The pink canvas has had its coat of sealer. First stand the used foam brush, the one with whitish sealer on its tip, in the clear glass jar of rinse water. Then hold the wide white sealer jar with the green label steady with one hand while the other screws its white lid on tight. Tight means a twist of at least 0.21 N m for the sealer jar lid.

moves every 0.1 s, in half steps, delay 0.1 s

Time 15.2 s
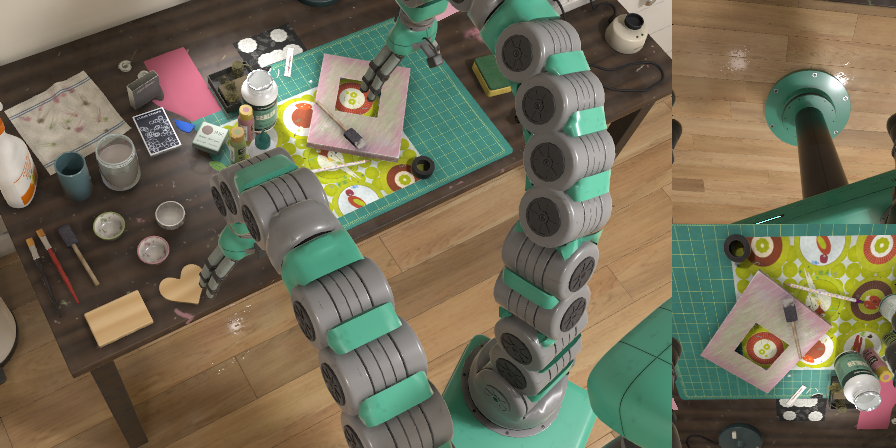C560 R554795496500600500415500447126t500425646i512574647m488574647e585713443 L489802400500600500585500553126t500575645i512426647m488426647e518714347

hold
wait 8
R500500500500502500500
R498506504500510500500t500506500i500494500m500494500
R493514507500522500500t500512500i500489500m500489500
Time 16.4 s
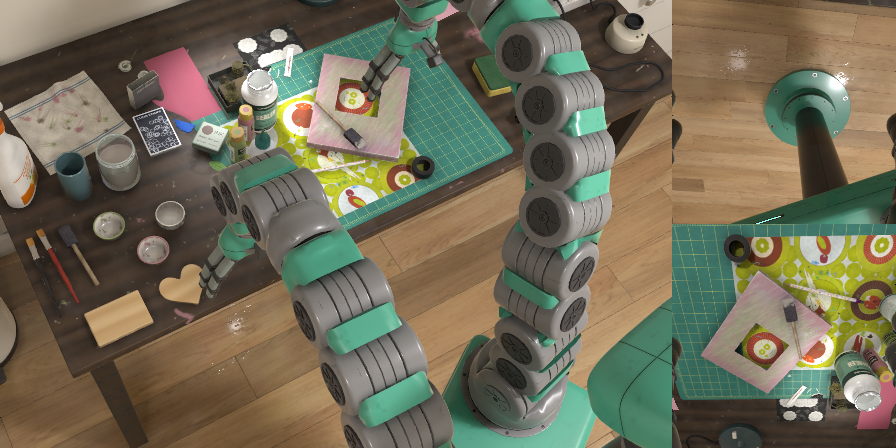C560 R554795496500600500414500448126t500425646i512574647m488574647e585713443 L489803400500600500585500553126t500575645i512426647m488426647e518714347

R488522513500536500500i500489500m500489500
R486530518500550500500t500510499i500490499m500490499
R483536522500560500500t500507500i500489500m500489500
R482540520500564500500t500506500i500489500m500489500
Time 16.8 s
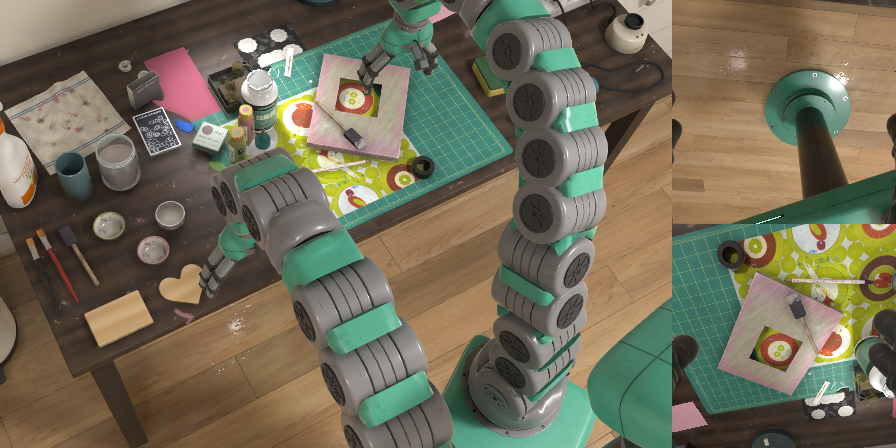C560 R552799499500600500404500471107t500437646i512561647m488561647e582715445 L489803400500600500585500553126t500575645i512426647m488426647e518714347

R482540520500564500500t500505500i500488500m500488500
R482538520502564500500t500506500i500489499m500489499
R481538522502564500500t500507499i500489494m500489494
R479540522502564500500t500508500i500488489m500488489
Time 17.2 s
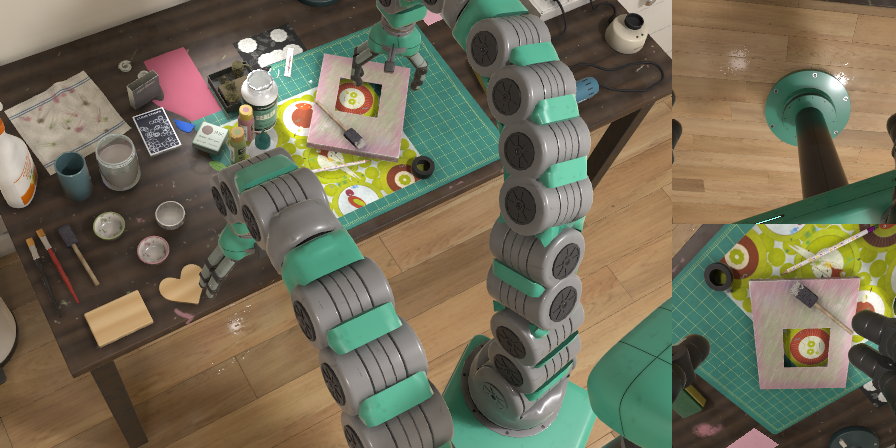C560 R547809503501600499403501524084t500446646i512546646m488546646e576721452 L489803400500600500585500553126t500575645i512426647m488426647e518714347

R481540524502564500500t500509499i500487485m500487485
R481538522502564500500t500509496i500489489m500489489
R482538520500564502500t500509492i500489494m500489494
R482540520500566502500t500509489i500490498m500490498
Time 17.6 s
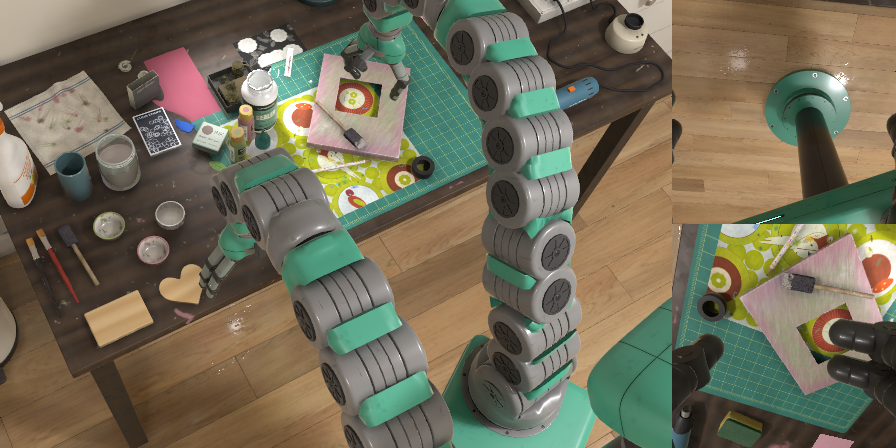C560 R543817509501600500425501567057t500456643i512530632m488530632e570727457 L489803400500600500585500553126t500575645i512426647m488426647e518714347

R481540522502566500500t500512487i500489499m500489499
R479540522502564500500t500510491i500495500m500495500
R481538522502564500500t500508495i500495500m500495500
R481538522502564500500t500506499
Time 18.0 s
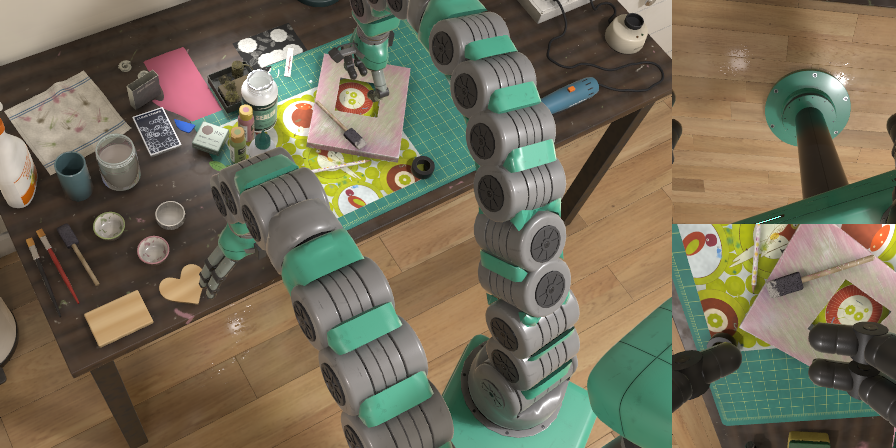C560 R539825513500600500460501592035t500469631i512521631m488521631e566732461 L489803400500600500585500553126t500575645i512426647m488426647e518714347

R482540520500564500500t500506500
R482540520500564500500t500508500
R481538522502566500500
R481538524502566500500t500505500
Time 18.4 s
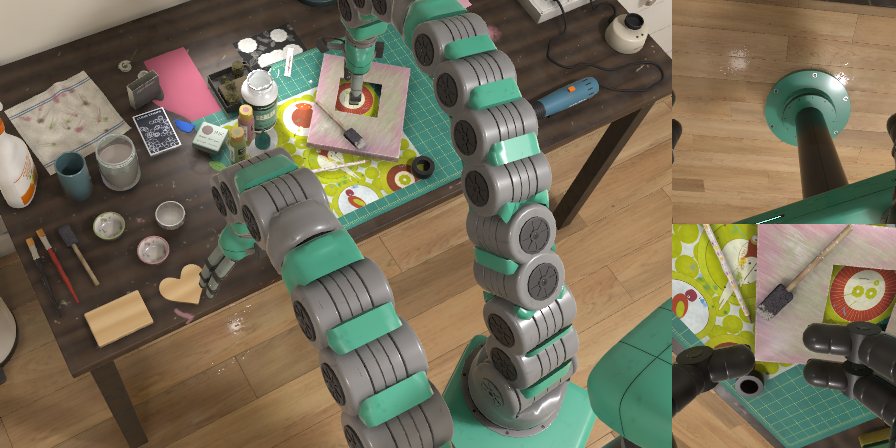C560 R535834518501600499513501599024t500477630i512518631m488518631e560740467 L489803400500600500585500553126t500575645i512426647m488426647e518714347

R481540522502564500500t500501499i500498499m500498499
R480540520502564500500t500501500i500499500m500499500
R479544522502558502500t500501499i500498499m500498499
R479552524502550502500t500501500i500501500m500501500
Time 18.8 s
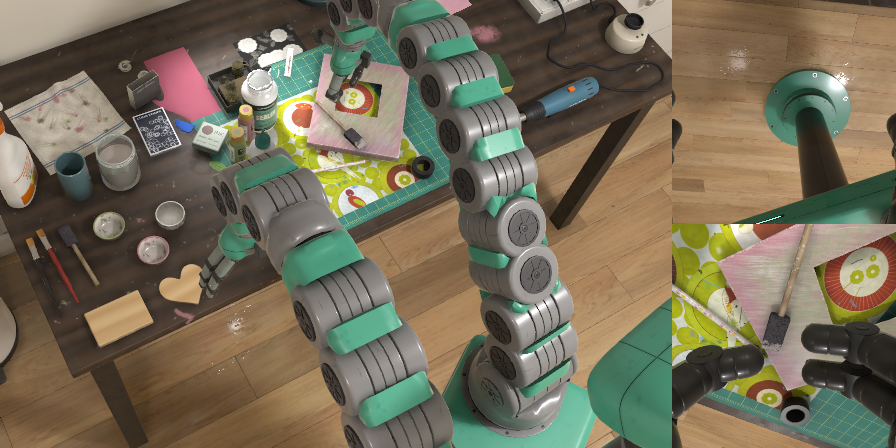C560 R530843523501600500558500582020t500480629i512517630m488517630e556748472 L489803400500600500585500553126t500575645i512426647m488426647e518714347

R479564526502536500500
R477568528502522500500t500500501
R479558524
R486544515
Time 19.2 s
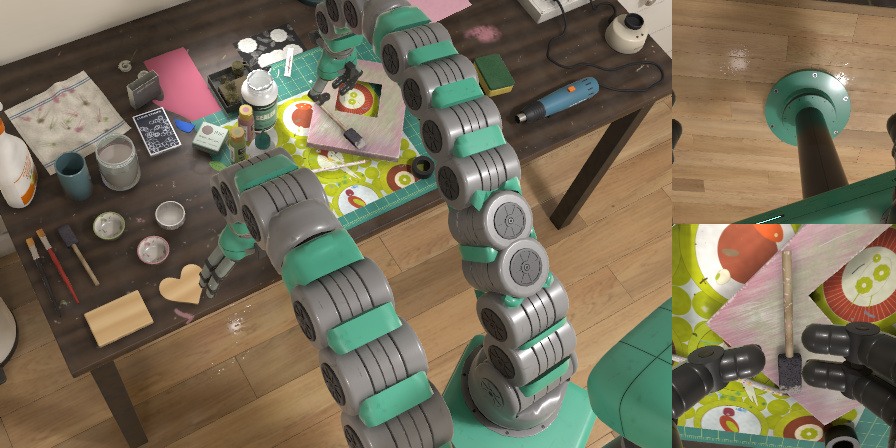C560 R526856528500600499575500566020t500481629i512518630m488518630e551761478 L489803400500600500585500553126t500575645i512426647m488426647e518714347

R493522507
hold
hold
R500500500
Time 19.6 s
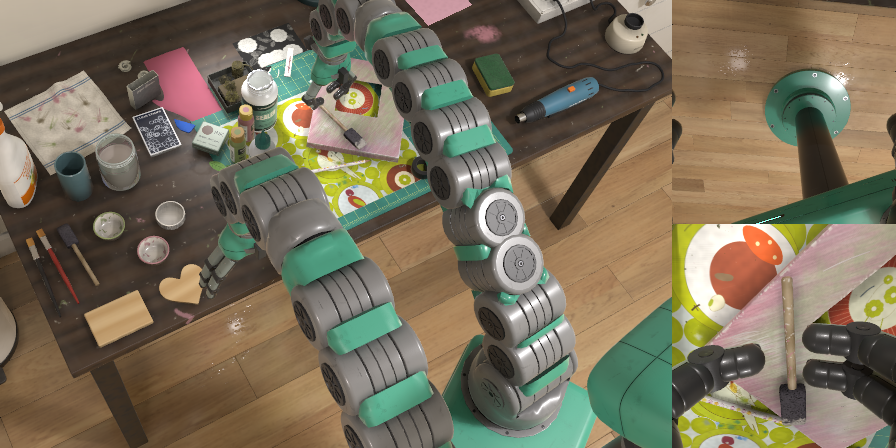C560 R524860530500600500575500566021t500481630i512518630m488518630e550763479 L489803400500600500585500553126t500575645i512426647m488426647e518714347

R500502500
R502512500
R504522500
R506536501
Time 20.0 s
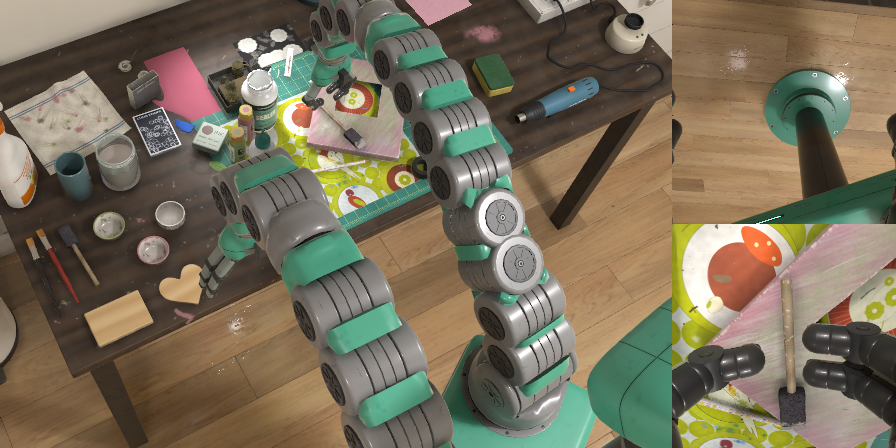C560 R525863530500600500575500566021t500481630i512518630m488518630e550764479 L489803400500600500585500553126t500575645i512426647m488426647e518714347

R506546501
R504546500
R502538500
R502526500
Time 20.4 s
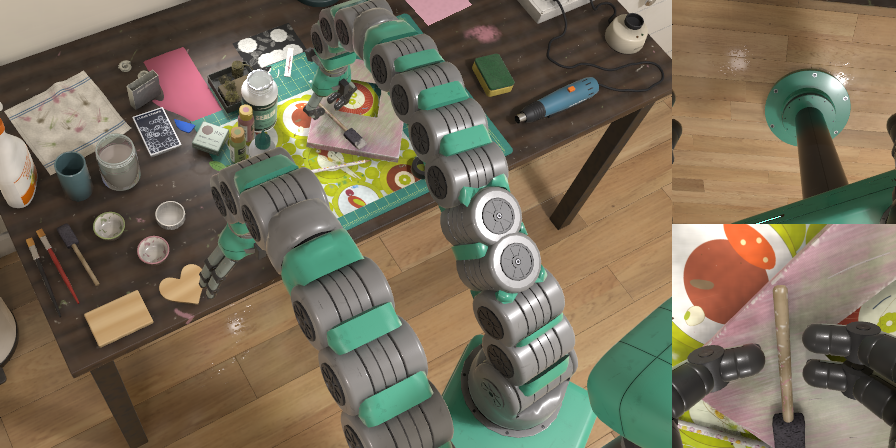C560 R526872530500600500575500566021t500481630i512518630m488518630e550770481 L489803400500600500585500553126t500575645i512426647m488426647e518714347

R502516500
R500508500
R500504500
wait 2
R500500502i500500501m500500501
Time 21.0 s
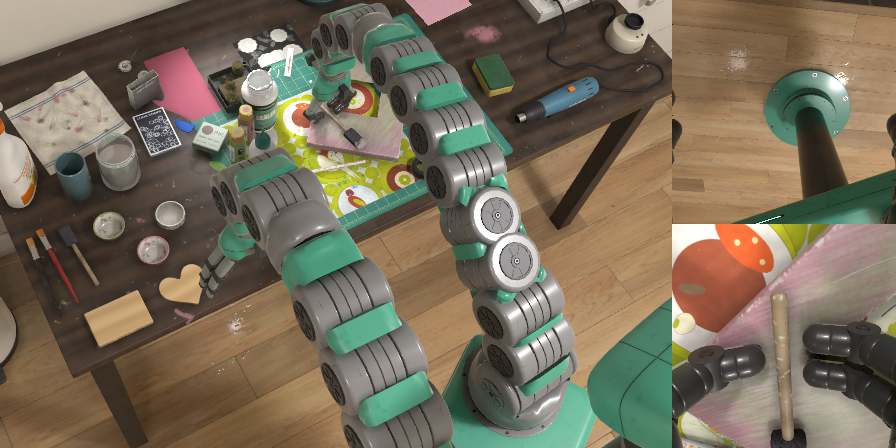C560 R526874530500600500575500566020t500481629i512518630m488518630e550771481 L489803400500600500585500553126t500575645i512426647m488426647e518714347

R500496500
R500496500
Rt500503500i500497500m500497500
Rt500505500i500494500m500495500
Rt500505500m500495500
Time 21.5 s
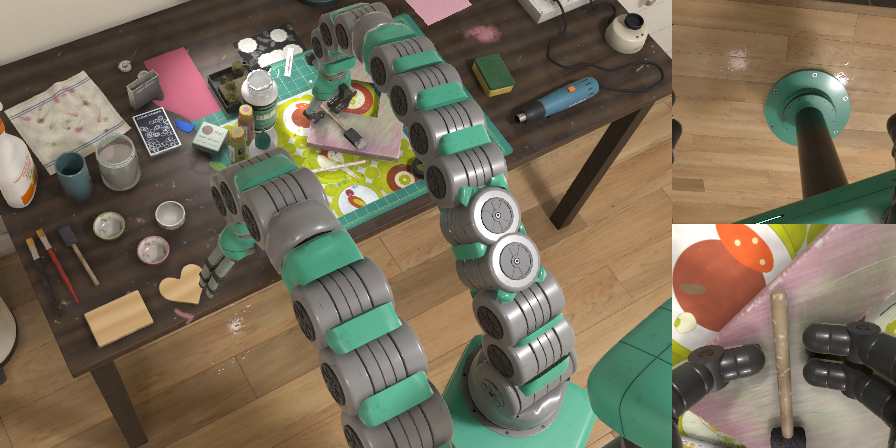C560 R526873530500600500575500566018t500482630i512517631m488517631e550770481 L489803400500600500585500553126t500575645i512426647m488426647e518714347

Rt500504500i500495500m500495500
Rt500503500i500494500m500495500
Rt500503500i500494500m500495500
Rt500503500i500494500m500495500
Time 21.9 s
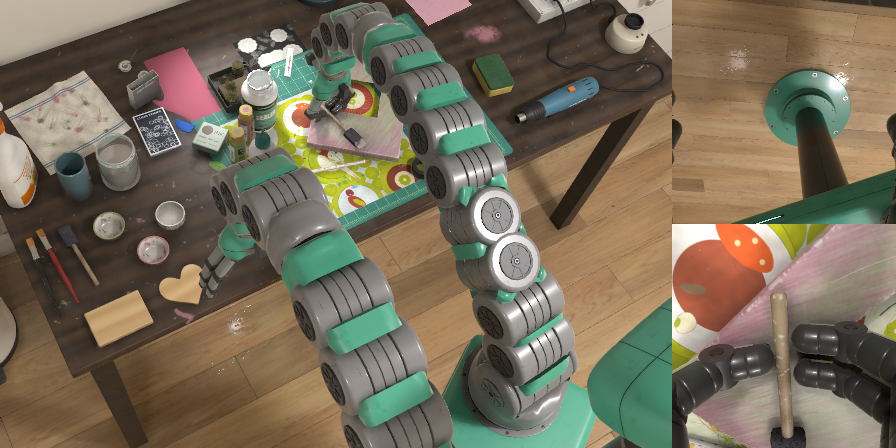C560 R526873530500600500575500566008t500486630i512512631m488512631e550770481 L489803400500600500585500553126t500575645i512426647m488426647e518714347

Rt500499499i500494499m500494499
Rt500501499i500499499m500499499
Rt500503497i500498498m500498498
hold
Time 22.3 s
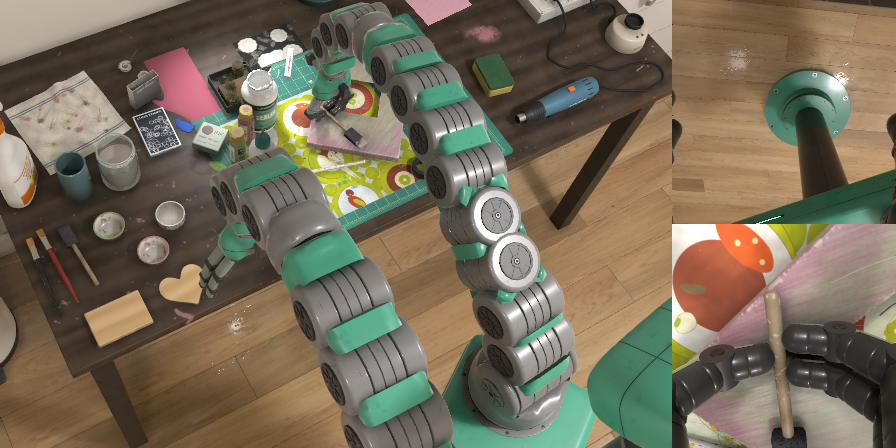C560 R526873530500600500575500566005t500486630i512507631m488508631e550770481 L489803400500600500585500553126t500575645i512426647m488426647e518714347

Rt500505498m500498499
Ri500497499
Ri500497498
hold
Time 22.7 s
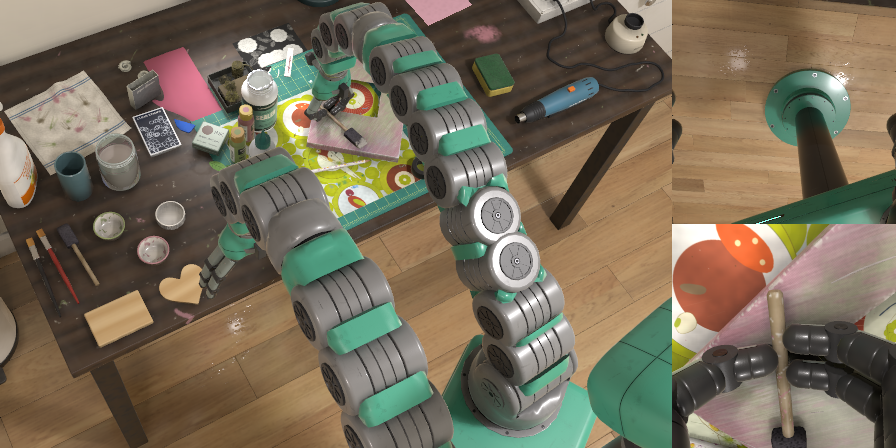C560 R526873530500600500575500566003t500488629i512508631m488508631e550770481 L489803400500600500585500553126t500575645i512426647m488426647e518714347

R500500500
R500496500 L495500491
R500490500 L490500483
R498472500502498502500 L485500472
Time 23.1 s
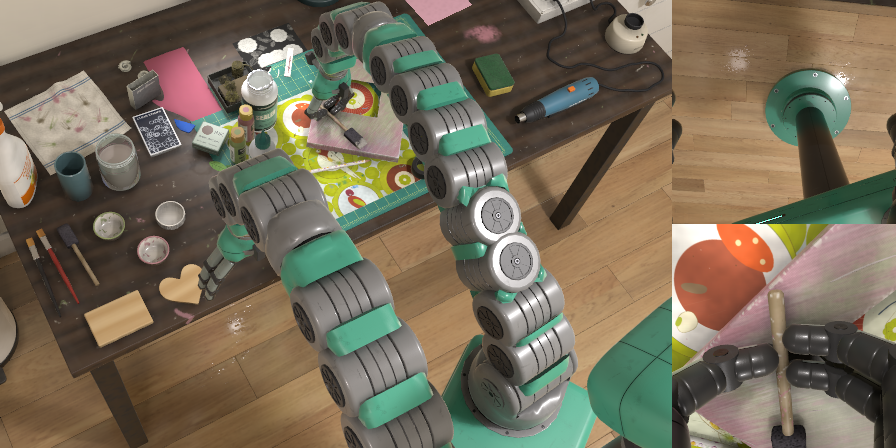C560 R526872530500600500575500566003t500488629i512507631m488508631e550770481 L488803399500600500585500553126t500575645i512426647m488426647e517714346

R494450497505498507500 L480500463
R488426497509496511500 L477498459
R483410494511494513500 L477498459
R469410490512492516500 L482498468
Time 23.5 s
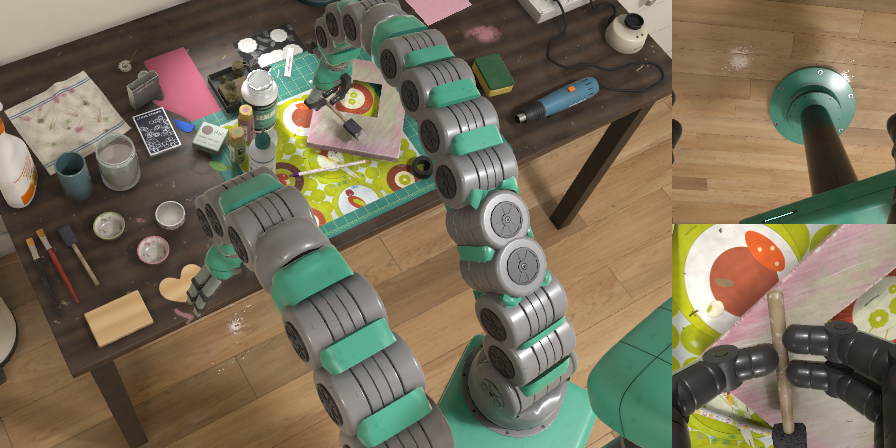C560 R523857529493600506573501569003t500488629i512507631m488508631e554757476 L483803390500600500585500553126t500575645i512426647m488426647e515712339

R451420486512492516500 L486500478
R430432482512494516500 L493500489
R412450476512494516500
R402456473512494516500
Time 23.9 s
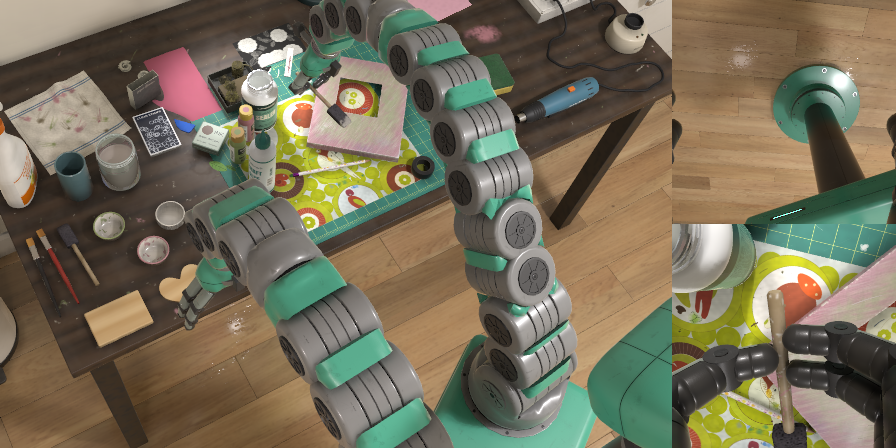C560 R511844526482597514570502572003t500488629i512507631m488508631e554749469 L481803387500600500585500553126t500575645i512426647m488426647e514712337

R401458472511494513500
R401460472511494513500
R401462472512492516500
R399462472512492516500
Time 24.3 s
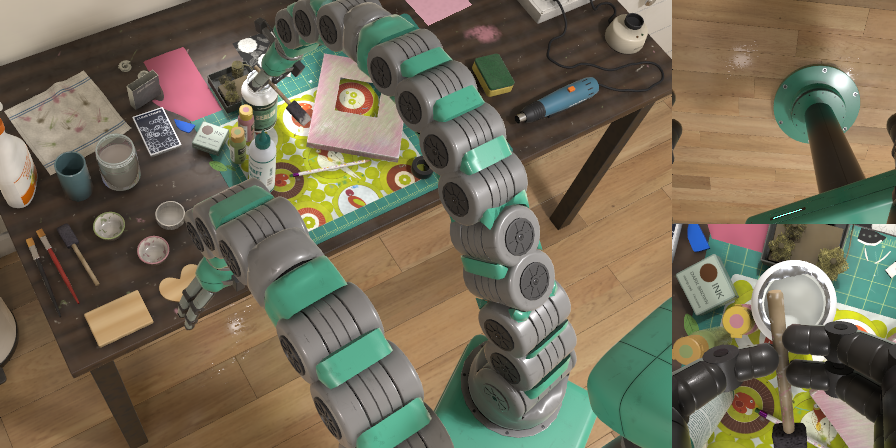C560 R487834520470593522565503576003t500488629i512507631m488508631e544743459 L481803387500600500585500553126t500575645i512426647m488426647e514712337

R401464470510494515500
R399470470510494515500
R397478472512494516500
R395486472512494516500
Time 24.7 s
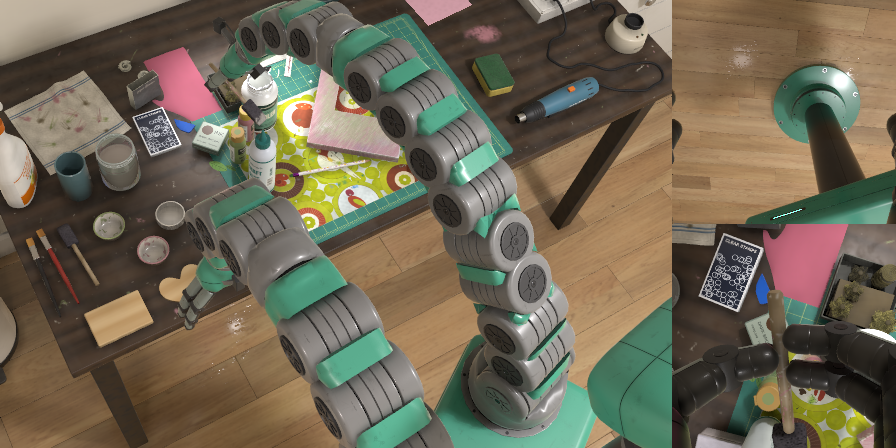C560 R465827514460587528561503579003t500488629i512507631m488508631e534744452 L481803387500600500585500553126t500575645i512426647m488426647e514712337

R393490471513494514500
R392492473513494514500
R391492471512494516500
R393494469512494516500
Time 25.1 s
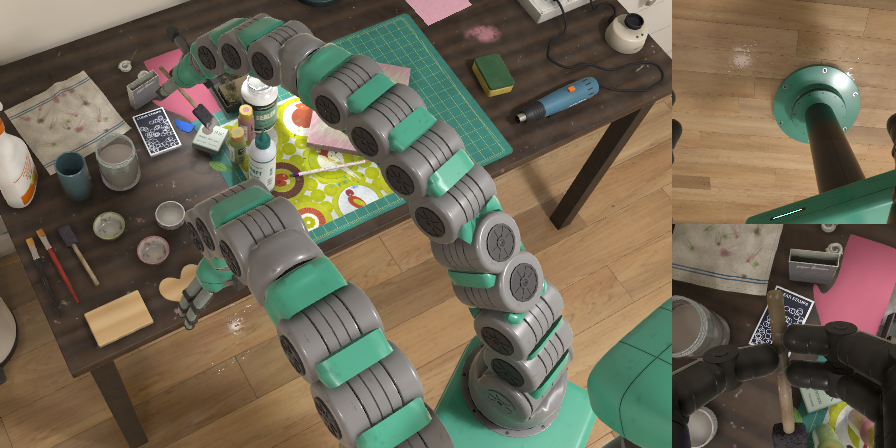C560 R441825508451581533557502582003t500488629i512507631m488508631e521749446 L481803387500600500585500553126t500575645i512426647m488426647e514712337

R395496470512494516500
R392494473512494516500
R392496473512496516500
R398508474511496513500
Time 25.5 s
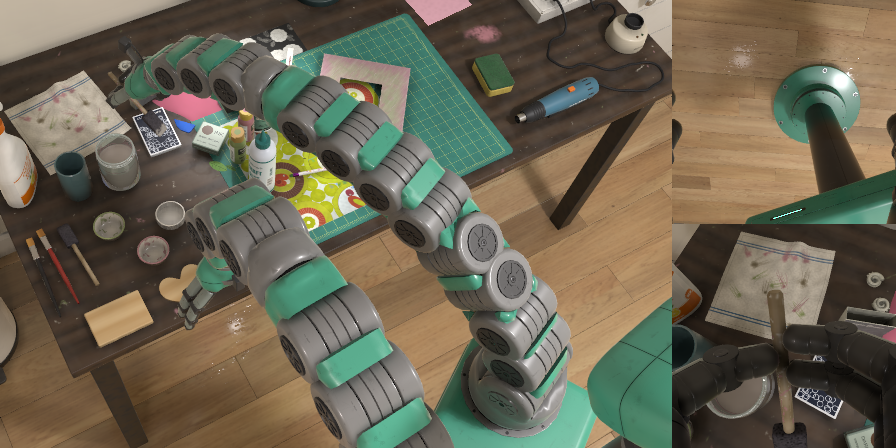C560 R418824501442573536554501584003t500488629i512507631m488508631e509757441 L481803387500600500585500553126t500575645i512426647m488426647e514712337

R408510477509496511500
R432514482
R453512489
R478508495
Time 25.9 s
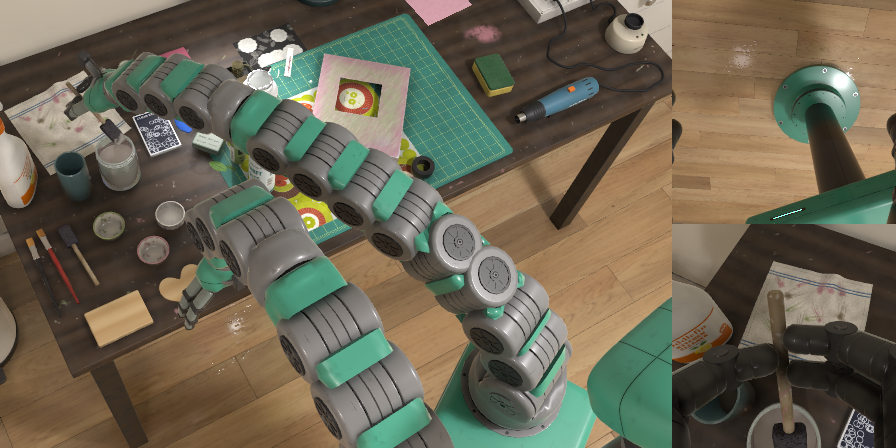C560 R403826497439570538552500585003t500488629i512507631m488508631e500766439 L481803387500600500585500553126t500575645i512426647m488426647e514712337

hold
R502502502502500502500
R500500502
R500502500t500502499i500497499m500497498
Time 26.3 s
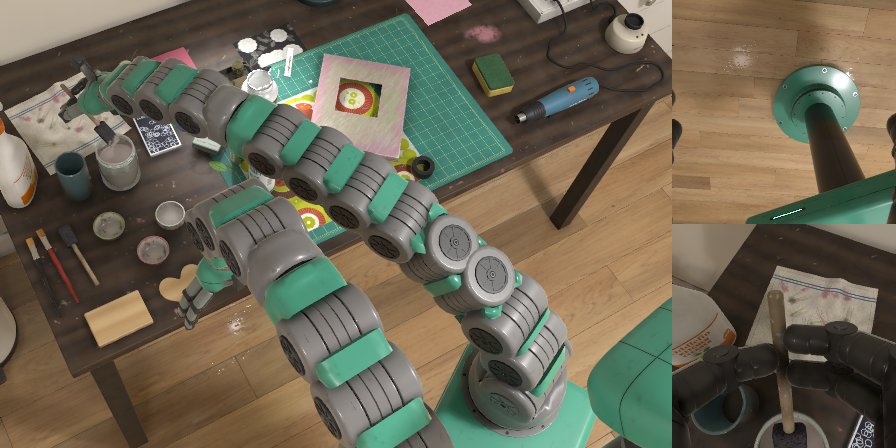C560 R402827497438568538552500585003t500488629i512507631m488508631e499769438 L481803387500600500585500553126t500575645i512426647m488426647e514712337

R502510498
R506524497
R511542493
R515558490500500500500
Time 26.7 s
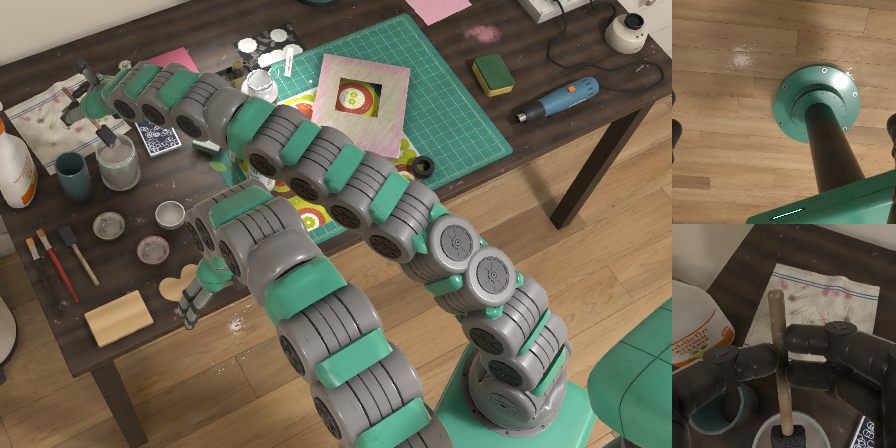C560 R403832496438568538552500585003t500488629i512507631m488508630e499769438 L481803387500600500585500553126t500575645i512426647m488426647e514712337

R515560490
R515554490
R511542493
R509532495
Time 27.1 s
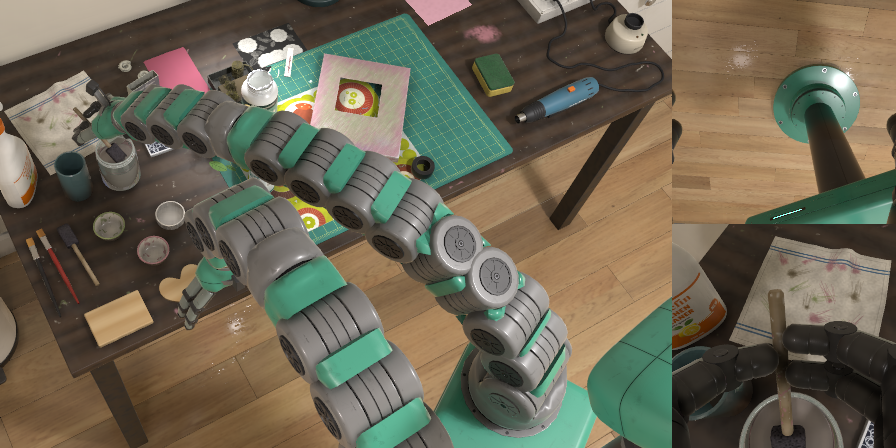C560 R406844494437568538552500585003t500488629i512507631m488508630e500772437 L481803387500600500585500553126t500575645i512426647m488426647e514712337

R506522499
R502512498
hold
R500502500
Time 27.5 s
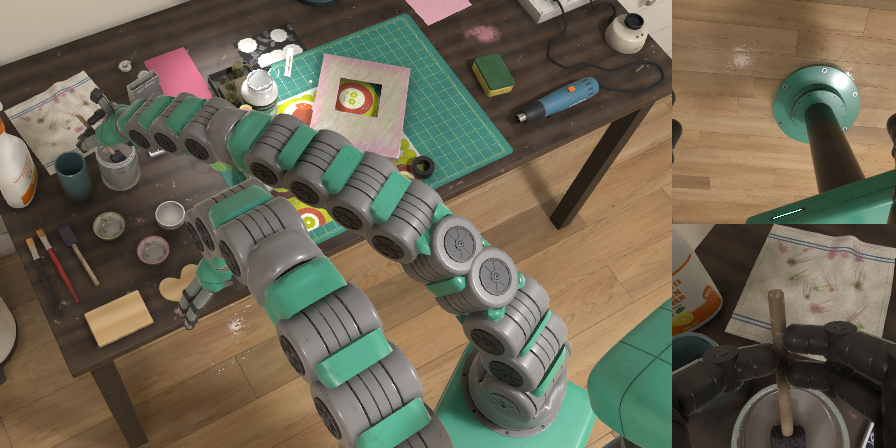C560 R406847494437568538552500585003t500488629i512507631m488508630e499773437 L481803387500600500585500553126t500575645i512426647m488426647e514712337

hold
hold
Rm500498500
Rt500497504i500503503m500505506
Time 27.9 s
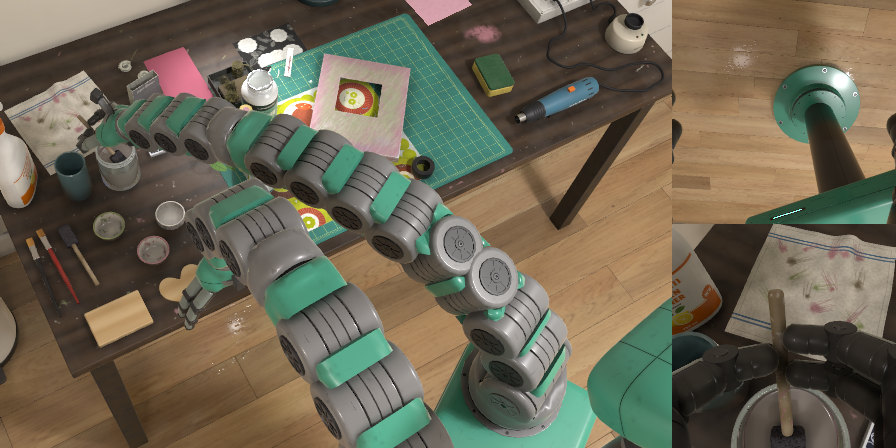C560 R406847494438568538552500585003t500488629i512507631m488508630e499774437 L481803387500600500585500553126t500575645i512426647m488426647e514712337

Rt500478516i500526516m500526517
Rt500455519i500546518m500545518
Rt500444512i500556512m500555511
Rt500460502i500541502
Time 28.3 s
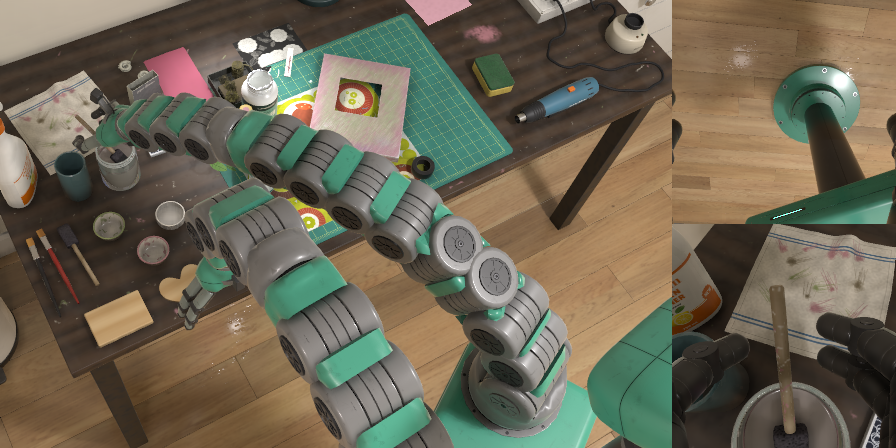C560 R406847494438568538552500585080t500450649i512547650m488547650e499774437 L481803387500600500585500553126t500575645i512426647m488426647e514712337

Rt500479498i500523498m500522498
Rt500490497i500513497m500512497
hold
hold
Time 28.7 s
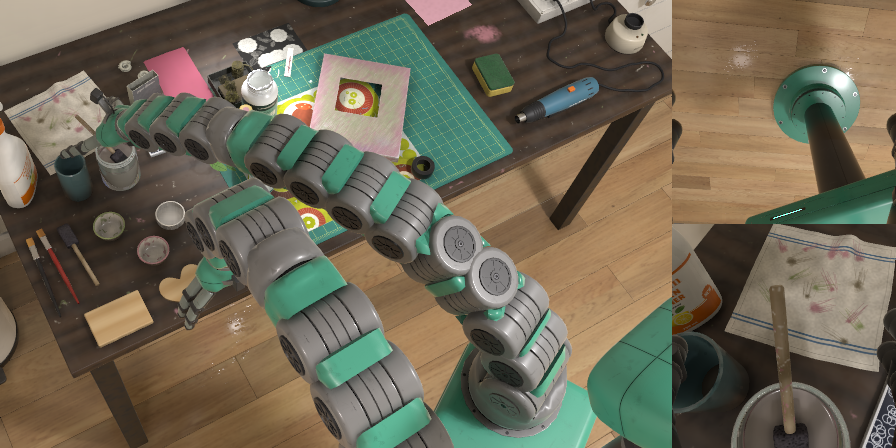C560 R406847494438568538552500585126t500427646i512572647m488572647e499774437 L481803387500600500585500553126t500575645i512426647m488426647e514712337

R507486495500496498500
R515470490499492492500t500503500i500497500m500498500
R528456483498486484500t500509500i500492500m500492500
R539454474497476475500t500512500i500488500m500489500
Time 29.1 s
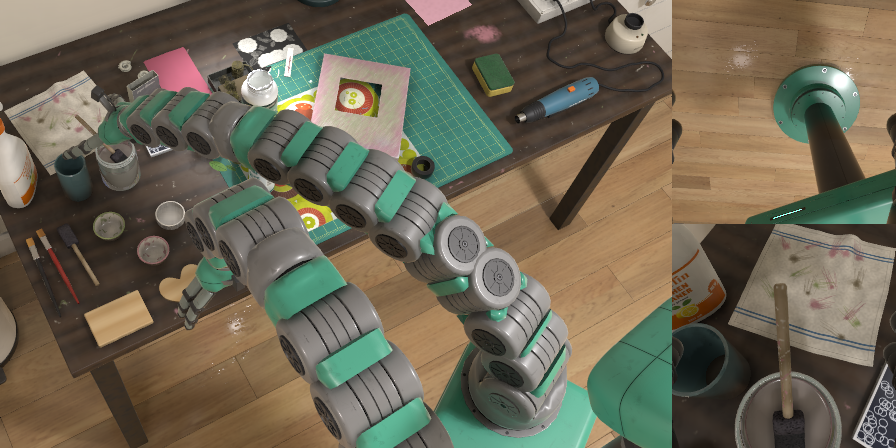C560 R410842491439572535547497588124t500429646i512570647m488570647e502767437 L481803387500600500585500553126t500575645i512426647m488426647e514712337

R551468462496468467500t500511500i500489500m500490500
R558484452495462459500t500508499i500489499m500490499
R563500447495456455500t500506500i500489500m500490500
R567512445493454455500t500505500i500489500m500490500
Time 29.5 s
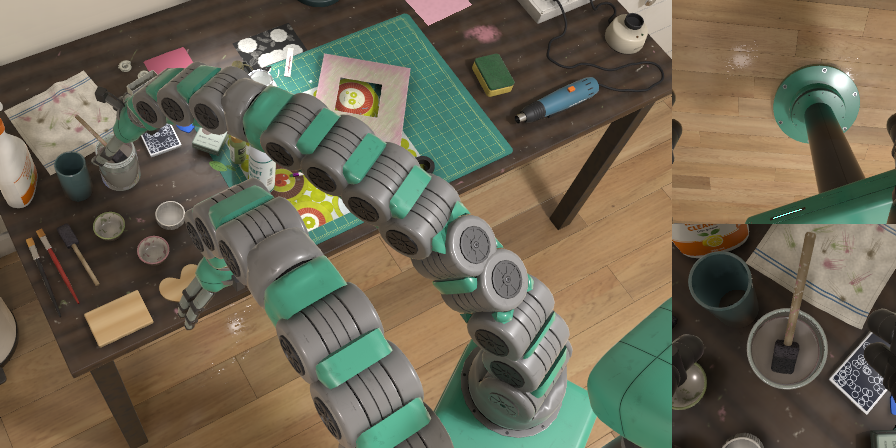C560 R422838482453586519521490597098t500441646i512555647m488557647e506758437 L481803387500600500585500553126t500575645i512426647m488426647e514712337

R565528445493456453500t500506500i500488500m500489500
R563540447493456453500t500507500i500495500m500489500
R562556449493456455500t500508500i500495500m500496500
R558564450495460457500t500508500i500497500m500496500
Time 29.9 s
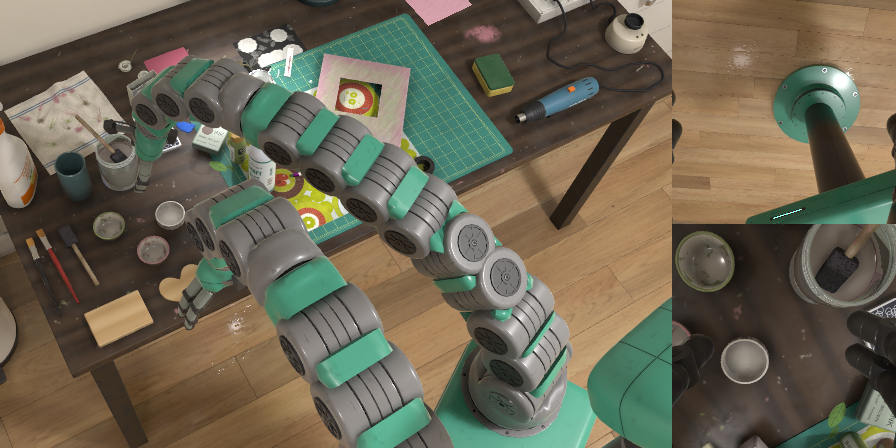C560 R435844471476597506490491599082t500447646i512546647m488546647e505758436 L481803387500600500585500553126t500575645i512426647m488426647e514712337

R545570459496466465500t500499500i500499500m500499500
R534572470495474473500t500504500i500493500m500492499e478554501
R520560482498486484500t500499500i500498500m500498500e485548504
R509544491499494492500t500505500i500499500e492532503
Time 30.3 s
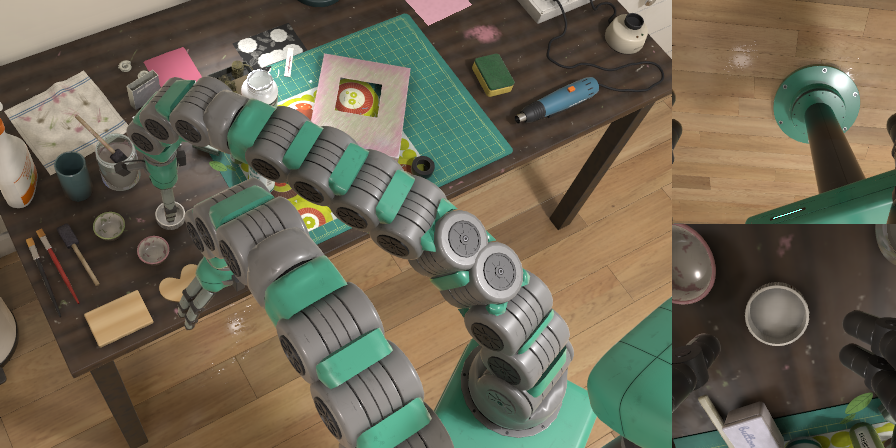C560 R445860463498600501467499594072t500452646i512541647m488541647e499769435 L481803387500600500585500553126t500575645i512426647m488426647e514712337

R502524496t500505500i500498500m500498500
Rt500514499i500491499m500491499
Rt500500499i500501500m500501500 L500500500
Rt500498500
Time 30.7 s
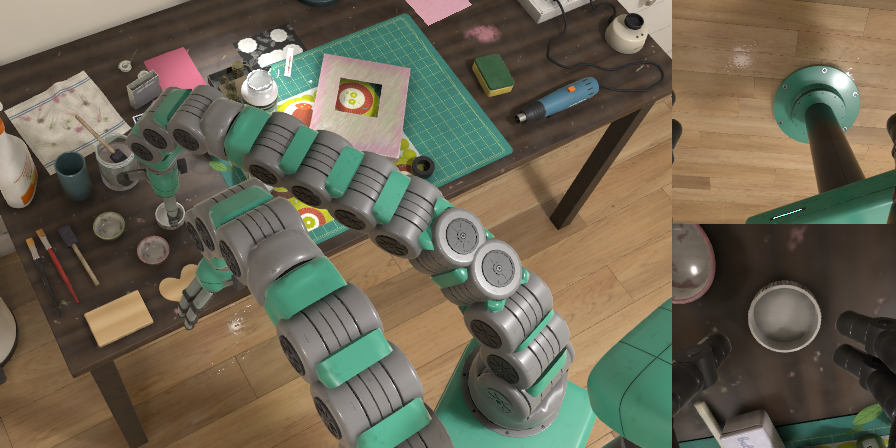C560 R445863463500600500466500594059t500461645i512537646m488537646e498771436 L481803387500600500585500553126t500575645i512426647m488426647e514712337

Rt500495500
hold
R500506500t500502500i500499500m500499500
R500514500t500502500m500499500
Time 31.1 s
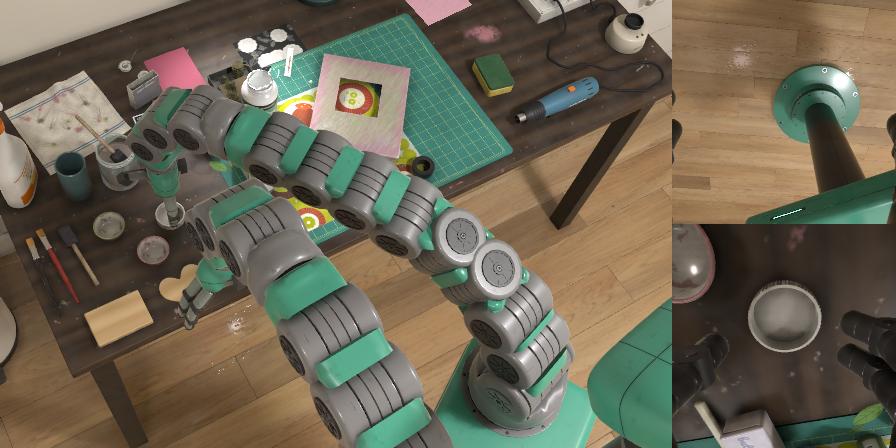C560 R445863463500600500466500594069t500456645i512542647m488542647e498771436 L481803387500600500585500553126t500575645i512426647m488426647e514712337

R500526500
R502538502
R502542500
R502538500
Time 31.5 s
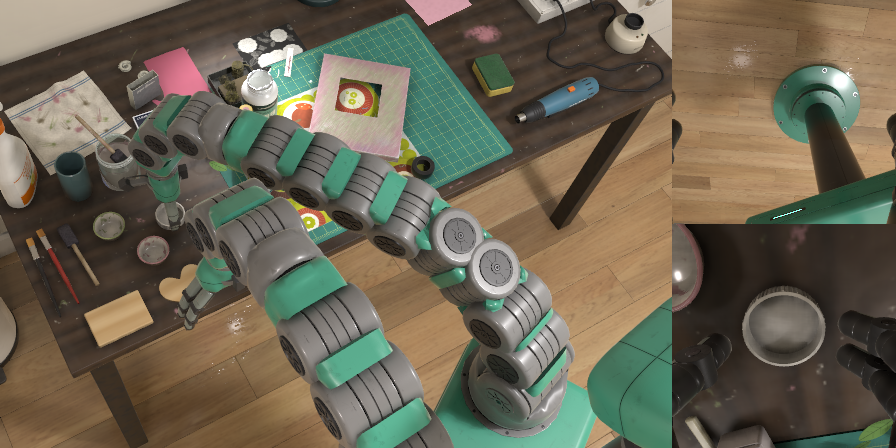C560 R446870463500600500466500594066t500458645i512541647m488541647e498774436 L481803387500600500585500553126t500575645i512426647m488426647e514712337

R500528500500500500500
R498516502
R498506502
hold
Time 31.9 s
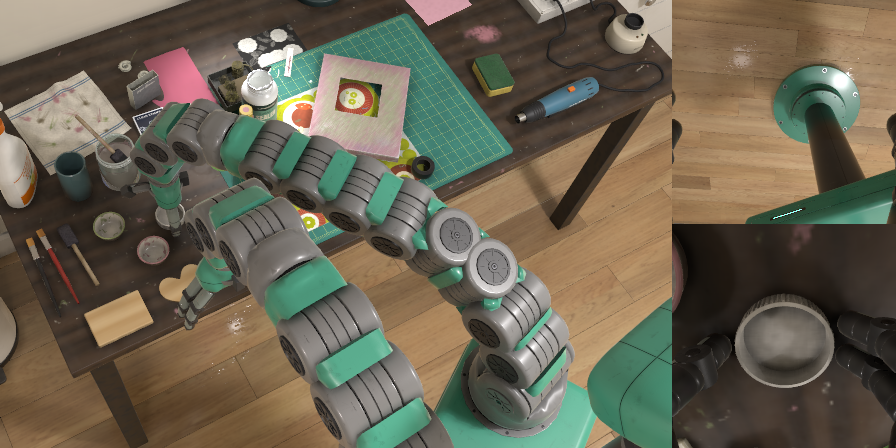C560 R446875463500600500466500594066t500458645i512541647m488541647e497778437 L481803387500600500585500553126t500575645i512426647m488426647e514712337

hold
Rt500503500i500497500m500497500
Rt500505500i500495500m500495500
Rt500505500
Rt500505500i500495500m500495500
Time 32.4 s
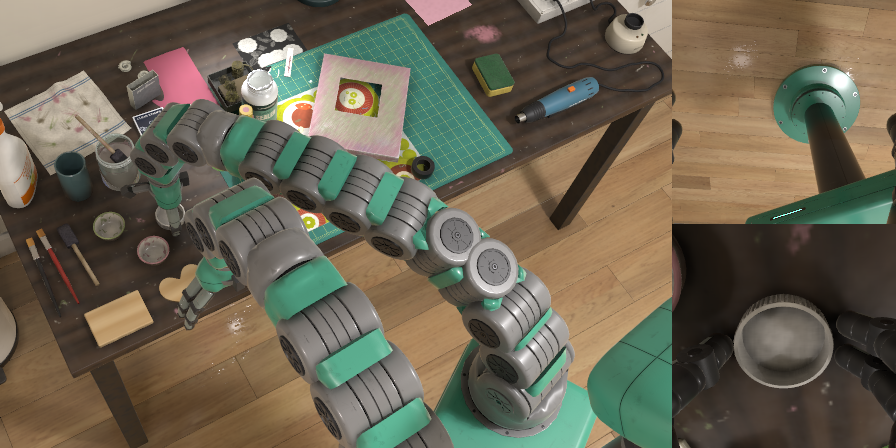C560 R446875463500600500466500594061t500461645i512539647m488539647e497778437 L481803387500600500585500553126t500575645i512426647m488426647e514712337

Rt500505500i500495500m500495500
Rt500505500i500495500m500495500
Rt500505500i500495500m500495500
Rt500499500i500500501m500495500
Rt500503500i500498500m500498500
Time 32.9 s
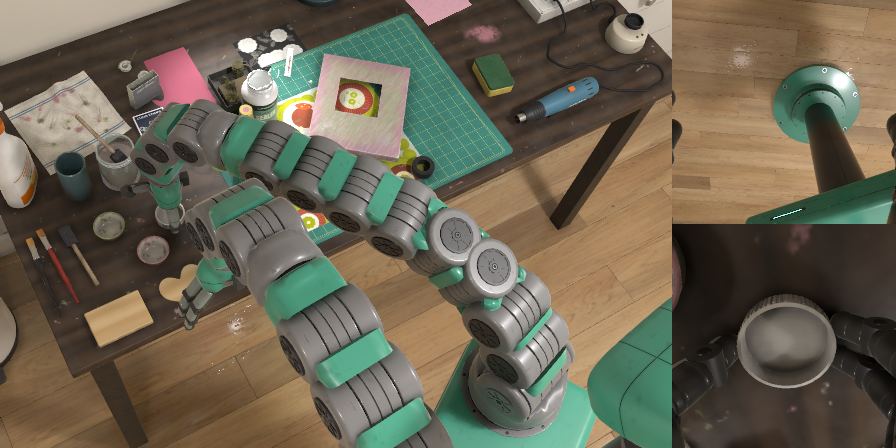C560 R446875463500600500466500594054t500464646i512536647m488535647e497778437 L481803387500600500585500553126t500575645i512426647m488426647e514712337

Rt500509498i500493499m500494499
Rt500516496i500489498m500491498
Rt500517496i500487498m500489498
Ri500486498m500487498
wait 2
R500494500 L501506510503500494500t500494500i500506500m500506500
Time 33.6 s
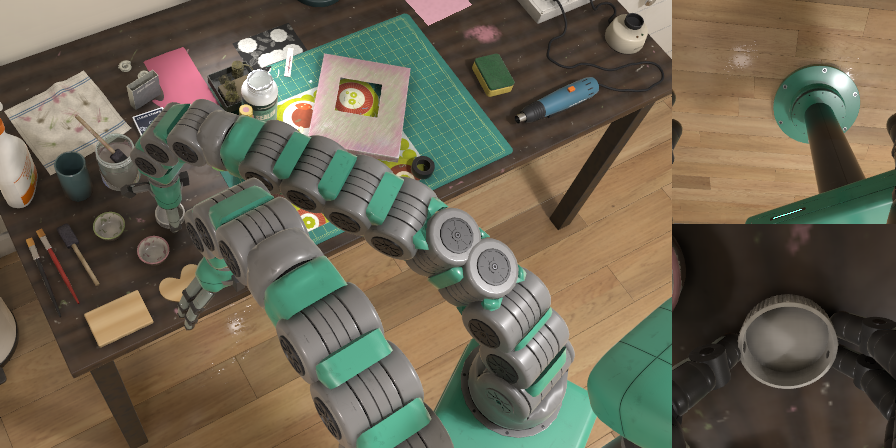C560 R446875463500600500466500594051t500467645i512535647m488535646e497778437 L481803387500600500585500553126t500575645i512426647m488426647e514712337

R500482500498500502500 L501512522508500487500t500489500i500511500m500511500
R504460500495498509500 L502520538513502475500t500488500i500512500m500512500
R510440501492498517500 L504526551518502468500t500490500i500511500m500511500
R524428501489498523500 L503532559520502464500t500493500i500511500m500511500
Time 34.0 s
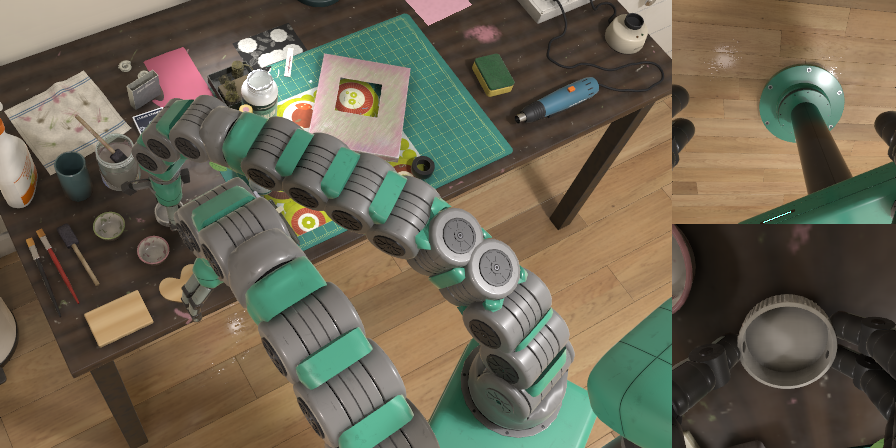C560 R446871463497600499465500594051t500467645i512535647m488534646e499774437 L482805392510599505585489552112t500565646i512436647m488436647e507714338

R538420502487500529500 L503532563522502462500t500494500i500511500m500511500
R556420502484498530500 L507534565525502459500t500495500i500511500m500511500
R566418504484498532500 L507536565525502459500t500494500i500511500m500511500
R570418504484498534500 L504536567525502459500t500493500i500504500m500504500
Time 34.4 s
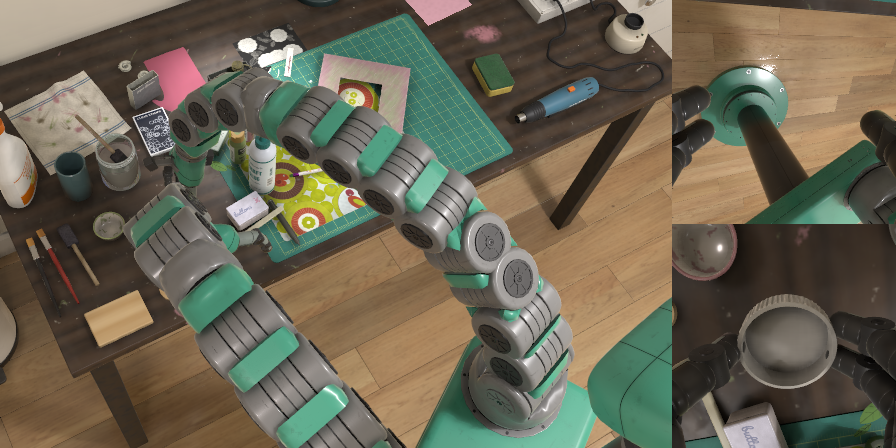C560 R455852463473596489464501593051t500467645i512535647m488534646e521750440 L484812408541589521576454545089t500556646i512450647m488450647e485731343

R572420502484498534500 L506540567523502458500t500492500i500504500m500504500
R572422502484496534500 L506536567523500458500t500491500i500503500m500503500
R570422502482496534500e634468542 L506538567525500459500t500501500
R574434503482496534500 L506538567525500459500t500492499i500510499m500510499e456614547
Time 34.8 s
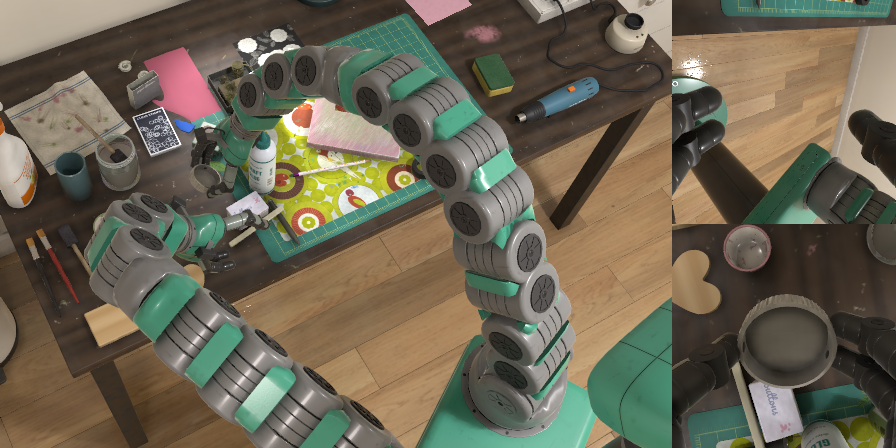C560 R470835463449583479463501593051t500467645i512535647m488534646e550739448 L485819422566567534558426534075t500547646i512455647m488455647e473754352

R576446505482496536500 L506538567523500460500t500499500i500501500m500501500e458612550
R580470501480496538500e643534553 L507538563523502460500t500496500e458614548
R586490506479496542500e644560557 L507536563522502462500t500499500e462618546
R592512505479494544500e644590559 L509534563522500462500e465622544
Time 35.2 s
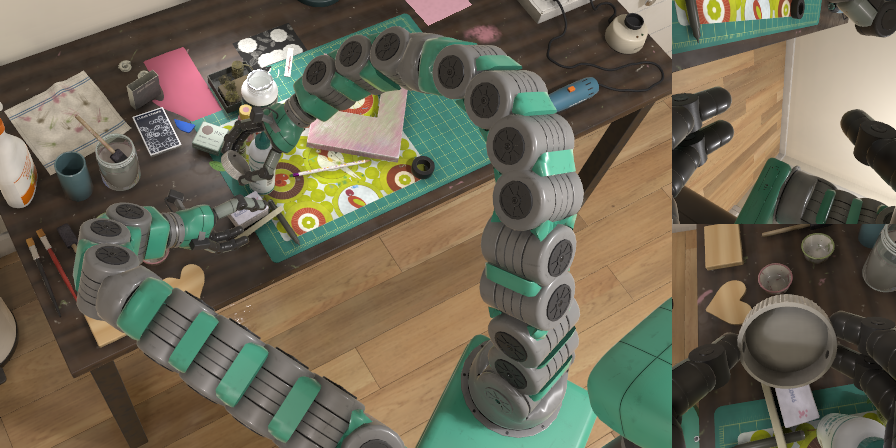C560 R486825464429563469461501592051t500467645i512535647m488534646e581745459 L487827436582540541534408520070t500545646i512458647m488458647e464779363

R594524505479494546500e645616555 L511534564522500462500e471624541
R596528505478496548500e636630546 L519530559520500462500e478618538
R594530505479496546500e610622539 L534520554518500466500e490596535
R582528503481496540500e574596535 L549512550515500472500e505566531
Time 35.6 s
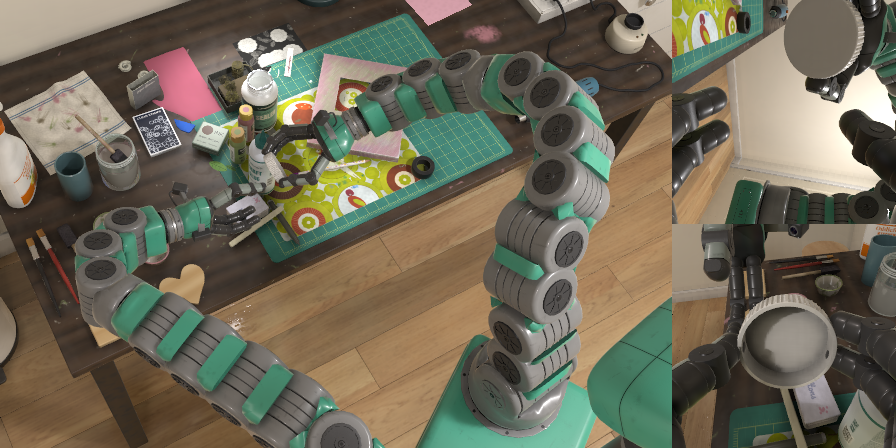C560 R505828464413530460459501591051t500467645i512535647m488534646e610769468 L490833449589510544509401506070t500544646i512457647m488457647e459803372

R560524503486496531500e545570529 L562502541513500477500e521536531
R538514502492496519500e524546519 L561498533508500483500
R518508502 L548498524505500489500
L529500513503498494500
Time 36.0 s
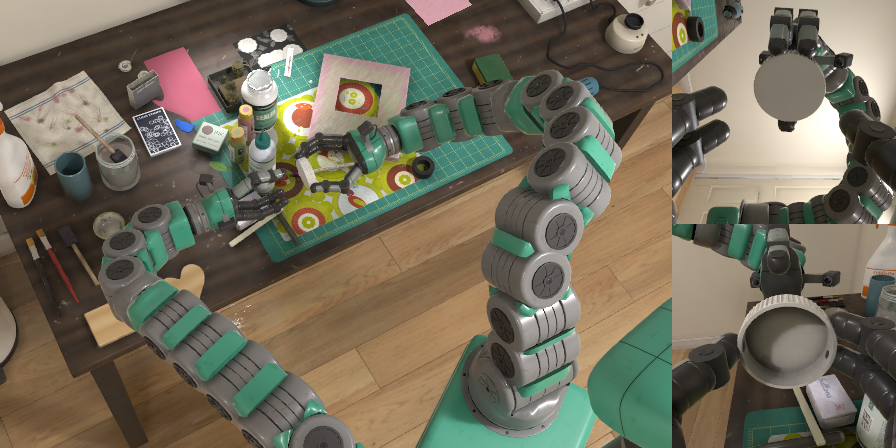C560 R516831464410509458457500590051t500467645i512535647m488534646e617780471 L502833458590494543494400498070t500544646i512457647m488457647e464810378

L513500506502498498500
hold
hold
hold
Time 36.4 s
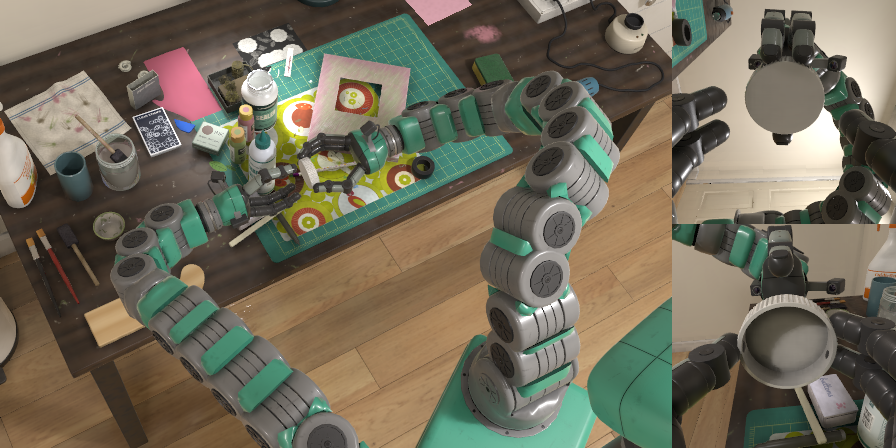C560 R516831464410509457457500590051t500467645i512535647m488534646e617780472 L505833459589491544492400496070t500544646i512457647m488457647e465809378

L506498505t500499500i500501500m500501500
L511498507t500494500i500505500m500505500
L519498510t500498500i500502500m500502500
L523498513t500492499i500506499m500506499
L525496513t500501500i500499500m500499500
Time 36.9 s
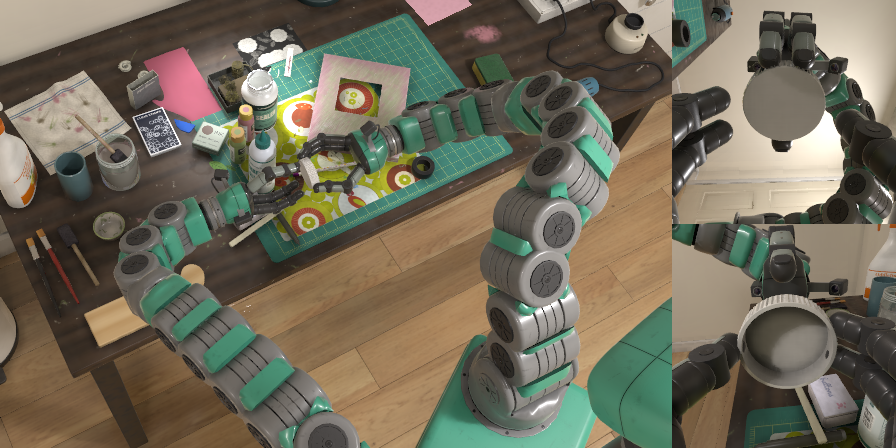C560 R516832464410509457457500590051t500467645i512535647m488534646e617780472 L508832461589492544492400496064t500541646i512460647m488460647e468808380

L523496511t500502500
L517498508
L509498505
hold
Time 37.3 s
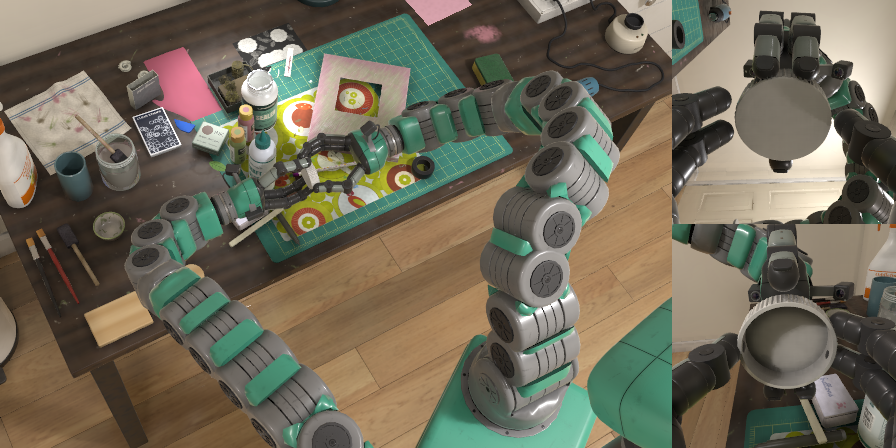C560 R516831464410509457457500590051t500467645i512535647m488534646e617780472 L512832463590491544492400496065t500541646i512459647m488459647e470807381

hold
Lt500495500i500505500m500505500
hold
Lt500495500
Lt500495500i500505500m500505500
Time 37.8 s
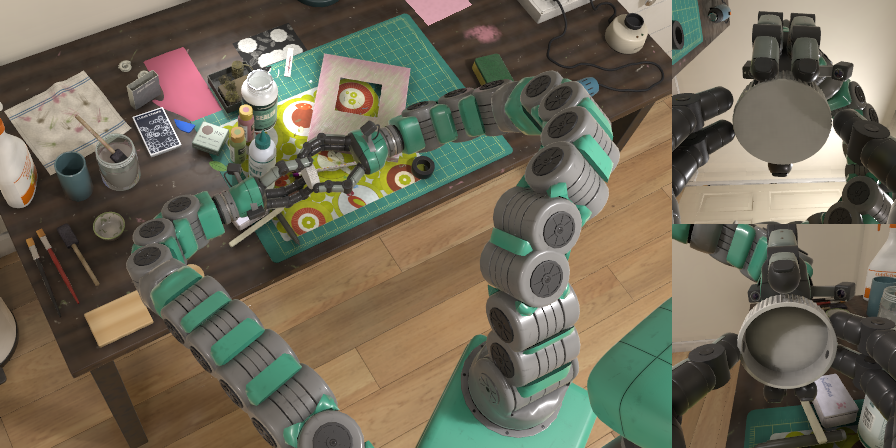C560 R516832464410509457457500590051t500467645i512535647m488534646e617780472 L512831463590492544492400496058t500538646i512463647m488463647e470807381

Lt500495500i500505500m500505500
Lt500495500i500505500m500505500
Lt500497499i500502499m500502499
Lt500491498i500506499m500507499
Lt500484496i500511497m500512497
Lt500482496i500513498m500514498
Li500514497m500514497
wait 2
Rt500508499i500493499m500494499
Rt500501500i500500501m500500501
R500500498t500499500i500501500m500501500
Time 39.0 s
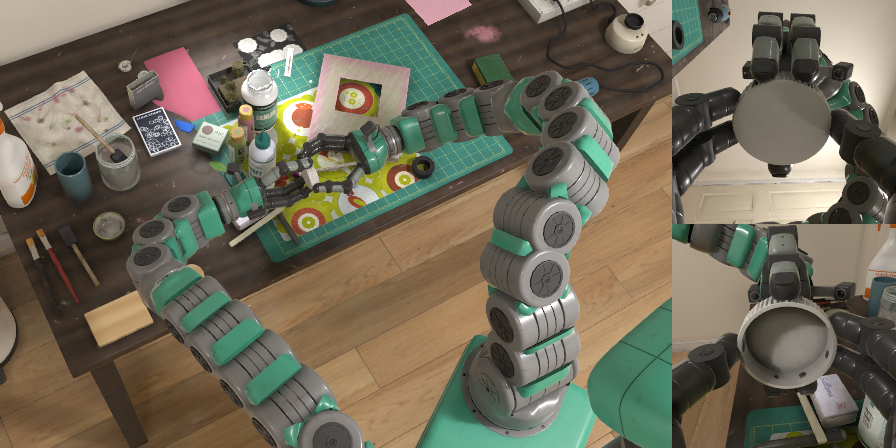C560 R516832464410509457457500590051t500467645i512535647m488534646e617780472 L512831463590492544492400496051t500534645i512467646m488466646e470807381

Rt500499500i500502500m500502500
R500500500t500498499i500502499m500502499
Rt500497500i500502500m500502500
Rt500492500i500506500m500506500
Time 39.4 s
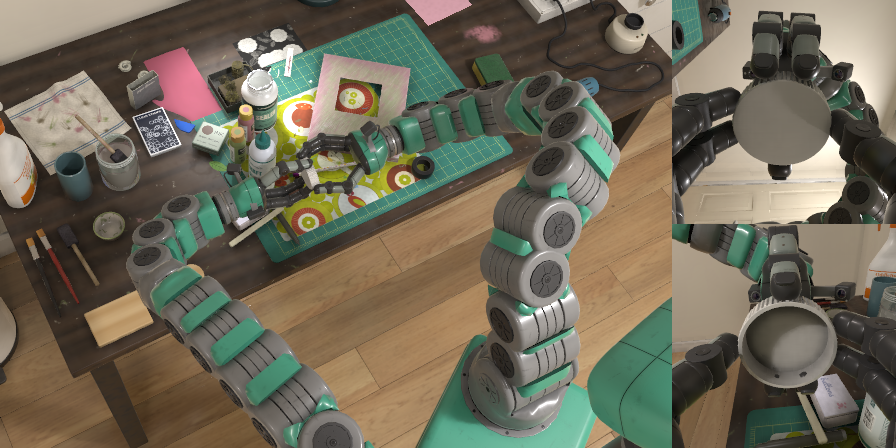C560 R516832464410509457457500590057t500464645i512538647m488537646e617780472 L512831463590492544492400496051t500534645i512467646m488466646e470807381

Rt500493500i500504500m500504500
Rt500495500
hold
Rt500496500i500504500m500504500
Rt500496500
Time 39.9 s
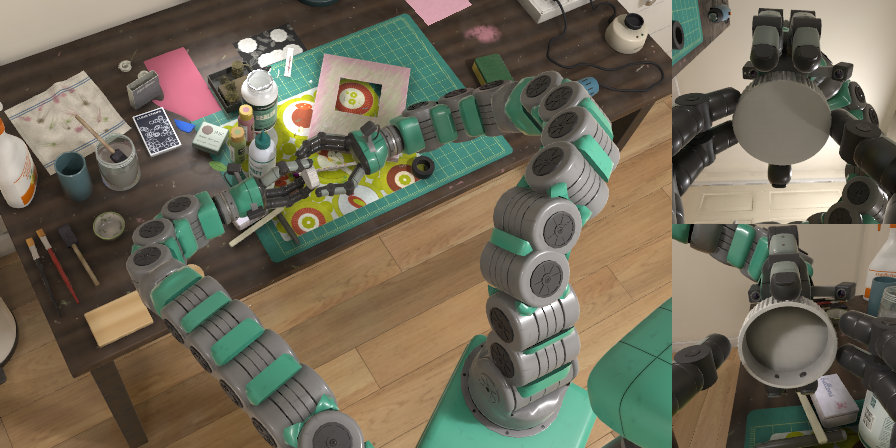C560 R516832464410509457457500590068t500457645i512542647m488542647e617780472 L512831463590492544492400496051t500534645i512467646m488466646e470807381

Rm500504500
hold
R506500505t500495500i500505500m500505500 L496500498
R517500512t500491500i500509500m500509500 L487502494498500500500
R527502525500502500500 L481500490493498505500
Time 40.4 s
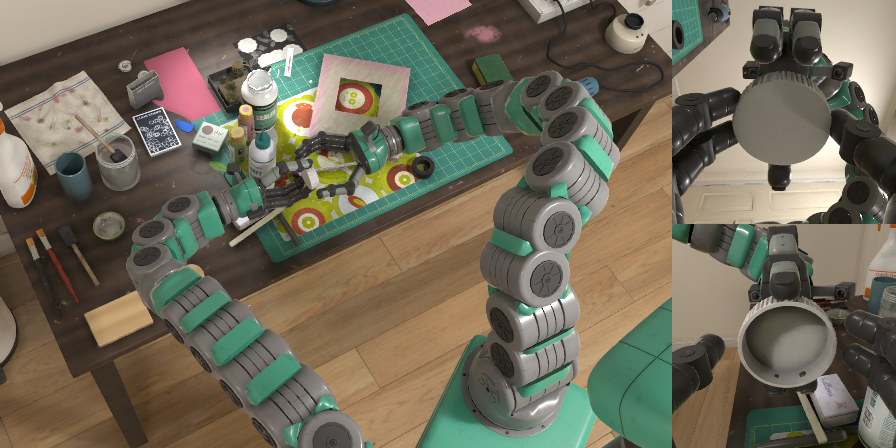C560 R517831465410509457456500590078t500452645i512547647m488547647e618780472 L512832463590492544492400496051t500534645i512467646m488466646e469807381

R529506544500506498500 L483494486484492512500
R519512559500508498500 L492488485478488518500
R507516565500510498500e485506524 L503486488471486523500
R494520566500510498500e476506529 L511484491469486527500
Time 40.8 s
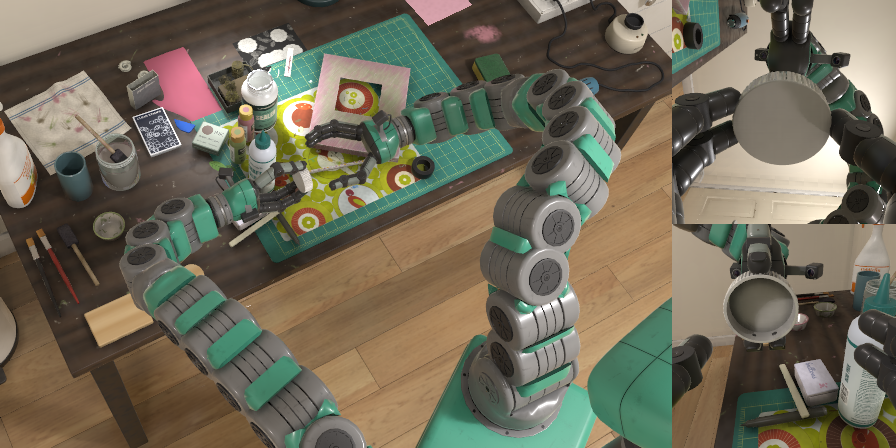C560 R522833473409510460460500591091t500445645i512554647m488553647e619780473 L509831460587502549499400506051t500534645i512467646m488466646e469796377

R490522573500514498500 L517482494464484530500
R485524581500516498500 L519480494460482534500
R482528586500516498500 L519476494458480535500
R481530592502516498500 L523478493455478537500
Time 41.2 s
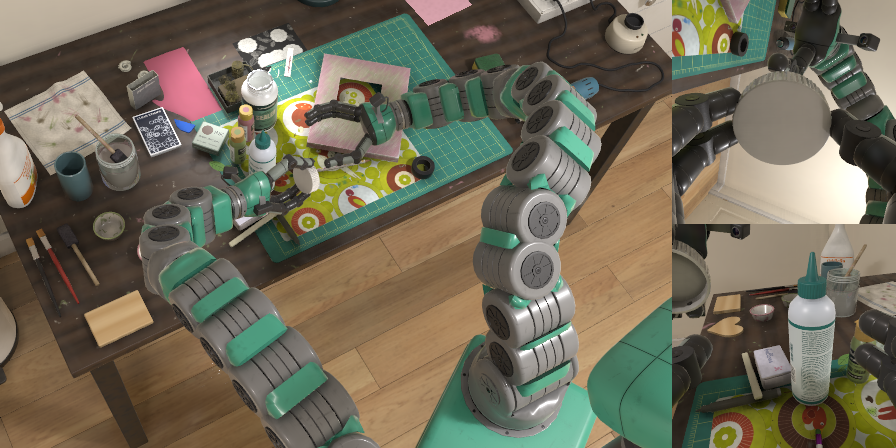C560 R520837489406511467467501594092t500445645i512554647m488554647e614783479 L512828459577533554517407532051t500534645i512467646m488466646e479770373

R481528592502516498500 L525476493453478539500
R481530596500516498500 L525474495453478539500
R477532596500514498500 L525478497453476539500
R475532592500514498500 L527478497453478539500
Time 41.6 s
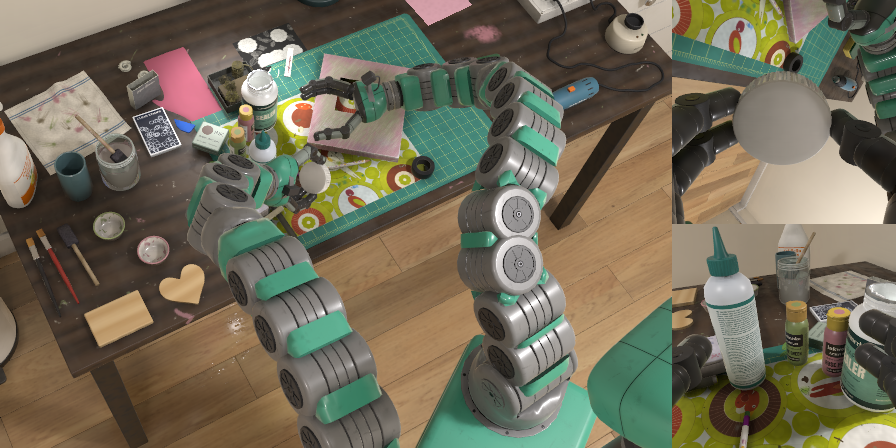C560 R516844512403513477477501597092t500445645i512554647m488554647e600793487 L516823457551572546532434568050t500534645i512467646m488466646e506744373

R472532581502514498500 L529482495453478537500
R468534565502512498500 L529480497453478537500e570492540
R467528540500508500500 L527482497456478533500e554504553
R471522521500506500500 L520486500462480530500e544520557
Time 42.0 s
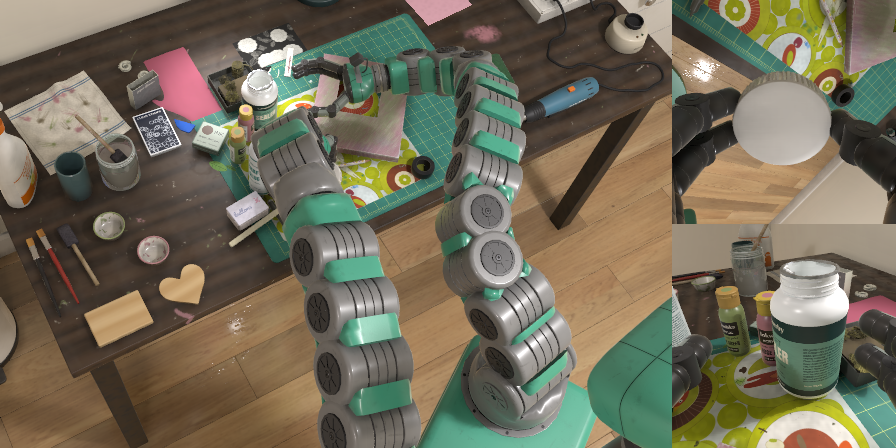C560 R510851528402514484483500599092t500445645i512554647m488554647e590803492 L522819456521595523533471590050t500534645i512467646m488466646e522742381

R477514507 L516488500467482526500e536534558
R488508501 L512492499473486521500e528538554
R496504500 L508496499480490514500e523532543
L504504498489494507500
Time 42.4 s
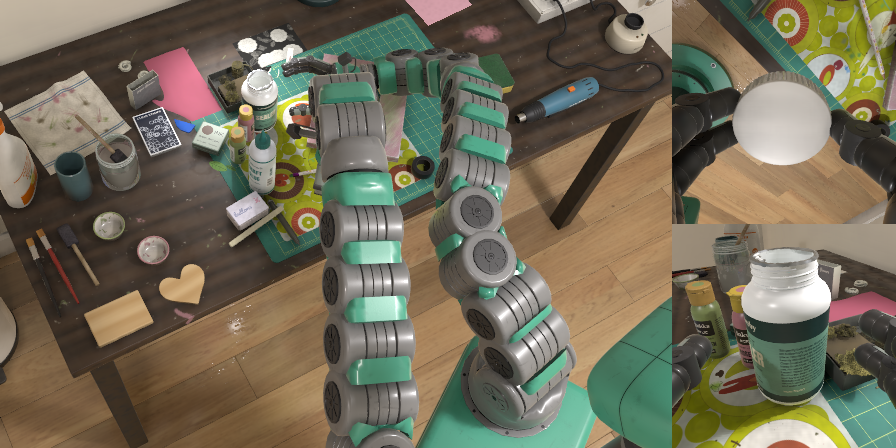C560 R506853529402514485485500599092t500445645i512554647m488554647e588805492 L524817455503600505525494597050t500534645i512467646m488466646e528746389

hold
L500502500498500500500
hold
hold
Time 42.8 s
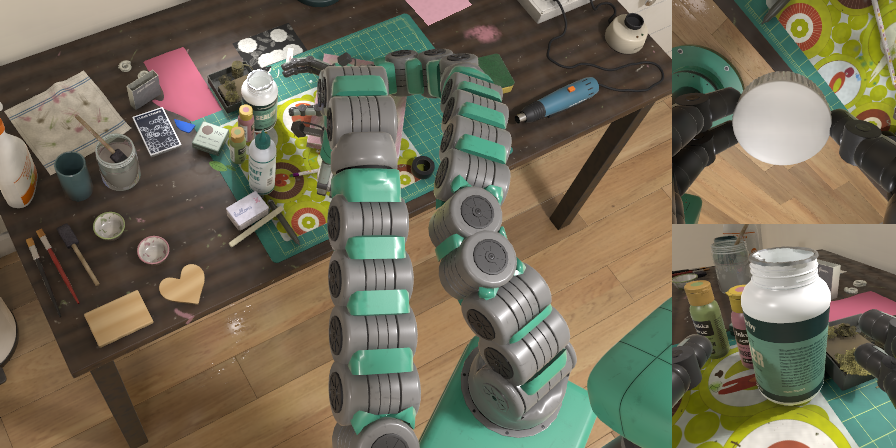C560 R506853529402514486486500599092t500445645i512554647m488554647e588804491 L524817455500600500523500597050t500534645i512467646m488466646e530749393

R492502499t500502500i500498500m500498500
R482506498
R468508496
R458510495
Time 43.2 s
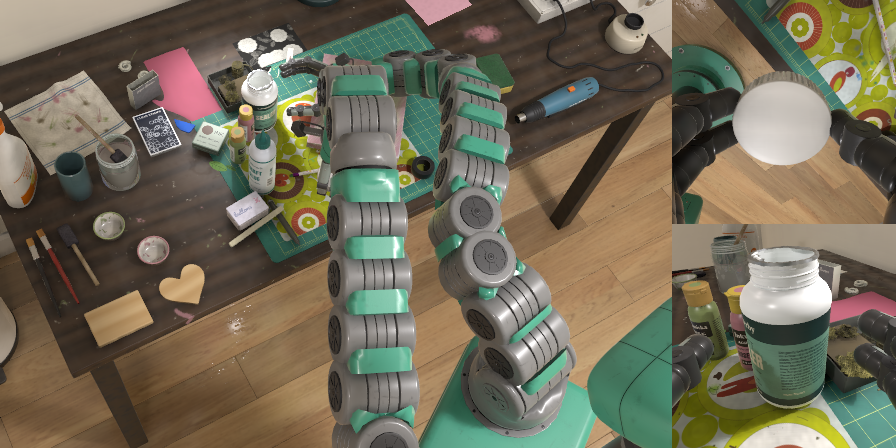C560 R504854529402514486485500599089t500447645i512553647m488553647e586805492 L525817455500600500523500597050t500534645i512467646m488466646e530749393

R453512493i500499500
R453510493
R459508493
R468504496
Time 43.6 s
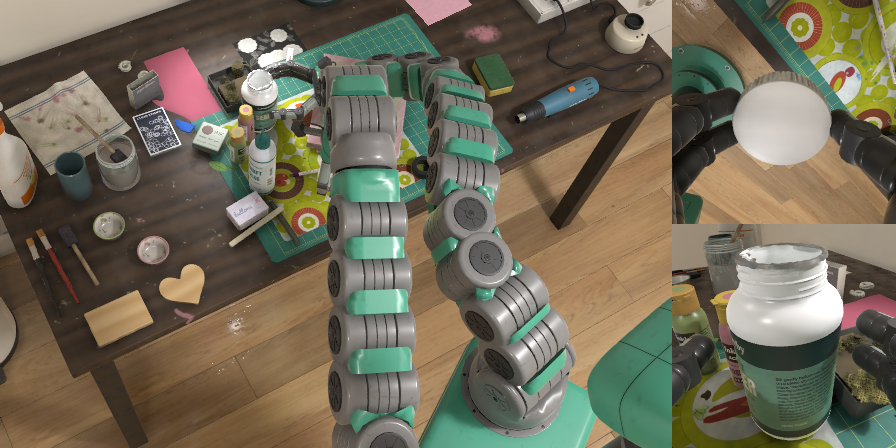C560 R493856528402514485485500599088t500447645i512552647m488552647e578807491 L525817455500600500523500597050t500534645i512467646m488466646e530749393

R480500498
R488498499
hold
hold
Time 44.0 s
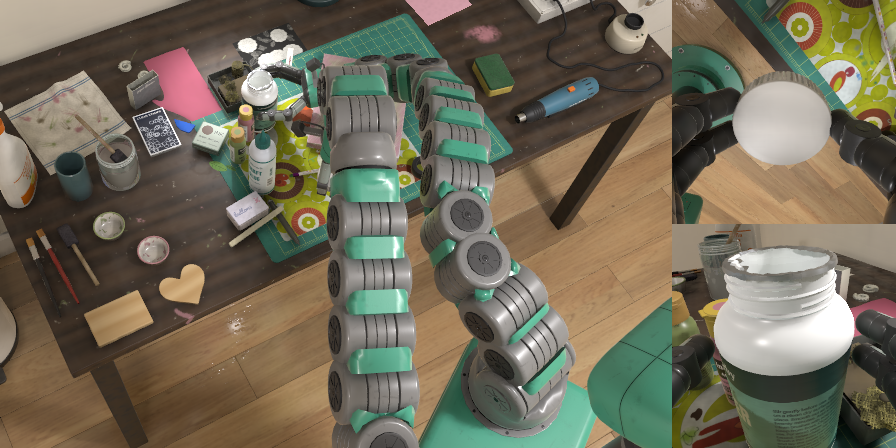C560 R489857527402514486485500599088t500447645i512552647m488552647e575807491 L525817455500600500523500597050t500534645i512467646m488466646e530749393

Rt500503500i500498500m500497500
Rt500505500i500495500m500495500
Rm500495500
Ri500495500m500495500
Rt500502500i500495500m500495500
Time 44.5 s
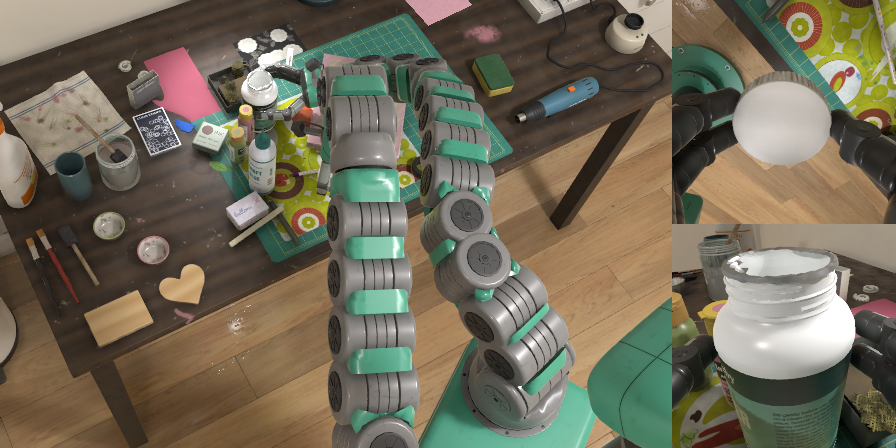C560 R489856527402514486486500599079t500451645i512547647m488547647e575807491 L525817455500600500523500597050t500534645i512467646m488466646e530749393

Rt500502500i500495500m500495500
Rt500503500i500495500m500495500
Rt500503500i500501500m500501500
Rt500499500i500499500m500499500
Rt500510500i500491500m500491500
Rt500521498i500482498m500481498
Rt500530494i500476496m500476496
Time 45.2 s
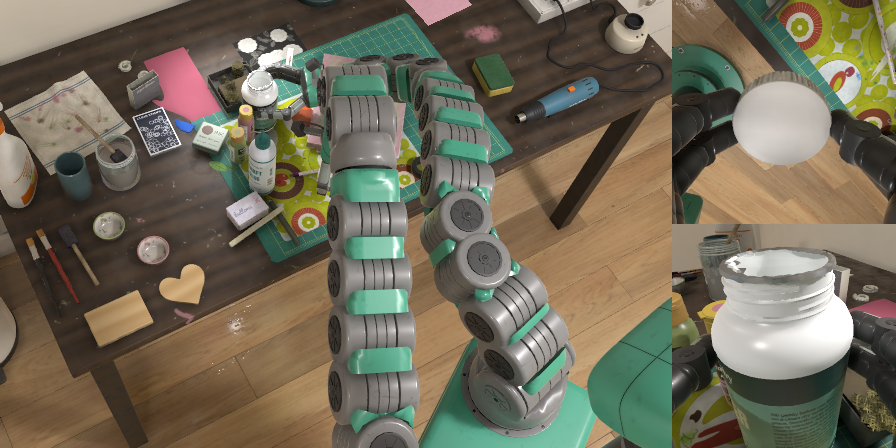C560 R489856527402514486486500599073t500454645i512543647m488544647e575807491 L525817455500600500523500597050t500534645i512467646m488466646e530749393

hold
Rt500531494i500475496m500475496
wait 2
R502498500
R504492500
R508482503
R514474504
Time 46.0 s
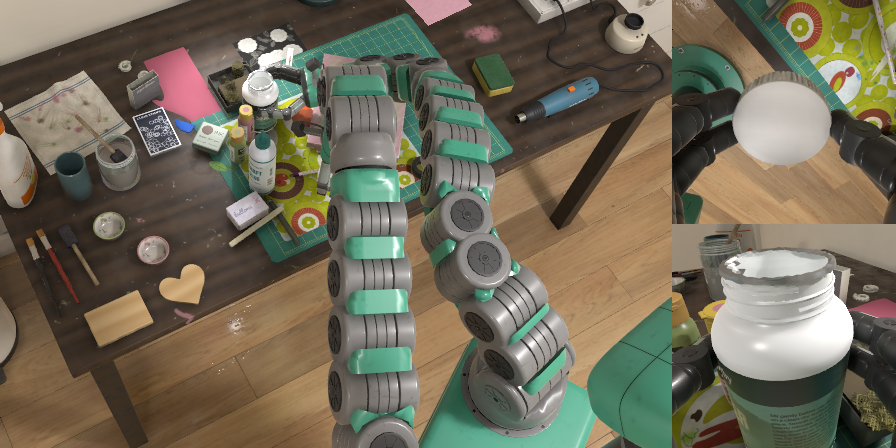C560 R490856527402514486486500599070t500455645i512542647m488543646e576806491 L525817455500600500523500597050t500534645i512467646m488466646e530749393

R525470497
R534470486
R544472471
R549478455
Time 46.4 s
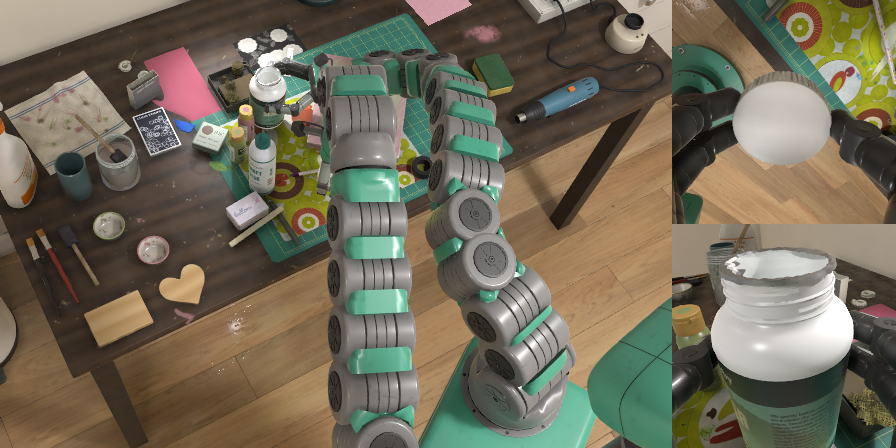C560 R496850525402514486486500599070t500455645i512542647m488543646e584799489 L525817455500600500523500597050t500534645i512467646m488466646e530749393

R554490438500500500500e575462480
R555492428e581466477
R554498420e582474473
R554498420e582482471 L500500502e506492499
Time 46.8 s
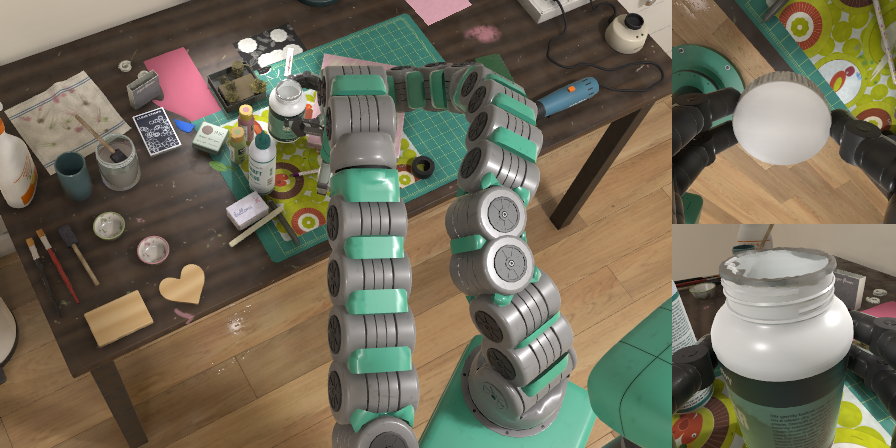C560 R507848512402514488487500599070t500455645i512542647m488543646e601792483 L524817455500600500523500597050t500534645i512467646m488466646e530750393

R548498417e580488469 L502504504e510494503
R540496416e571486474 L501506506e507500505
R532498411500496500500e563486477 L499510510e505506509
R531498407e560494473 L499512512e503510510
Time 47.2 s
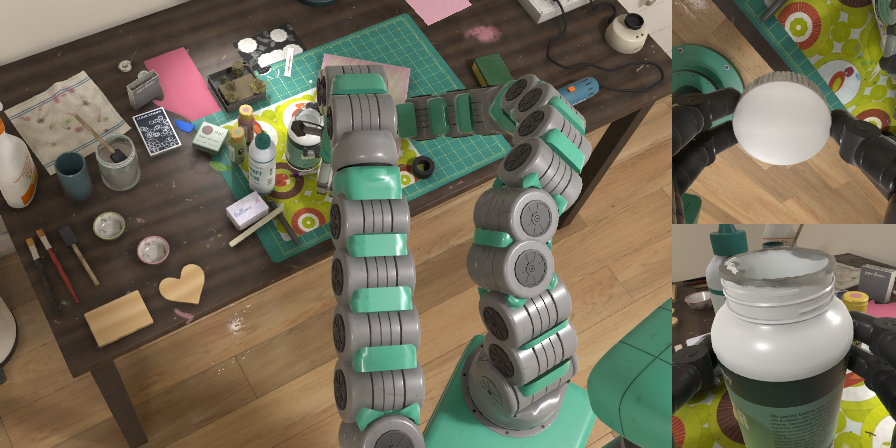C560 R516848494402514488488500599070t500455645i512542647m488543646e617789476 L525818456500600500523500597050t500534645i512467646m488466646e531750394

R527500408e560502465 L498516514e503514512
R523498408e557508462 L500518514e505514513
R522498414e550506470 L499520512502500500500e505512511
R521498424e537498478 L499520510e505508507
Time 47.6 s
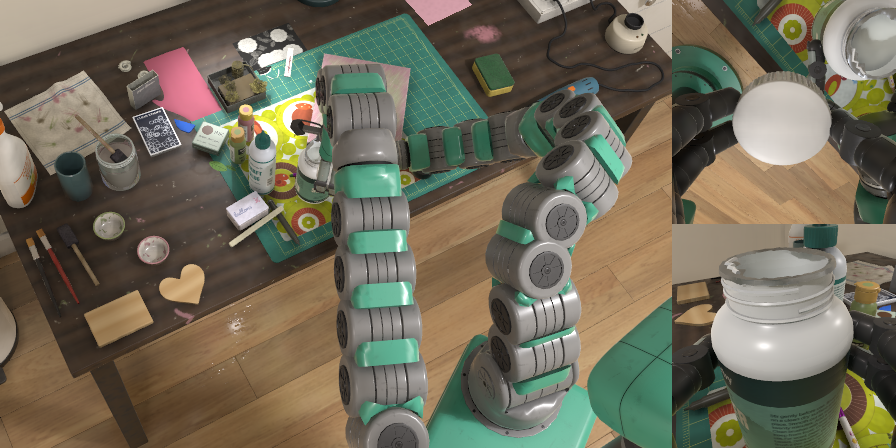C560 R521848474402513488487500599070t500455645i512542647m488543646e630792467 L524822459500600500523500597050t500534645i512467646m488466646e532754397

R519496438e528498485 L499522506e507504505
R516496451e522500486 L500522502e510500503
R513498471e515500492 L498516500
R508498483e506498497 L502512500
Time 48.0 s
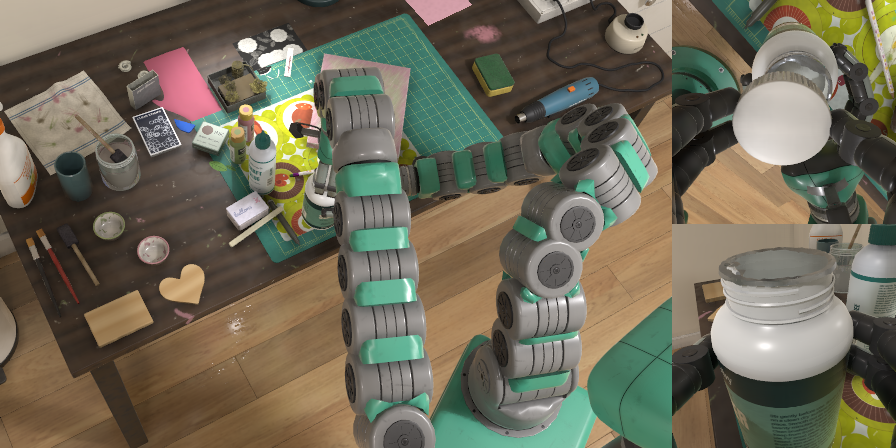C560 R524847462402514487487500599070t500455645i512542647m488543646e636792463 L524826460501600500523500597050t500534645i512467646m488466646e533754398

R505498493e502498500
Re498496502 L500502500
hold
hold
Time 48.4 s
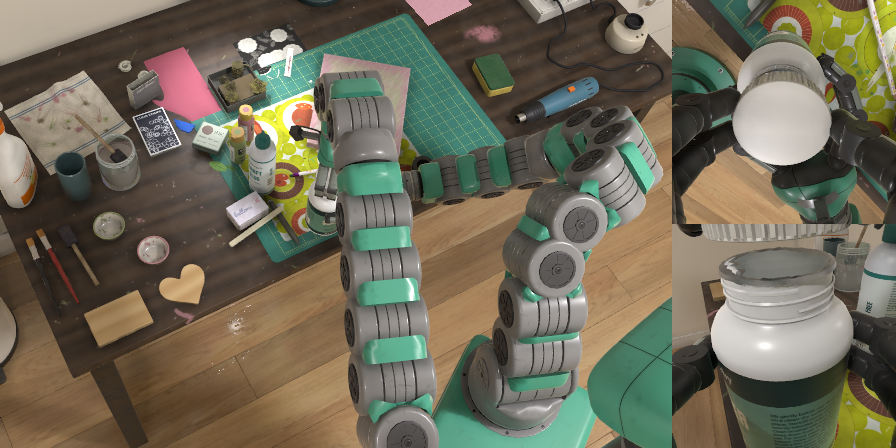C560 R525847460402514486486500599070t500455645i512542647m488543646e637792463 L524827460500600500523500597050t500534645i512467646m488466646e533754398

L500504500
L500508500500498500500
L500512500498496500500
L500514498
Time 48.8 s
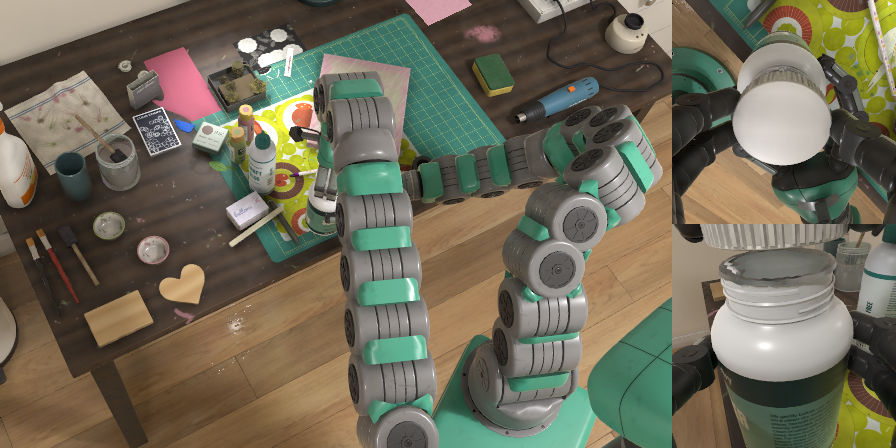C560 R525847460402514486486500599070t500455645i512542647m488543646e637792463 L524828460500600500522500598050t500534645i512467646m488466646e533755398

L500516498500498500500
L500516500
L500516500500498502500
L500514498
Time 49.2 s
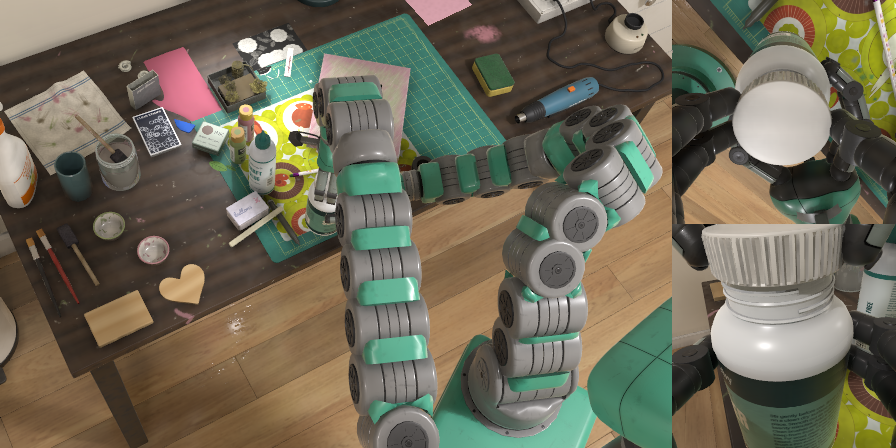C560 R525847460402514486486500599070t500455645i512542647m488543646e637792463 L524831460500600500521500598050t500534645i512467646m488466646e533755398

L500510498
L500506500
L500504500
hold
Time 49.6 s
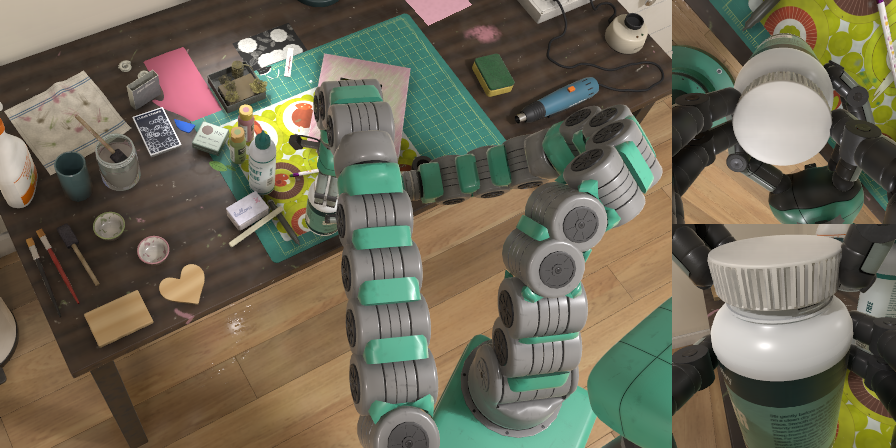C560 R525848460402514486486500599070t500455645i512542647m488543646e637792463 L524834460499600500520500598050t500534645i512467646m488466646e534756398

Li500512498
hold
Lt500479495i500514498m500516497
L500504500t500476493i500518497m500519496
L500506500500504500500t500475493
L500504500500528500500i500518496
L500504500500554498500
L500504500500580498500
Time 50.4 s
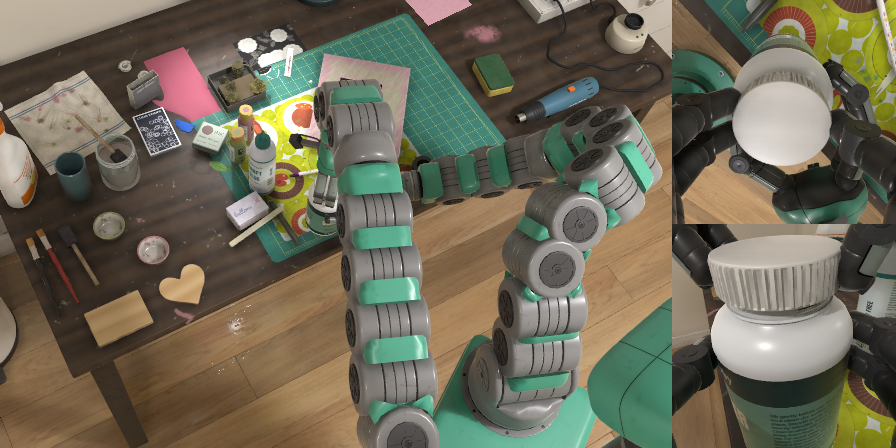C560 R525848460402514486486500599070t500455645i512542647m488543646e637792463 L524834460499600500533500594050t500534645i512467646m488466646e533756398

L500504500500596500500
L498504500500604500500
L500504500500606500500
L500504500500606498500
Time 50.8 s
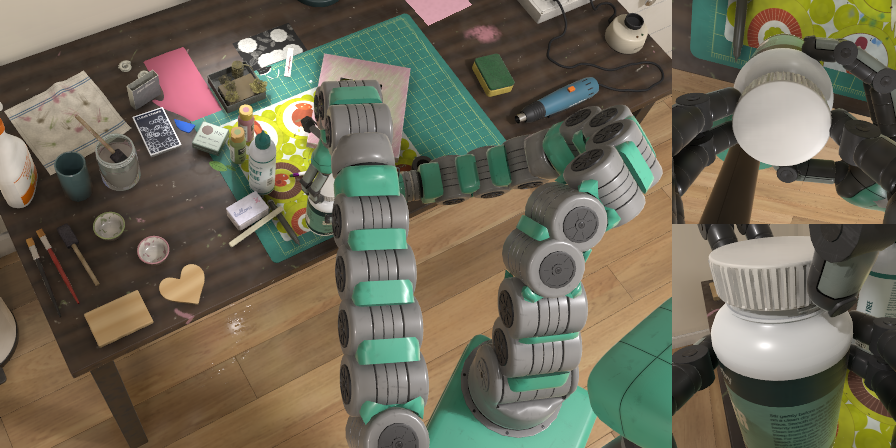C560 R525848460402514486486500599070t500455645i512542647m488543646e637792463 L524834460499600500581501559050t500534645i512467646m488466646e532757398

L498504500500606498500
L498502500500604500500
L500504498500602500500e490512499
L500504500498602498500e492508501
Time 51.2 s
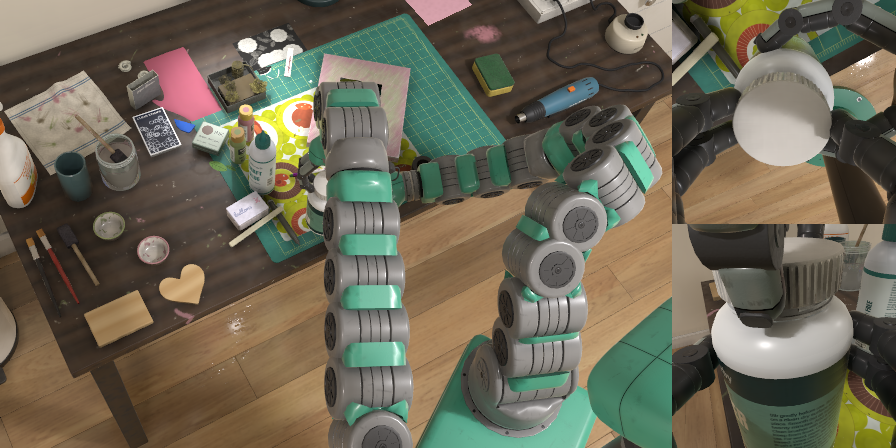C560 R525848460402514486486500599070t500455645i512542647m488543646e637792463 L524834460499600500597501477050t500534645i512467646m488466646e529761397

L500504500500602498500e498502502
L498504500500602500500e498502500
L498502500500600500500e500502500
L500502502500600500500e496506502
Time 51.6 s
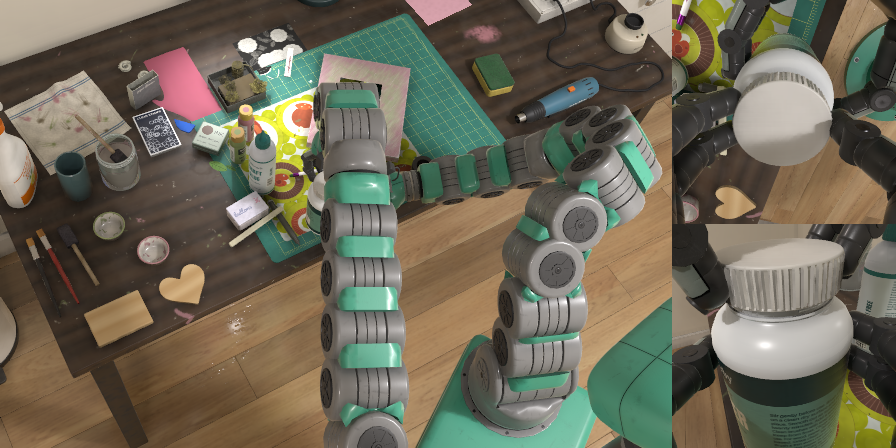C560 R525848460402514486486500599070t500455645i512542647m488543646e637792463 L524834460500600500556500417050t500534645i512467646m488466646e528761397

L500502502500602500500e498504502
L500504500500602500500e500504502
L500502500500600500500e498504502
L498502502500600500500e500502504
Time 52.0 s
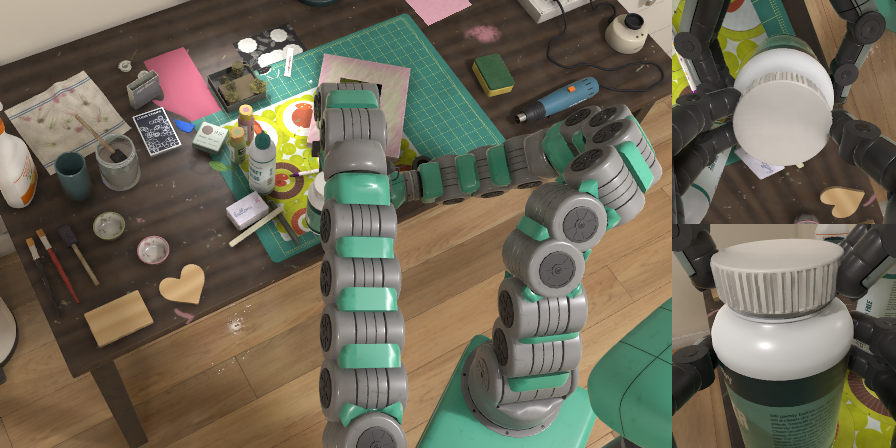C560 R525848460402514486486501599070t500455645i512542647m488543646e637792463 L524834460500600500485500401050t500534645i512467646m488466646e528761397

L498502502500602500500e498504504
L500502502500602500500e502502504
L500502502500602500500e500504504
L500502500500602500500e502502502
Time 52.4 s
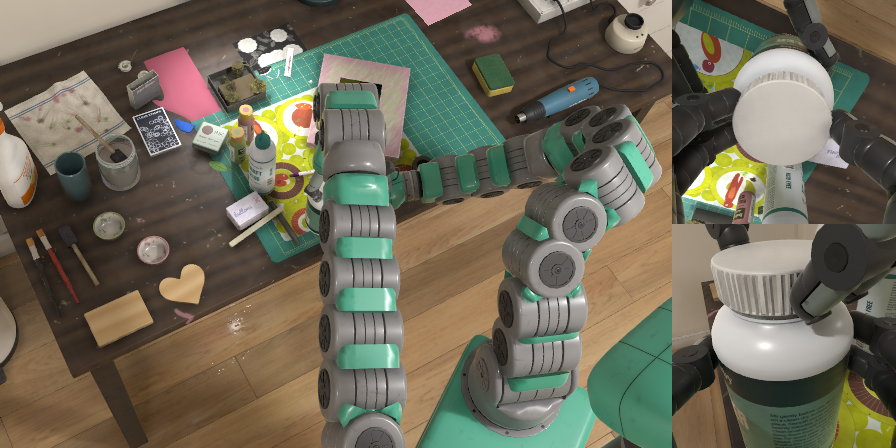C560 R525848460402514486486501599070t500456645i512543647m488543646e637792463 L524834460500600500428500430050t500534645i512467646m488466646e528761397

L500502500500600500500e502502502
L500502502500600500500e500504502
L500502502500602500500e498506502
L500502502500602500500e498506502
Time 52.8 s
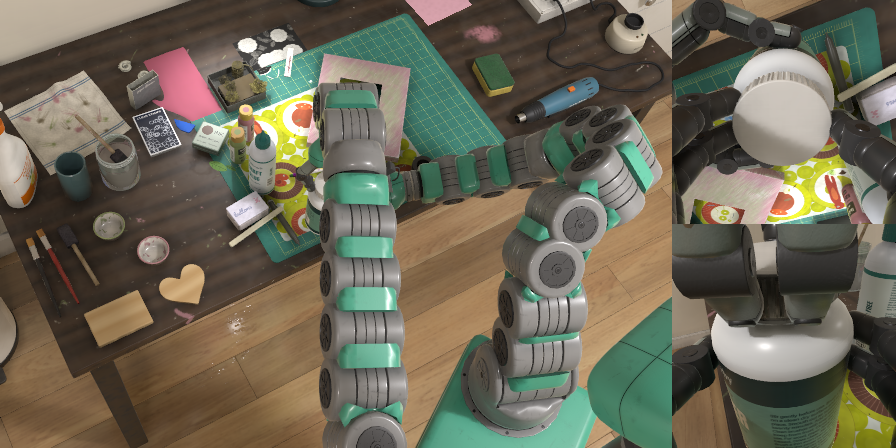C560 R525848460402514486486500599070t500456645i512542647m488543646e637792463 L524834460500600500400500497050t500534645i512467646m488466646e528761397

L500502502500600500500e502500502
L500502502500598500500e502500500
L502502500500588500500e506494501
L502502500500570500500t500481495i500514497m500515497e502498500
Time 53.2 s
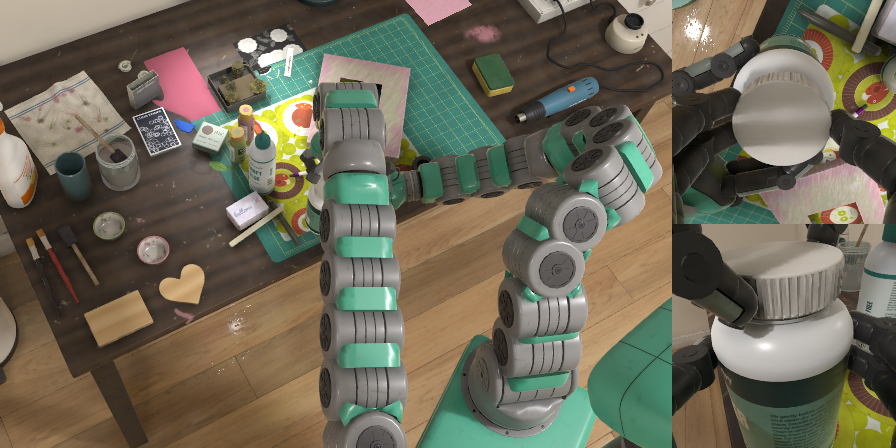C560 R525848460402514486486500599070t500455645i512542647m488543646e637792463 L524834460500600499429500571050t500534645i512467646m488466646e528761398

L502502500500544500500t500493499i500505500m500505500e500502500
L500502500500520500500t500501500i500499500m500499500
L500502500500508500500t500501500i500499500m500499500
Lt500502500i500498500m500498500
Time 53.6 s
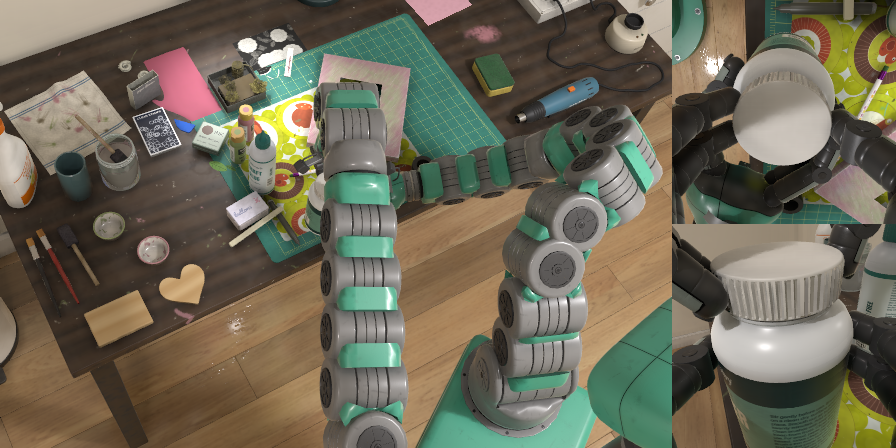C560 R525848460402514486486500599070t500455645i512542647m488543646e637792463 L524834460500600499451500587053t500536645i512466647m488465647e528761398

L500500502500498500500t500502500i500498500m500498500
L500500502500486500500t500504500i500495500m500495500
L500500500500450500500t500504500m500496500
L500500500502412500500t500503500i500497500
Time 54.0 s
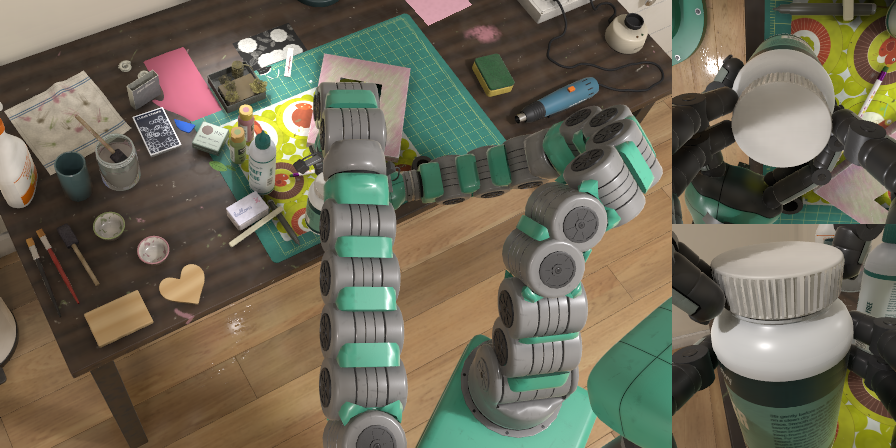C560 R525847460402514486486500599070t500455645i512542647m488543646e637792463 L524835460500600499444501583059t500539645i512463647m488462647e529761398

L500498500500394500500m500499500
L502498498500390500500
L500498500500388502500
L500498500500396502500
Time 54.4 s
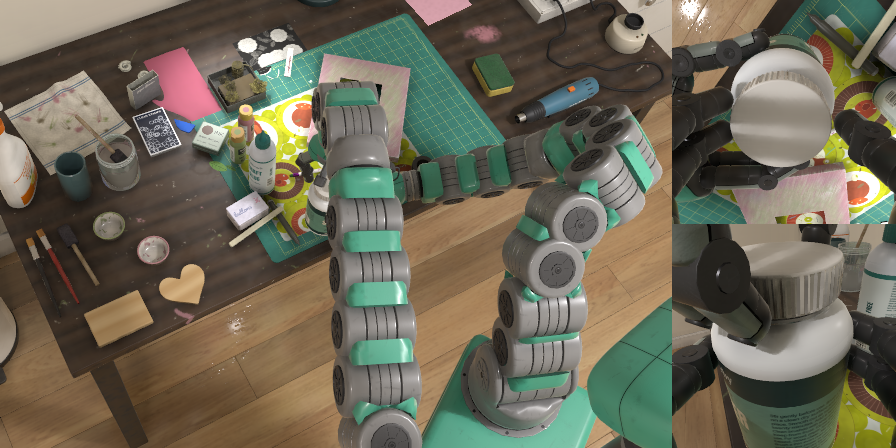C560 R525847460402514486486500599070t500455645i512542647m488543646e637792463 L524835460500600500404500529063t500541645i512461647m488460647e531758398

L500502500500434500500
hold
hold
Lt500497500i500503500m500503500
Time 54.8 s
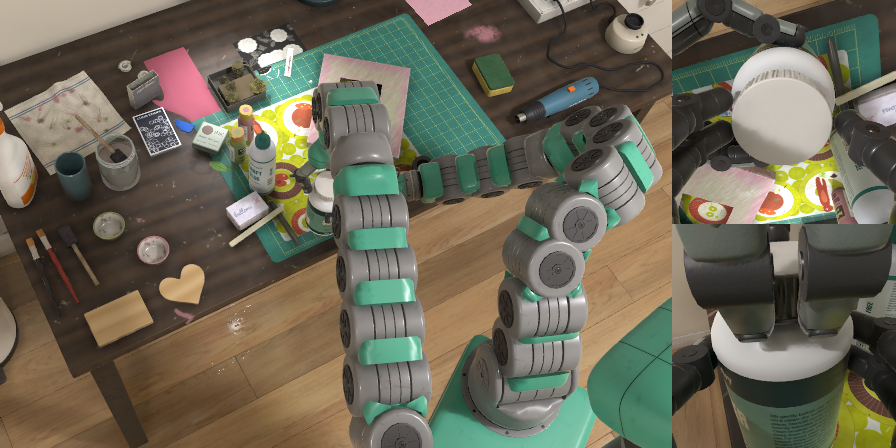C560 R525847460402514486486500599070t500455645i512542647m488543646e637792463 L524835460500600500402500480063t500541645i512461647m488460647e532757398

L500500500t500495500i500505500m500505500
hold
Lt500495500i500505500m500505500
Lt500495500i500505500m500505500
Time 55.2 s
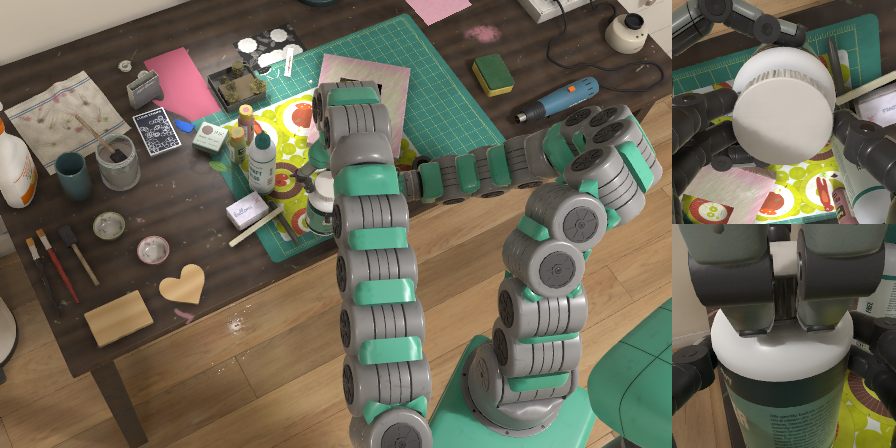C560 R525847460402514486486500599070t500455645i512542647m488543646e637792463 L524835460500600500402500480054t500537645i512465647m488465647e532757398

Lt500501500i500500499m500505500
Lt500496499i500503499m500503499
Lt500486497i500510498m500509498
Lt500476494i500517497m500515497
Lt500475493i500519496m500518496
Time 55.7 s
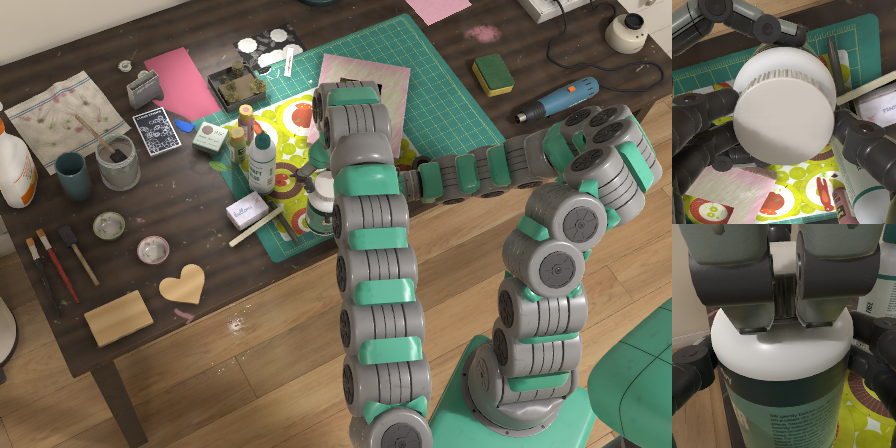C560 R525847460402514486486500599070t500455645i512542647m488543646e637792463 L524835460500600500402500480051t500535645i512466646m488467646e532757398

Lt500475493i500520496m500519496
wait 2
L500500500500528500500
L500500500500558500500
L500500500500570500500
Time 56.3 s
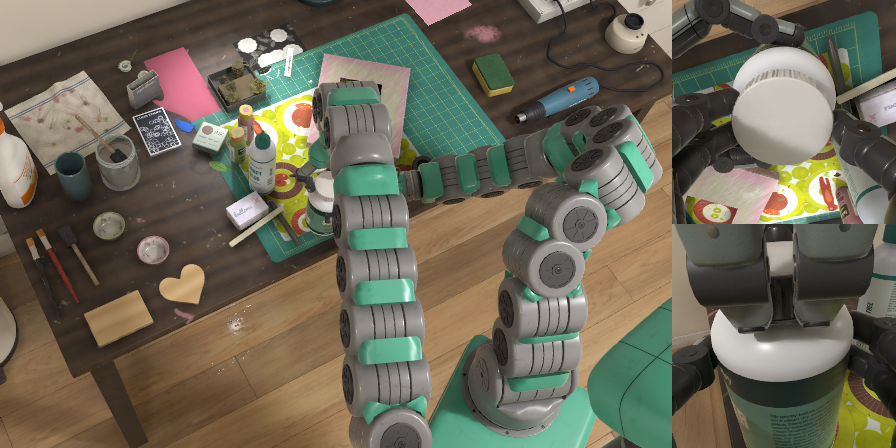C560 R525847460402514486486500599070t500455645i512542647m488543646e637792463 L524835460500600500400500495050t500534645i512466646m488467646e532757398

L500500500500570500500e498502500
L500500500500558500500
L500498500500544500500
L500500500500534500500
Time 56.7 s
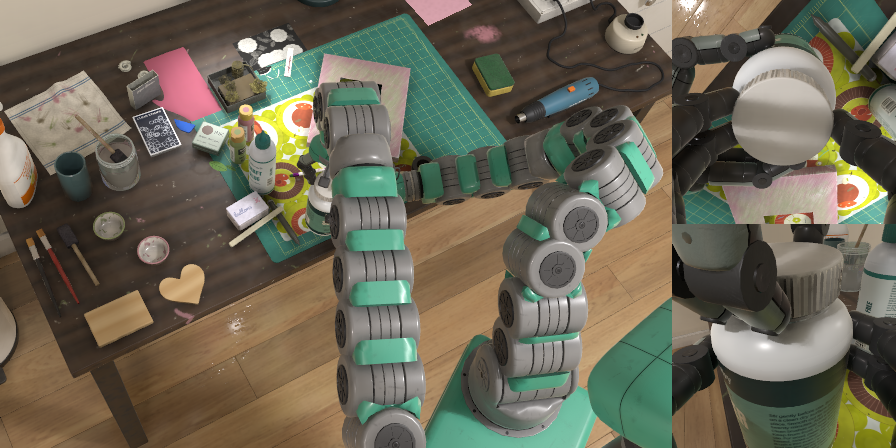C560 R525847460402514487486500599070t500455645i512542647m488543646e637792463 L524835460500600499408500539050t500534645i512466646m488468646e531758398

L498500500500526500500
L500500500500516500500
hold
hold
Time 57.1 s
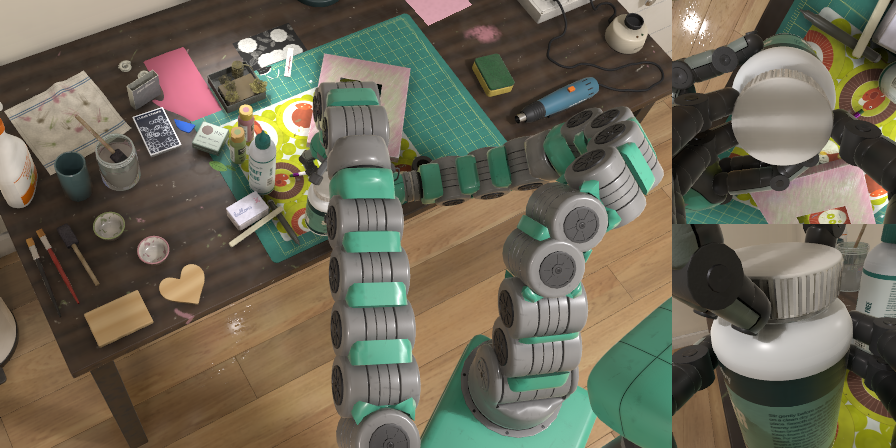C560 R525847460402514487487500599070t500455645i512542647m488543646e637793463 L524835460500600499415500553050t500534645i512466646m488468646e530759398

R500498500 Lt500481495i500515497m500514497
R500498500500500500500 Lt500494499i500505499m500505499
Lt500501500i500499500m500499500
Lt500501500i500499500m500499500
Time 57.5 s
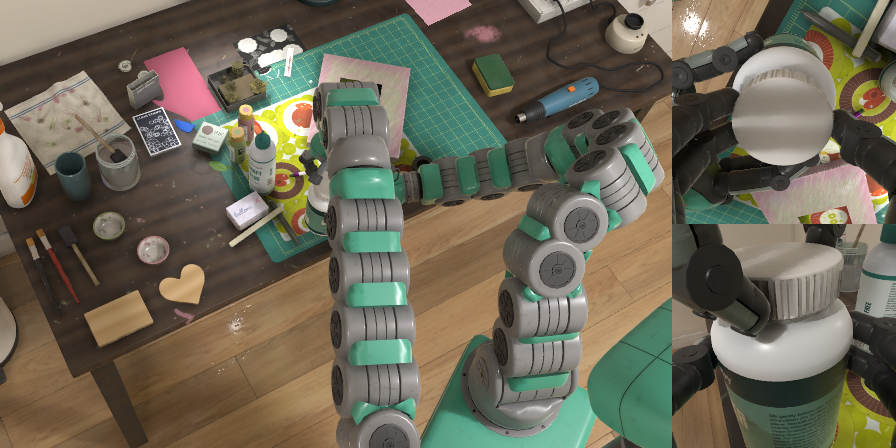C560 R525847460402514488488500599070t500455645i512542647m488543646e638793462 L524835460500600499415500553052t500535645i512465646m488467646e530759398

R500500500 Lt500502500i500498500m500498500
Lt500502500i500498500m500498500
R500498500500498500500 Lt500505500i500494500m500493500
Lt500506500m500493500
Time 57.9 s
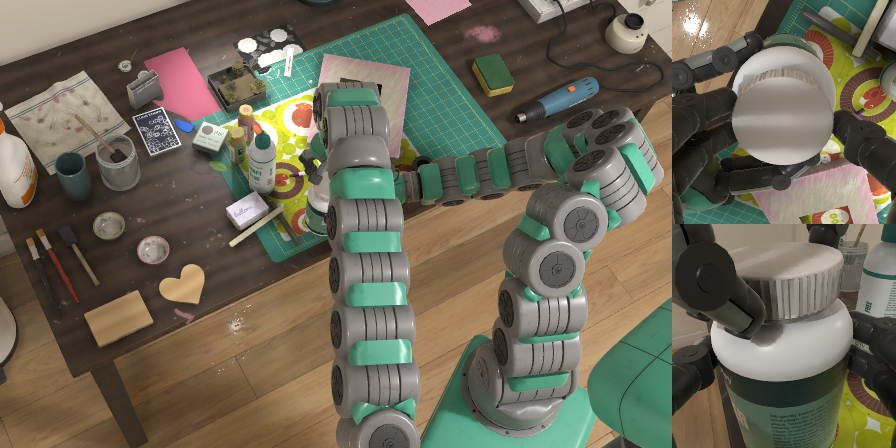C560 R525847460402514487487500599070t500455645i512542647m488543646e637793463 L524835460500600499415500553058t500538645i512463646m488464646e530759398

hold
Lt500502500
hold
L500496500t500502500i500497500m500497500
L500484500t500503500
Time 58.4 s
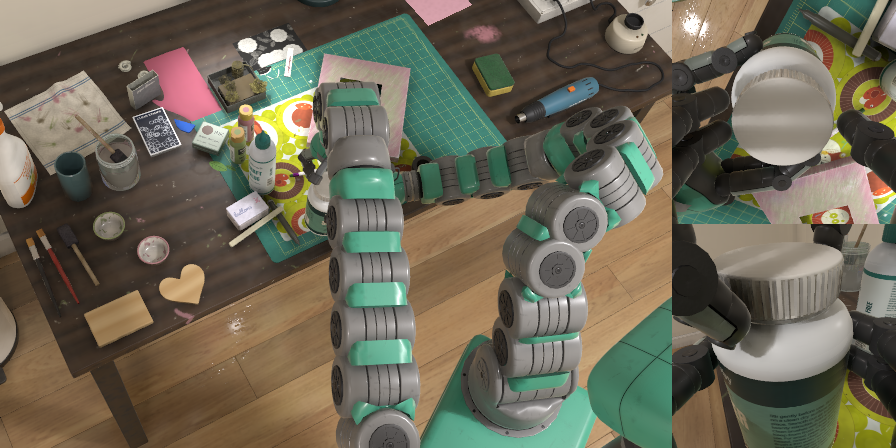C560 R525847460402514487487500599070t500455645i512542647m488543646e637792463 L524835460500600499415500553066t500542645i512459646m488459646e530759398

R502498502 L500468498
R501498506500498500500 L501448492
R499498512 L502432486e510460487
R493500527 L503424470e519436474
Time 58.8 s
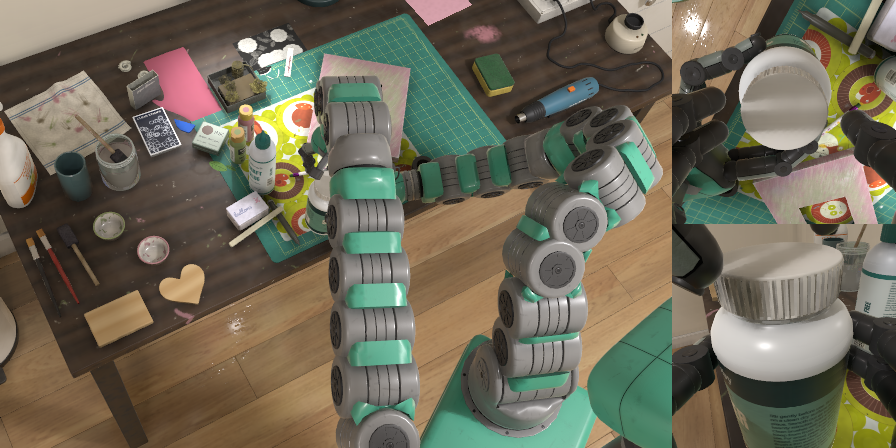C560 R525847461402514486486500599070t500455645i512542647m488543646e636791464 L524826459500600500415500553071t500545645i512456646m488456646e531753396

R489500547 L509426455
R482500570 L509434443
R478500590500502500500 L511442439
R474502604 L508458451
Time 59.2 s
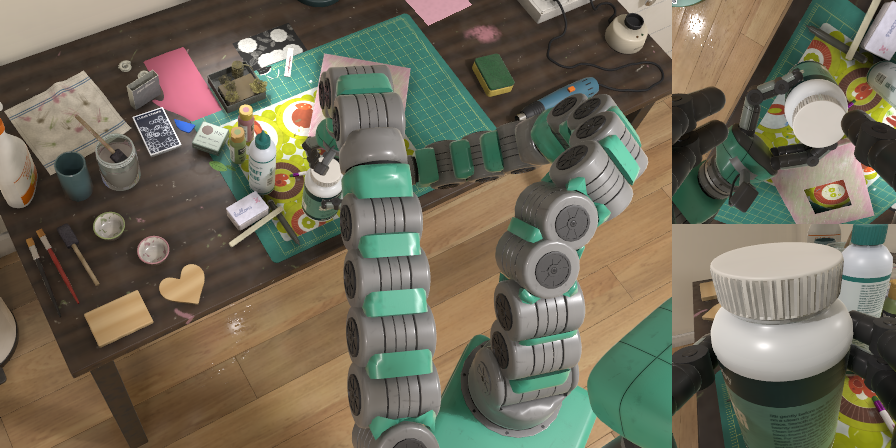C560 R522847473402514484484500599070t500455645i512542647m488543646e626788471 L526811449500600500415500553072t500545645i512456646m488456646e535736385

R471500607 L506474466
R468500607 L504486482
R462502606
R452500603500504500500
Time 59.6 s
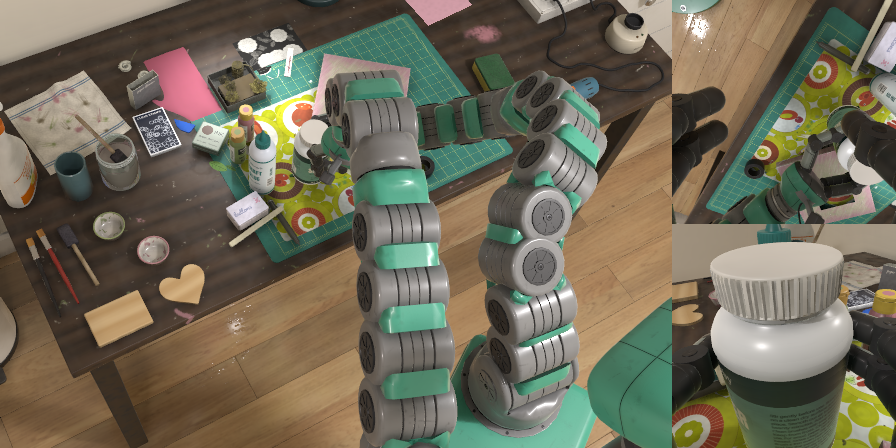C560 R515848495402514484484500599070t500455645i512542647m488543646e610788481 L527806443500600500415500553072t500545645i512456646m488456646e537731381

R446502600
R440502598
R437502591e417530535
R440512580
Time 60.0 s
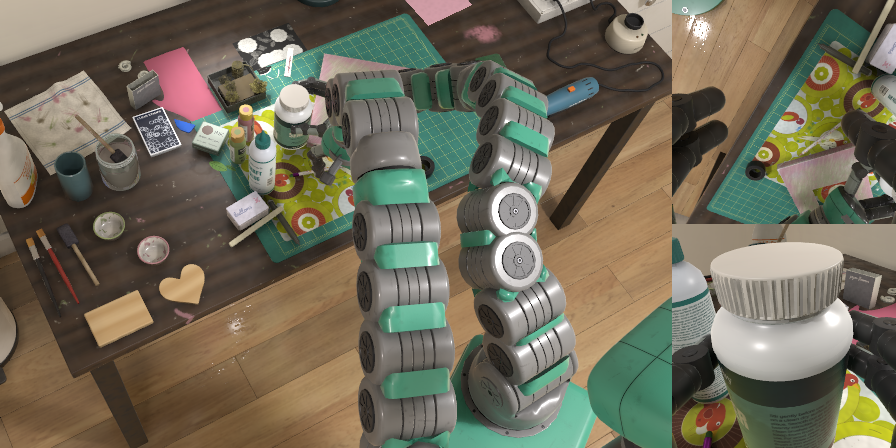C560 R504848516402514483483501599070t500455645i512542647m488543646e591794490 L527806443500600500415500553072t500545645i512456646m488456646e537732381

R448518562
R461522544
R474528529
R482526514
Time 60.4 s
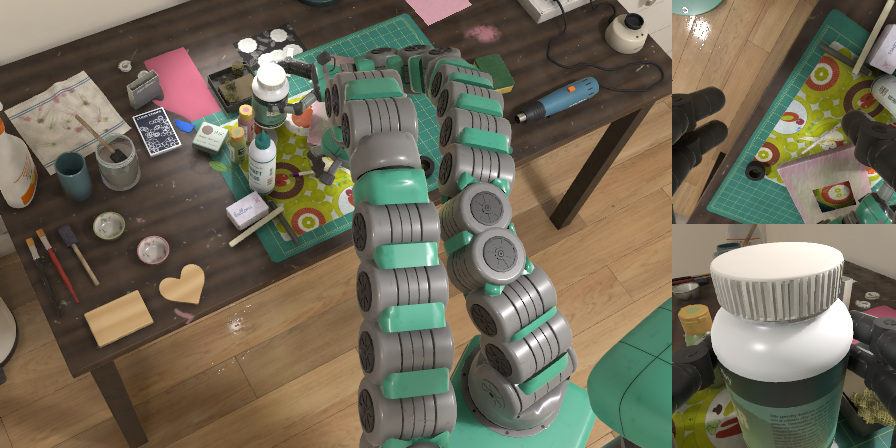C560 R494852528402514484484501599070t500455645i512542647m488543646e580803494 L527806443500600500415500553072t500545645i512456646m488456646e537732381

R491522505
R498516502
R502508500
R502502500
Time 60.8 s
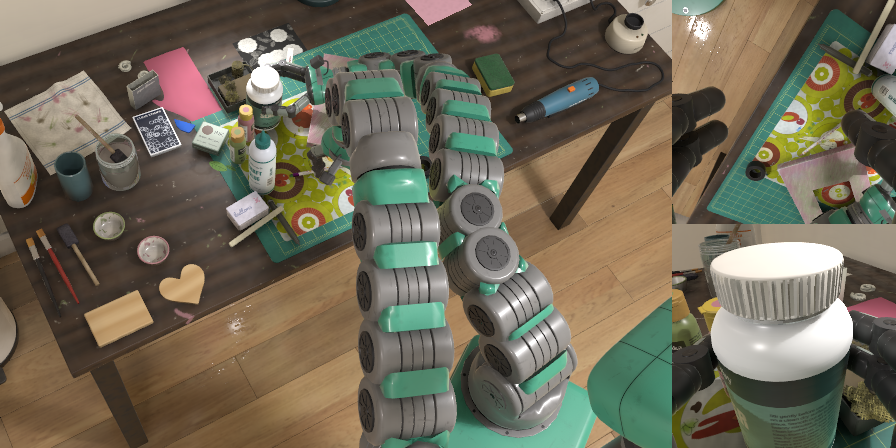C560 R492856529402514485485500599070t500455645i512542647m488543646e578806494 L527806443500600499415500553072t500545645i512456646m488456646e537732381

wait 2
R502504500t500516498i500487499m500487499
Rt500499500i500499500m500500501
R504502500i500501500m500501500
R506502501t500499500i500502500m500502500
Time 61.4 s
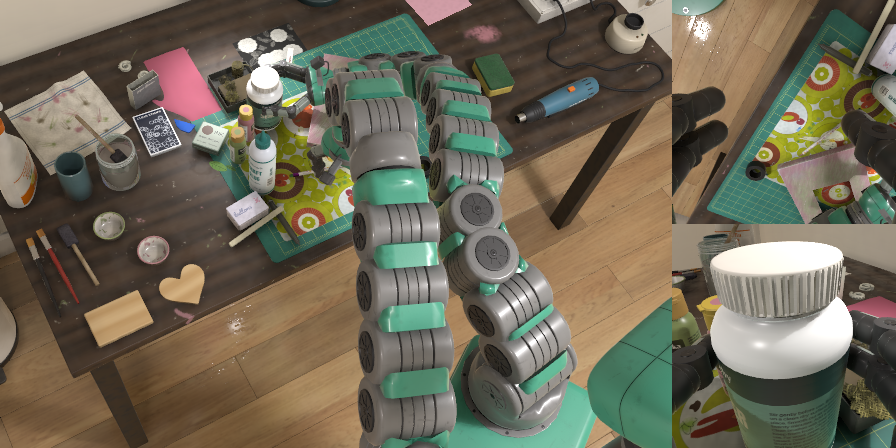C560 R492857529402514486485500599074t500453645i512544647m488544647e579806494 L527806443500600499415500553072t500545645i512456646m488456646e537732381

R506502501t500499500i500502500m500502500
R506502501i500501500m500501500
R514498502t500494500i500507500m500506500
R526494503t500493500i500508500m500507500
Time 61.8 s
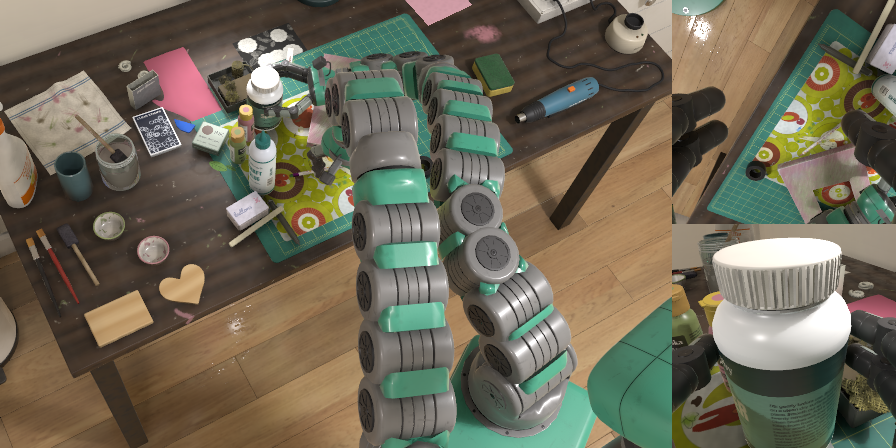C560 R494857529402514486485500599078t500452645i512546647m488547647e580806494 L527806443500600499415500553072t500545645i512456646m488456646e537732381

R546488505
R560480505
R569468496t500499500
R572456484
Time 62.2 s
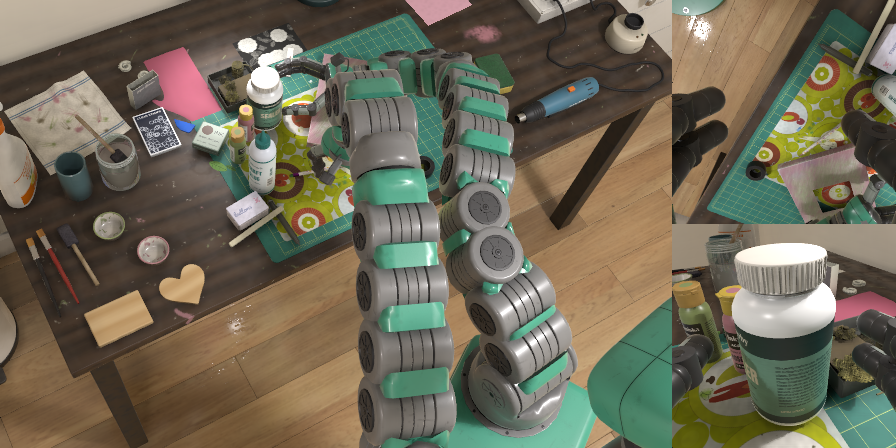C560 R506853529402514486486500599090t500446645i512553647m488552647e590802493 L527806443500600499415500553072t500545645i512456646m488456646e537732381

R573444476
R568444472
R553450476
R536468482
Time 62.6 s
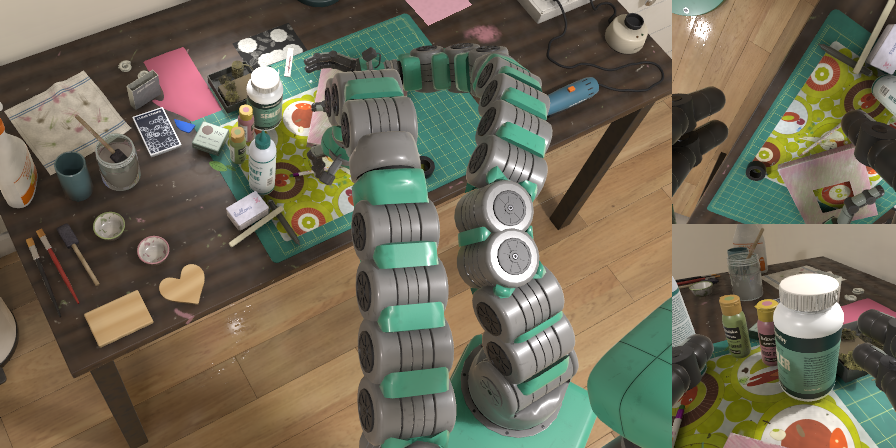C560 R520842524402514487487500599090t500446645i512553647m488552647e605790489 L527806443500600499415500553072t500545645i512456646m488456646e537732381

R517482490
hold
hold
hold
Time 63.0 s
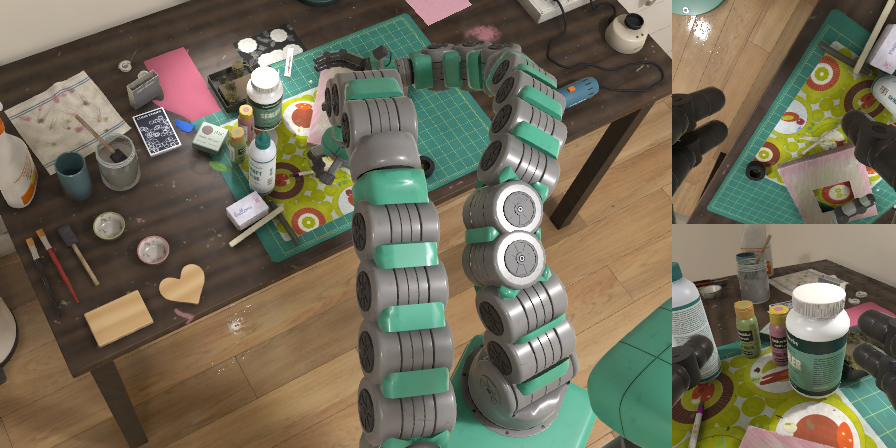C560 R522839523402514486486500599090t500446645i512553647m488552647e607788488 L527806443500600499415500553072t500545645i512456646m488456646e537732381

hold
hold
hold
hold
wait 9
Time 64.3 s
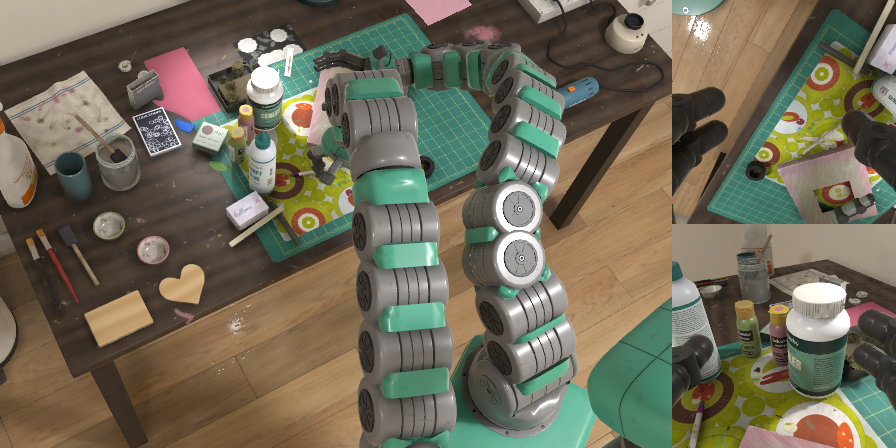C560 R522839523402514486485500599090t500446645i512553647m488552647e607788488 L527806443500600499415500553072t500545645i512456646m488456646e537732381

done
